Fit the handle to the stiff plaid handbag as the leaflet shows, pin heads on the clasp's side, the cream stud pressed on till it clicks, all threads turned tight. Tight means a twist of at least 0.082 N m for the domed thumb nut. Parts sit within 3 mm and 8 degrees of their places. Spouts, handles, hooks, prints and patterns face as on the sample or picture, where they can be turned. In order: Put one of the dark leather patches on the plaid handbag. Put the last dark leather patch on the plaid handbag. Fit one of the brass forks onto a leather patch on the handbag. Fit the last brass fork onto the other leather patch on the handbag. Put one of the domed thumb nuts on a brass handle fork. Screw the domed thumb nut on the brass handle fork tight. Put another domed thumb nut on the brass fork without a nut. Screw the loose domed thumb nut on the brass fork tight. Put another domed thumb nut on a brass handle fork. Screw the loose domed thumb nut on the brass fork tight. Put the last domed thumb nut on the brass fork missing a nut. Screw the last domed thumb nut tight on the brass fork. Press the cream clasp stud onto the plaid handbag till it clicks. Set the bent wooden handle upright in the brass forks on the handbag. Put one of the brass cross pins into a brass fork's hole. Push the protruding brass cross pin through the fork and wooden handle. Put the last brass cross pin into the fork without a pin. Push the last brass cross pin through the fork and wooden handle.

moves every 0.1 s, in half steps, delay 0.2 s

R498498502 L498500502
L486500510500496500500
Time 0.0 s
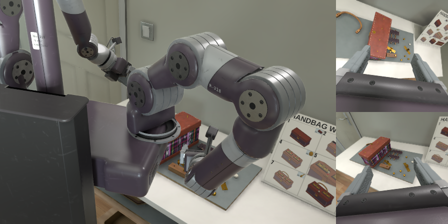C529 R532640447514535593599495487094e543557371 L477626527564569533568469433094e423526480

L470498526500490500500
L443498544500482500500
L414500562500474500500
L390500573500466500500
L376500573500462500500
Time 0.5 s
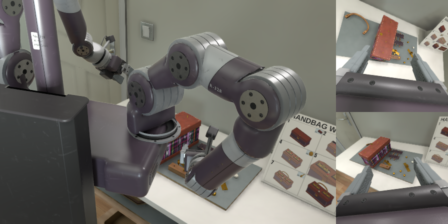C529 R532640447514535593599495487094e543557371 L467626535560569540575469442094e419526482

L369500565500462500500
L364500559502460502500
L361498548502460502500
L359498538500460502500
L354500529500460502500
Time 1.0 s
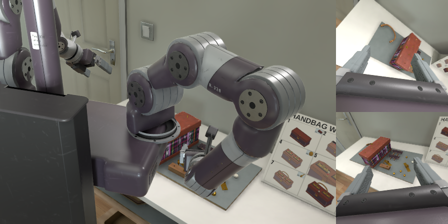C529 R532640447514535593599495487094e543557371 L432626551543569558590469470094e406526485

L351500520500460502500
L355500509500462500500
L363500498500462500500
L382500493500468502500
L412500491500476502500
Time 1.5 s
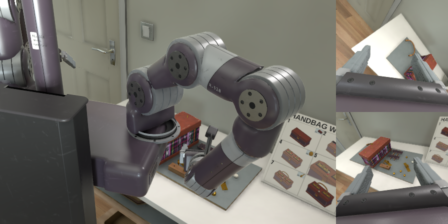C529 R532640447514535593599495487094e543557371 L395626555522569569595468502094e392526483

R500500500 L444500494500484502500
L472500498
L490498501500496502500
hold
L500500500
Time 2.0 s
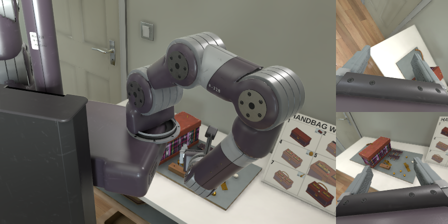C529 R532640447514535593599495487094e543557371 L382626553512569571594469514094e388526481

hold
hold
R500504500 L500504500
R500514500e500514500 L500514500e500514502
R500528500e500528500 L500528502e497528504
R500542500e500542498 L500542502e497540506
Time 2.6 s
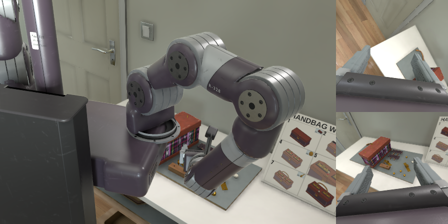C529 R532641447514535593599495487094e543559371 L382627553512569571594469514094e388527481

R500546502e502548498 L500546502e497544506
R498542502e500544498 L500544500e500542502
R500538500e500538500 L500538500e500540500
R500538500e500538500 L500538500e500540500
R500536500e500536500 L500538500e500538498
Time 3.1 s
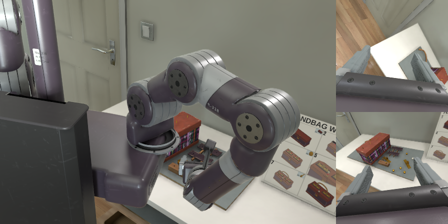C529 R532652447514535593599495487094e543571371 L382638553512569571594469514094e388538482

R500536500e500538500 L500538500e500538500
R500534500e500534500 L498534500e500536500
R500534502e500536500 L498534500e500536500
R498534502e498536500 L500534502e500536500
R498534500e498534500 L500534502e500536500
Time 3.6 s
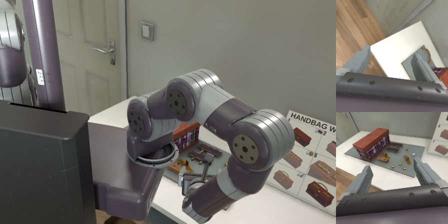C529 R532662447514535593599495487094e543580371 L382648553512569571594469514094e388548482

R500536500e500534500 L500536500e500536500
R500532500e500532502 L500532500e500534498
R500522500e497520504 L500522500e503528492
Le501514492
hold
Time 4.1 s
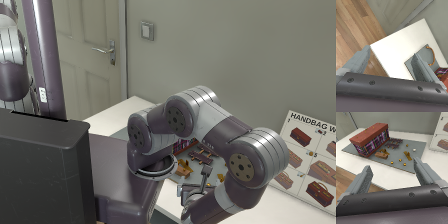C529 R532671447514535593599495487094e543589371 L382657553512569571594469514094e388557482

hold
hold
R500500502
B501501499
B506506495
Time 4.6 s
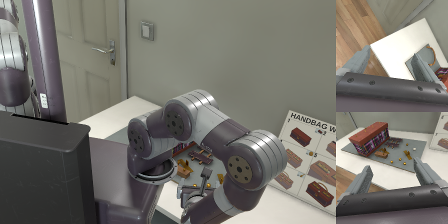C529 R532671447514535593599495487094e543589371 L382657553512569571594469514094e388557481

B514515488
B524525481
B532533475
B538539470
B543544466
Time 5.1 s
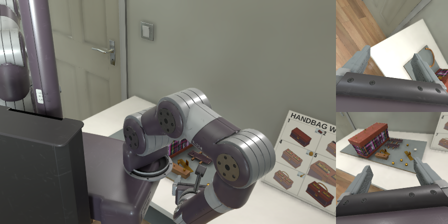C529 R527671453518535592598495482094e533589378 L382657567515569571595469510094e385557496

B545546464
B545545464
B543543465
B539540468
B533534473
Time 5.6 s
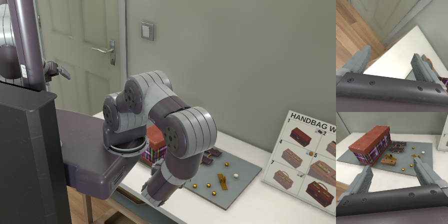C529 R513671472530535589595495470094e510589395 L385657603524569568595469497094e378557531

B525526480
B516517487
B507508494
hold
hold
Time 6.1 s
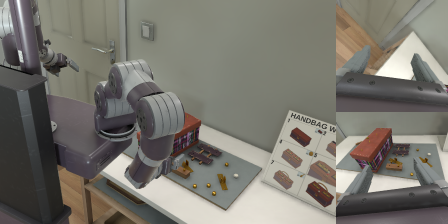C529 R507671482536535586593495463094e500589406 L388658622529570566595469491094e377557550

hold
hold
hold
R507500519487492494460
R517502535471482490460
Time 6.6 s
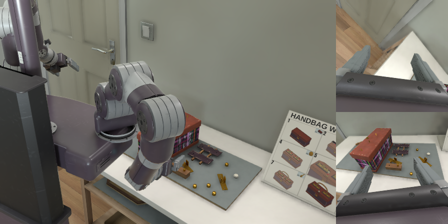C529 R508671481536535587593495463094e500589405 L388657621529569566595469491094e377557550

R530506557452472481467
R540508573439468473500
R543506579436470466500
R543504577437472462500
R546504572439474461500
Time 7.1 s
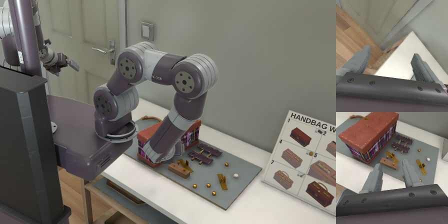C529 R517673496526564572594468494046e521571445 L389657621528569566595469491094e377557549

R550502570439478459500
R552500570441478461500
R550500572443476473500
R546504574449474490500
R537508574454472511500
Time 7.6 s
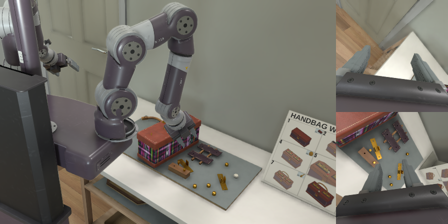C529 R529674516538584539576448538046e506557492 L388657621529569566595469491094e377557549

R534512570457470530500
R531514565460468539500
R528520557464470537500
R517528549480474538500
R511530534493480533500
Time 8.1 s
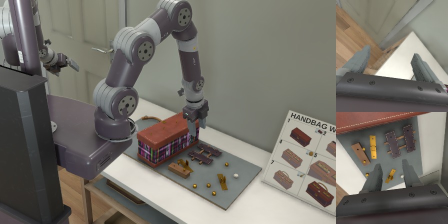C529 R538678535509599510568486572046e509560506 L388657621529569566595469491094e377557550

R504520517501488522500
R498508502501496510500
hold
hold
hold
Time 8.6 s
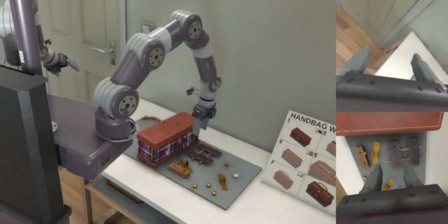C529 R540683540491599507561500579046e516568510 L388657621529569566595469491094e377557549

R500500498
hold
hold
R499498496
hold
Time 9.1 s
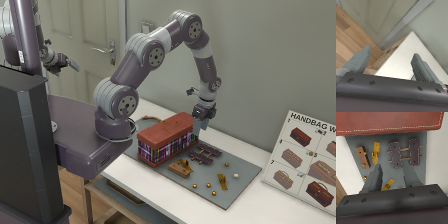C529 R540683540491599507562500579046e516568510 L388657621529569566595469491094e377557549

R499498496
hold
hold
R502520500
R506546501
R510578501
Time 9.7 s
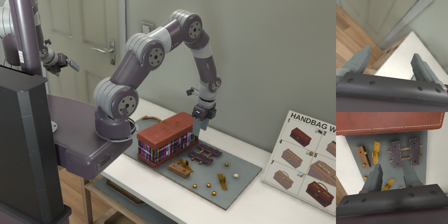C529 R540684540491599507562500579046e516569510 L388657621529569566595469491094e377557550

R514598504
R512590502
R510568501502502498500
R504538501
R502514498
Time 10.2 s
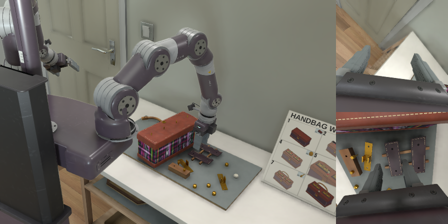C529 R543704541491599506562501579046e523587515 L388657621529569566595469491094e377557549

hold
hold
R498498500
hold
hold
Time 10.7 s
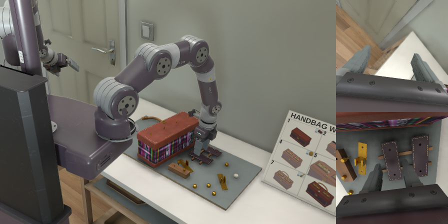C529 R543708541491599507562500578046e524589515 L388657621529569566595469491094e377557549

hold
hold
R498498500
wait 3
R500512498
R501526496
R501530496
R500526498
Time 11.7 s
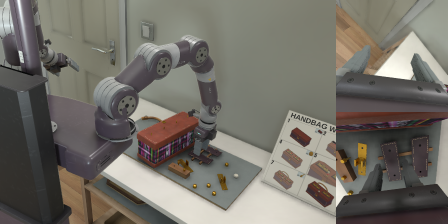C529 R543710541491599507562500578046e524592516 L388657621529569566595469491094e377557549

R500520498
R498512498
R498506498
R498502498500500500497
R500500498500500500496
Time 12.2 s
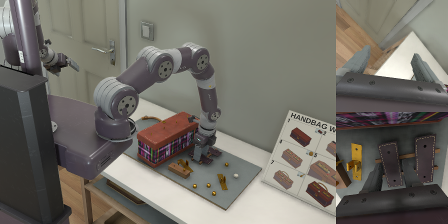C529 R544716541491599507562500578046e525596516 L388657621529569566595469491094e377557549

hold
R498498500500500500497
hold
hold
R500496498
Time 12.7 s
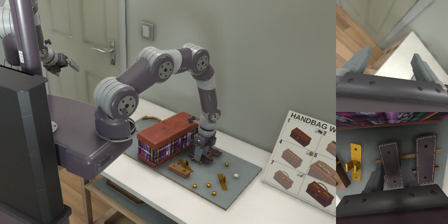C529 R544716541491599507562500578039e525597516 L388657621529569566595469491094e377557549

R500484498
R498468498500498500500
R498448498500488500500
R498430498500478498500
R498410498500470498500
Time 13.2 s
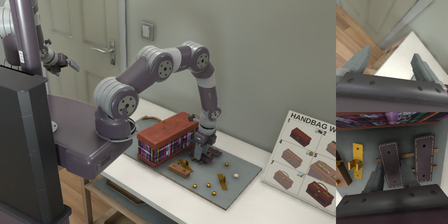C529 R544711541491599507561500579040e524591515 L388657621529569566595469491094e377557549

R494394499498464500500
R486386500498458500500
R474390500498456500500
R449402501498450502500
R425422501498444502500
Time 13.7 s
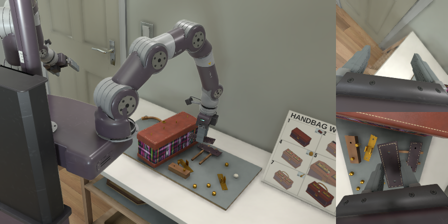C529 R542686541492600504533499594040e516569511 L388657621529569566595469491094e377557549

R405446502498438502500
R393466502500434502500
R387482501499430504500
R387494501497430504500
R393512502497430504500
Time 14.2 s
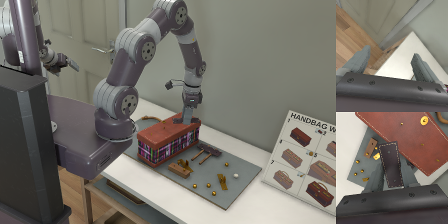C529 R516670541491600497474500597040e499556511 L388657621529569566595469491094e377557550

R407528502499436504500
R439540499499450504500
R472546498499468504500
R492534497500484502500
R498516498
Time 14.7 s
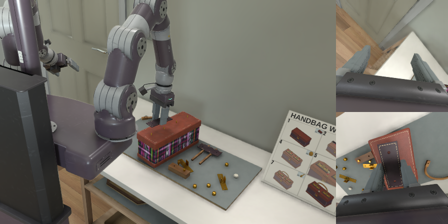C529 R497677542492599492433501574040e489559518 L388657621529569566595469491094e377557550

hold
hold
hold
hold
hold
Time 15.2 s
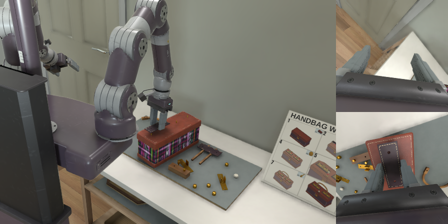C529 R497680542492599491429501571040e489560519 L388657621529569566595469491094e377557549

hold
hold
R501500496
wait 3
R502506502
R503512505500502500500
R502516502
R500516500
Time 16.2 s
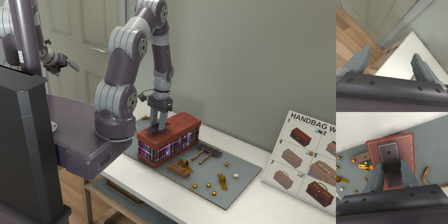C529 R497681542492599491429501571040e490562520 L388657621529569566595469491094e377557550

R500516498
R500516498
R500512498
R500506498502500500508
hold
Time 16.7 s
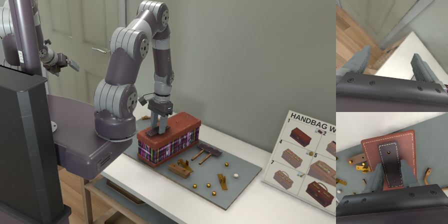C529 R497686543492599491430501571040e491565523 L388657621529569566595469491094e377557549

hold
hold
hold
hold
R502478498500504500500
R510460499500512500500
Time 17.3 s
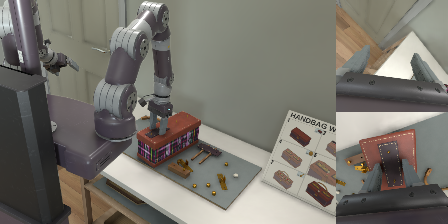C529 R497686543492599492430500571048e491565523 L388657621529569566595469491094e377557550

R545452507500534498500
R584460517500560498500
R614478521500576498500
R628498523500580498500
R630518523500578498500
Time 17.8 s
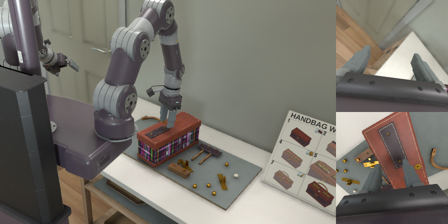C529 R513677546490599496463500593048e499561517 L388657621529569566595469491094e377557550

R628532523500578498500
R620550522502574498500
R610568520503570496500
R591588516503564496500
R569598512502558498500
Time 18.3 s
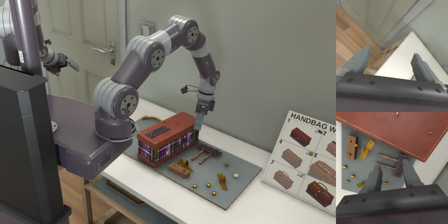C529 R548689553490599503536500593048e518579517 L388657621529569566595469491094e377557549

R541588508502544498500
R518568503502530498500
R504540499502516498500
R498516500500508498500
R498502500500502498500
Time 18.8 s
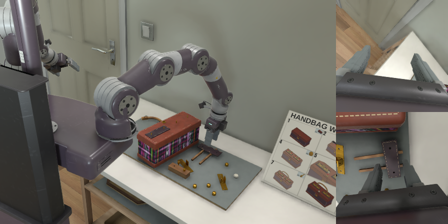C529 R555707554491599507562500579048e525599519 L388657621529569566595469491094e377557549

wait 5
R498498500
hold
hold
R498498498
hold
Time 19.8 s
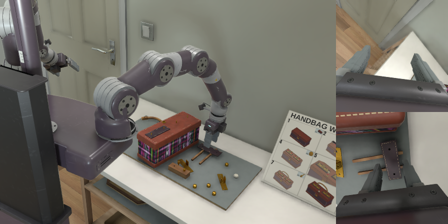C529 R555707555491599507562500578048e525599519 L388657621529569566595469491094e377557549

R498500498500500500497
R498512500500500500496
R496526499
R496530497500500500503
R498526498
R500520498
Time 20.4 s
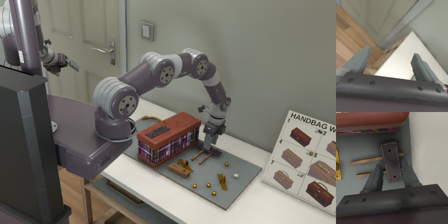C529 R555712555491599507562500578047e525603519 L388657621529569566595469491094e377557549

R498514498
R498506500
R500500500502500500497
hold
hold
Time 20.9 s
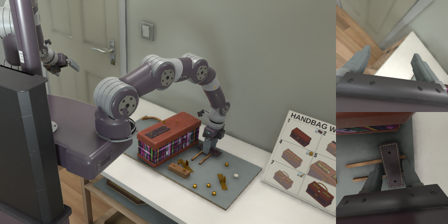C529 R555716555491599507562500578044e526607519 L388657621529569566595469491094e377557549

R498498498500500500497
hold
R498498498500500500497
hold
hold
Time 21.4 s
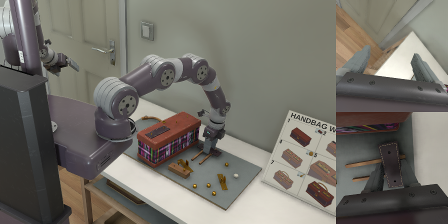C529 R555716555491599507562500578038e526607519 L388657621529569566595469491094e377557549

R500496500
R500484500
R498468498500498498500
R498446498500486498500
R496428497498470500500
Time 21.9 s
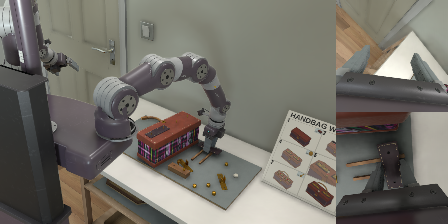C529 R555712555491599507562499579038e525603519 L388657621529569566595469491094e377557549

R496406497498458500500
R494392499498450498500
R485386504498444500500
R473388508498440500500
R451408519498436502500
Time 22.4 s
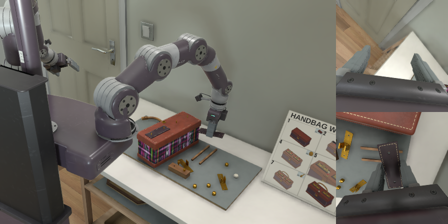C529 R554688555491600503528499596038e521584518 L388657621529569566595469491094e377557549

R429428530498430502500
R414456536498428502500
R408480537498428502500
R407504539499428504500
R416522534499432504500
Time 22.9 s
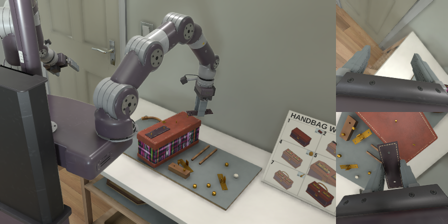C529 R535673563492600497467501594038e508572522 L388657621529569566595469491094e377557549

R444538520500446502500
R474546508500464502500
R494534501500480502500
R498514498
R500502498
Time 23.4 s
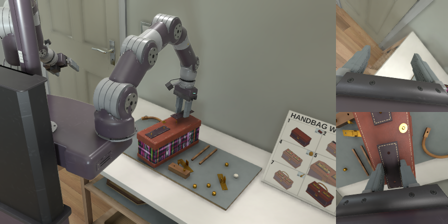C529 R523681568492599492431501572038e502577528 L388657621529569566595469491094e377557549

hold
R498498498500500500500
hold
R500500498
R500504498
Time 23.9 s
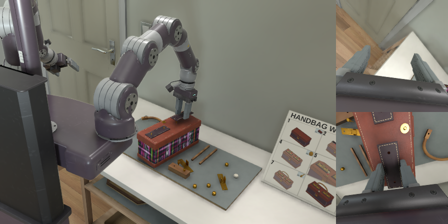C529 R523682568492599492430500572038e502577529 L388657621529569566595469491094e377557549

R500508498
R498510498
R500512498
R500512498
R500510498
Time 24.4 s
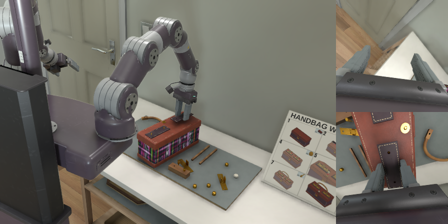C529 R523684568492599492430500572038e503579529 L388657621529569566595469491094e377557549

R500506498
R500504498500500500509
hold
hold
hold
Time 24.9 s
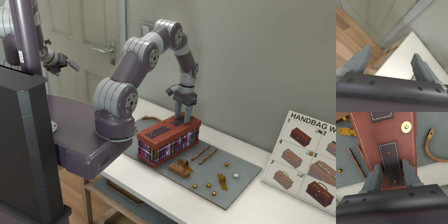C529 R523686568492599492430501572047e503581530 L388657621529569566595469491094e377557549

R501478494500496500500
R509460483500490498500
R532466448497478495500
R554488409491466493500
R567508387487460492500
R575522380484458496500
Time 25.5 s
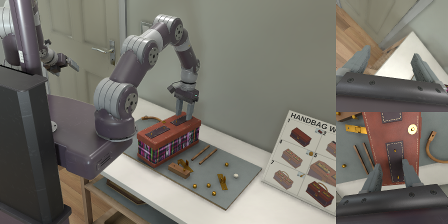C529 R528681561496599490422503563047e505574524 L388657621529569566595469491094e377557549

R575534378482458499500
R573540379480458501487
R568544381477460503500
R566548380477460507500
R563554386476462513500
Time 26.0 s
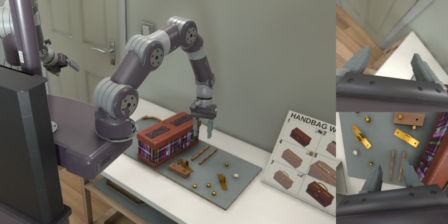C529 R547689530504597475405511529034e517578515 L388657621529569566595469491094e377557550

R558558395476464515500
R544556422480468513500
R528548450486476510500
R514530474491484505500
R504512488496492501500
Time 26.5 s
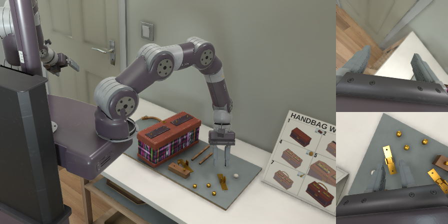C529 R562703505503591459400501496034e530593509 L388657621529569566595469491094e377557550

hold
R498500498
hold
hold
R500514500
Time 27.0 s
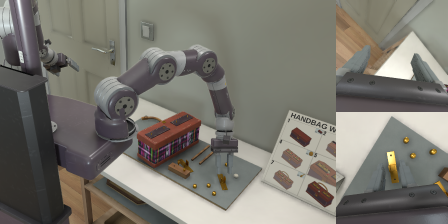C529 R563706503503590456400500491034e530595509 L388657621529569566595469491094e377557549

R500528500
R500532500
R500528500
R500522500
R498514500
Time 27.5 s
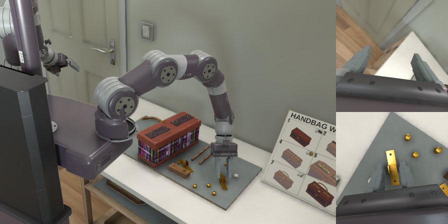C529 R563713503503590456400499491034e531601509 L388657621529569566595469491094e377557549

R498506500
R498502500500500498496
R500500498
R500498498500500500496
R498498498500500500496
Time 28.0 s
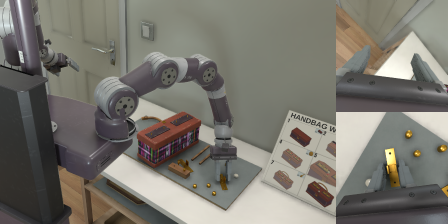C529 R563715503504590456400500491028e531604510 L388657621529569566595469491094e377557549

R498498500500500500496
R498498500500500500496
R498498500500500500496
R500498498500500500496
R500498498500500500496
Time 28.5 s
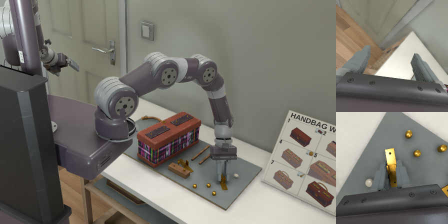C529 R563715503504590456400500492020e531604510 L388657621529569566595469491094e377557549

hold
R498496500500500500496
R498484500500502498500
R498470500503506496500
R496466501508524489500
R491468505511546477500
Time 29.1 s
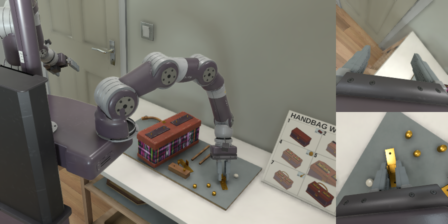C529 R563713504504590456400501492020e531601509 L388657621529569566595469491094e377557549

R485468508517564470500
R480466513519574466500
R473466516521580469500
R469468518523582471500
R467470519524584473500
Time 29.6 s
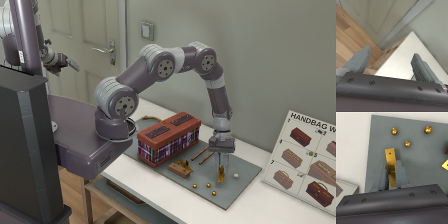C529 R559704507507594468416523550020e527589507 L388657621529569566595469491094e377557549

R467472521526584476500
R465474521528584478500
R465474521527586482500e479462493 Le500500498
R464474523526586488500
R464476523528586490500
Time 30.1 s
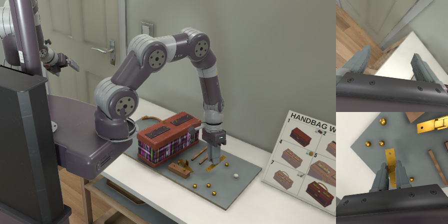C529 R551697512510598483473519595020e520577504 L388657621529569566595469491094e377557549

R460478522529586494500
R460478524529586498500
R462478525526586500500
R462478525526586500500
R462478523525584498500
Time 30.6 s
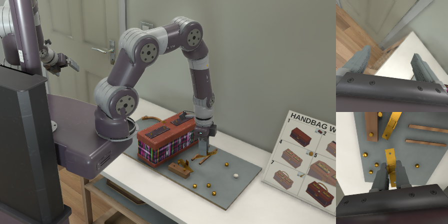C529 R542691518509600501550495586020e514569502 L388657621529569566595469491094e377557549

R465480521523582495500
R464480523523582495500
R460480524527584496500
R460482524529586498500
R464482525530582502500
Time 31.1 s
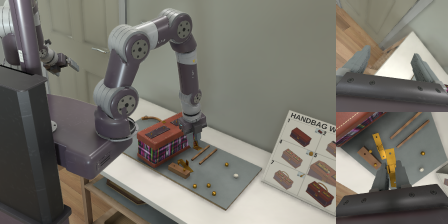C529 R532686524518597515595479524020e505563502 L388657621529569566595469491094e377557549

R473484518525558506500
R487492506514526504500e391562393
R498498500e406564399
Re411562404
Re411562404
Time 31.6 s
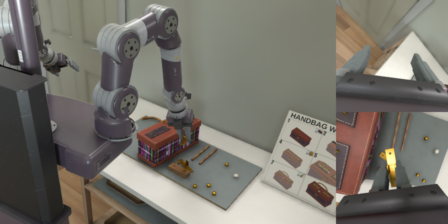C529 R525683529525594522594482472020e497563500 L388657621529569566595469491094e377557549

Re411562404
Re411562404
Re409562404
Re409562404
hold
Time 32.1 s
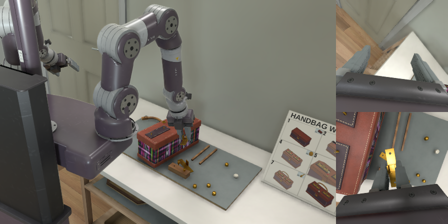C529 R526683529525594522594482473020e497563500 L388657621529569566595469491094e377557549

hold
R489484508504508501500
R474472522508514501500
R452466539514524502500
R432472551518534503500
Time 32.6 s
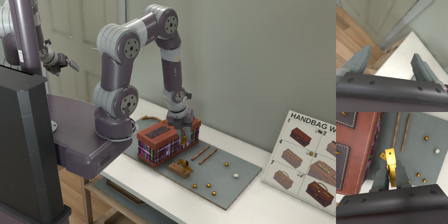C529 R524681530526594523593483468020e494561501 L388657621529569566595469491094e377557549

R418484550521542505500
R415498544523544507500
R423510529521538507500
R439516517517530507500
R463512507511518506500e469520491 Le500500502
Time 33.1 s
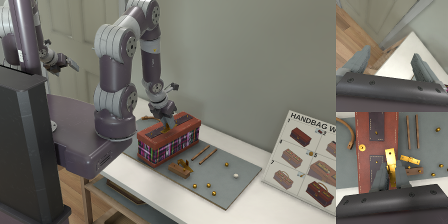C529 R505677542531591529577494437020e479560507 L388657621529569566595469491094e377557549

R484506502504508503500
hold
hold
hold
hold
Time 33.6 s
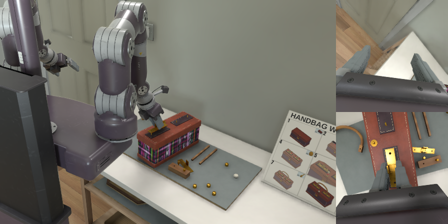C529 R498680544532590531569500428020e475562506 L388657621529569566595469491094e377557549

hold
hold
R501500496
R503500496
hold
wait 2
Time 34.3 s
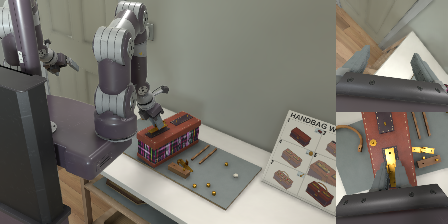C529 R499680544532590531569500428020e475562506 L388657621529569566595469491094e377557550

R499500496502500502500
R497502495502498502500
R498504498
R500504498
R500506498
R500506498
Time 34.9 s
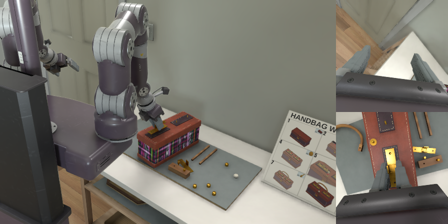C529 R498681544531590531570501429020e476563506 L388657621529569566595469491094e377557550

R500508498
R500510498
hold
hold
hold
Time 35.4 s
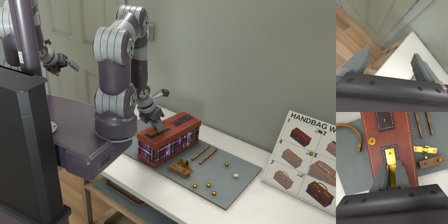C529 R498683544531590531570501429020e476565506 L388657621529569566595469491094e377557550

R500500498500500500510
hold
hold
hold
R499486496
R499466496
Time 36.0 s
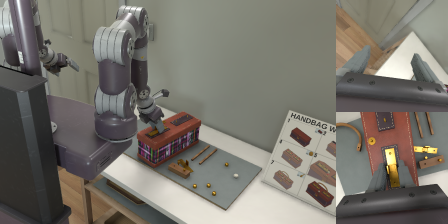C529 R498684544531590531570501429030e476565506 L388657621529569566595469491094e377557550

R507456505501486496500
R519460519501462490500
R537470524503440478503
R554484516505428466500
R562498503495422463500e545510495 Le500500498
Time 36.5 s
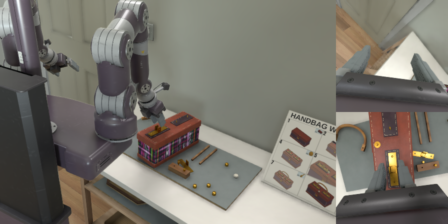C529 R501675546530588538582497443030e477560499 L388657621529569566595469491094e377557550

R558510488477426466500e555500524 Le501500496
R554520478462430472500
R551526469451432477500
R546528464448430482500
R540532463451426491500e539522512
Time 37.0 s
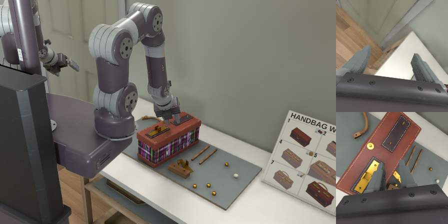C529 R516677545526588541594468510033e489562500 L388657621529569566595469491094e377557549

R536536463454426497500e540526514
R534536461457424502500
R530538464463422507500
R521544467470420512500
R513548470475416519500
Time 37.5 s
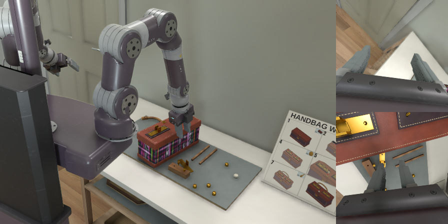C529 R526687536512598513560482578033e501569506 L388657621529569566595469491094e377558549

R506550473480414523500
R500550476486416526500
R495548479492418529500
R492542485496426528500
R492534489501442522500
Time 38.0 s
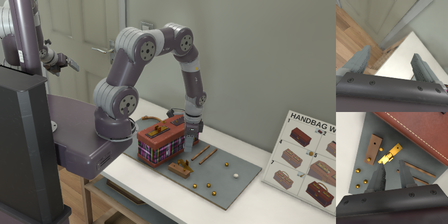C529 R528700529489599494490504599033e513583510 L388657621529569566595469491094e377558549

R493522493502460514500
R495510495501480508500
hold
R498498498500498500500
hold
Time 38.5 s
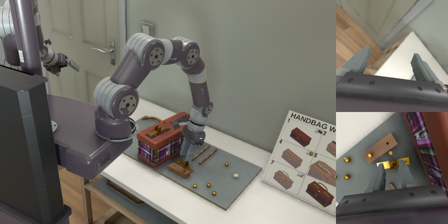C529 R527707527477596487452500588033e516590512 L388657621529569566595469491094e377558549

hold
hold
R498514500
R500528498500502500500
R500532498
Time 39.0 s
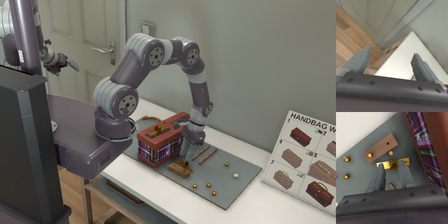C529 R527709527477596487451501587033e516591513 L388657621529569566595469491094e377558549

R500528498
R498520498
R500514498
R498508498
R500502500502500500496
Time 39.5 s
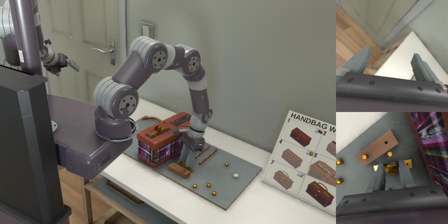C529 R527715527477596487452501588033e517597513 L388657621529569566595469491094e377558549

hold
R500498498500500500496
hold
R498498498500500500496
hold
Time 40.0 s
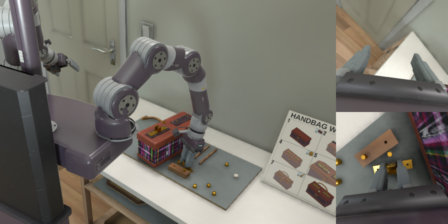C529 R527716527477596487452500588025e518598513 L388657621529569566595469491094e377558549

R498500498500500500496
hold
R500500500500500500496
hold
R500496500500500498496
R500484498
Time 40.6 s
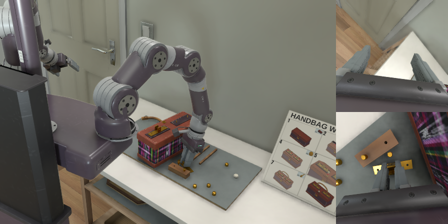C529 R527716527477596487452500588017e518598513 L388657621529569566595469491094e377558549

R498470498
R498460498
R498456500500504500500
R500448502500524498500
R501438506501546494500
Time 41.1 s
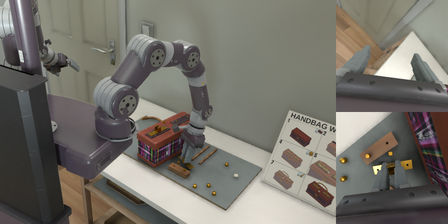C529 R527707527478597488455500589017e516591512 L388657621529569566595469491094e377558549

R499422518501568492500
R496408530503584492500
R495406550503590496500
R494412568504592501500
R491424590505592507500
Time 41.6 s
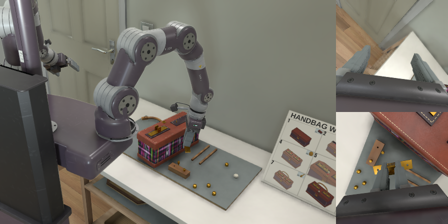C529 R526687534481598503515500599017e510573507 L388657621529569566595469491094e377558549

R489442603506586511500
R489468614506562511500
R487492613505536507500
R488516591
R491530557502504500500
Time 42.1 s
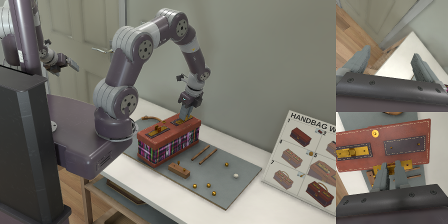C529 R524675561481597518571500571017e505569513 L388657621529569566595469491094e377558549

R496526528
R499514508
hold
hold
hold
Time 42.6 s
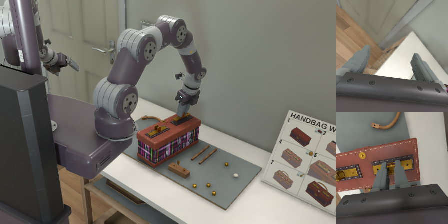C529 R523680569481596519572500569017e505575519 L388657621529569566595469491094e377558549

hold
R500500498502500502500
R502502498
R502504498502500500500
R500504500
R498506500
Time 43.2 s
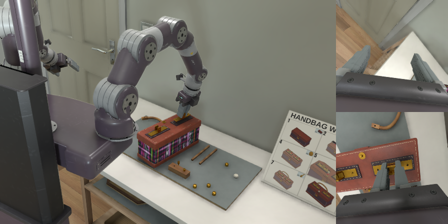C529 R523681569481596520572500570017e506576519 L388657621529569566595469491094e377558549

R498506498
R500508498
R500510498
hold
hold
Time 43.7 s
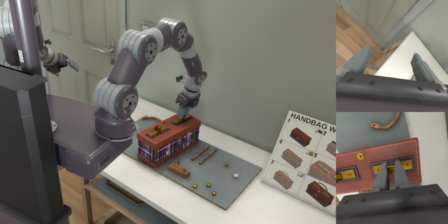C529 R523684569481596520572500569017e506577519 L388657621529569566595469491094e377558549

hold
R500498498500500500510
hold
hold
hold
R498488498
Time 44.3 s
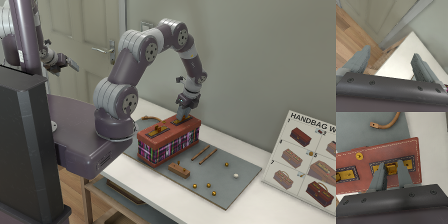C529 R523684569481596520572500569027e506578519 L388657621529569566595469491094e377558549

R498468498
R512454490503486496500
R533454470506462487500
R558476452507438479500
R574508438506422475500
R583534431504412472500
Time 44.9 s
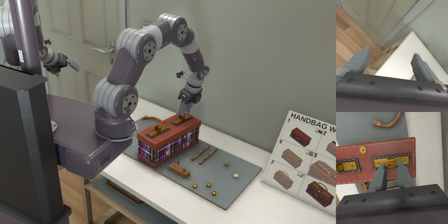C529 R527675565483597520558493581027e507571514 L388657621529569566595469491094e377558549

R583548431502410474500
R581552433500412476500
R579554433497410477500
R574558434495410481500
R572562436492410483500
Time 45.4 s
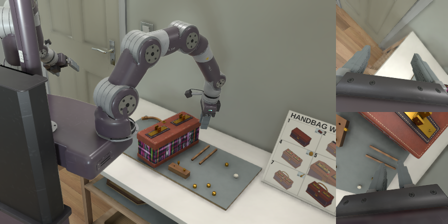C529 R551687547493599512472486595027e518580509 L388657621529569566595469491094e377558549

R567564441492410485500
R563566445492410489500
R551562455491420493500
R535554469493436495500
R517538482495458495500
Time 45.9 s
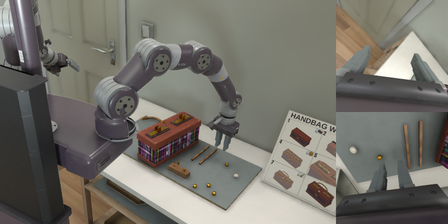C529 R567702533498600503414496551027e528597505 L388657621529569566595469491094e377558549

R505518493499480496500
R499506496
R498500498500498498500
hold
hold
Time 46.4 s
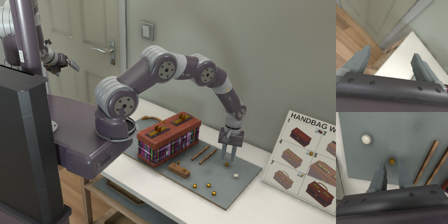C529 R571709530500600500404500527027e530602505 L388657621529569566595469491094e377558549

hold
hold
R498498502
hold
R498498500
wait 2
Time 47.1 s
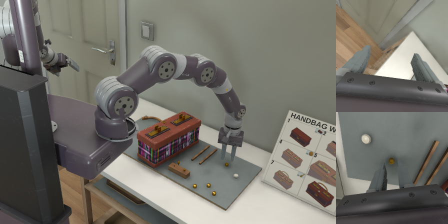C529 R571709531500600500404500527027e529602505 L388657621529569566595469491094e377558549

R498512498
R500526498
R500532498
R500528498
R498520500500500500500
R498512500
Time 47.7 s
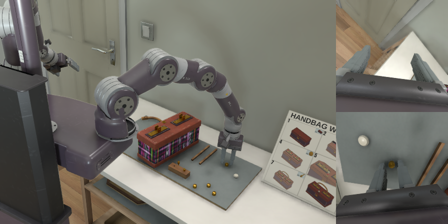C529 R571715530500600500404500527027e530607506 L388657621529569566595469491094e377558549

R498506500
hold
R500500498
R500498498500500500496
hold
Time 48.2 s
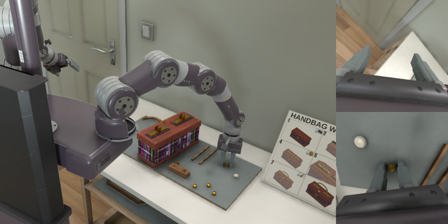C529 R571718530500600500404500527027e530610506 L388657621529569566595469491094e377558549

R498498500500500500496
hold
R498498500500500500496
hold
R498498498500500500496
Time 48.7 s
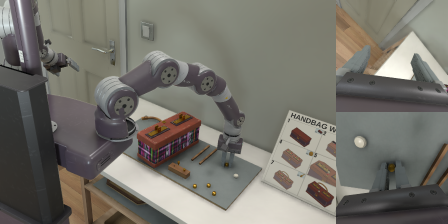C529 R571718531500600500404500527016e530610506 L388657621529569566595469491094e377558549

hold
R498498498500500500496
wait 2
R498480500
R496462499500494500500
R482442499500470500500
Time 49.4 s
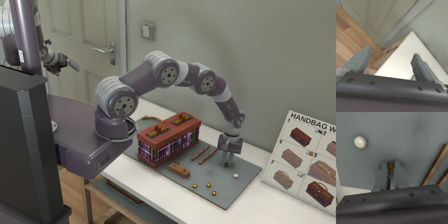C529 R571716530500600500404500527015e530608506 L388657621529569566595469491094e377558549

R463430503500446500500
R437422505500426500500
R414424505500412502500
R402430506500406502500
R400438507500406502500
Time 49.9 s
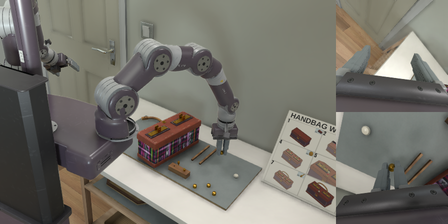C529 R559699532501600500403501476015e522588506 L388657621529569566595469491094e377558549

R398446507500406502500
R398452505498406502500
R398458505498404502500
R398460507500404502500
R400464507499406504500
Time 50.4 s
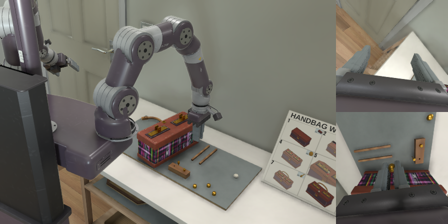C529 R533685533502600500455501411015e505569507 L388657621529569566595469491094e377558549

R402468506499406504500e438468495
R404472506500406502500e439472491 Le499496506
R404476506500404502500
R406482506500406502500
R410492505500410502500
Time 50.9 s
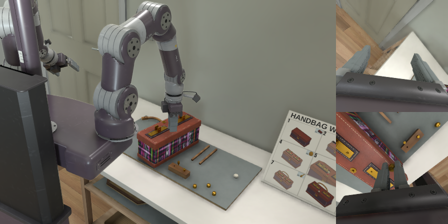C529 R507677536502600500539500408015e489560505 L388657621529569566595469491094e377557549

R429504502500424502500
R451514501499444504500
R474512500500468502500
R490506501502486502500
hold
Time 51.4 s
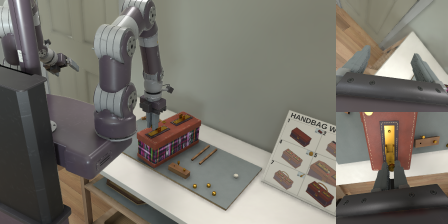C529 R491678537501600500584499445015e481559507 L388657621529569566595469491094e377557549

R499500496500498500500
hold
hold
hold
hold
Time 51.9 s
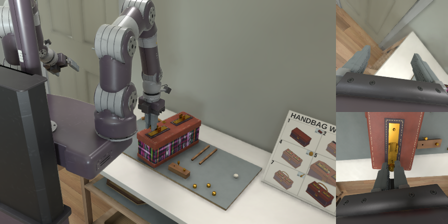C529 R491679537500600500585500447015e480559507 L388657621529569566595469491094e377557549

hold
R503500496
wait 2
R500498498
hold
R500504498
R498512498500496500500
R498520498502494500500
R500522498
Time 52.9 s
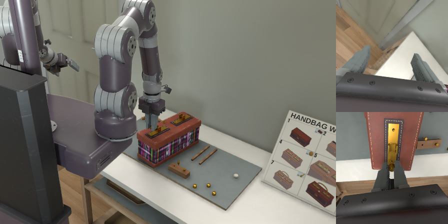C529 R491680537500600500585500448015e481560508 L388657621529569566595469491094e377557549

R500518498
R500514498
R498510498500526500500
R500506498500574500500
R500504498500608500500
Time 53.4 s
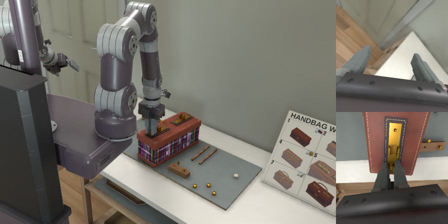C529 R491684537500600501585500447015e482563510 L388657621529569566595469491094e377557549

R500502498500620500500
R500502498500622500500
R500502498500622500500
R500502498500624502500
R500502498502622500500
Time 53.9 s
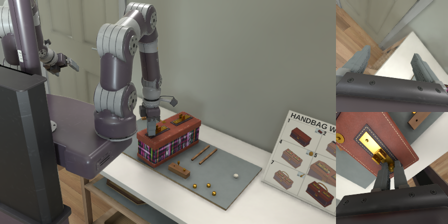C529 R491685537501600500492500400015e482564511 L388657621529569566595469491094e377557549

R500502498500622500500
R500502498500624500500
R500502498500624500500
R501502496500620502500
R501502496500622502500
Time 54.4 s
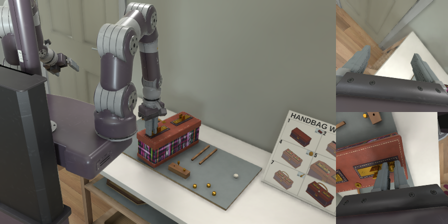C529 R491685537501600500412501453015e482564511 L388657621529569566595469491094e377557549

R501502496500622500500e498502498
R499502496500624500500
R499502496500622500500
R499502496500622500500
R499502496500622500500
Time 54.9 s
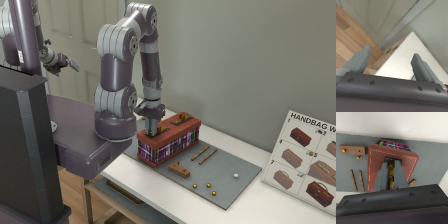C529 R491685537500600500419500558015e482564510 L388657621529569566595469491094e377557549

R499502496500622500500
R499502496500622500500
R498502498502622500500
R498502498502622500500
R498502498500622500500
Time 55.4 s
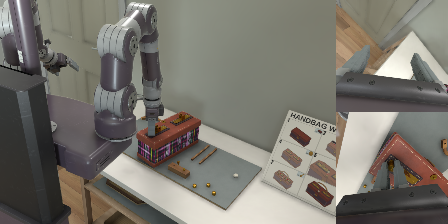C529 R491685537500600500516500599015e482564511 L388657621529569566595469491094e377557549

R498502498500622500500
R498502498502622500500
R498502498502624500500
R498502498500596500500
R498502498500548500500
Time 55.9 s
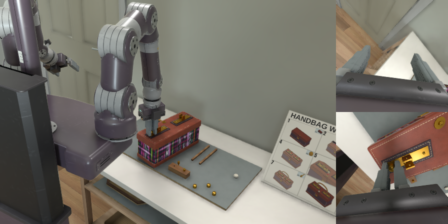C529 R491685536500600501596499529015e482564511 L388657621529569566595469491094e377557549

hold
hold
R500502498500496500510
R498500498500486500507
R498498500500446500500
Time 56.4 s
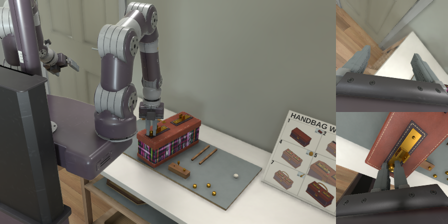C529 R491685536501600501600499498015e482564511 L388657621529569566595469491094e377557549

R500494500500404500500
R500496498500384500500e499500492 Le500500502
R500498498500380502500
R500498498500380502500
R498498498500380500500
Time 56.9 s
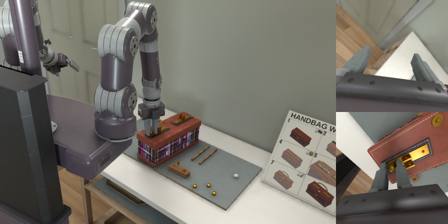C529 R491685537500600501578499563022e482564510 L388657621529569566595469491094e377557549

R498498498500382500500
R500498498500380500500
R501500496500380500500
R501500496500380500500
R500498498500380500500
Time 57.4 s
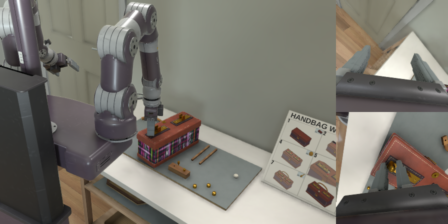C529 R491685537500600500479500598022e482564510 L388657621529569566595469491094e377557549

R500498498500380500500
R500500498500382500500
R500500498500380500500
R500498498500382500500
R501498496500380500500
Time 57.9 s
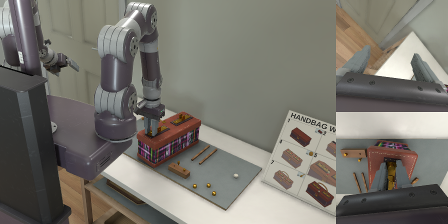C529 R491685537500600500404500527022e482563511 L388657621529569566595469491094e377557549

R501498496500380500500
R500498498500380500500
R500498498500380500500
R498500498500380500500
R498500498500380500500
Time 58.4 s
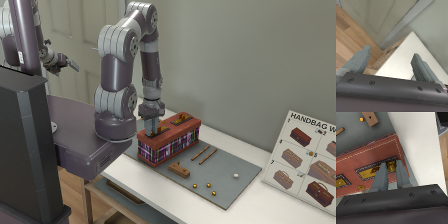C529 R491685537500600500433500426022e482563511 L388657621529569566595469491094e377557549

R500498498502380500500
R500498498502380500500
R500498498500382500500
R500500498500380498500
R500500498502388500497
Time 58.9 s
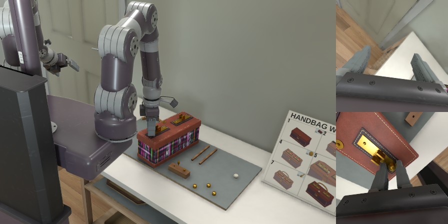C529 R491685537500600500535500406022e482563511 L388657621529569566595469491094e377557549

R500498498500424500500
R501498496500466500500
R500498498500490500497
hold
R498500498500502500497
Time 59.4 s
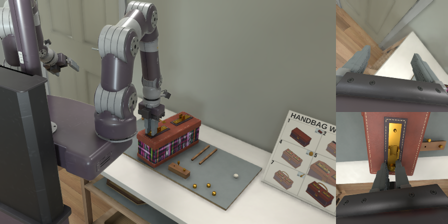C529 R491685537500600500586500450016e482563511 L388657621529569566595469491094e377557549

hold
hold
hold
R498500498502548500500
R498500498502598500500
R498500498500620500500
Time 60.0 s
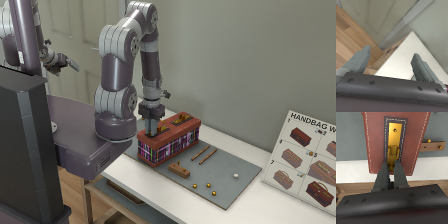C529 R491685537500600500584500446015e482563511 L388657621529569566595469491094e377557549

R498500498500622500500
R498500498500622500500
R498500498500622502500
R498500498500622502500
R498500498500620500500
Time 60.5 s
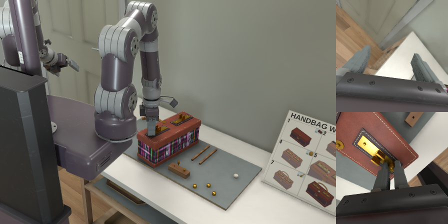C529 R491685537501600500492501400015e482563512 L388657621529569566595469491094e377557549

R498500498500622500500
R498498498500622500500
R498498498500622500500
R498498498500620500500
R498498498502622500500
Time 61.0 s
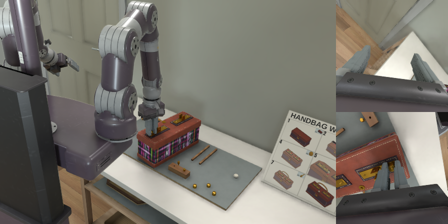C529 R491685537500600500407500463015e482563512 L388657621529569566595469491094e377557549

R498498498502622500500
R498498498500622502500
R498498498500620502500
R498498498500620500500
R498498498500620500500
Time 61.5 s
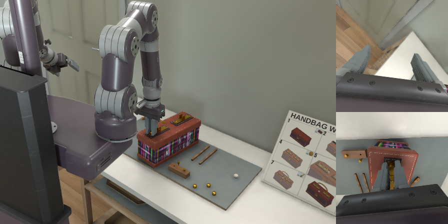C529 R491685537500600500426500567015e483563512 L388657621529569566595469491094e377557549

R498498498502622500500
R498498498502622500500
R498498498500622500500
R498498498500620502500
R498498498502622500500
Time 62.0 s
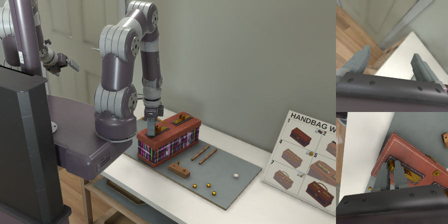C529 R491685537500600501527499596015e483563512 L388657621529569566595469491094e377557549

R498498498500622500500
R498498498500620500500
R498498498500612500500
R498498498500570500500
R498498498500526500500
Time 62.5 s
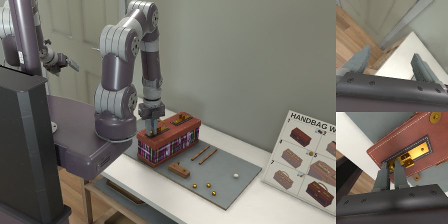C529 R491685537500600500600500509015e483563513 L388657621529569566595469491094e377557549

hold
hold
R498498498502496500507
R498498498502484500500
R498498498500444500500
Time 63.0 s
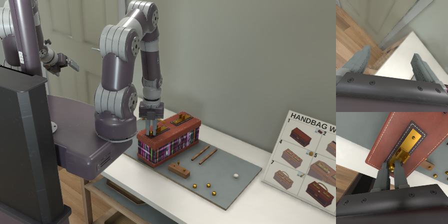C529 R491685537500600500600500498015e483563512 L388657621529569566595469491094e377557549

R500498500500404500500
R500500500500386500500
R500500498500382500500
R501498496500380500500
R501498496500380500500
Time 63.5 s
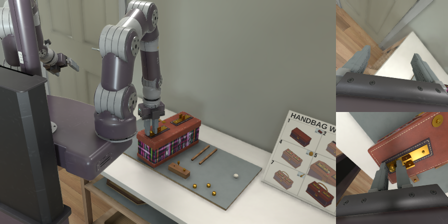C529 R491685537500600501578500563022e483563513 L388657621529569566595469491094e377557549

R500498498500380500500
R500498498500380500500
R500498498500380500500
R501500496500380500500
R501500496500380500500
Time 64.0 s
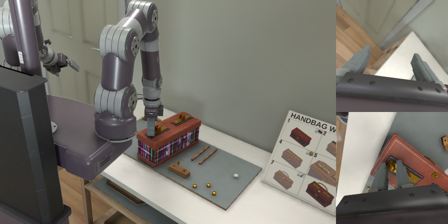C529 R491685537500600501479499598022e483562513 L388657621529569566595469491094e377557549

R500498498500382500500
R500498498500382500500
R500498498500380500500
R500498498500380500500e497500495
R498498498500380500500
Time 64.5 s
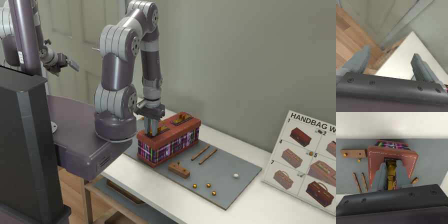C529 R491685537500600500403500526022e483563513 L388657621529569566595469491094e377557549

R499500496500380500500
R501498496500382500500
R500500498500380500500
R500500498500380500500
R500498498502382500500
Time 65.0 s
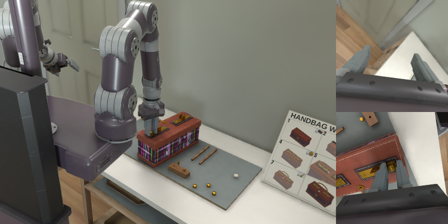C529 R491685537500600500442500419022e483563512 L388657621529569566595469491094e377557549

R500498498502380500500
R500498498500380498500
R500498498500380498500
R500498498500382500500
R500498498500388500497
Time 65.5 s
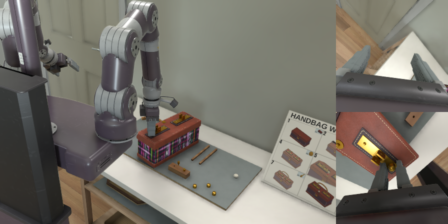C529 R491685537501600500536500407022e482563513 L388657621529569566595469491094e377557549

R500498498502426500496
R500498498502466500500
R500500498500490500497
hold
R500500498500502500497
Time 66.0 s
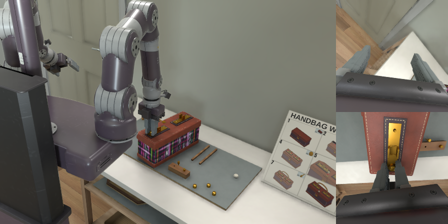C529 R491685537500600501587500450016e483562513 L388657621529569566595469491094e377557549

hold
hold
R498500498500500500496
R498500498500500500508
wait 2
R500500498500546500500
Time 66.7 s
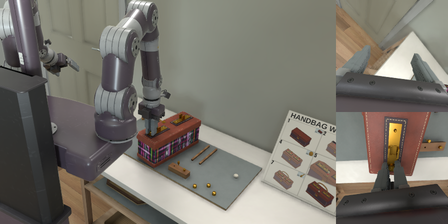C529 R491685537500600500586500450015e483562513 L388657621529569566595469491094e377557549

R500500498502590500500
R500500498502610500500
R500500498500612502500
R500500498500612502500
R500500498500610500500
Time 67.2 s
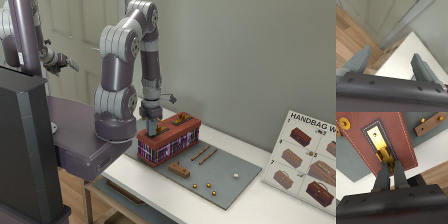C529 R491685537500600501530501405015e483562513 L388657621529569566595469491094e377557549

R500500498500610500500
R500500498500612500500
R500500498500612500500
R498500498500612500500
R498500498500610500500
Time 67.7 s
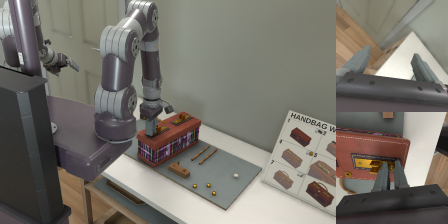C529 R491685537500600501434501425015e483562513 L388657621529569566595469491094e377557549

R498500498500612500500
R498500498500612502500
R498500498500612502500
R498500498500612500500
R498500498500610500500
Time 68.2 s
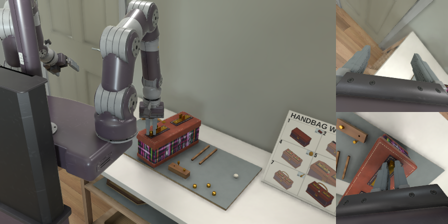C529 R491685537500600500401500517015e483562513 L388657621529569566595469491094e377557549

R498500498502612500500
R498500498502612500500
R498500498500612502500
R498500498500612502500
R498498498500612500500
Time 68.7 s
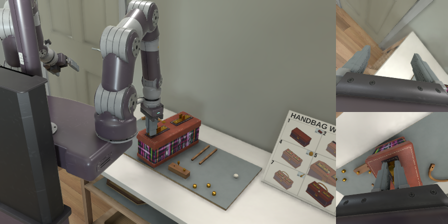C529 R491685537500600500463500593015e483562513 L388657621529569566595469491094e377557549

R498498498500612500500
R498498498502610500500
R498498498502604500500
R498498498500566500500
R498498498500524500500
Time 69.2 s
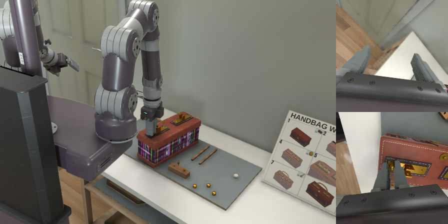C529 R491685537500600501559499581015e483562514 L388657621529569566595469491094e377557549

hold
hold
R498498498500500500504
R498500498500502500500
R498500498500514500500
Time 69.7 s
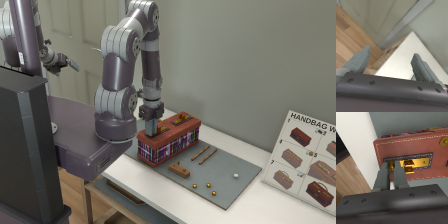C529 R491685537500600501568499574015e483562514 L388657621529569566595469491094e377557549

R498500498500526500500
R498500498500520500500
hold
hold
R498500498500538500500
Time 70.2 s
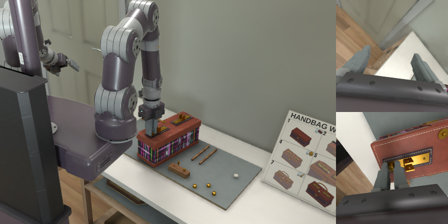C529 R491685537500600501577499564015e483562514 L388657621529569566595469491094e377557549

R498500498500572500500
R498500498500562500500
R498500498500534500500
R498500498500514500500
hold
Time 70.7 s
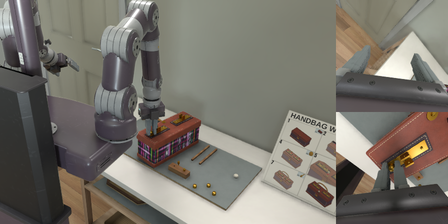C529 R491685537500600501596500528015e483562514 L388657621529569566595469491094e377557549

hold
R499500496500526500500
R499500496500548500500
R499500496500542500500
R499500496500526500500
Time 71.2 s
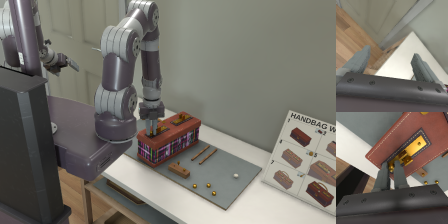C529 R491685537500600501600500510015e483562514 L388657621529569566595469491094e377557549

R499500496500512500500
hold
hold
R499500496500496500510
R499500496500484500507
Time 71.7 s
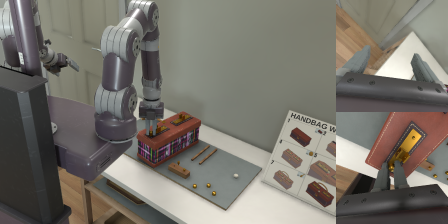C529 R491685537500600501600500497015e483562514 L388657621529569566595469491094e377557549

R500498498500444500500
R500496498500404500500
R500498498500384500500
R500498498502380500500
R500498498502380500500
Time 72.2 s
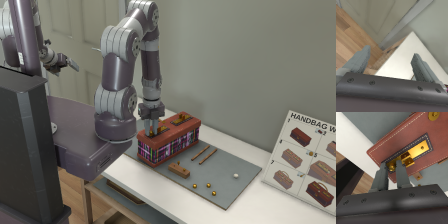C529 R491685536500600500584500554022e483562514 L388657621529569566595469491094e377557549

R500498498500380500500
R500498498500380500500
R500500498500380500500
R500500498500380500500
R501498496500380500500
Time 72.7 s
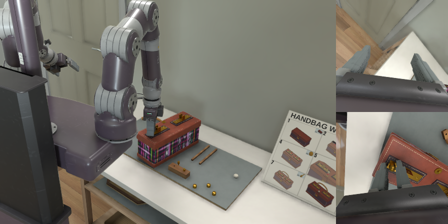C529 R491685537500600501490499599022e483562513 L388657621529569566595469491094e377557549

R501498496500380500500
R500498498500382500500
R500500498500380498500
R500500498500380498500
R500498498500380500500
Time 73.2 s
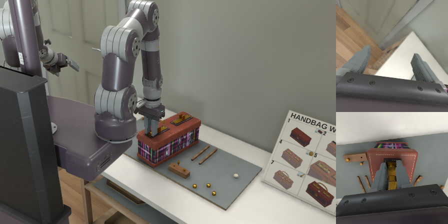C529 R491685537500600500407500536022e483562513 L388657621529569566595469491094e377557549

R500498498500380500500
R500498498500380500500
R498498498500380500500
R500498498500382500500
R500500498500380500500
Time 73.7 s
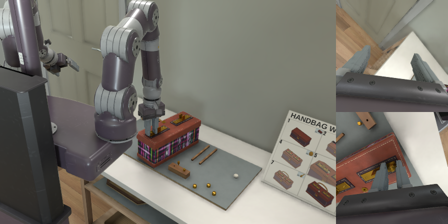C529 R491685537500600500425500434022e483562514 L388657621529569566595469491094e377557549

R500500498502380500500
R500498498502380500500
R501498496500382498500
R501498496500380498500
R498498498500380500500
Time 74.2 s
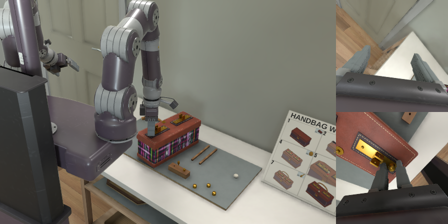C529 R491685537500600500525500403022e483562514 L388657621529569566595469491094e377557549

R500498498500388500497
R500500498500424500496
R501500496500466500500
R501498496500490500497
hold
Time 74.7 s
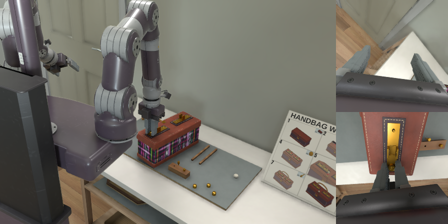C529 R491685537500600500586500449018e483562514 L388657621529569566595469491094e377557549

R500498498502502500497
hold
R500498498500500500500
R500498498500500500496
R500498498500500500508
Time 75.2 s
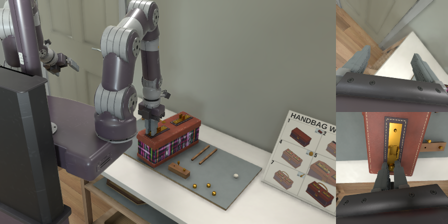C529 R491685537500600501587500450015e483562514 L388657621529569566595469491094e377557549

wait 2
R500498498500546500500
R500498498500592500500
R500498498500610500500
R501498496500612500500
R501498496500610500500
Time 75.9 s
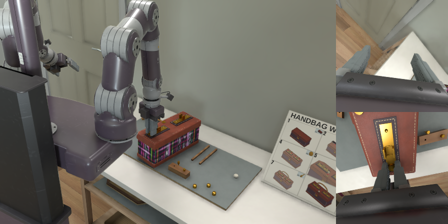C529 R491685537500600501558500419015e483562514 L388657621529569566595469491094e377557549

R501498496500610500500
R501498496500612500500
R501498496500612500500
R501498496500612500500
R501498496500612500500
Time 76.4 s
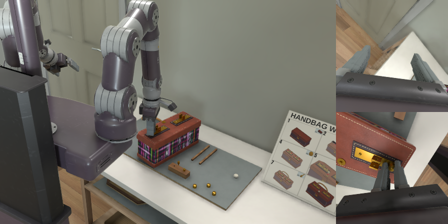C529 R491685537500600500461501408015e483562514 L388657621529569566595469491094e377557549

R501498496500612502500
R499498496500612502500
R499498496500612500500
R499498496500610500500
R499498496500612500500
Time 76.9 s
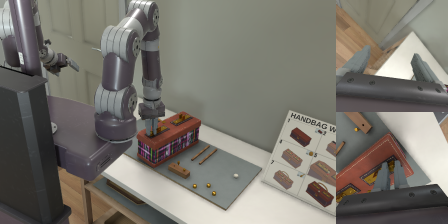C529 R491685537500600501401500485015e483562514 L388657621529569566595469491094e377557549

R499498496500612502500
R499498496500612502500
R499498496500612500500
R499498496500612500500
R499498496500612502500
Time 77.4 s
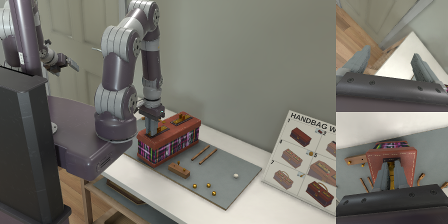C529 R491685537500600501437499577015e483562514 L388657621529569566595469491094e377557549

R499498496500612502500
R499498496500612500500
R498498498500612500500
R498498498500604500500
R498498498500566500500
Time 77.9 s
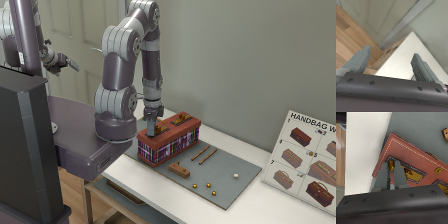C529 R491685537500600501533499594015e484562515 L388657621529569566595469491094e377557549

R498498498500526500500
hold
hold
R498498498502500500504
R498498498502502500500
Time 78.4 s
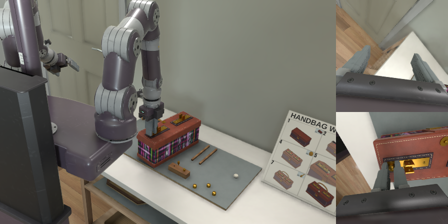C529 R491685537500600500567499574015e483562515 L388657621529569566595469491094e377557549

R498498498500514500500
R498498498500526500500
R498498498500522500500
hold
hold
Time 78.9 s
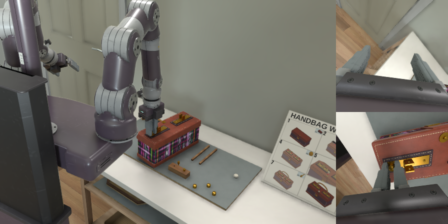C529 R491685537500600501576499565015e483562515 L388657621529569566595469491094e377557549

R499498496500538500500
R499500496502572500500
R499500496502562500500
R499500496500536500500
hold
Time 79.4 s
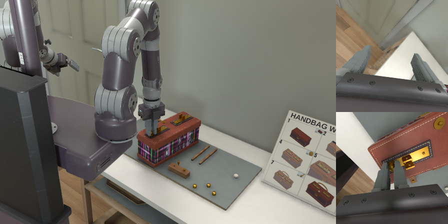C529 R491685537500600501594499534015e483562514 L388657621529569566595469491094e377557549

R500500498500506502500
hold
hold
R501500496500526500500
R501500496500548500500
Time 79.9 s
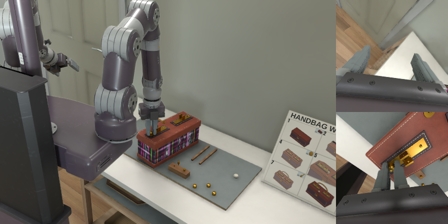C529 R491685537500600501596500527015e484562515 L388657621529569566595469491094e377557549

R501500496500544500500
R500500498500528500500
hold
hold
hold
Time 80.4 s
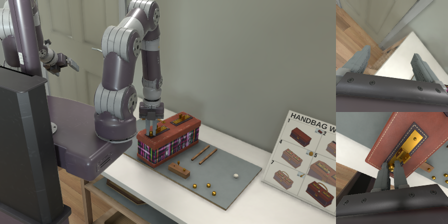C529 R491685536500600501600500499015e484562515 L388657621529569566595469491094e377557549

hold
R500498498500502498510
R500500498500502498508
R500500498500500500500
hold
R500494498
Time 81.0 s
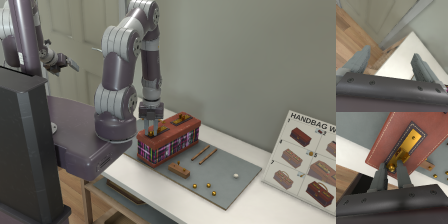C529 R491685536500600501600500498023e484562515 L388657621529569566595469491094e377557549

R501478496
R503458494500496500500
R512442488500480500500
R524440475500460500505
R545472456500436500500
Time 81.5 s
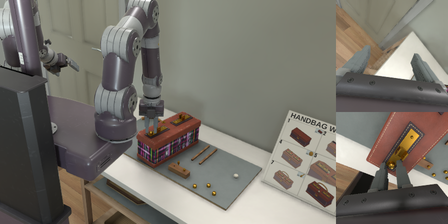C529 R491679536500600501600500501023e483556510 L388657621529569566595469491094e377557549

R564510439498418500500
R571534432498410500500
R571542432500408500500
R569548433500408500500
R566550435498408498500
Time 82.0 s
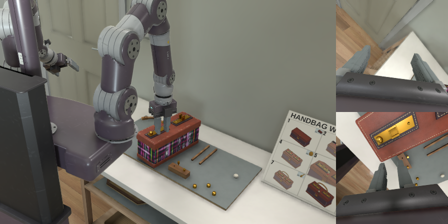C529 R505678523499600501579500562028e494556502 L388657621529569566595469491094e377557549

R564552435498408498500
R564554439500408498500
R561558440500408498500
R557560444500408498500e559558470 Le500500502
R550560449500410498500e553560469 Le499500504
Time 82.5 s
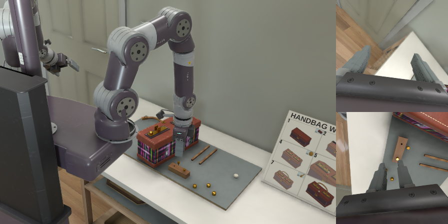C529 R523692507499600501507499600028e512568497 L388657621529569566595469491094e377557549

R545560454500414498500
R531552466500428498500
R517540478500446500500
R508524489500468500500
R503510494500486498500
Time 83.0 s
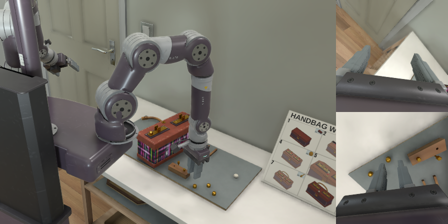C529 R535707497499600500438500579028e524582491 L388657621529569566595469491094e377557549

hold
hold
hold
hold
hold
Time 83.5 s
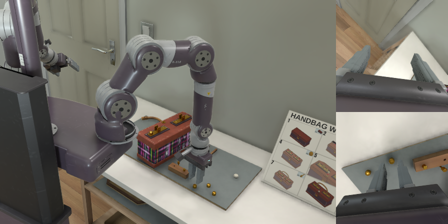C529 R535709496500600500431500572028e525583491 L388657621529569566595469491094e377557549

R498500500
hold
R496498499
hold
hold
hold
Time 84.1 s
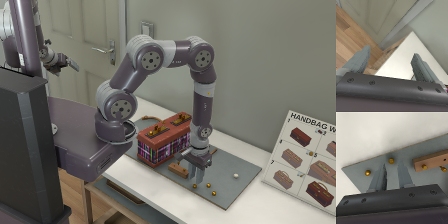C529 R535709496500600500431500572028e524583491 L388657621529569566595469491094e377557549

R500514498
R501528496
R501532496
R501526496
R500520498
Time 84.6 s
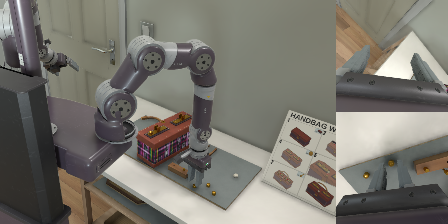C529 R535714495500600500431500572028e526588492 L388657621529569566595469491094e377557549

R500514500
R498508500
hold
hold
R500498498500500500496
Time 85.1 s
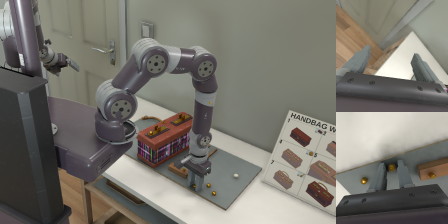C529 R535718495500600500431500572028e527591492 L388657621529569566595469491094e377557549

hold
R498498498500500500496
hold
R498498500500500500496
hold
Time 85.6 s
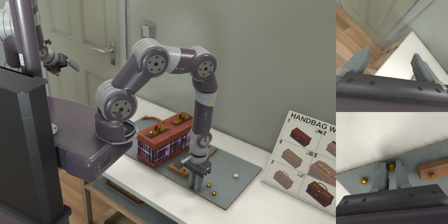C529 R535718495500600500431500572020e527591492 L388657621529569566595469491094e377557549

R500498498500500500496
hold
R498500498500500500496
hold
hold
R498482500500498500500
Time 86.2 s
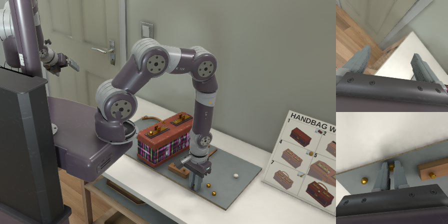C529 R535718495500600500431500572015e527591492 L388657621529569566595469491094e377557549

R498466502500492500500
R499448510500470500500e489452506 Le500500498
R498440524500444500500
R498436542500424500500
R496438556500412500500
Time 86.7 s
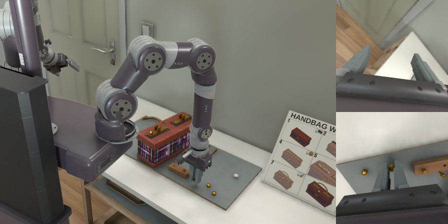C529 R535706499500600500413500549015e525582493 L388657621529569566595469491094e377557549

R494444566500408500500
R493450572502406502500
R493452574502408502500
R493456576502406500500
R494458580502406500500
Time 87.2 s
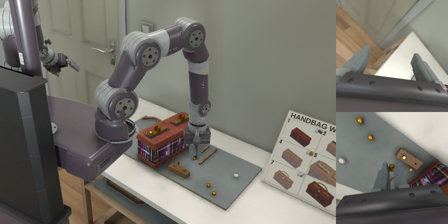C529 R534693515500600499403500476015e516570503 L388657621529569566595469491094e377557549

R496460582500408500500
R496464584500408500500
R495466586502406500500
R493468586502408502500
R493468588502408502500
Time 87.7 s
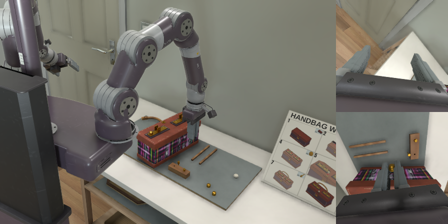C529 R532683540501600500463500407015e508566511 L388657621529569566595469491094e377557549

R495472590502408500500
R494476592502408500500
R494482592502408500500
R495488588502412500500
R496502570502428500500
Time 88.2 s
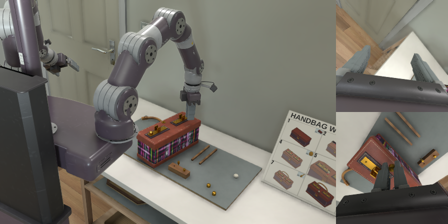C529 R530677562500600500538500407015e503570521 L388657621529569566595469491094e377557549

R497512550502446500500
R498512526502470500500
R499506508502488500500
hold
R501500496
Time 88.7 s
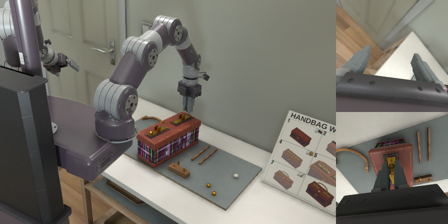C529 R529678574500600500572500431015e502577527 L388657621529569566595469491094e377557549

hold
hold
R500508500500498498500
R500518500500496498500
R498522498
R498520498
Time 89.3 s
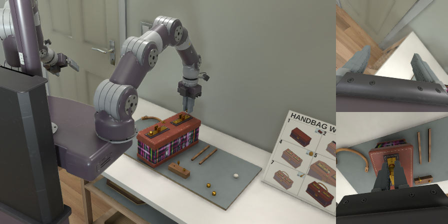C529 R529680575501600501573500432015e502579528 L388657621529569566595469491094e377557549

R500516498
R500514498502508500500
R500508498502548500500
R500508498500594500500
R500506500500616502500
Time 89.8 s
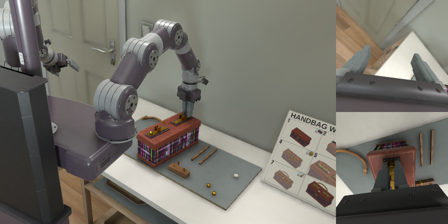C529 R529684575501600501569500428015e503581529 L388657621529569566595469491094e377557549

R500504498500620500500
R498504498500622500500
R498504498500622500500
R498504498502622500500
R498504500502622500500
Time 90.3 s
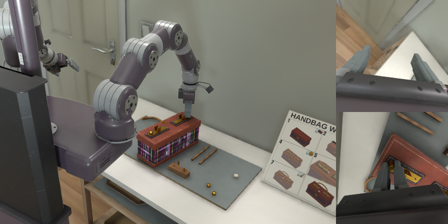C529 R530684574501600500471500404015e503582529 L388657621529569566595469491094e377557549

R498504500500622502500
R498504500500622502500
R498504500502624500500
R498504500502624500500
R498504500500622500500
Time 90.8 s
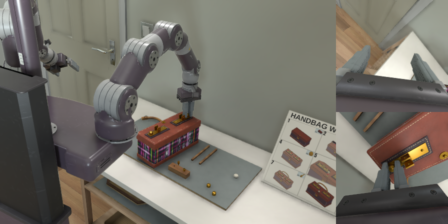C529 R529685574500600500402500482015e503582529 L388657621529569566595469491094e377557549

R498504500500622502500
R498504500502624500500
R498504500502622500500
R500504500502622500500
R500504500502622502500
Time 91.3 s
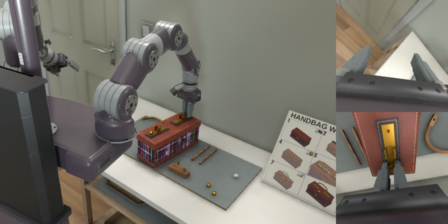C529 R529685574500600500441500581015e503582529 L388657621529569566595469491094e377557549

R500504500502622500500
R500504500502624500500
R500504500502624500500
R500504500502622500500
R500504500502622500500
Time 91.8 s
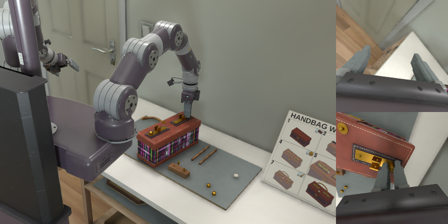C529 R529685574500600501546500589015e503582529 L388657621529569566595469491094e377557549

R500504500502622500500
R500504500500622500500
R500504500500614500500
R500504500500574500500
hold
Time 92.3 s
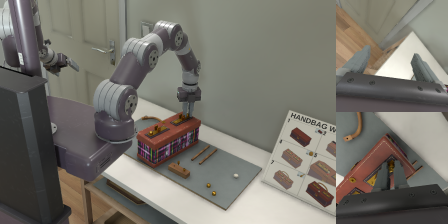C529 R529685574500600501600500498015e503582529 L388657621529569566595469491094e377557549

hold
hold
R500504500502496500510
R500502500502486500508
R500500498500446500500
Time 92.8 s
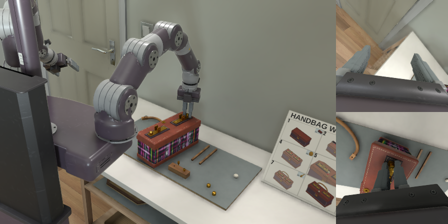C529 R529685575500600501598500478021e503582529 L388657621529569566595469491094e377557549

R498494498500404500500
R499494496500384500500
R499496496500382500500
R500498498500382500500
R500500500500380500500
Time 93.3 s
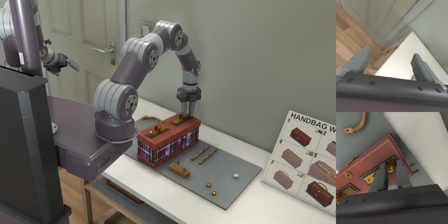C529 R529685574500600501584500555023e503582529 L388657621529569566595469491094e377557549

R500500498500378500500
R498498498500380502500
R498498498500380502500
R500498498502380500500
R501498496500380500500
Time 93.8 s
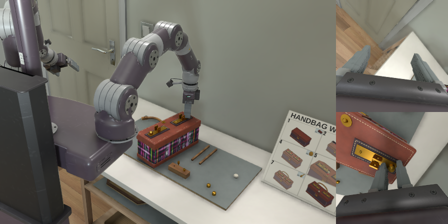C529 R529685575499600500478500598023e503582529 L388657621529569566595469491094e377557549

R501498496500380500500
R500498498500380500500
R500498498500380500500
R498498498500380500500
R498500498500382500500
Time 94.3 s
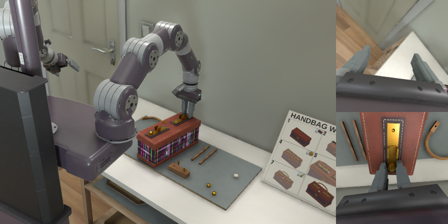C529 R529685575500600500406500535023e503582529 L388657621529569566595469491094e377557549

R500500498500380500500
R500498498500380500500
R500498498500382500500
R498498498502380500500
R498498498502380500500
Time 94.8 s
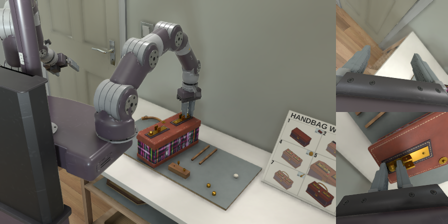C529 R529685575500600500426500433023e503582529 L388657621529569566595469491094e377557549

R500498498500380500500
R500498498500380498500
R500498498500380500500
R500498498500380500500
R500498498502388500497
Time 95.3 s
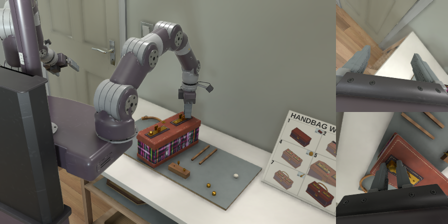C529 R529685575500600500526500403023e503582529 L388657621529569566595469491094e377557549

R500498498502426500496
R500498498500468500500
R500498498500490500500
hold
R498498498500500500497
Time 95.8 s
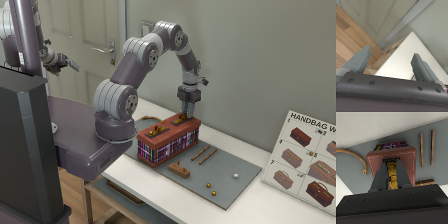C529 R529685575500600501574500433019e503582529 L388657621529569566595469491094e377557549

hold
R498500498500502500497
hold
hold
R498500498500548500500
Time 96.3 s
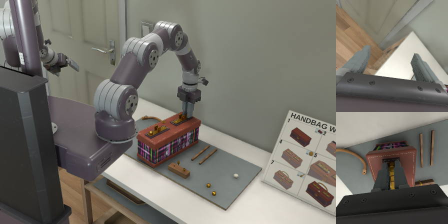C529 R530685575500600501574500433015e503582529 L388657621529569566595469491094e377557549

R498500498500598500500
R498498498500620500500
R498498498500622500500
R498498498500622500500
R498500500500622500500
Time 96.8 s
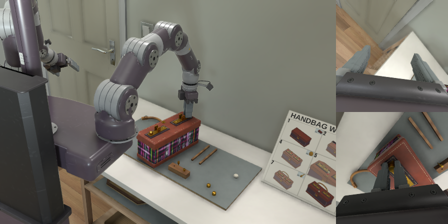C529 R530685574500600500505500400015e503582529 L388657621529569566595469491094e377557549

R498500500500624500500
R498498500500622500500
R498498500500622500500
R498498500500622500500
R498498500500622500500
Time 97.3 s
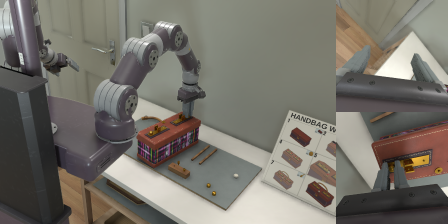C529 R529685574500600500413500451015e503582529 L388657621529569566595469491094e377557549

R500498500502624500500
R500498502502622500500
R500498500500622500500
R500498500500622500500
R500498500502622500500
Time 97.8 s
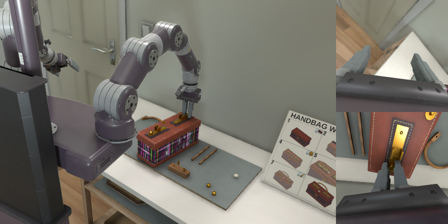C529 R529685574500600500418500557015e503582529 L388657621529569566595469491094e377557549

R500498500502620500500
R502498500500620500500
R502498500500622500500
R502498500500622500500
R502498498500620498500
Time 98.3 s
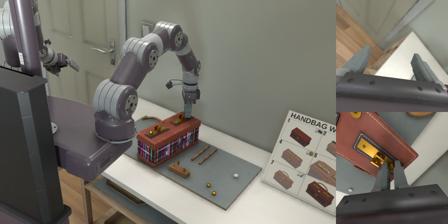C529 R529685574499600500515500599015e503582529 L388657621529569566595469491094e377557549

R502498498500620498500
R500498498500622500500
R500498498502620500500
R500498498500620498500
R500498498500612498500
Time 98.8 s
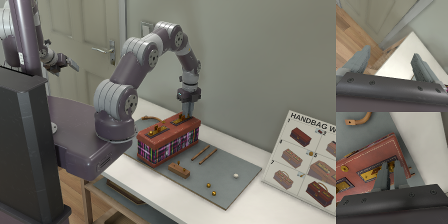C529 R529685575499600501595500531015e503582529 L388657621529569566595469491094e377557549

R500498498500572500500
R500498498500528500500
hold
hold
R500498498500496500507
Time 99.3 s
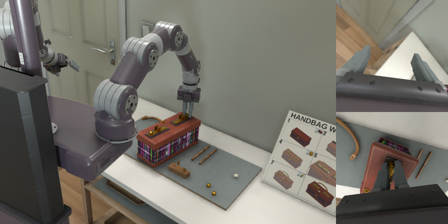C529 R529685575500600501597500477015e503582529 L388657621529569566595469491094e377557549

R500498498500484500500
R498498498502444500500
R498498498502404500500
R500498498500384500500
R500498498500380500500
R500498498500380500500
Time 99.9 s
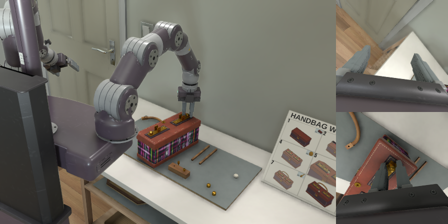C529 R529685575500600501593500536022e503582529 L388657621529569566595469491094e377557549

R500498498500380500500
R498498498500380500500
R498498498502380500500
R501498496502382500500
R501498496500382500500
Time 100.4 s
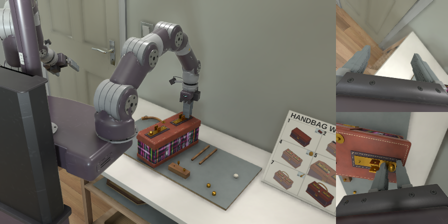C529 R529685575500600501521500598022e503582529 L388657621529569566595469491094e377557549

R500498498500382500500
R500498498500380500500
R500498498500380500500
R498500498500380498500
R498500498500380498500
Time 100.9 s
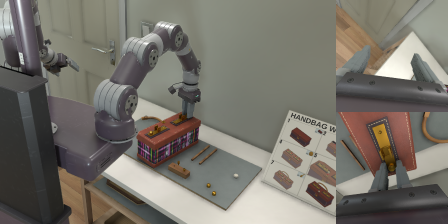C529 R529685575499600500423499563022e503582529 L388657621529569566595469491094e377557549

R498498498500380500500
R500498498500380500500
R500498498500382500500
R500498498500380500500
R500498498500380500500
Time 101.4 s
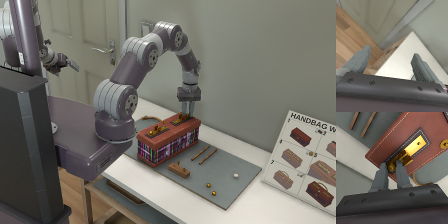C529 R529685575500600500413500450022e503582529 L388657621529569566595469491094e377557549

R500498498500380500500
R500498498502380500500
R498498498502382500500
R499498496500382498500
R500498498500380498500
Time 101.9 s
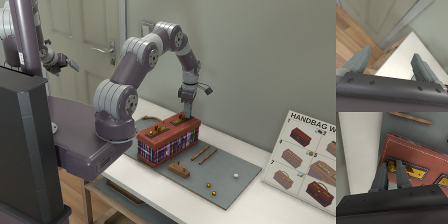C529 R529685575500600501494501400022e503582528 L388657621529569566595469491094e377557549

R500498498500388500497
R500500498500426500500
R500500498502466500497
hold
R498498498500500500497
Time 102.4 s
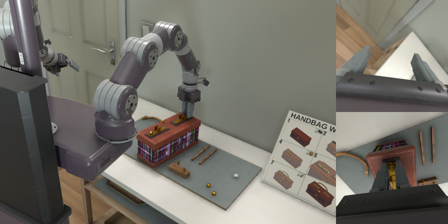C529 R529685575500600501573500432016e503582528 L388657621529569566595469491094e377557549

hold
R498498498500500500500
hold
R498498498500508500500
R498498498500550500500
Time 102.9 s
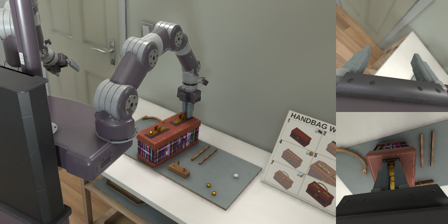C529 R529685575500600501575500433015e503582528 L388657621529569566595469491094e377557549

R498498498500594500500
R498498498500616500500
R498498498500622500500
R498498498500622502500
R498498498500622502500
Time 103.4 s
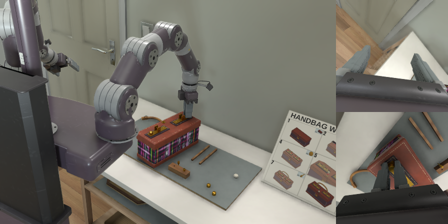C529 R530685574501600501506501400015e503582528 L388657621529569566595469491094e377557549

R498498500500620500500
R498498500500622500500
R498498500500622500500
R498498500500622500500
R500498500500622500500
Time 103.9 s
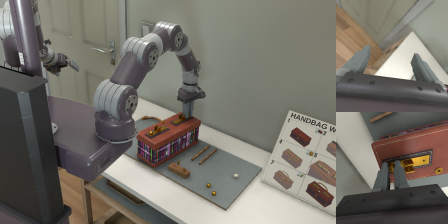C529 R529685574500600500413500451015e503582529 L388657621529569566595469491094e377557549

R500498500502620500500
R500498500502622500500
R500498500500620500500
R500498500500622500500
R500498500502622500500
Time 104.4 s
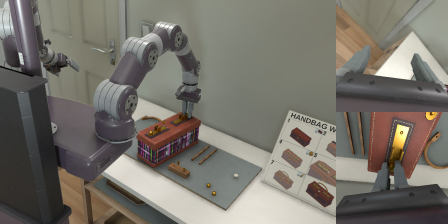C529 R529685574500600500417500556015e503583529 L388657621529569566595469491094e377557549

R500498500502622500500
R500498500502620500500
R500498500500622500500
R502498498500620500500
R500498498502622500500
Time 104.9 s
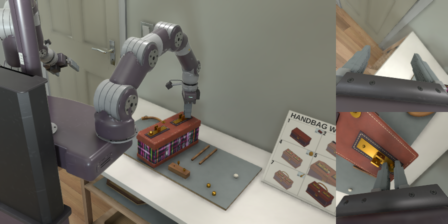C529 R529685574500600500514500599015e503583529 L388657621529569566595469491094e377557549

R500498498502620500500
R500498498500620500500
R500498498500622500500
R500498498500622500500
R500498498500612500500
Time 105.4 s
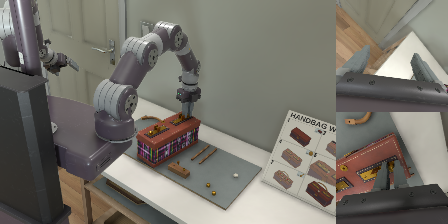C529 R529685575500600501598500521015e503582528 L388657621529569566595469491094e377557549

R500498498500572500500
R500498498500528500500
hold
hold
R500498498500494500507
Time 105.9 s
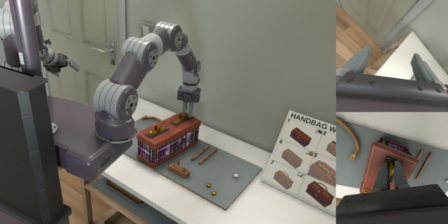C529 R529685575500600501597500477015e503582528 L388657621529569566595469491094e377557549

R500498498500484500500
R498498498500446500500
R498496498500406500500
R499496496500384500500
R501498496502380500500
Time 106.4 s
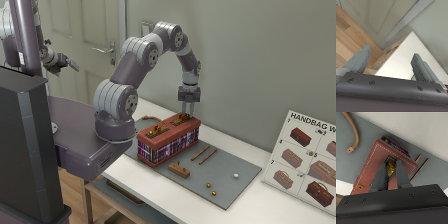C529 R529685575500600501599500515022e503582528 L388657621529569566595469491094e377557549

R500500498502380500500
R500498498500382500500
R500498498500380500500
R498498498500380500500
R498498498500382500500
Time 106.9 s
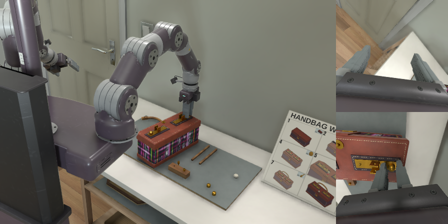C529 R529685575499600501531499595022e503582528 L388657621529569566595469491094e377557549

R500498498500380500500
R500500498500380500500
R500500498500380500500
R498498498500382500500
R500496498500382500500
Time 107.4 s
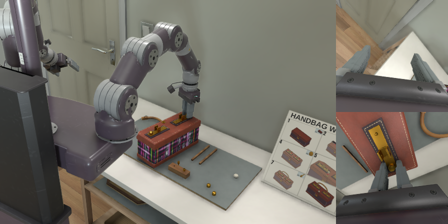C529 R529685575499600500430500571022e503583529 L388657621529569566595469491094e377557549

R500498498500382500500
R500498498502380500500
R500498498502380500500
R501498496500380500500
R499500496500380498500
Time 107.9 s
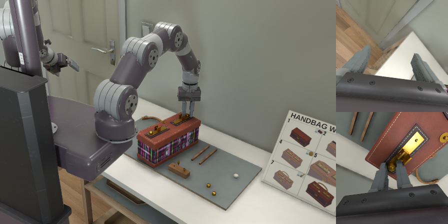C529 R529685575500600500408500460022e503583528 L388657621529569566595469491094e377557549

R498498498500380500500
R500498498500382500500
R500498498500382500500
R500498498500380500500
R500498498502380500500
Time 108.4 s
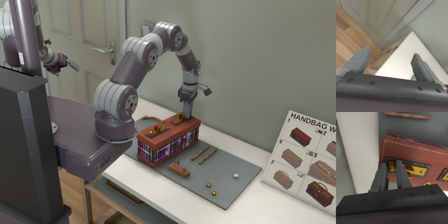C529 R529685574500600500493500400022e503583528 L388657621529569566595469491094e377557549

R500498498502380500500
R498498498500388500497
R498498498500424498496
R500498498500466500500
R500498498500490500497
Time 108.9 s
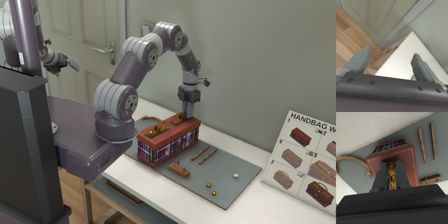C529 R529685575500600501571500430018e503582528 L388657621529569566595469491094e377557549

hold
R500498498502502500497
hold
R500498498500500500500
R500498498500500500496
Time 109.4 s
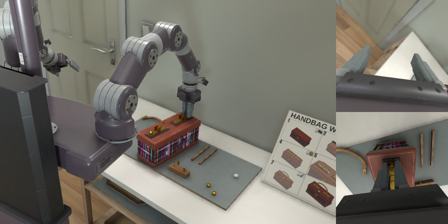C529 R529685575500600501574500433015e503582528 L388657621529569566595469491094e377557549

R500498498500500500508
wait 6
R500498498500546500500
R500498498500592500500
R500498498500610500500
R500498498500610500500
R500498498500612500500
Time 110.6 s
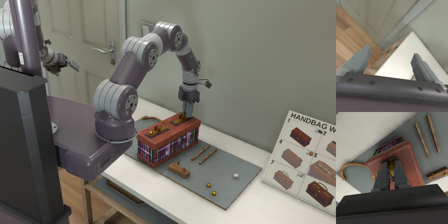C529 R529685574500600500521500402015e503582528 L388657621529569566595469491094e377557549

R500498498500612500500
R500498498500610500500
R500498498500610500500
R500498498500612500500
R500498498500612500500
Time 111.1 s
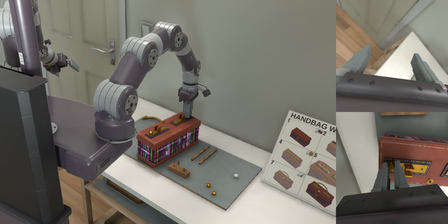C529 R529685574500600500435500424015e503582528 L388657621529569566595469491094e377557549

R500498498500612500500
R500498498500612500500
R500498498500612500500
R500498498500612500500
R500498498500612500500
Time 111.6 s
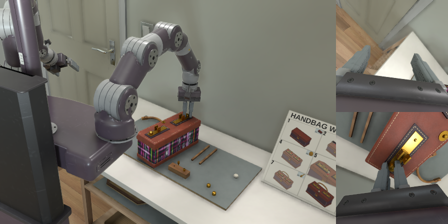C529 R529685574500600500404500527015e503582528 L388657621529569566595469491094e377557549

R500498498500612500500
R502498498500612500500
R502498498500610500500
R502498498500612500500
R502498498500612500500
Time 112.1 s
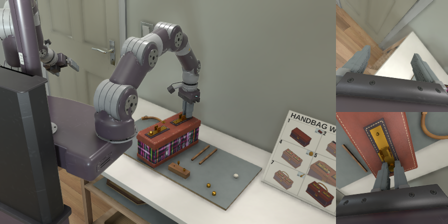C529 R529685574499600500463500593015e503583528 L388657621529569566595469491094e377557549

R502498498500612500500
R502498498500612498500
R502498498500612498500
R502498498500604498500
R502498498502566500500
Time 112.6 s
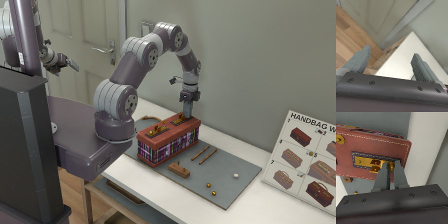C529 R529685575499600500560500580015e503583528 L388657621529569566595469491094e377557549

hold
R500498498500504498500
hold
hold
R500498498500498500504
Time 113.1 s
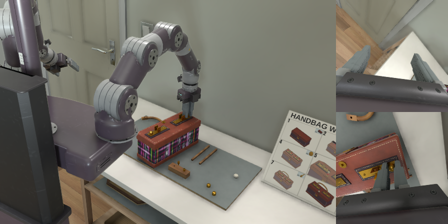C529 R529685575500600501581500558015e503582528 L388657621529569566595469491094e377557549

R500498498500502500500
R500498498500516500500
R500498498500526500500
R500498498500520500500
hold
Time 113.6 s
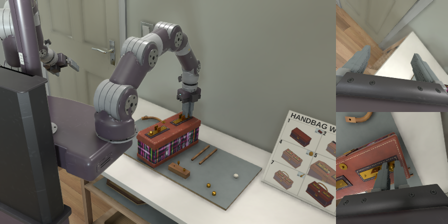C529 R529685575500600501586500550015e503582528 L388657621529569566595469491094e377557549

hold
R500498498500540500500
R500500498500574500500
R500500498502564500500
R500500498502534500500
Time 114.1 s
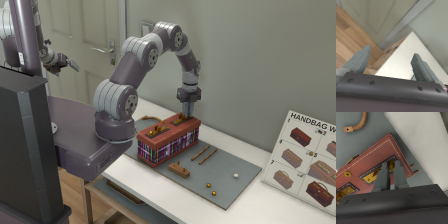C529 R529685575500600500597500522015e503583528 L388657621529569566595469491094e377557549

R500500498500514500500
hold
hold
hold
R501500496500526500500
R501500496500548500500
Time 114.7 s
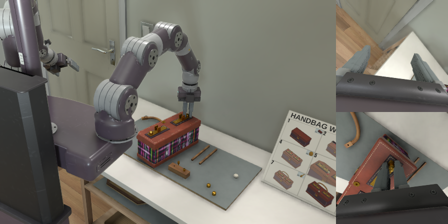C529 R529685575500600501600500507015e503582528 L388657621529569566595469491094e377557549

R501500496500542500500
R500500498500526500500
R500500498500514500500
hold
hold
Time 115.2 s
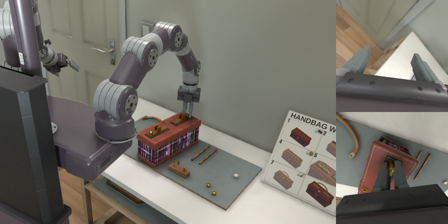C529 R529685575500600501598500479015e503582528 L388657621529569566595469491094e377557549

hold
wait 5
R499500496500496500510
R499500496500488500508
R499500496500460500500
R500496498502434500500
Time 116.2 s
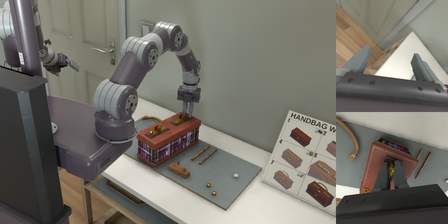C529 R529685574500600501598500479025e503582528 L388657621529569566595469491094e377557549

R500496498502420500500
R500498498500418500500
R499498496498418500500
R499498496500422500494
R500498498500446500500
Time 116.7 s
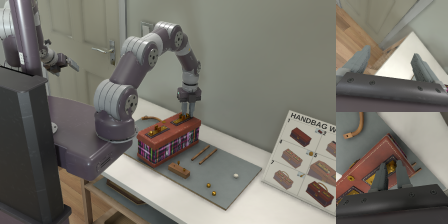C529 R529685574500600501588500547023e503582528 L388657621529569566595469491094e377557549

R500498498500474500494
hold
R498498498500500500500
R498498498500512500500
R498498498500522500495
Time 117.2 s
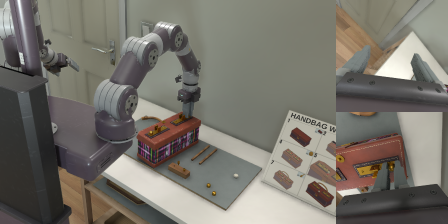C529 R530685574500600501573499568015e503582528 L388657621529569566595469491094e377557549

hold
R498498498500506502500
R498498498500502502504
R498498498500502500500
hold
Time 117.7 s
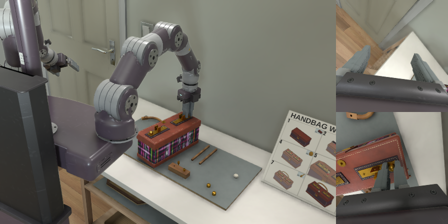C529 R530685575500600501579500561015e503582528 L388657621529569566595469491094e377557549

hold
R498498498500536500500
R498498498500566502500
R499498496500558502500
R499498496500534500500
hold
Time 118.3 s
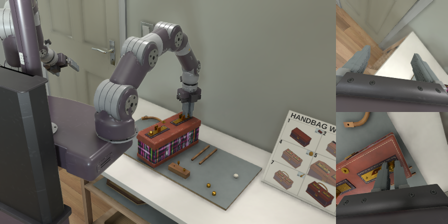C529 R529685575500600501595500532015e503582528 L388657621529569566595469491094e377557549

R499498496500504500500
hold
hold
R499498496500500500510
R499498496500500500508
hold
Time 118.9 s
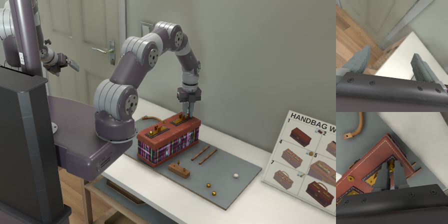C529 R529685575500600501597499526015e503582528 L388657621529569566595469491094e377557549

hold
R500486500
R500466500
R505446482500492500500
R511440451500480500500
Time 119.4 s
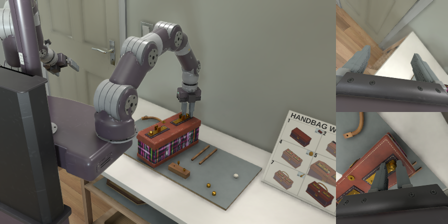C529 R529683574500600501597500526023e502580527 L388657621529569566595469491094e377557549

R518460418500466500505
R525498386498454502500
R532530369498450502500
R532544365498450500500
R530550367498452500500
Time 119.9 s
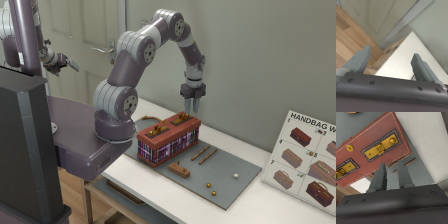C529 R534676556500600501586500551028e506569515 L388657621529569566595469491094e377557549

R529554371498454500500
R529560371500456500500
R527564373498458500500
R526568377498460500500
R525570384498460498500
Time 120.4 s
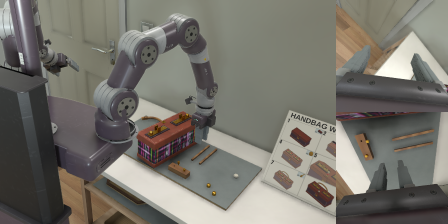C529 R543690522499600501558499581028e518573501 L388657621529569566595469491094e377557549

R521568402498464498500
R514560431498472500500
R508544461498480500500
R503522482500488498500
R499506494
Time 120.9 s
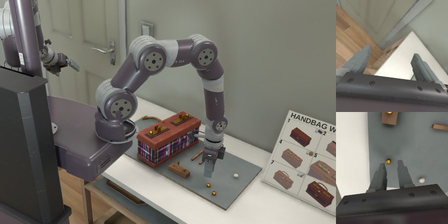C529 R548707498499600500531500595028e529585490 L388657621529569566595469491094e377557549

hold
hold
hold
hold
hold
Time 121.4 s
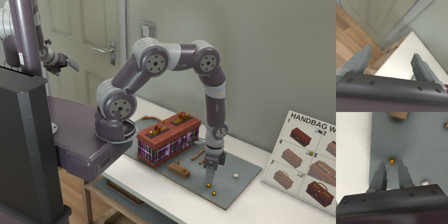C529 R549709497500600500528500596028e529585489 L388657621529569566595469491094e377557549

R498498500
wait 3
R498512498
R498526498
R498532498
R498528498
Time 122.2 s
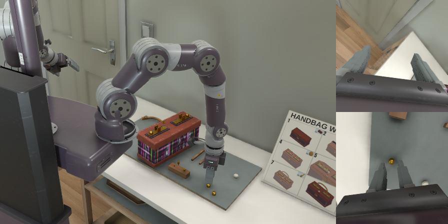C529 R549712497500600500528500596028e530588490 L388657621529569566595469491094e377557549

R498520498
R498514498
hold
R498502500
hold
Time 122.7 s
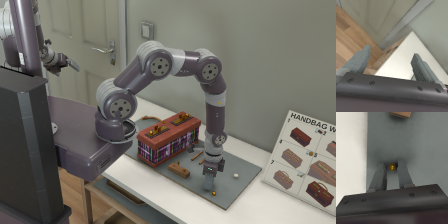C529 R549717497500600500528500596028e531593490 L388657621529569566595469491094e377557549

R498498498498500500496
R498498498
R498498498500500500496
hold
R500498498500500500496
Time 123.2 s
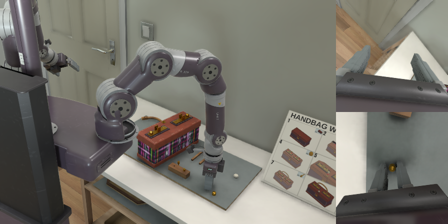C529 R549718497500600499528501596020e531593491 L388657621529569566595469491094e377557549

hold
R498498500500500500496
hold
R498498500500500500496
hold
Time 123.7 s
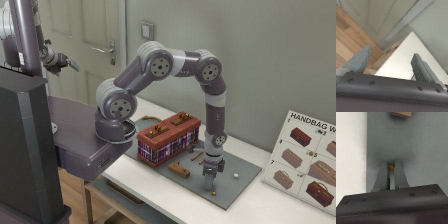C529 R549717497500600500528501596015e531593491 L388657621529569566595469491094e377557549

hold
R498484498502498500500
R498470500502494500500
R495462505500474500500
R492460515500450500500
R486458526500430500500
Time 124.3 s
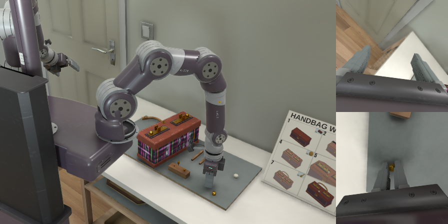C529 R549714497500600500524500597015e530589490 L388657621529569566595469491094e377557549

R481458536500420500500
R478460539500414500500
R478462541500412500500
R479466543502414500500
R477468543502412502500
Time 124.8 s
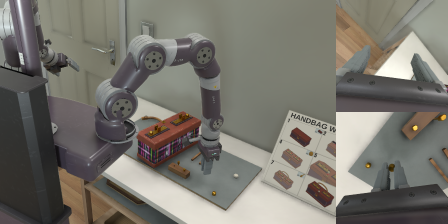C529 R544703506500600499456501590015e523579496 L388657621529569566595469491094e377557549

R477468543500412502500
R477468543500412500500
R477468545500412500500
R477470545502412500500
R477472545502414502500
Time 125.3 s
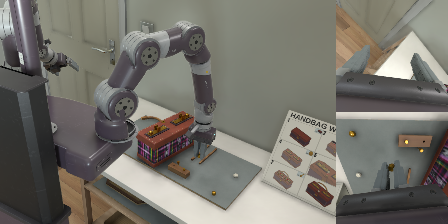C529 R538695518500600500405501530015e515573503 L388657621529569566595469491094e377557549

R477472545500414500500
R477472547500412500500
R477472547502412500500
R475474547502412502500
R477474547500412500500
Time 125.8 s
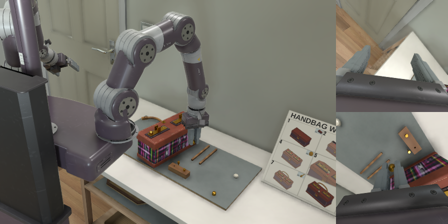C529 R532687531501600500412500452015e508568508 L388657621529569566595469491094e377557549

R477474549500412500500
R475476549502412500500
R475476549502412500500
R475478549500412500500
R476480551500412502500
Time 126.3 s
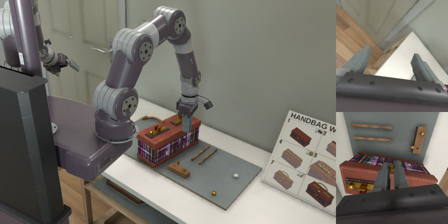C529 R526681544501600500474501403015e501565513 L388657621529569566595469491094e377557549

R476482551502412502500
R474488551502414500500
R477492547502420500500
R481502536500434500500
R488510525502452500500
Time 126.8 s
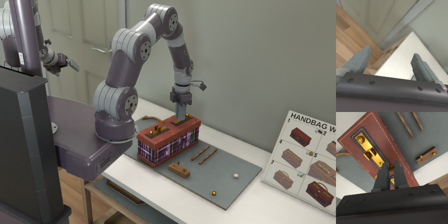C529 R519677558500600500552500414015e496566519 L388657621529569566595469491094e377557549

R494510511502472500500
R498504502502488500500
hold
hold
hold
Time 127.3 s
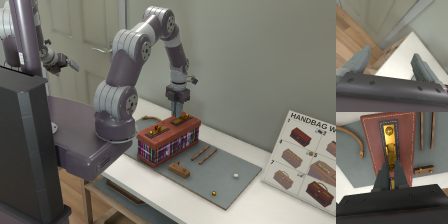C529 R517679562500600501576501435015e495569521 L388657621529569566595469491094e377557549

hold
hold
R500498498
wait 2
R502508498500498500500
R502518498500496500500
R501522496
R500518498
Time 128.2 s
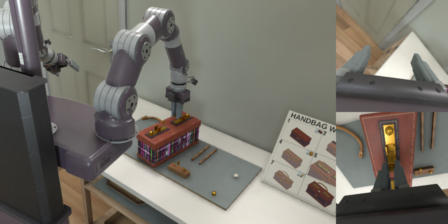C529 R517681562500600501577501436015e496570522 L388657621529569566595469491094e377557549

R500516498
R500514498500508500500
R500508498500548500500
R500502498500594500500
R500502498500618500500
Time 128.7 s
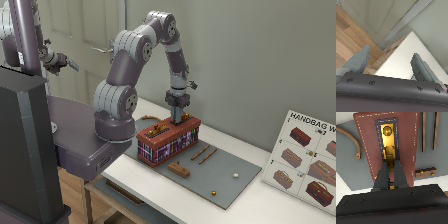C529 R517684562500600501560501420015e497573524 L388657621529569566595469491094e377557549

R500502498500622500500
R500502498500622500500
R500502498500622500500
R500502498500624500500
R500502498500622500500
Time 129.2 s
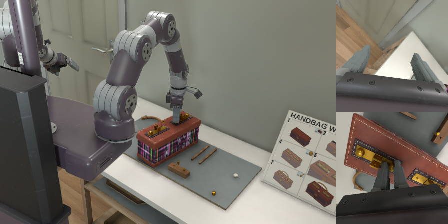C529 R517685562500600501466501406015e497573524 L388657621529569566595469491094e377557549

R500502498500622500500
R500502498502622500500
R500502498502622500500
R500502498500622500500
R500502498500622502500
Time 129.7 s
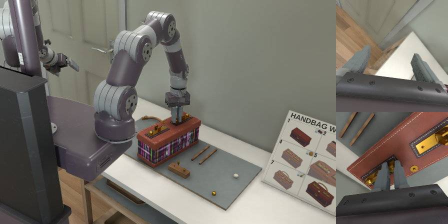C529 R517685562500600501401500489015e497573523 L388657621529569566595469491094e377557549

R500502498500622500500
R500502498500624500500
R500502498502624500500
R500502498502622500500
R500502498500622500500
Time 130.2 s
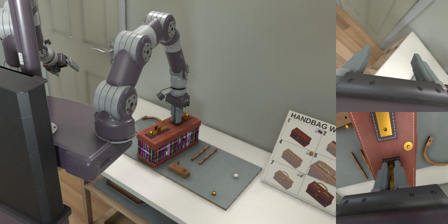C529 R517685562500600500446500584015e497573524 L388657621529569566595469491094e377557549

R500502498500622500500
R500502498502622500500
R500502498502622500500
R500502498500624500500
R500502498500624500500
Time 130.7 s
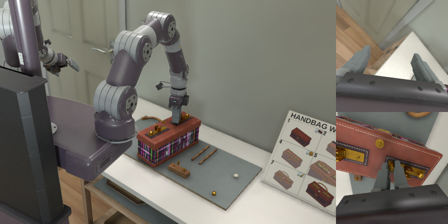C529 R517685562500600501561500579015e497573524 L388657621529569566595469491094e377557549

R500502498500622500500
R500502498500622500500
R500502498500614500500
R500502498500574500500
hold
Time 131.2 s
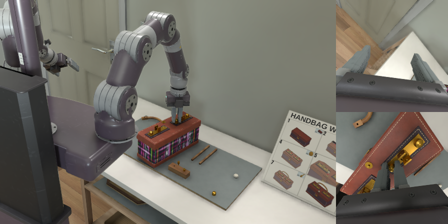C529 R517685562500600500600500494015e497573524 L388657621529569566595469491094e377557549

hold
hold
R500502498500496500510
R500502498500486500505
R500500498502446500500
R498496498502406500500
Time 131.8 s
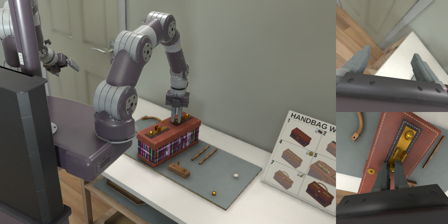C529 R517685562500600500599500484025e497573524 L388657621529569566595469491094e377557549

R498496498500384500500
R498496498500380500500
R500498498500382500500
R500498498500380500500
R500498498500380500500
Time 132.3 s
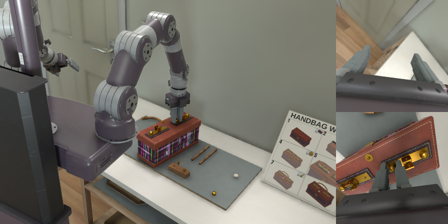C529 R517685562500600501574500568020e497573524 L388657621529569566595469491094e377557549

R500498498502382500500
R501500496500382500500
R501500496500380500500
R498498498500380500500
R500498498500380500500
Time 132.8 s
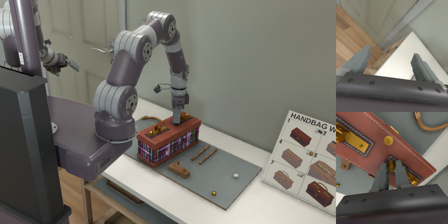C529 R517685562500600500474500597020e497573524 L388657621529569566595469491094e377557549

R500498498500380500500
R500498498500380500500
R500498498500382500500
R498498498500382500500
R498500498502380500500
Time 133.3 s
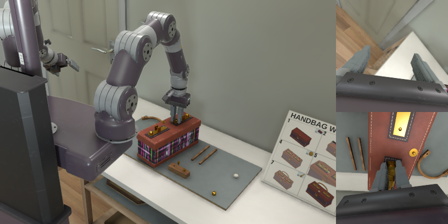C529 R517685562500600500402500521020e497573524 L388657621529569566595469491094e377557549

R500500498502380500500
R500498498500380498500
R500498498500380498500
R500498498500380500500
R500498498500380500500
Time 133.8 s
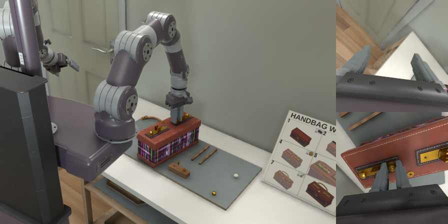C529 R517685562500600501437501422020e497573523 L388657621529569566595469491094e377557549

R500498498500380500500
R500498498502380500500
R500498498502380500500
R498498498500388500497
R498498498500424500496
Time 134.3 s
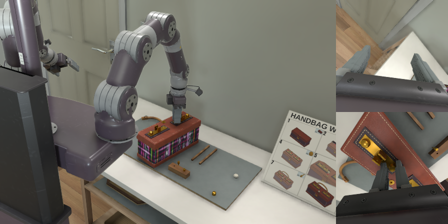C529 R517685562500600501540501408020e497573523 L388657621529569566595469491094e377557549

R500500498500468500500
R500498500502492500497
hold
hold
R500498498500500500500
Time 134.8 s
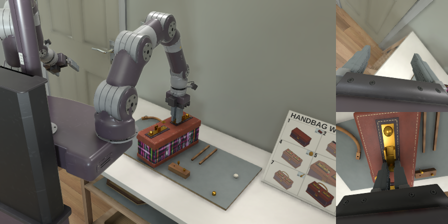C529 R517685562500600501577501436015e497573523 L388657621529569566595469491094e377557549

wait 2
R500498500500550500500
R500498500500598500500
R500498500500618500500
R500498500500622500500
R500498500500622500500
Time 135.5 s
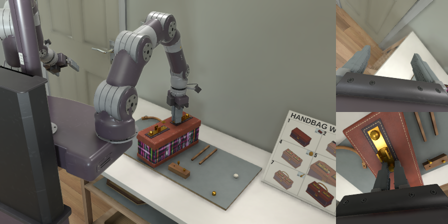C529 R517685562499600501531501405015e497573523 L388657621529569566595469491094e377557549

R500498500500622500500
R500498500500624500500
R500498500500622500500
R500498500500622500500
R500498500500622500500
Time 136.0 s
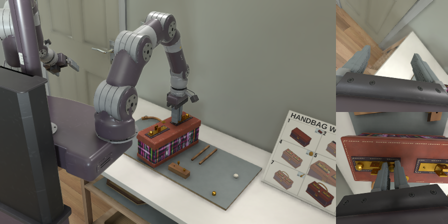C529 R517685562500600501428500430015e497573523 L388657621529569566595469491094e377557549

R500498500500622500500
R500498500500622500500
R500498500500622500500
R500498500500622500500
R500498500500622500500
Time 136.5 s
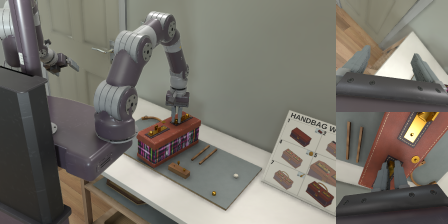C529 R517685562500600500406500534015e497573524 L388657621529569566595469491094e377557549

R500498500502622500500
R500498500502622500500
R500498500500622500500
R500498500500620500500
R500498500500620500500
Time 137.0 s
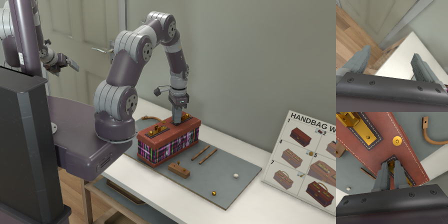C529 R517685562500600500500500600015e497573524 L388657621529569566595469491094e377557549

R500498500502622500500
R500498498502620500500
R500498498500622500500
R500498498500622500500
R500498500500620500500
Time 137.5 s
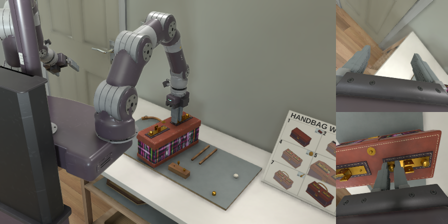C529 R517685562499600500584500554015e497573524 L388657621529569566595469491094e377557549

R500498500500614500500
R500498500500572500500
hold
hold
hold
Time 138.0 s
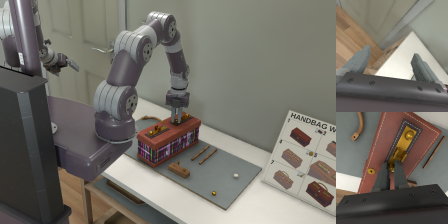C529 R517685562499600500598501481015e497573524 L388657621529569566595469491094e377557549

R500498498502496498505
R500498498502484498500
R498498498500444500500
R498498498498404500500
R498498498498384500500
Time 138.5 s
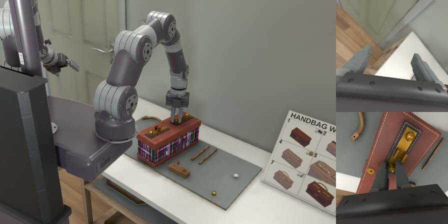C529 R517685562500600501600500498020e497573523 L388657621529569566595469491094e377557549

R500498498500380500500
R500498498500380500500
R501498496500380500500
R499500496500380500500
R500500498500380502500
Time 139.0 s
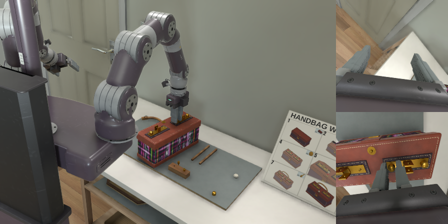C529 R517685562500600500539500592020e497573524 L388657621529569566595469491094e377557549

R500498498500380502500
R500498498500380500500
R500498498500380500500
R498498498500380500500
R500498498500380500500
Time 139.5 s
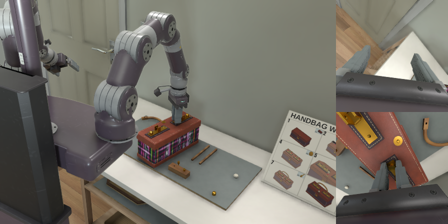C529 R517685562500600500444500583020e497573524 L388657621529569566595469491094e377557549

R500498498500382500500
R500498498500382500500
R500498498500380500500
R498500498500380500500
R498500498500380500500
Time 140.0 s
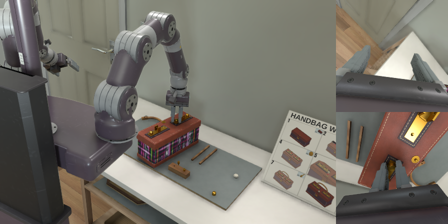C529 R517685562500600500401500488020e497573524 L388657621529569566595469491094e377557549

R500498498500380500500
R500498498500380500500
R500498498500382500500
R500498498500382500500
R500498498500382500500
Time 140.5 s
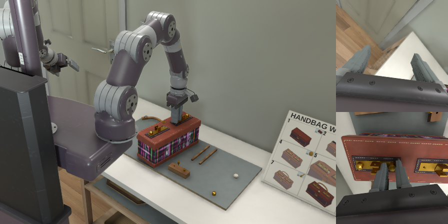C529 R517685562500600500465500406020e497573524 L388657621529569566595469491094e377557549

R500498498500380500500
R498498498500380500500
R498498498502388500497
R501500496502424500496
R501500496500466500500
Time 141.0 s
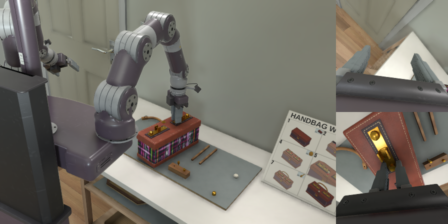C529 R517685562500600500571500430016e497573524 L388657621529569566595469491094e377557549

R500498498500490500497
hold
hold
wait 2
R500498500500550500500
R500498500500600500500
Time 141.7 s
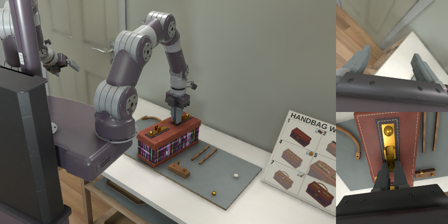C529 R517685562500600500577500436015e497573524 L388657621529569566595469491094e377557549

R500498500500620500500
R500498498500622500500
R500498498500622500500
R500498498500622500500
R500498498500622498500
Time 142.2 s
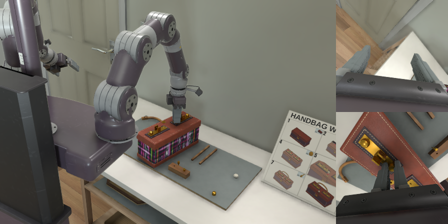C529 R517685562500600500497500400015e497573524 L388657621529569566595469491094e377557549

R500498498500622498500
R500498498500622500500
R500498498500622500500
R500498498500622500500
R500498498502620500500
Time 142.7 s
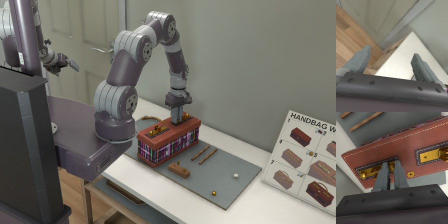C529 R517685562500600500409500459015e497573524 L388657621529569566595469491094e377557549

R500498498502622500500
R500498498500620500500
R500498498500620500500
R500498498500622500500
R500498498500622500500
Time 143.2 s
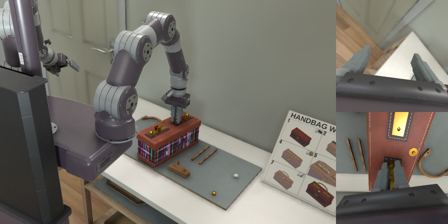C529 R517685562500600500430500571015e497573524 L388657621529569566595469491094e377557549

R500498498500620500500
R500498498500620500500
R500498498500622500500
R500498498500622498500
R500498498500620498500
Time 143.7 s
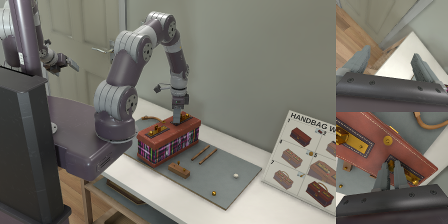C529 R517685562500600500522500598015e497573524 L388657621529569566595469491094e377557549

R500498500502620500500
R500498500502620500500
R500498500500622500500
R500498500500614500500
R500498500500574498500
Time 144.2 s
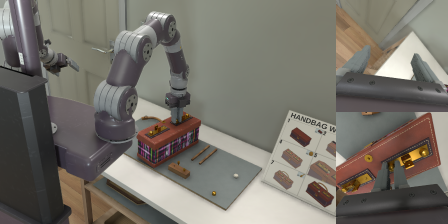C529 R517685562499600500599500513015e497573524 L388657621529569566595469491094e377557549

hold
hold
hold
R500498500502496500505
R500498500502484500500
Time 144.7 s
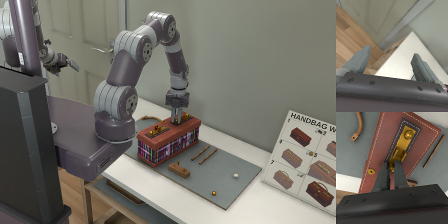C529 R517685562500600500598500480015e497573524 L388657621529569566595469491094e377557549

R498498498500444500500
R499498496500404500500
R499498496500384500500
R501498496500380500500
R500498498500380500500
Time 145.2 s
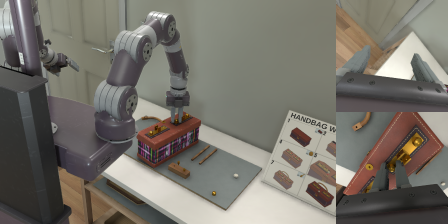C529 R517685562500600500596500529020e497573524 L388657621529569566595469491094e377557549

R500498498500380500500
R500498498500380500500
R500498498500380500500
R500498498500380500500
R500498498500380500500
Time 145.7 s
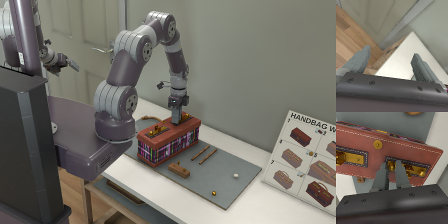C529 R517685562500600500517500598020e497573523 L388657621529569566595469491094e377557549

R498500498500380500500
R498500498500380500500
R500498498500380500500
R500498498500380500500
R500498498500380500500
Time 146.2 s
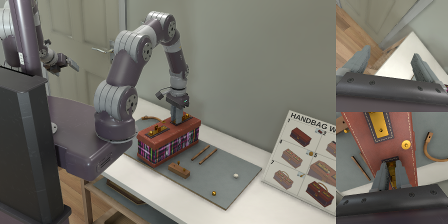C529 R517685562500600501420500560020e497573523 L388657621529569566595469491094e377557549

R500498498500380500500
R500498498500380500500
R500498498500380500500
R500498498500380500500
R500498498500380498500
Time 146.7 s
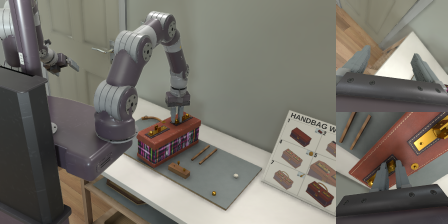C529 R517685562500600501410500456020e497573524 L388657621529569566595469491094e377557549

R498500498500378498500
R498500498500380500500
R500498498500382500500
R500498498500380500500
R500498498500378500500
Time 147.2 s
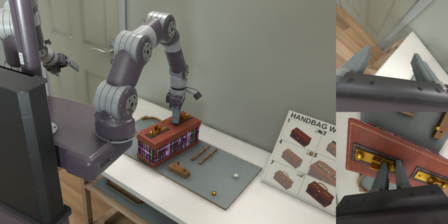C529 R517685562500600500498500400020e497573524 L388657621529569566595469491094e377557549

R500498498500386500497
R500498498500426500496
R500498498502468500500
R500498498502490500497
hold
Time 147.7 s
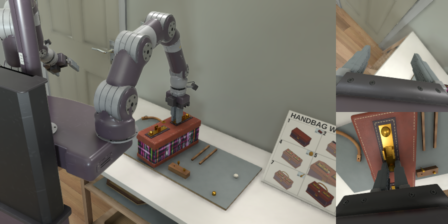C529 R517685562500600500576500435016e497573524 L388657621529569566595469491094e377557549

hold
R498498498500546500500
R498498498500592500500
R498498498500610500500
R498498498500612500500
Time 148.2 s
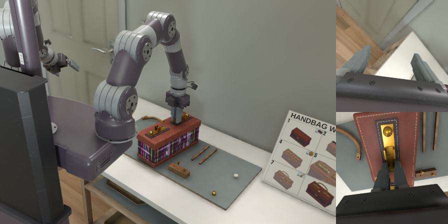C529 R517685562500600501554500416015e497573523 L388657621529569566595469491094e377557549

R498498498500612500500
R498498498500612500500
R498498498500612500500
R498498500500612500500
R498498500500612500500
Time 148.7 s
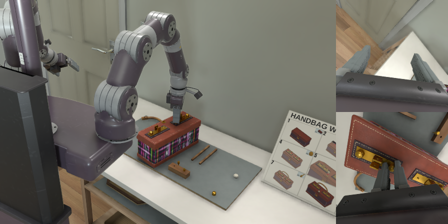C529 R517685562500600500465500406015e497573523 L388657621529569566595469491094e377557549

R500498500500612500500
R500498500502610500500
R500498500502610500500
R500498500500612500500
R500498500500612500500
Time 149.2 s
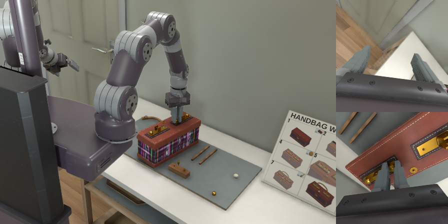C529 R517685562500600500402500481015e497573524 L388657621529569566595469491094e377557549

R500498500502612500500
R500498500502612500500
R500498500500612500500
R500498500500612500500
R500498498502612500500
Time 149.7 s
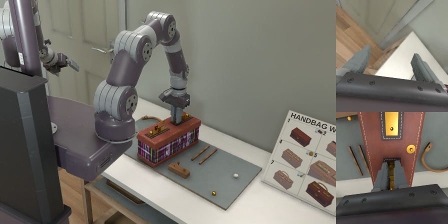C529 R517685562500600500433500574015e497573524 L388657621529569566595469491094e377557549

R500498498502614500500
R500498498500612500500
R500498498500610500500
R500498498500612500500
R500498498500604500500
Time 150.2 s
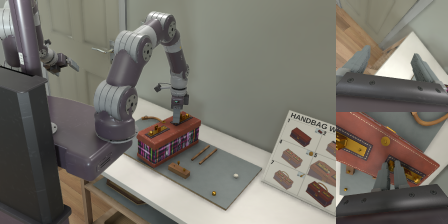C529 R517685562500600500529500596015e497573524 L388657621529569566595469491094e377557549

R500498498500566498500
R500498498500524498500
hold
hold
R500498498500500500495
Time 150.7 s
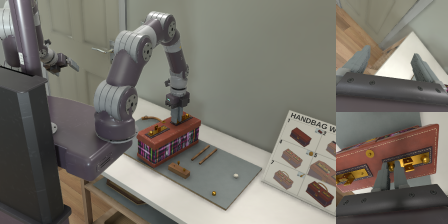C529 R517685562500600500578500563015e497573524 L388657621529569566595469491094e377557549

R500498498500502500500
R500498498500516500495
R500498498502528500504
R500498498502520500500
R500498498500508500500
hold
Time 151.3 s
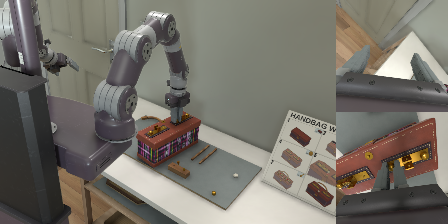C529 R517685562500600501585500552015e497573523 L388657621529569566595469491094e377557549

hold
R500500498500538500500
R500500498500572500500
R500500498500564500500
R500500498500536500500
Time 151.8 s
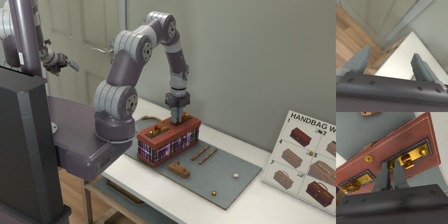C529 R517685562500600500596500528015e497573524 L388657621529569566595469491094e377557549

R500500498500516500500
hold
hold
R498500498500526500500
R498498498500548500500
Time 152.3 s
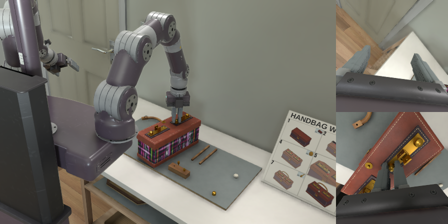C529 R517685562500600500599500512015e497573524 L388657621529569566595469491094e377557549

R498498498502544500500
R500498498502528500500
R500498498500514500500
hold
hold
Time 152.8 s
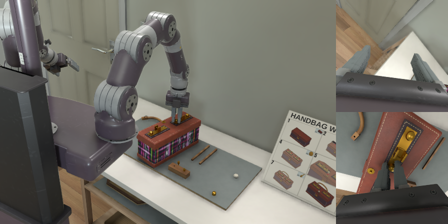C529 R517685562500600501599500483015e497573523 L388657621529569566595469491094e377557549

R500498498500500500510
R500498498500500500508
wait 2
R498496498
R498480498
R501460494
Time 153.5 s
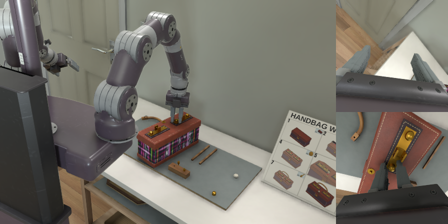C529 R517685562500600500598500483023e497573523 L388657621529569566595469491094e377557549

R509442477500492500500
R519438454500480500505
R534468422500470500500
R548506396498464500500
R554530385498460500500
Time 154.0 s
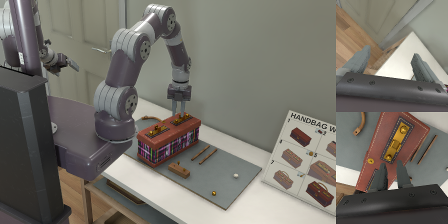C529 R520673556500600501600500492028e497563515 L388657621529569566595469491094e377557549

R551538386500462500500
R551542386500464500500
R551546386498464500500
R549550388498466500500
R549552388498466498500
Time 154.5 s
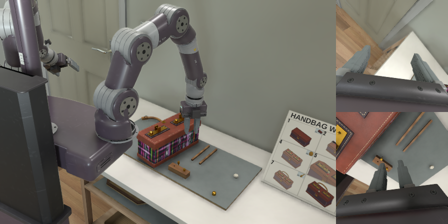C529 R534682527499600501597500526028e510565502 L388657621529569566595469491094e377557549

R549556390498466498500
R546560392498468498500
R545562400500468498500
R540562409500468500500
R528556431498472500500
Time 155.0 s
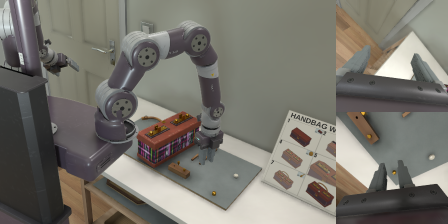C529 R548699497500600501583500556028e525576488 L388657621529569566595469491094e377557549

R519546456498478498500
R509528477498486498500
R503512490498492498500
R500502498
hold
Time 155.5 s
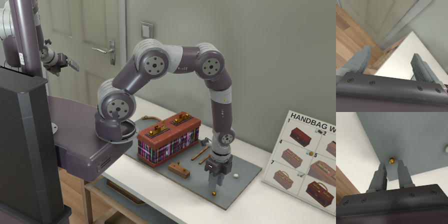C529 R553709486499600500572500569028e531585481 L388657621529569566595469491094e377557549

hold
R498514498
R498528500
R498532500
R498526500
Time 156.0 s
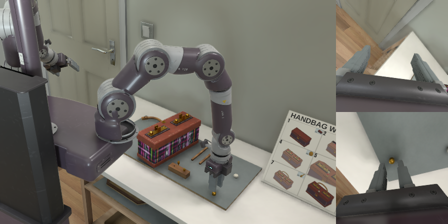C529 R553711486500600500572500570028e532588482 L388657621529569566595469491094e377557549

R498520498
R496514497
R498506500
R498502500
hold
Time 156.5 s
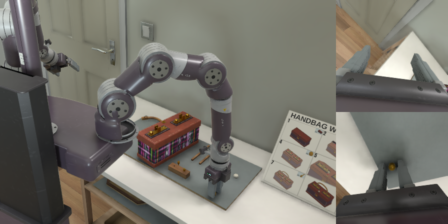C529 R553717486500600500572500570028e534593482 L388657621529569566595469491094e377557549

hold
R498498498500500500496
hold
R498498500502500500496
R498498500502500500496
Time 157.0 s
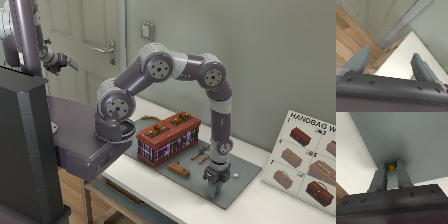C529 R553718486500600500572500570024e534593482 L388657621529569566595469491094e377557549

R498498500500500500496
R498498498500500500496
R498498498500500498496
R498498500500500498496
R498498500500500500500
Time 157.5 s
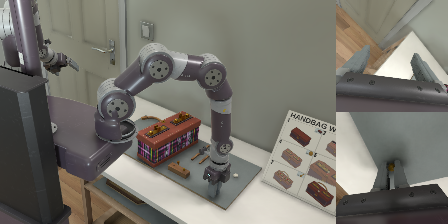C529 R553718486500600500572500570015e534593482 L388657621529569566595469491094e377557549

R500498500500500500496
hold
hold
R498498498
hold
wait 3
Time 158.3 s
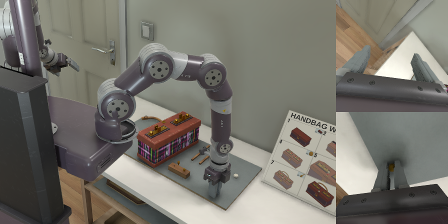C529 R553717486500600500572500570015e534593482 L388657621529569566595469491094e377557549

R498498500
R496498499
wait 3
R498484500500498500500
R498468502500492500500
R493460507500470500500
R484460516500446500500
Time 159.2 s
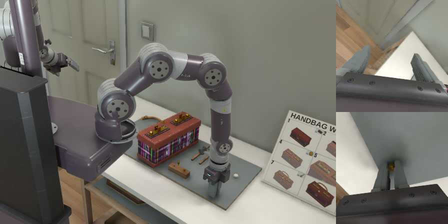C529 R553715486500600500571500571015e533590482 L388657621529569566595469491094e377557549

R476460525500426500500
R473460534500414502500
R470460538500408502500
R468464538500408500500
R468466538502408500500
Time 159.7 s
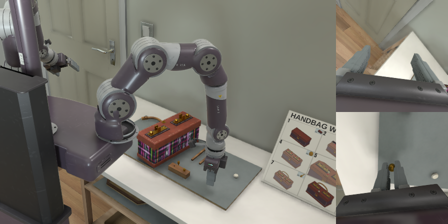C529 R547704494500600500510500600015e527580487 L388657621529569566595469491094e377557549

R468468540502408502500
R468470540500408502500
R466470541500408500500
R466470541502408500500
R466472539502408500500
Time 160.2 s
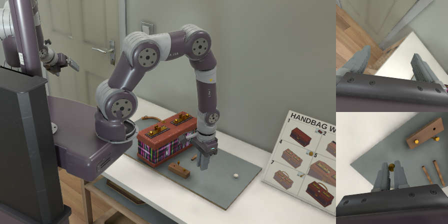C529 R539697504500600500438500578015e519572495 L388657621529569566595469491094e377557549

R468474540500408500500
R468474540500406500500
R468474540500408502500
R466474539500408502500
R468474542502408500500
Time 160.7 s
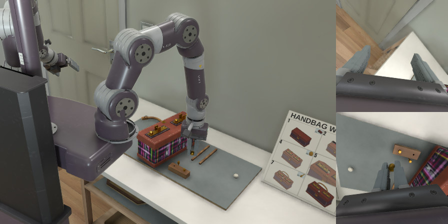C529 R530690515501600500400501505015e510566501 L388657621529569566595469491094e377557549

R468476542502408500500
R466476541502406500500
R466478541500408502500
R466480541500408502500
R468480542502408500500
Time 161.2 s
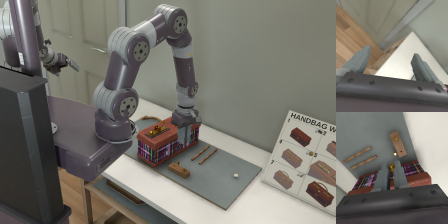C529 R521683526501600500431501428015e501562506 L388657621529569566595469491094e377557549

R466478541502408500500
R466480541500408500500
R465482543500408500500
R465486545502408502500
R465490543502410502500
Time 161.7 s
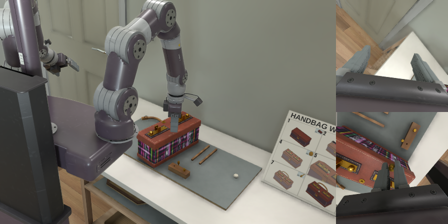C529 R511678539501600500517500401015e493560510 L388657621529569566595469491094e377557549

R468496540502414500500
R475502533502428500500
R483510522500448500500
R491508509500470500500
R496504501
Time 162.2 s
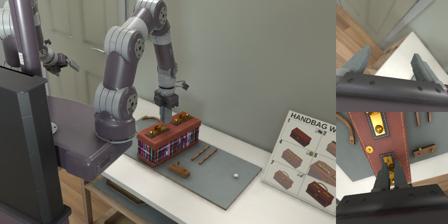C529 R504677548500600500574500433015e489561515 L388657621529569566595469491094e377557549

R500500498502496500500
hold
hold
hold
hold
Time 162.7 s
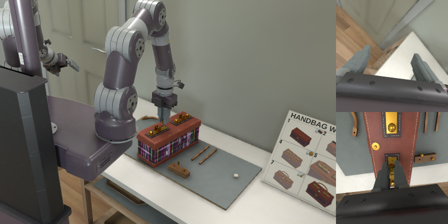C529 R503679549500600501580500440015e488562516 L388657621529569566595469491094e377557549

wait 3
R501510496500498500500
R503520496
R503522496500498500500
R500520498
R498516498
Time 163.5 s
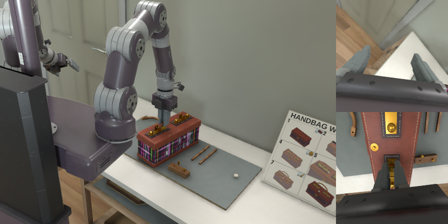C529 R504682549500600500581500441015e489564517 L388657621529569566595469491094e377557549

R498514498500508500500
R500508498500548502500
R498504498502594502500
R498504498500616500500
R500504498500622500500
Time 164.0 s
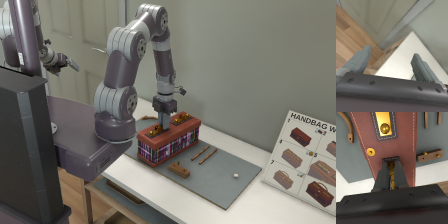C529 R504685549500600501557501418015e490566519 L388657621529569566595469491094e377557549

R500504498500622500500
R500504498500622500500
R500504498500624502500
R498504498502624502500
R498504498500622500500
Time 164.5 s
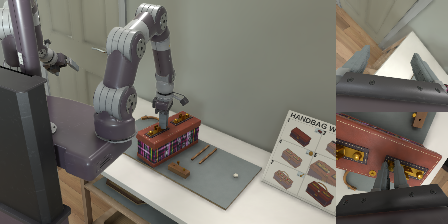C529 R504685549500600501452501412015e490566519 L388657621529569566595469491094e377557549

R500504498500622500500
R500504498500622502500
R500504498502624502500
R498504498500622500500
R498504498500622500500
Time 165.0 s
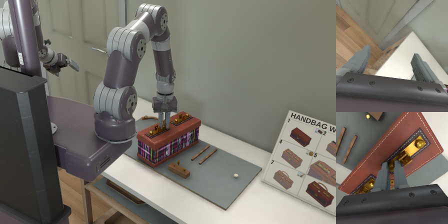C529 R504685549500600501401500516015e490566519 L388657621529569566595469491094e377557549

R498502498500624502500
R498502498502622502500
R498502498502622502500
R498502498502622500500
R498502498500622500500
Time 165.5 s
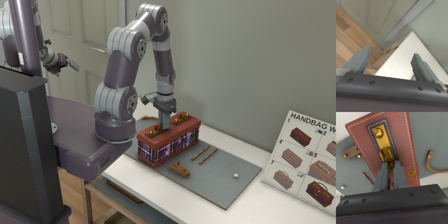C529 R504685549500600501460499592015e490566519 L388657621529569566595469491094e377557549

R498502498500622502500
R498502498502622502500
R498502498500624500500
R498502498500624500500
R498502498500622500500
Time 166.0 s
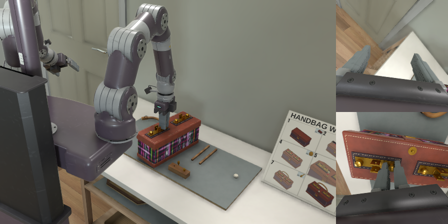C529 R504685549500600500564500577015e490566519 L388657621529569566595469491094e377557549

R498502498502622500500
R498502498502616500500
R498502498500574500500
hold
hold
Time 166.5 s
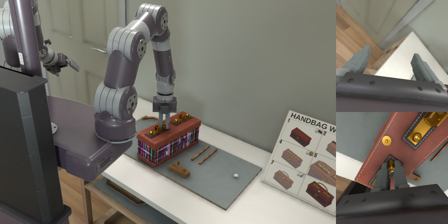C529 R504685549500600501600500491015e490566519 L388657621529569566595469491094e377557549

hold
R498502498500498500510
R498502498500486500505
R500500498500446500500
R500496498500404500500
R500496498500384500500
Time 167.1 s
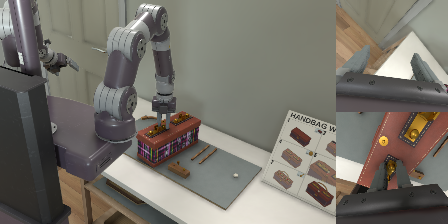C529 R503685549500600500600500498020e490566519 L388657621529569566595469491094e377557549

R500496498500380500500
R500498498500380500500
R500498498500380502500
R500498498500382502500
R500498498500380500500
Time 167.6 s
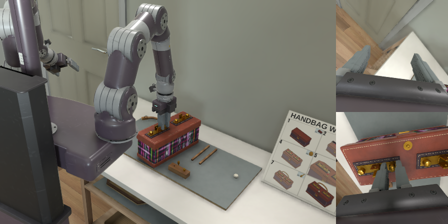C529 R503685549500600500542500591020e490566519 L388657621529569566595469491094e377557549

R500500498500380500500
R500500498500382500500
R500498498500382500500
R498498498500380500500
R498498498500380500500
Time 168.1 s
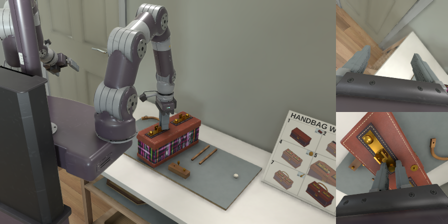C529 R504685549500600500448500585020e490566519 L388657621529569566595469491094e377557549

R500500498500380500500
R500500498500380500500
R500498498500380500500
R500498498500380500500
R500498498500380500500
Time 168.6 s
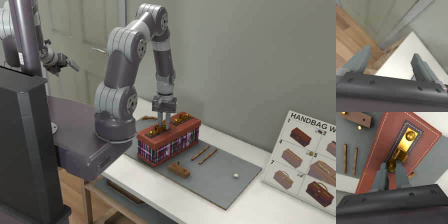C529 R503685549500600500400500492020e490566519 L388657621529569566595469491094e377557549

R500498498500382500500
R501498496500382500500
R501500496500382500500
R500500498500380500500
R500498498502380500500
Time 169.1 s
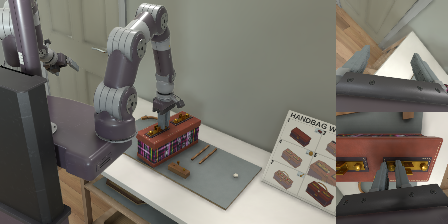C529 R503685549500600500472500404020e490566519 L388657621529569566595469491094e377557549

R500498498502380500500
R500498498500380500500
R500498498500388500497
R500498498500424500496
R498500498500466500500
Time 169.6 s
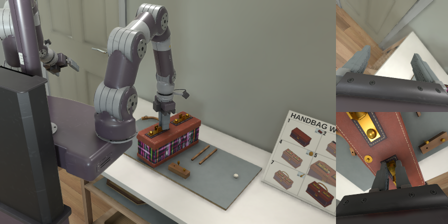C529 R504685549500600500564500423020e490566519 L388657621529569566595469491094e377557549

R498500498500492500497
hold
R498498498500500500496
R500498498500500500508
hold
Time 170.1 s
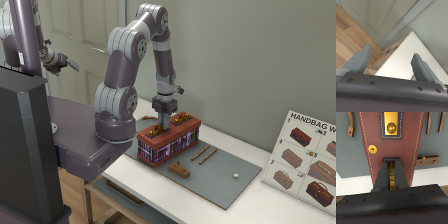C529 R504685549500600500581500442015e490566519 L388657621529569566595469491094e377557549

hold
R498498498500550500500
R498498498500598500500
R498500498500618500500
R500500498500622500500
R500500498500622500500
R500498498500620500500
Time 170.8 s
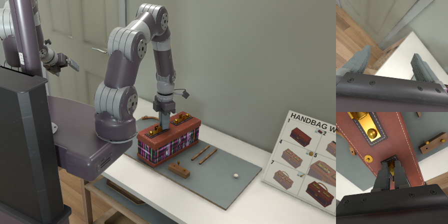C529 R504685549500600500526500404015e490566519 L388657621529569566595469491094e377557549

R500498498500622500500
R498498498500622500500
R498498498500622500500
R498498498500620500500
R498498498500622500500
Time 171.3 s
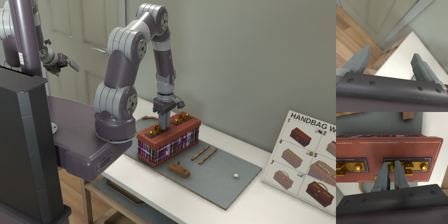C529 R504685549500600500425500433015e490566519 L388657621529569566595469491094e377557549

R500498498500620500500
R500498498500622500500
R498498498500622500500
R498498498500622500500
R498498498500620500500
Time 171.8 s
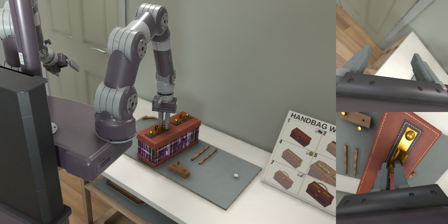C529 R504685549500600500407500538015e490566519 L388657621529569566595469491094e377557549

R498498498500620500500
R498498498500622500500
R498498498500622500500
R498498498500620500500
R498498498500620500500
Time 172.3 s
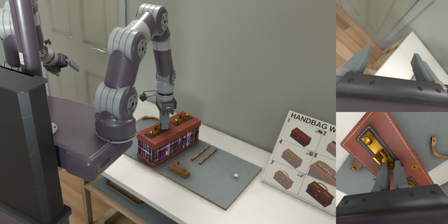C529 R504685549500600500493500600015e490566519 L388657621529569566595469491094e377557549

R498498498500622500500
R498498498500622500500
R498498498500620500500
R498498498500620500500
R498498498500614500500
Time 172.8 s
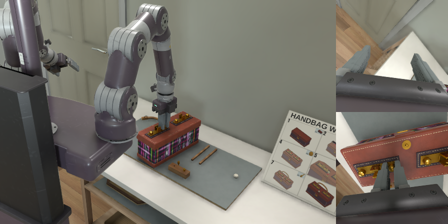C529 R504685549500600500586500551015e490566519 L388657621529569566595469491094e377557549

R500498498500574500500
hold
hold
hold
R498498498500496500510
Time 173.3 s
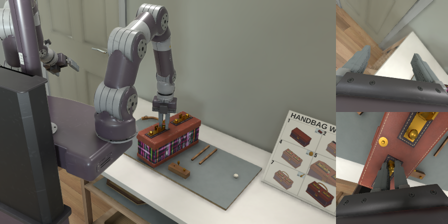C529 R504685549500600500599500488015e490566519 L388657621529569566595469491094e377557549

R498498498500484500505
R500498498500446500500
R500498498502406500500
R500498498502384500500
R500498498500380500500
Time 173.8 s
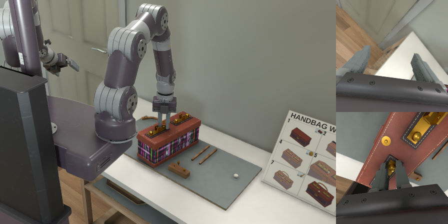C529 R503685549500600500599500515020e490566519 L388657621529569566595469491094e377557549

R500498498500380500500
R500498498500382500500
R500498498500382500500
R500498498500380500500
R500500498502380500500
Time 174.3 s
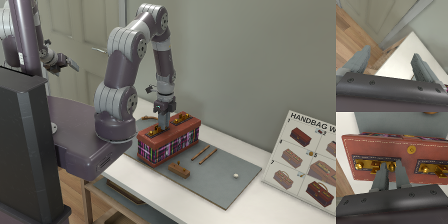C529 R503685549500600500532500595020e490566519 L388657621529569566595469491094e377557549

R500500498502380500500
R500498498500382500500
R500498498500380500500
R498498498500380500500
R499498496500382500500
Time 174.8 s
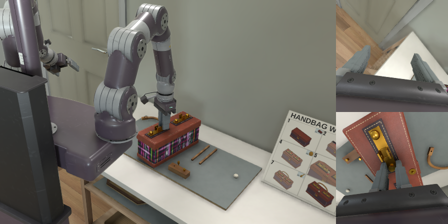C529 R504685549500600501430500572020e490566519 L388657621529569566595469491094e377557549

R500498498500382500500
R500500498500380500500
R500500498500378500500
R500498498500380500500
R500498498502382500500
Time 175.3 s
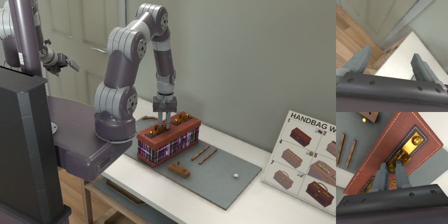C529 R503685549500600500404500471020e490566519 L388657621529569566595469491094e377557549

R501498496502382500500
R501498496500380498500
R500498498500380498500
R498500498500380500500
R500500498500382500500
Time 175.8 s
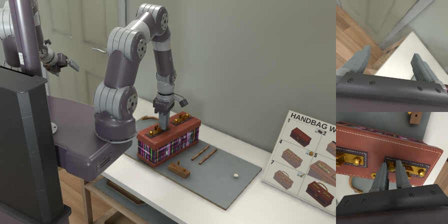C529 R504685549500600500493500400020e490566519 L388657621529569566595469491094e377557549

R500498498500382500500
R500498498500388500497
R500498498502426500500
R500498498502466500497
hold
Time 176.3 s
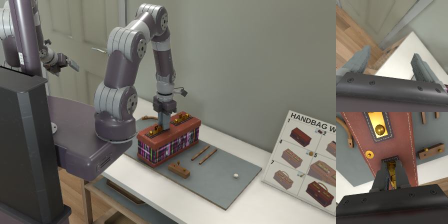C529 R504685549500600500578500437017e490566519 L388657621529569566595469491094e377557549

hold
hold
R500498498500550500500
R498498498500598500500
R498498498500620500500
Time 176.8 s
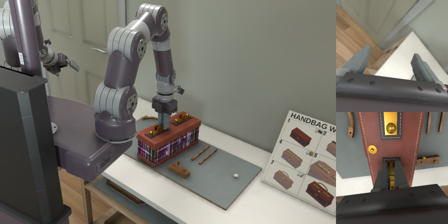C529 R504685549500600501578500438016e490566519 L388657621529569566595469491094e377557549

R500498498500620500500
R500498498500622500500
R500498498500622500500
R500498498500622500500
R500498498500622500500
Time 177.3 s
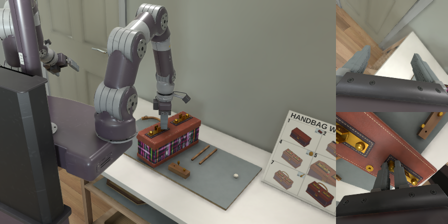C529 R504685549500600500471500404016e490566519 L388657621529569566595469491094e377557549

R498498498500622500500
R498498498500620500500
R500498498500620500500
R500498498502622500500
R500498498502622500500
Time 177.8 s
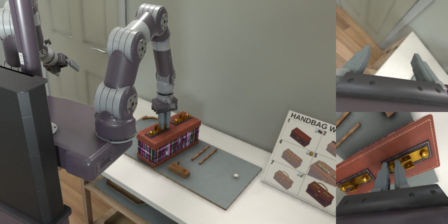C529 R504685549500600500404500473016e490566519 L388657621529569566595469491094e377557549

R500498498500622500500
R500498498500622502500
R498498498500620500500
R500498498500620500500
R500498498500622500500
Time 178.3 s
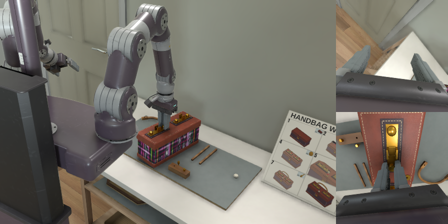C529 R504685549500600500433500575016e490566519 L388657621529569566595469491094e377557549

R500498498502622500500
R500498498502622500500
R500498498500622500500
R498498498500622500500
R498498498500622500500
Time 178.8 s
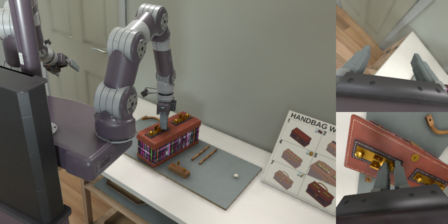C529 R504685549500600500547500588016e490566519 L388657621529569566595469491094e377557549

R500498498500622500500
R500498498500620500500
R500498498500612500500
R500498498500572500500
hold
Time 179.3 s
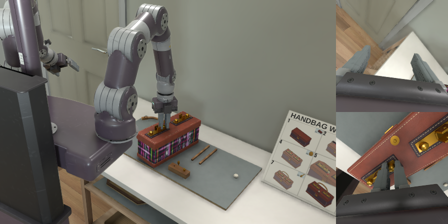C529 R504685549500600500600500499016e490566519 L388657621529569566595469491094e377557549

hold
hold
R500498498500496500505
R500498498500486500500
R498498498500446500500
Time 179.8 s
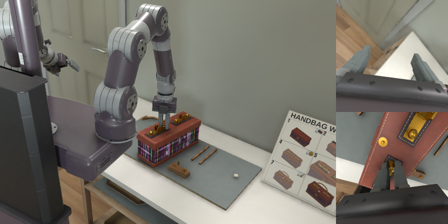C529 R504685549500600500599500487017e490566519 L388657621529569566595469491094e377557549

R498498498502404500500
R501498496502384500500
R501498496500382500500
R500500498500380500500
R500500500500380500500
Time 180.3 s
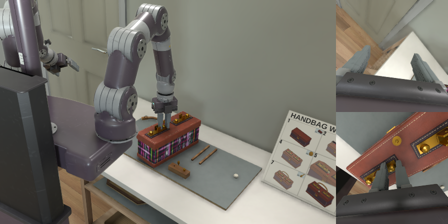C529 R504685549500600500584500554021e490566519 L388657621529569566595469491094e377557549

R500498498500380500500
R500498498500380500500
R500498498500380500500
R498498498500380500500
R498498498500380500500
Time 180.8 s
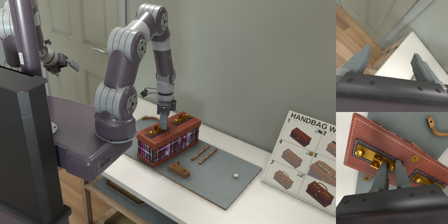C529 R504685549500600500490500599021e490566519 L388657621529569566595469491094e377557549

R500500498500380500500
R500500498500382500500
R500498498500380500500
R500498498500380500500
R500498498500380500500
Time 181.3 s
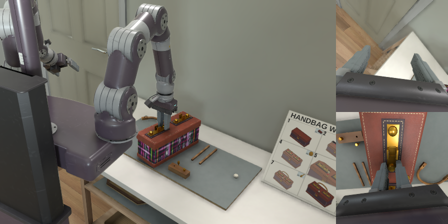C529 R503685549500600500407500537021e490566519 L388657621529569566595469491094e377557549

R500498498500380500500
R500498498500380500500
R501498496500380500500
R501498496500380500500
R500500498500380500500
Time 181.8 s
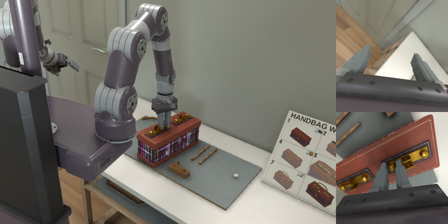C529 R503685549500600500425500433021e490566519 L388657621529569566595469491094e377557549

R500500498500380500500
R500498498500380500500
R500498498500380500500
R500498498502382500500
R498498498502388500497
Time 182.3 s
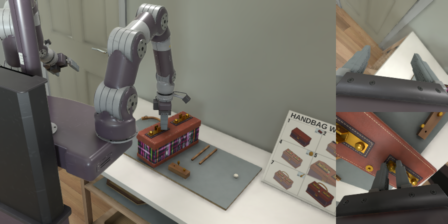C529 R504685549500600500525500403021e490566519 L388657621529569566595469491094e377557549

R498498498500426500496
R500498498500466500500
R500500498500490500497
R500500498
hold
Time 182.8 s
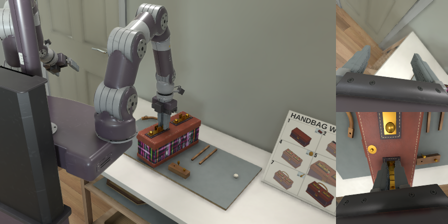C529 R503685549500600500581500441015e490566519 L388657621529569566595469491094e377557549

hold
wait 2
R500500498500546500500
R500500498500592500500
R500500498500610500500
R500500498500612500500
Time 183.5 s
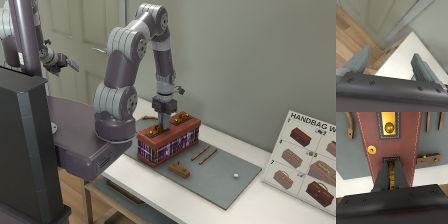C529 R503685549500600500566500425015e490566519 L388657621529569566595469491094e377557549

R500500498500612500500
R500500498500612500500
R500500498500612500500
R500500498500612500500
R501500496500612500500
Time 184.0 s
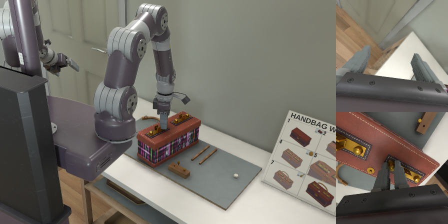C529 R503685549500600500460500408015e490566519 L388657621529569566595469491094e377557549

R501500496500612500500
R501500496500612500500
R501500496500612500500
R501500496500612500500
R501498496500612500500
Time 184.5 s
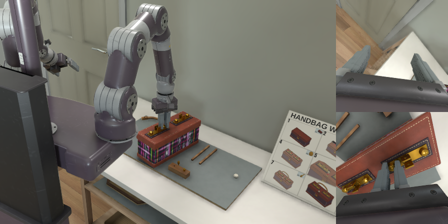C529 R503685549500600501403500476015e490566519 L388657621529569566595469491094e377557549

R499500496500612500500
R499500496500612500500
R499500496500612500500
R499498496500612502500
R499498496500612502500
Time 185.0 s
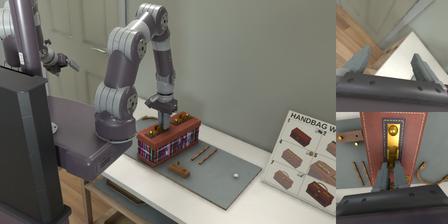C529 R504685549501600501429500571015e490566519 L388657621529569566595469491094e377557549

R498498498500610500500
R498498498500612500500
R498500498500612500500
R498498498500612500500
R498498498500604500500
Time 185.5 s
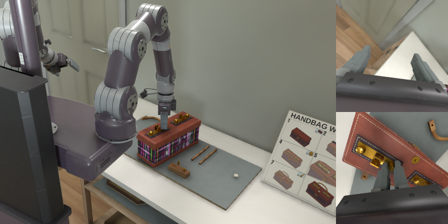C529 R504685549500600500524500597015e490566519 L388657621529569566595469491094e377557549

R498498498500566500500
hold
hold
hold
R498498498502500500495
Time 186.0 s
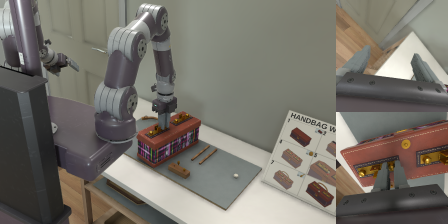C529 R504685549500600500575500566015e490566519 L388657621529569566595469491094e377557549

R498500498502502500500
R498500498500516500495
R498498498500528500504
R500498498500520500500
R500500498500508500500
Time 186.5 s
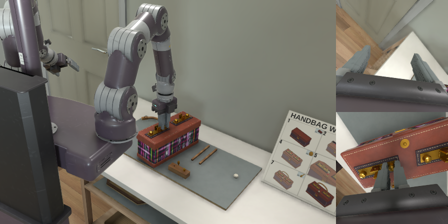C529 R504685549500600500581499558015e490566519 L388657621529569566595469491094e377557549

hold
hold
R500500498500538500500
R498500498500572500500
R500500498500564500500
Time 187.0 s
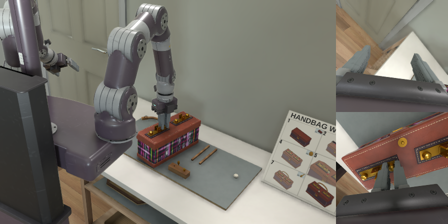C529 R503685549500600500588500547015e490566519 L388657621529569566595469491094e377557549

R500500498500536500500
R500500498502516500500
hold
hold
R500500498500500500500
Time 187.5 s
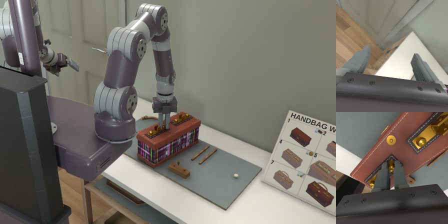C529 R503685549500600501599500517015e490566519 L388657621529569566595469491094e377557549

R500500498500504500500
R500500498500524500500
R500500498500546500500
R500500498500542500500
R500500498500528500500
R500500498500514500500
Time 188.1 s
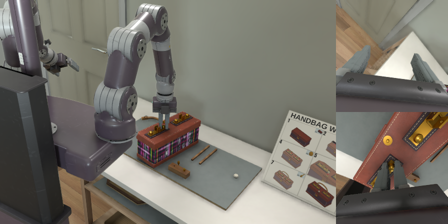C529 R503685549500600500600500496015e490566519 L388657621529569566595469491094e377557549

hold
hold
hold
R500500500500500500510
R500500500500500500507
hold
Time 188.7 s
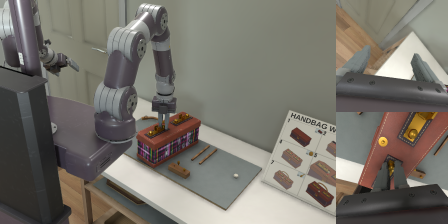C529 R503685549500600500599500487015e490566519 L388657621529569566595469491094e377557549

hold
R501494496
R501478496
R503460496502502500500
R518442490506504501500
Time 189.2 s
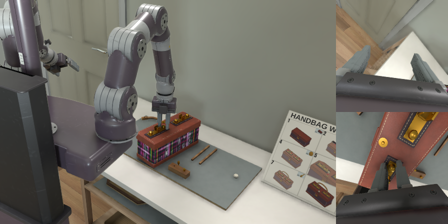C529 R503684549500600500599500487022e490565518 L388657621529569566595469491094e377557549

R539438480512508502510
R570468464520516503500
R596504452526522504500
R609528445528524500500
R613538446529524496500
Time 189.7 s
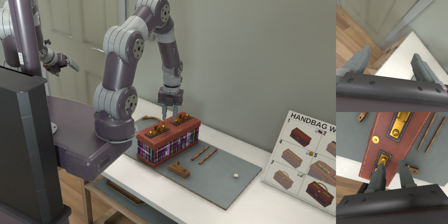C529 R514674544499599512598504479032e496558506 L388657621529569566595469491094e377557549

R611542446527524492500
R609542445528522488500
R609546445526520486500
R607548447527518484500
R605552449525516481500
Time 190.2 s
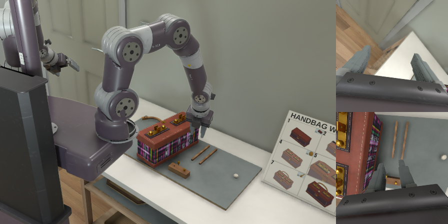C529 R544684531508593537592508461032e508574489 L388657621529569566595469491094e377557549

R605554449525516479500e533590454 Le500500502
R598558452523514479500
R590560455519512479500
R566552465515508482500e528580472 Le500500502
R540542478510504485500
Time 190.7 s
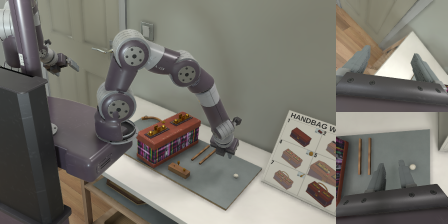C529 R571698518527580554587504450032e517598477 L388657621529569566595469491094e377557549

R520526491505502491500
R505512497
R500502500502500498500
R498500500
hold
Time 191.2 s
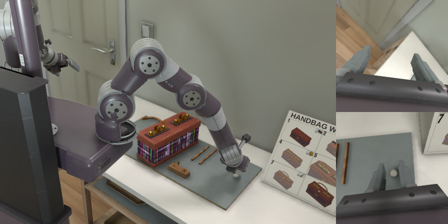C529 R579706514535574558585500448032e520607474 L388657621529569566595469491094e377557550

hold
hold
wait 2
R496498501
hold
hold
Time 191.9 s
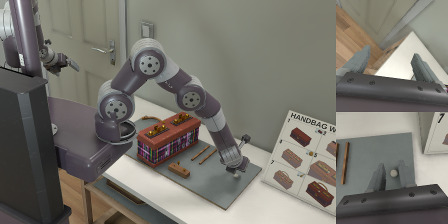C529 R579707514535573559586501448032e520608474 L388657621529569566595469491094e377557550

hold
R498512498
R498526498
R498530500
R498526500
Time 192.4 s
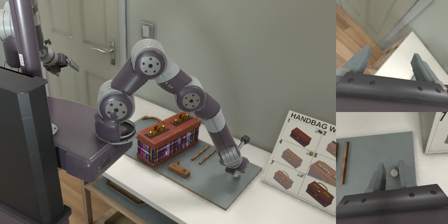C529 R579709514535573559586501448032e520610474 L388657621529569566595469491094e377557550

R498520498
R498514498
hold
R500500500498500498468
hold
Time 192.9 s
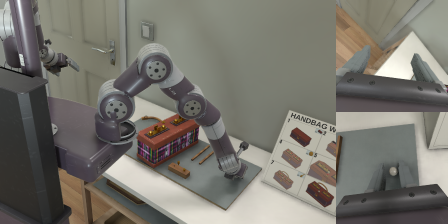C529 R579715514535573559586501448032e521615475 L388657621529569566595469491094e377557550

R498498500500500500500
hold
R498496498
R498484498
R494468501
R480454513500492500500
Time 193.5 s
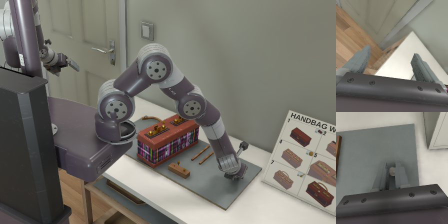C529 R579714514535573558586500448018e520614475 L388657621529569566595469491094e377557550

R460446526500482500500e490444511 Le500502500
R433440545500472500500
R410436559500464500500
R395440569500458502500
R390442571502454502500
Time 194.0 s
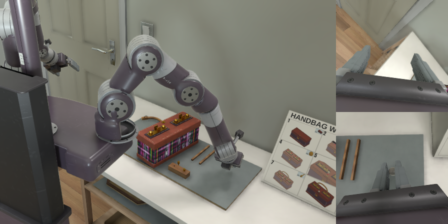C529 R569701521527574562592499461018e515599478 L388657621529569566595469491094e377557550

R390448571502452502500
R388450570502450502500
R388452572502450502500
R388456570502450502500
R388460570502458502500
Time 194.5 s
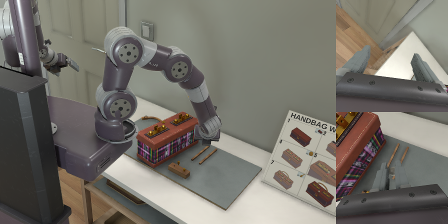C529 R540687540500574567600499500018e505586486 L388657621529569566595469491094e377557549

R388464570502470502500
R393470569502484502500
R399478566
R422494551502498500500
R447508533
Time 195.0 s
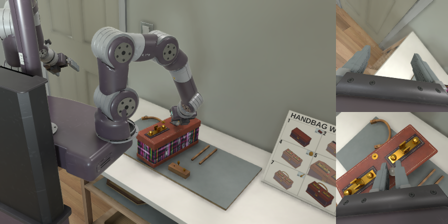C529 R512679559482574565596500527018e493579494 L388657621529569566595469491094e377557549

R473510516
R489506506
hold
hold
hold
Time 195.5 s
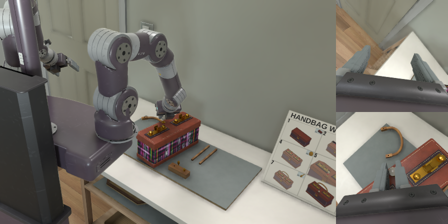C529 R502680565482573565596500527018e489580497 L388657621529569566595469491094e377557549

hold
hold
R503498496
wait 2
Re524482526
Re524482526
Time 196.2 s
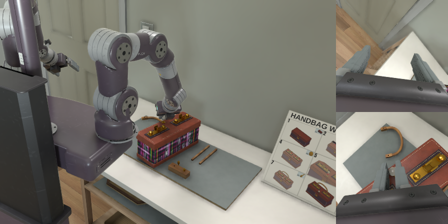C529 R502680565482573566596500527018e490580496 L388657621529569566595469491094e377557549

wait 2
R501504496
R501510496500498500500
R501510496e509506509
R500508498e508502511
R500506498e507502509
R498506498e507502509 Le500500498
R498508500e505504507
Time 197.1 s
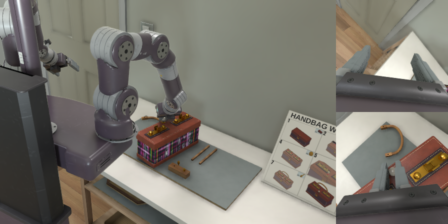C529 R503683565481573565596500528018e492582498 L388657621529569566595469491094e377557550

R498514500e505508509
R498520500e506512511
R498526502e508514513
R497528504e506516515
R497532506e506518515
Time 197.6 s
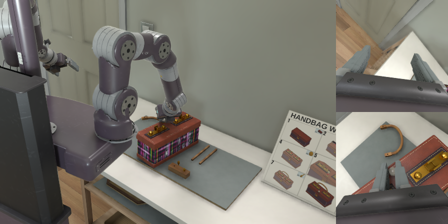C529 R503684565481572566596499528018e493582500 L388657620529569566595469491094e377557550

R497534506e504520513
Re502518510
R497526504
R498518502
R498510500
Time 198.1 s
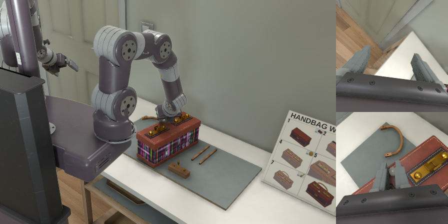C529 R503683565481572567596499528018e494582501 L388657620529569566595469491094e377557550

R498504500
R498502500
hold
hold
hold
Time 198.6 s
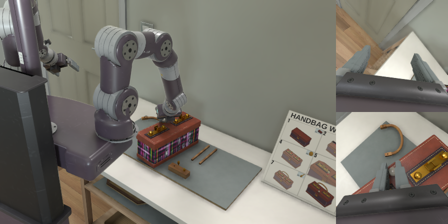C529 R503684565481573566596500528018e493581501 L388657621529569566595469491094e377557550

R498498498
R500496498
R500494498
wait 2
R500496498
R498500498500500500512
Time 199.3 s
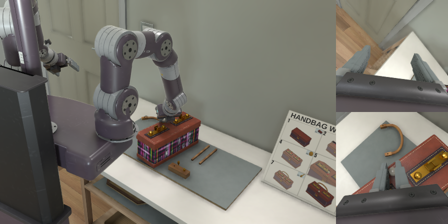C529 R503683565481573565596500528018e493580500 L388657621529569566595469491094e377557549

hold
hold
hold
R500496498
R500480498
R499466506498500500500
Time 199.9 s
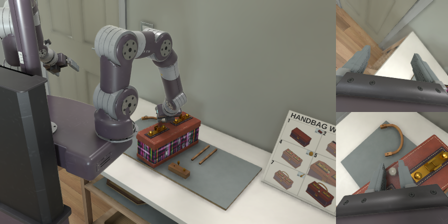C529 R503684565481573565596500528030e493580501 L388657621529569566595469491094e377557550

R498476540492498499500
R498498579486496498497
R499526601482494495500
R502546609481496493500
R502560607481496493500
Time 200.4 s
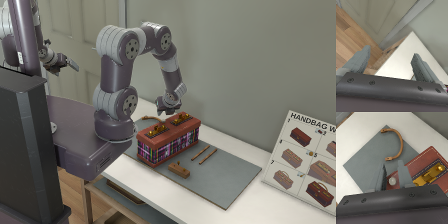C529 R502680576481578559595501530027e494579512 L388657621529569566595469491094e377557549

R501566601481498493500
R500572593483500493500
R502574581485500492500
R502568557489502492500
R501554535493502495500
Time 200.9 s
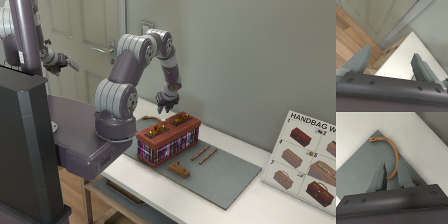C529 R502697603483589543594502533027e495596537 L388657621529569566595469491094e377557549

R502532514496502497500
R502514502
hold
R500500498
hold
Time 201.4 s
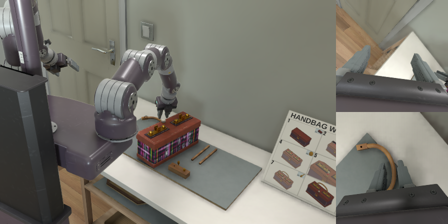C529 R502707610487591538595501532027e493606541 L388657621529569566595469491094e377557549

hold
R500514498
R498528498
R499532496
R500526498
R500520498500502498500
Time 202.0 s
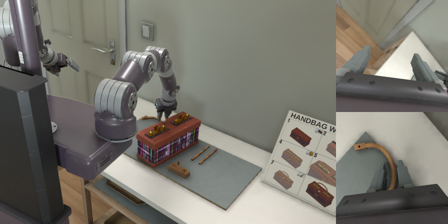C529 R502711610487591539595500532027e493611541 L388657621529569566595469491094e377557549

R500514498
R501506496500500500500
R501502496500500500473
hold
hold
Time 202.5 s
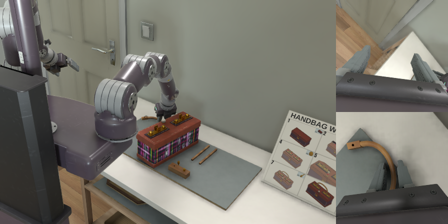C529 R502716610487591538595500531026e493614541 L388657621529569566595469491094e377557549

hold
R498496498
R498484498
R500468498
R499452494
R497440491
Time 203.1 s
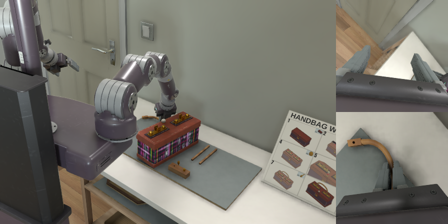C529 R502714610488591539595500531011e493611541 L388657621529569566595469491094e377557549

R494414485
R491392476
R493380469500498500500
R496384461499494494500
R504410462496478471500
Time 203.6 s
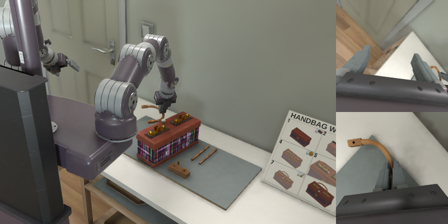C529 R500690606488591539595499531011e491587537 L388657621529569566595469491094e377557549

R509436467494462447500
R507456479502460448500
R504466486510466463500
R506472487512470472500
R506472487514472474500
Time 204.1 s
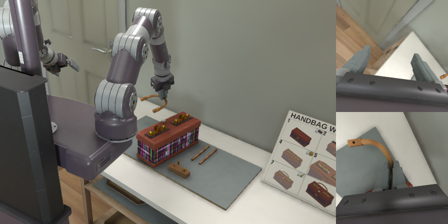C529 R502674599508591540580470553011e484569530 L388657621529569566595469491094e377557549

R504472486514472476500
R502474486514474476500
R502476486514478476500
R501478482514480474500
R501480480514480476500e474552415
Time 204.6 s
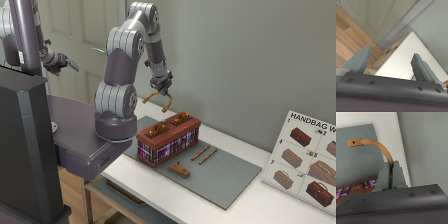C529 R503667597515583554555447565011e481569518 L388657621529569566595469491094e377557550

R503478478516476474500
R502478476518470476500e491518438
R502476474520468477500e497504449
R502472470521466479500
R507464465527460480500
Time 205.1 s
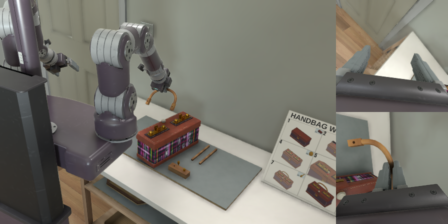C529 R504661592518569570526428564011e477577499 L388657621529569566595469491094e377557549

R503464456530454486500
R499466449531454497500
R498472445529454506500
R498480445526454514500
R500486447523454520500
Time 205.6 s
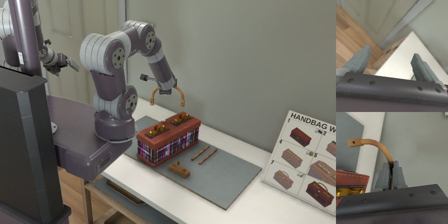C529 R504652582496547588495412547011e484573492 L388657621529569566595469491094e377557549

R501490452519452521500
R501496452517452519500
R501502454514452516500
R501506456512450514500
R500510460508446511500
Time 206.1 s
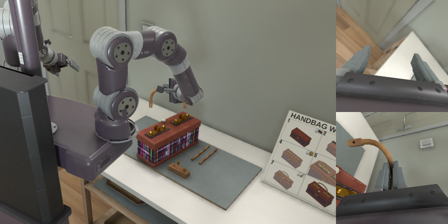C529 R504649569453526584494404526011e502580494 L388657621529569566595469491094e377557549

R502514462507446507500
R501516466504450503500
R500518472502456500500
R499516480500462498500
R500514484498468498500
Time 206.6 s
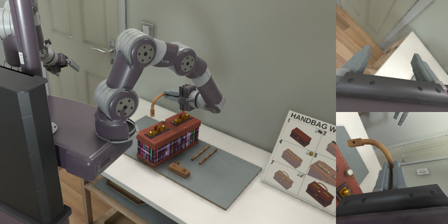C529 R505652559418517554490402517011e515594501 L388657621529569566595469491094e377557549

R499508490498480498500
R499502496500490498500
hold
R498498498
hold
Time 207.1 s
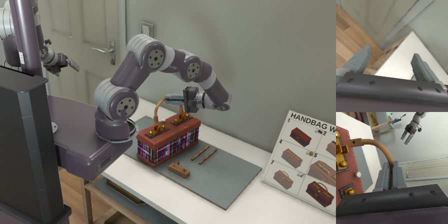C529 R505655556409519536485402515011e517598504 L388657621529569566595469491094e377557549

hold
R500508498505500497500
R500518498507498493500
R498518498507498495500
R498512500
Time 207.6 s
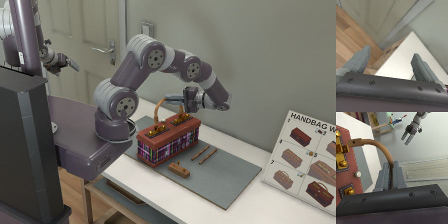C529 R505656556409520537484402513011e517599504 L388657621529569566595469491094e377557549

R498506500504500503500
R500500498505500505500
R505498493510500512500
R508498487516502516500
R508500487518502517500
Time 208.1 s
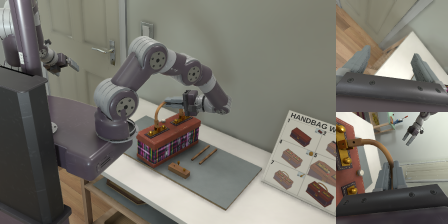C529 R505659556409517537485402508011e519603505 L388657621529569566595469491094e377557549

R508504489514500512500
R505512491509500507500
R503516492505500505500
R501512496
hold
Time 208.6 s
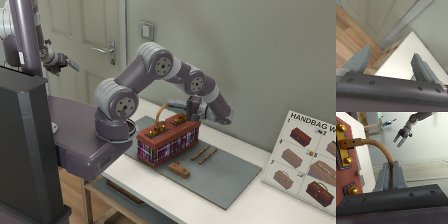C529 R508661553407502538496400496011e522612504 L388657621529569566595469491094e377557549

R498500498
hold
hold
hold
R500502498502500500500
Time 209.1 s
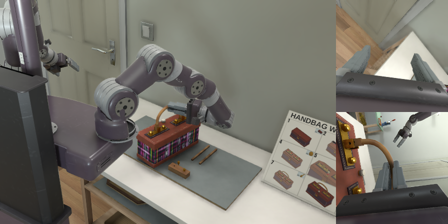C529 R508662553407502538497400496011e522613504 L388657621529569566595469491094e377557549

R503506496
R502506498502502502500
R502502500
R504502503
R504502503500500498500
R504500503
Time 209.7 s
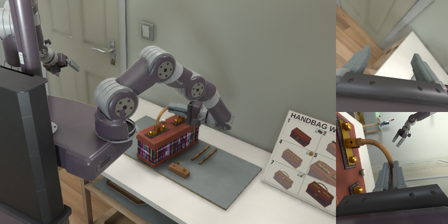C529 R509663553408499538498400495011e523615504 L388657621529569566595469491094e377557549

R502500500
R500500498
R497500495
R497502495
hold
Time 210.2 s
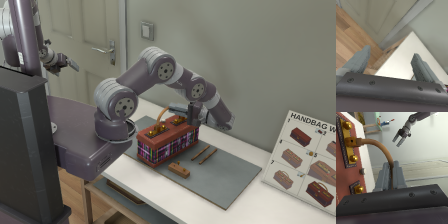C529 R509663553408500538498400494011e523615504 L388657621529569566595469491094e377557549

R498500498
hold
hold
R500500498498500500517
hold
hold
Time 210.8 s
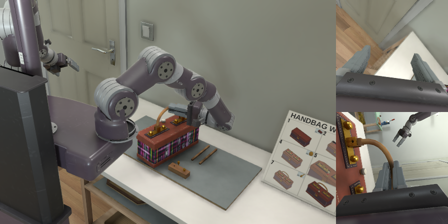C529 R509664553408500538497400494011e523615504 L388657621529569566595469491094e377557549

hold
R509498493
R526498486
R532498478491512509500
R520498473472532522500
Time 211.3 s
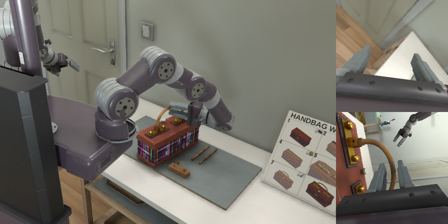C529 R510664553408500538497400495028e524616503 L388657621529569566595469491094e377557549

R509506469459548534496
R505520466454552540500
R507532467453552542500e492490442
R509538469453550546500
R509544467450550549500
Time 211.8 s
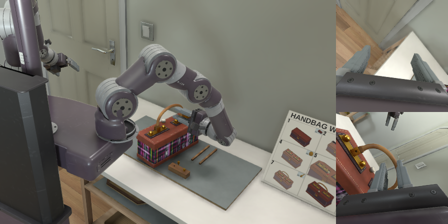C529 R515667545427495569526406521024e525611490 L388657621529569566595469491094e377557550

R509550465450552553500
R510556461449552555500
R508560459451552557500
R508564459451552557500
R508570459451550557500
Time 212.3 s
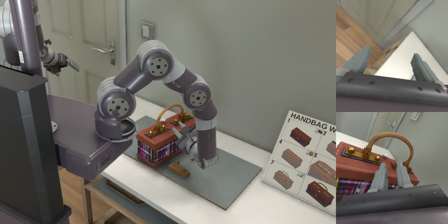C529 R519681536468508594578445531024e524609477 L388657621529569566595469491094e377557550

R506570462454544552500
R504562472461534543500
R501542482474522528500
R499522492486510514500
R500508498495504503500
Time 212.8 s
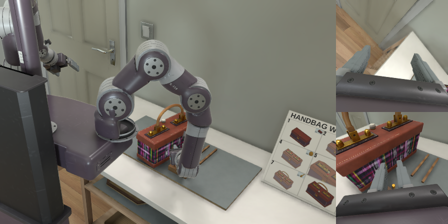C529 R520698527495537593600496507024e524608472 L388657621529569566595469491094e377557550

hold
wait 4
R498498500
hold
hold
hold
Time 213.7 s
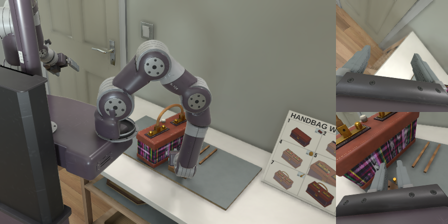C529 R520700526497540591600500504024e524608473 L388657621529569566595469491094e377557550

R498514498
R496528497
R496532497
R498530498
R500522498498500500500
R500516500
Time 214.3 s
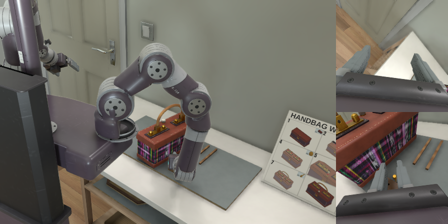C529 R520705526497540591600500504024e525615472 L388657621529569566595469491094e377557550

R498508500
R498502498500500500476
R498500498
hold
hold
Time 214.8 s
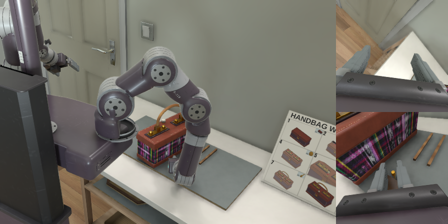C529 R520709526496541591600500504009e525617473 L388657621529569566595469491094e377557550

R500496500
R500484500
R500472500
R500464500498500498500
R504460501493498493500
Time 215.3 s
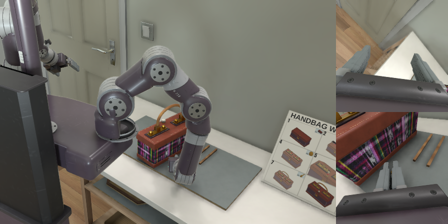C529 R520706526496541591600500504009e525613473 L388657621529569566595469491094e377557550

R513458506479496477500
R521454511467494463500
R524446516459492451500
R526436518454488445500
R526424518452488440500
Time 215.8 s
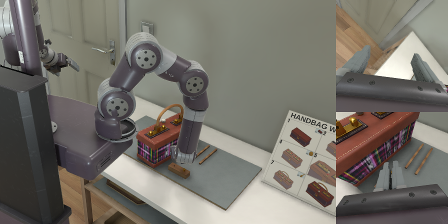C529 R525694529506560580597476510008e517591481 L388657621529569566595469491094e377557550

R521412519454486441500
R499400522457486447500
R470394522458486457500
R428414520464482483500
R396438519471480506500
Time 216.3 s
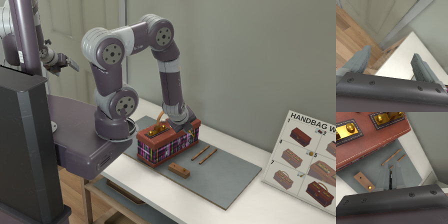C529 R525671534533578553573443538008e487562486 L388657621529569566595469491094e377557550

R385464525470480522500
R386480532469482530500
R413494528472488524500
R444502526480492515500
R460506524482492510500
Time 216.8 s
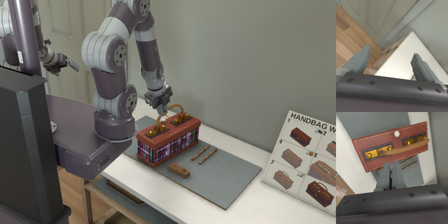C529 R498661539514594532571468562008e477546491 L388657621529569566595469491094e377557550

R465506521483494508500
R463508521481494507500
R457516530469494502500
R458528536456496494500
R474542537454500485500
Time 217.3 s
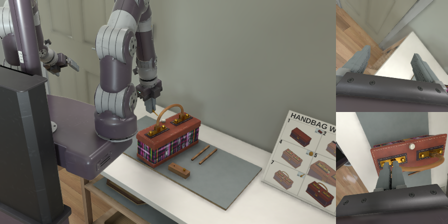C529 R486665547508599508568489572008e475547505 L388657621529569566595469491094e377557550

R493550531457506479500
R510556518462510472500
R519556507468510469500
R520552499481506479500
R517542496495502493500
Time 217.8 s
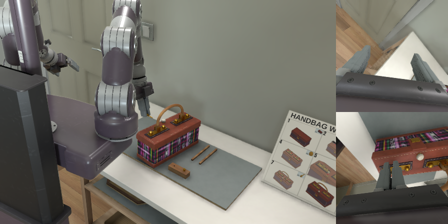C529 R485677553526593473572500570008e469567529 L388657621529569566595469491094e377557550

R511526494
R507512495
hold
hold
hold
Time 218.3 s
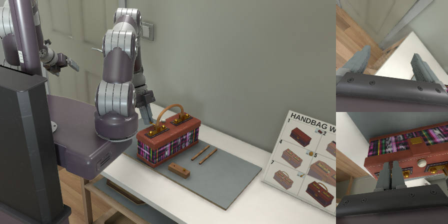C529 R488684553529591471572499569008e470573533 L388657621529569566595469491094e377557550

hold
hold
R503498494
hold
hold
hold
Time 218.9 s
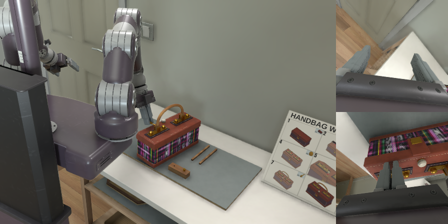C529 R488684553529591471572499569008e470573532 L388657621529569566595469491094e377557550

R501500494
R499502490
R502502488
R503500490
R505498493
R507498491
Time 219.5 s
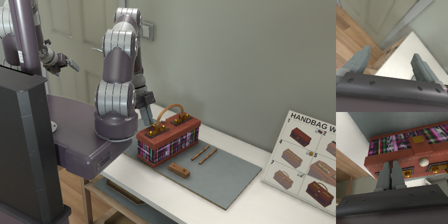C529 R488684551529591471572499569008e470572532 L388657621529569566595469491094e377557550

hold
R505498495
hold
R505500497
R505502497
R505502495
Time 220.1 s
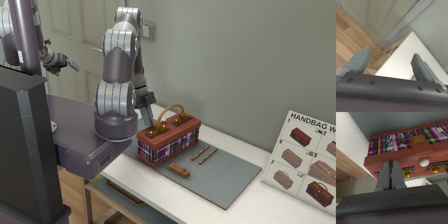C529 R489684551528591471573499569008e470572532 L388657621529569566595469491094e377557550

R503502492
R501500492
hold
R501496492
R503494492
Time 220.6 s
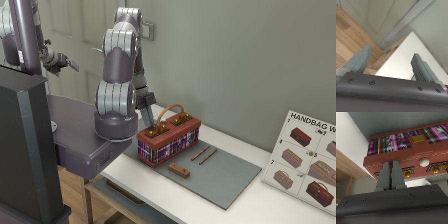C529 R489685551529591471572499569008e470572532 L388657621529569566595469491094e377557550

R503494494
R503496494
R503498496
hold
hold
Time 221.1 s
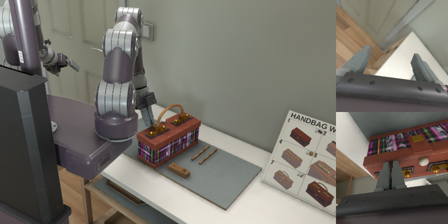C529 R489684550528591471573499569008e471572532 L388657621529569566595469491094e377557550

hold
R500498500
R498500502
hold
hold
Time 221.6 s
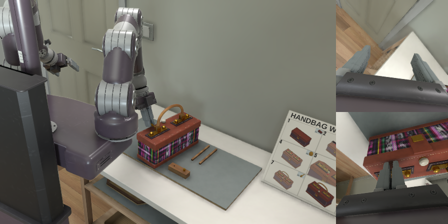C529 R489685550529591470573500569008e470573532 L388657621529569566595469491094e377557550

hold
hold
R500498500
R501498496502500502511
hold
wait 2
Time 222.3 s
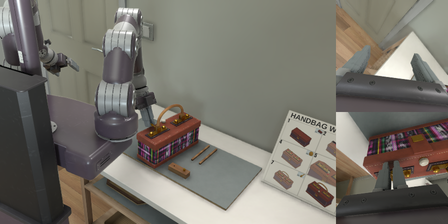C529 R489684550528591470573500569019e471572532 L388657621529569566595469491094e377557550

R500496498
R495484503
R491470507500494502500
R484472502500472514500
R483480491498446526540
R493486481499432532540
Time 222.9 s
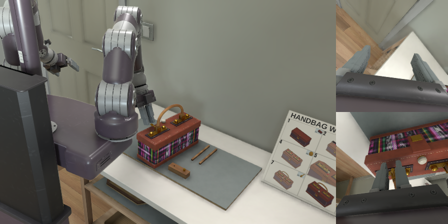C529 R488681551528592472570501572019e470568530 L388657621529569566595469491094e377557550

R506486475501428535532
R516490472503426533500
R520494475505424531500
R524502477508424527500
R525506481512426526500
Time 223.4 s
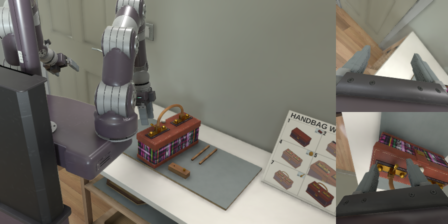C529 R488678546514598486511512599064e476559521 L388657621529569566595469491094e377557550

R522506489511438518500
R518504499510454512500
R510502501507472505500
R504500501504488503500
hold
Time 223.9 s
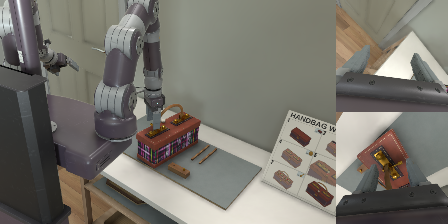C529 R494679544500600500457500590064e485558518 L388657621529569566595469491094e377557550

hold
R500498498
hold
R500500498
R500510498
R503518496
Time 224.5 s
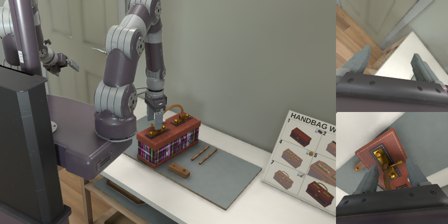C529 R494679544500600500455500589064e485558518 L388657621529569566595469491094e377557550

R502520498500498498500
R502514498
R500508498500500500500
hold
hold
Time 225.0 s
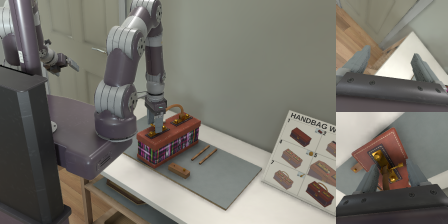C529 R494683544500600500454500589064e486561520 L388657621529569566595469491094e377557550

R501498496500500500487
hold
R500498498
hold
R500498498500500500492
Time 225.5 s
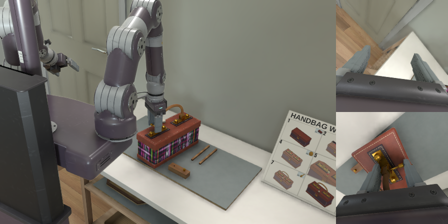C529 R494683544500600500454500589052e486561520 L388657621529569566595469491094e377557550

R503498496500504500500
R505498497500508500489
R507498495500512500500
R507498495500514498490
R507498493500514498500
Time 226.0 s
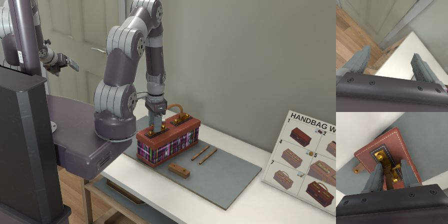C529 R495684543500600500459500591038e486561520 L388657621529569566595469491094e377557550

R507498495500516500485
R507498493500518500500
R507498493500518498500
hold
hold
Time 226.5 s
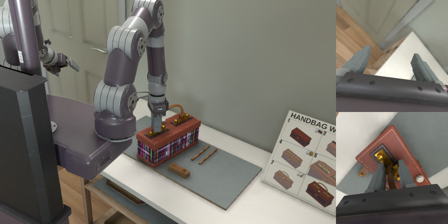C529 R496684543500600500473500596031e487561520 L388657621529569566595469491094e377557550

R503498496500500500500
hold
hold
hold
R503498496500500500514
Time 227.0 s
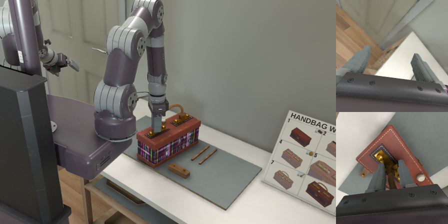C529 R496683543500600500474500596031e487561520 L388657621529569566595469491094e377557550

hold
hold
hold
R498496498
R493480495
R487460490
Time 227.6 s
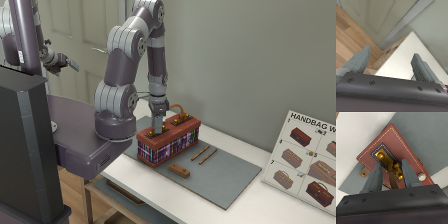C529 R496683542500600500474500596045e487561519 L388657621529569566595469491094e377557550

R478432483
R475414478502502500500
R490418470509506497500
R516438462517514494500
R546466462530526488500
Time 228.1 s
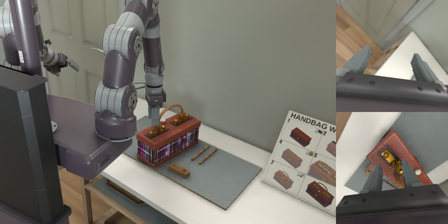C529 R492668539501600502475499597045e481547506 L388657621529569566595469491094e377557550

R564488465539536486500
R563498471534536487500
R558500476526530488500
R556502478520526489500
R556504480520526489500
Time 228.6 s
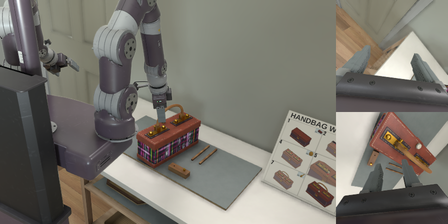C529 R504662531515595526498473596045e482543493 L388657621529569566595469491094e377557550

R571512474526534486500
R594522465533548483500
R597544460539556496500
R577566459544558519479
R545576466551556538500
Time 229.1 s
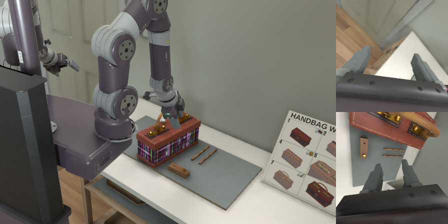C529 R525667524537583541529447580045e496551492 L388657621529569566595469491094e377557550

R520576473556550547500
R501570478557544551500
R490564482557540555500
R486558486556538557500
R486554488556536559500
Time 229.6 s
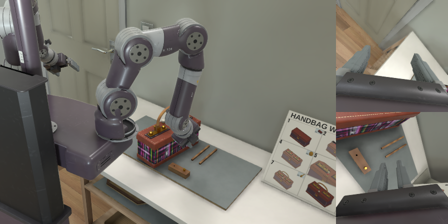C529 R531685518528573562574443534024e525577481 L388657621529569566595469491094e377557550

R485548490556530557500
R483544491557526555500
R483536491550520546500e494608432 Le500500502
R485526492539512534500
R489514494525506520500
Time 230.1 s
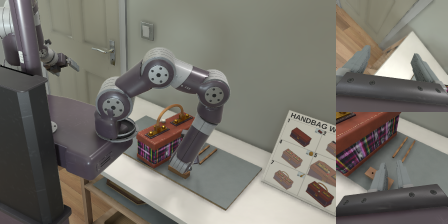C529 R528699515517546587598484489024e535608461 L388657621529569566595469491094e377557550

R494506497511504510500
hold
hold
R500500500500500500500
hold
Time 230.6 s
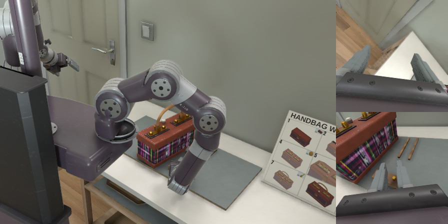C529 R526702514516534593599500483024e534616457 L388657621529569566595469491094e377557550

R498498500
R498506502
R496520501
R496526501
R498524500
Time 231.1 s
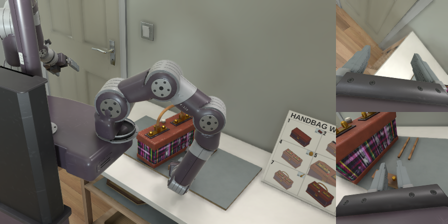C529 R526703514516534593599500483024e534618457 L388657621529569566595469491094e377557550

R498520500
R498514500
R500508500
R498504500500500500477
hold
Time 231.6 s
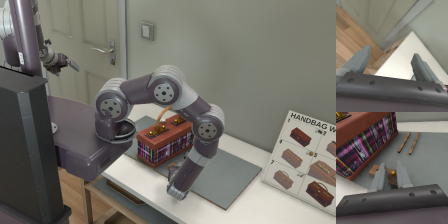C529 R526709515516534593599500483024e534623457 L388657621529569566595469491094e377557550

hold
R500498498
hold
R500486500
R498472500
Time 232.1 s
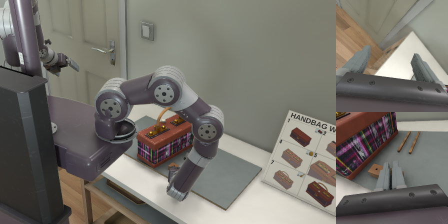C529 R526709515515534593599500484009e534623457 L388657621529569566595469491094e377557550

R498460500
R498454500
R503450505487496490500
R508446511467490475500
R515440524452482458500
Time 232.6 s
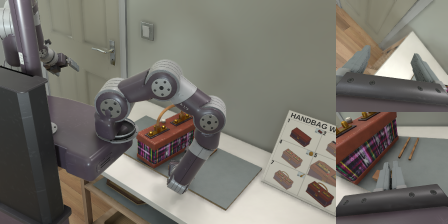C529 R526699515516537591599497484008e534611459 L388657621529569566595469491094e377557550

R519436535443476445500
R525432546441470437500
R530428557441468433500
R534428574445470435500
R535428590452474440500
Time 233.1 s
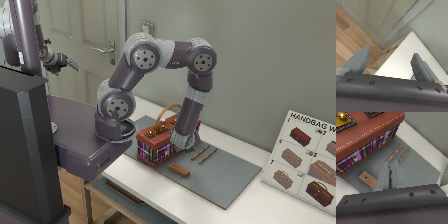C529 R532682525526568568584449519008e520574486 L388657621529569566595469491094e377557550

R530434608460478456500
R523442619465486475500
R504456624474490500500
R481466629479492521500
R472478609482494526500
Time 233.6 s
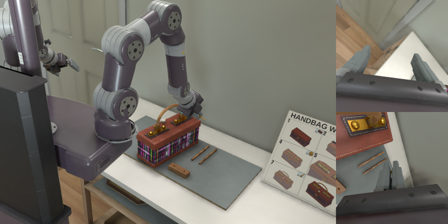C529 R538667555538579548559439553008e497559504 L388657621529569566595469491094e377557550

R466492580483496522500e498498556 Le500500498
R460500563483496518500
R451506559479496517500
R431524554468498511500
R423540543457500502500
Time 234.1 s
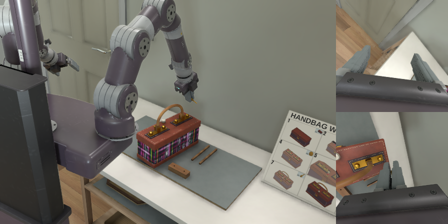C529 R528665578519592533566463565008e494560518 L388657621529569566595469491094e377557550

R433556512453506493500
R456564483454512485500
R480560469459514480500
R497548469468512481500
R501528478482508487500
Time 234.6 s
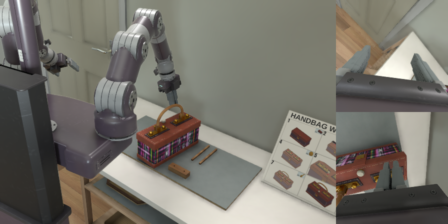C529 R513679580527596493570486570008e485577535 L388657621529569566595469491094e377557550

R502510488
hold
hold
R500500498
hold
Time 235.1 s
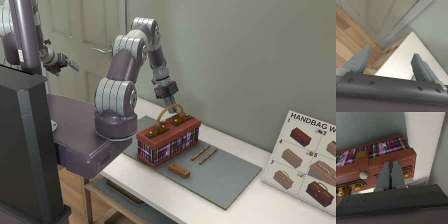C529 R514683578532593484571487569008e483582538 L388657621529569566595469491094e377557550

hold
R503504494
R505508491
R505506491498500500500
R505500493
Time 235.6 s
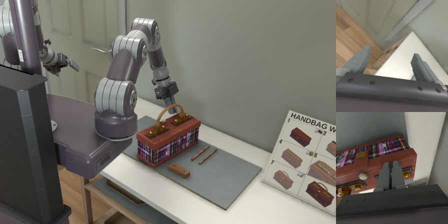C529 R514684577532593484571487569008e484582538 L388657621529569566595469491094e377557550

R505498493
R505498491
R503496492
hold
R503496496
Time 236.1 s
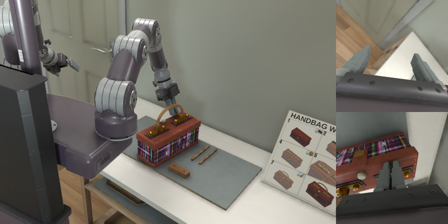C529 R515685576532593483571488569008e484582538 L388657621529569566595469491094e377557550

R505496497
R503498496
R503500496
R501500496
R501498494
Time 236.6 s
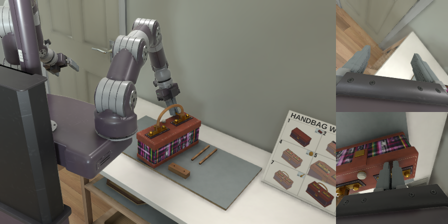C529 R515685576532593483571488569008e485582538 L388657621529569566595469491094e377557550

R499496494
hold
R501494494
hold
R501496494
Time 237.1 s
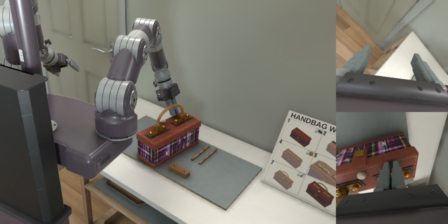C529 R516685576532593484571488569008e485582537 L388657621529569566595469491094e377557550

hold
hold
R500498498
R498500502
hold
hold
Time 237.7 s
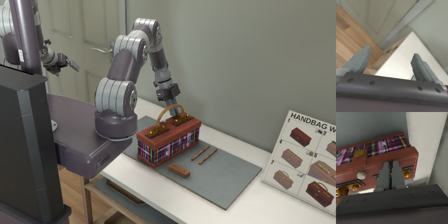C529 R516685576532593483571488569008e485583538 L388657621529569566595469491094e377557550

hold
R500498500
R502498498502500502511
R503498496
R501498496502500500500
hold
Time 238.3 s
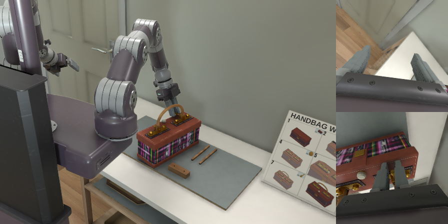C529 R516685576532593483571488569019e485583538 L388657621529569566595469491094e377557550

R500496498
R495482503500496502500
R493464509497488504500
R501450518492462513500
R515446524485434522540
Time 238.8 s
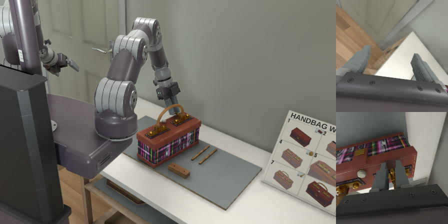C529 R515681577532594484569489572019e484580537 L388657621529569566595469491094e377557550

R533452525484418528540
R549460521485414530538
R563474511488412528500
R563492497492410527500
R534512475496408526500
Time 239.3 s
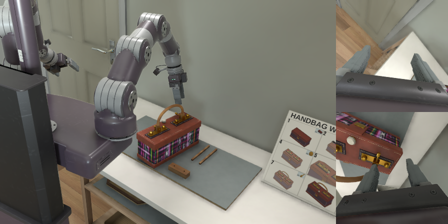C529 R524670583518598490505510599063e493577534 L388657621529569566595469491094e377557550

R496526459499408522500
R471530451501406518500
R460528456504410517500
R465522466504428513500
R475516476503446509500
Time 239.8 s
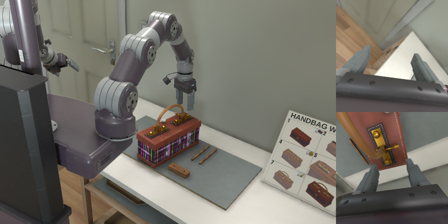C529 R524676574504600498428504569063e498573529 L388657621529569566595469491094e377557550

R486510486503466505500
R493504493502486502500
hold
hold
hold
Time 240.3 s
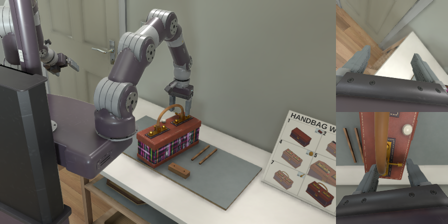C529 R520679571500600501412500547063e498572527 L388657621529569566595469491094e377557550

hold
R503510496
R505520497
R503520496
R500514498
R500506498
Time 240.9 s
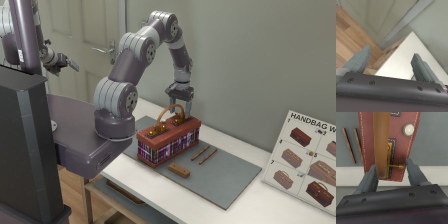C529 R521682571500600500412500548063e499574528 L388657621529569566595469491094e377557550

hold
hold
R500498498500500500487
hold
hold
hold
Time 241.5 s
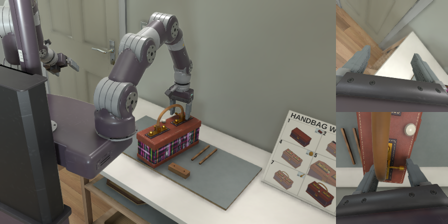C529 R521683571500600500412500548052e499575529 L388657621529569566595469491094e377557550

R501498496500498500492
R501498494500494500500
R503498492500490500489
R505498491500488500500
R505498491500486500490
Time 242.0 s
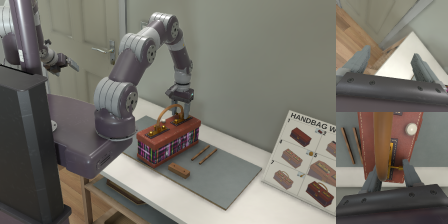C529 R521683571500600501411500545041e499575528 L388657621529569566595469491094e377557550

R506498489498484500500
R506498489498484500485
R505498491500482500500
R505498493500486498500
R503498494
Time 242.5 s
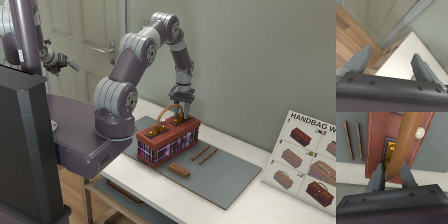C529 R523683569500600501405499531031e500574528 L388657621529569566595469491094e377557550

hold
hold
hold
hold
hold
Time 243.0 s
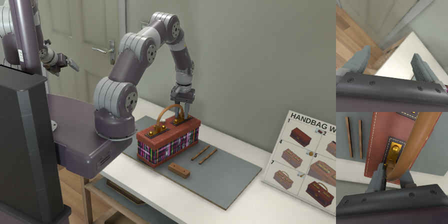C529 R523683569500600501404500528031e500574528 L388657621529569566595469491094e377557550

R501498494500500500514
hold
hold
hold
R500496500
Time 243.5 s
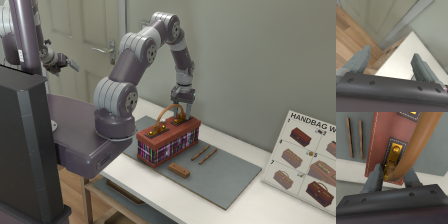C529 R523683569500600501404500529045e500574527 L388657621529569566595469491094e377557550

R503480505
R504458511
R507430519
R507410521502500498500
R498402500518500490500
R488406472535500481500
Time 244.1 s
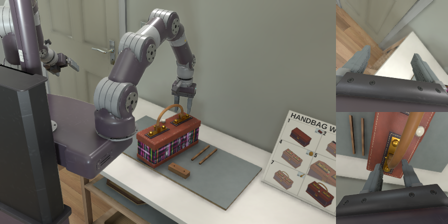C529 R524672572501600501404500528045e498568525 L388657621529569566595469491094e377557550

R477412450544500476500
R471418439544500474500
R468430432544500474500
R466440432544500476500
R470464441535500481500
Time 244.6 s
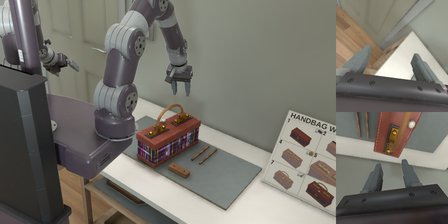C529 R519649563519592534405509530045e484543499 L388657621529569566595469491094e377557550

R478488454526500486500
R488502474516500490500
R495504491
R500504498
hold
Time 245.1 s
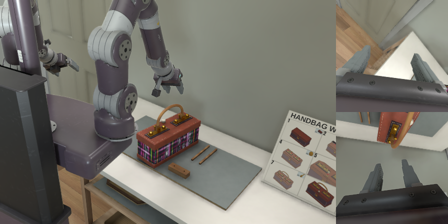C529 R513644551532577556407514533045e478540487 L388657621529569566595469491094e377557550

hold
hold
hold
hold
hold
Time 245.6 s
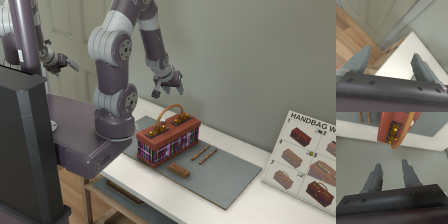C529 R514644551531577556407514533045e478540488 L388657621529569566595469491094e377557550

hold
hold
hold
hold
hold
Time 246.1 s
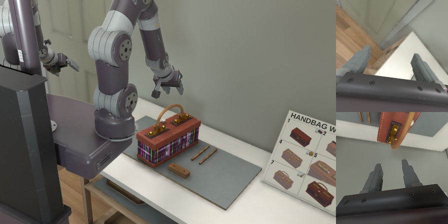C529 R514644551531577556407514533045e478540488 L388657621529569566595469491094e377557550

done
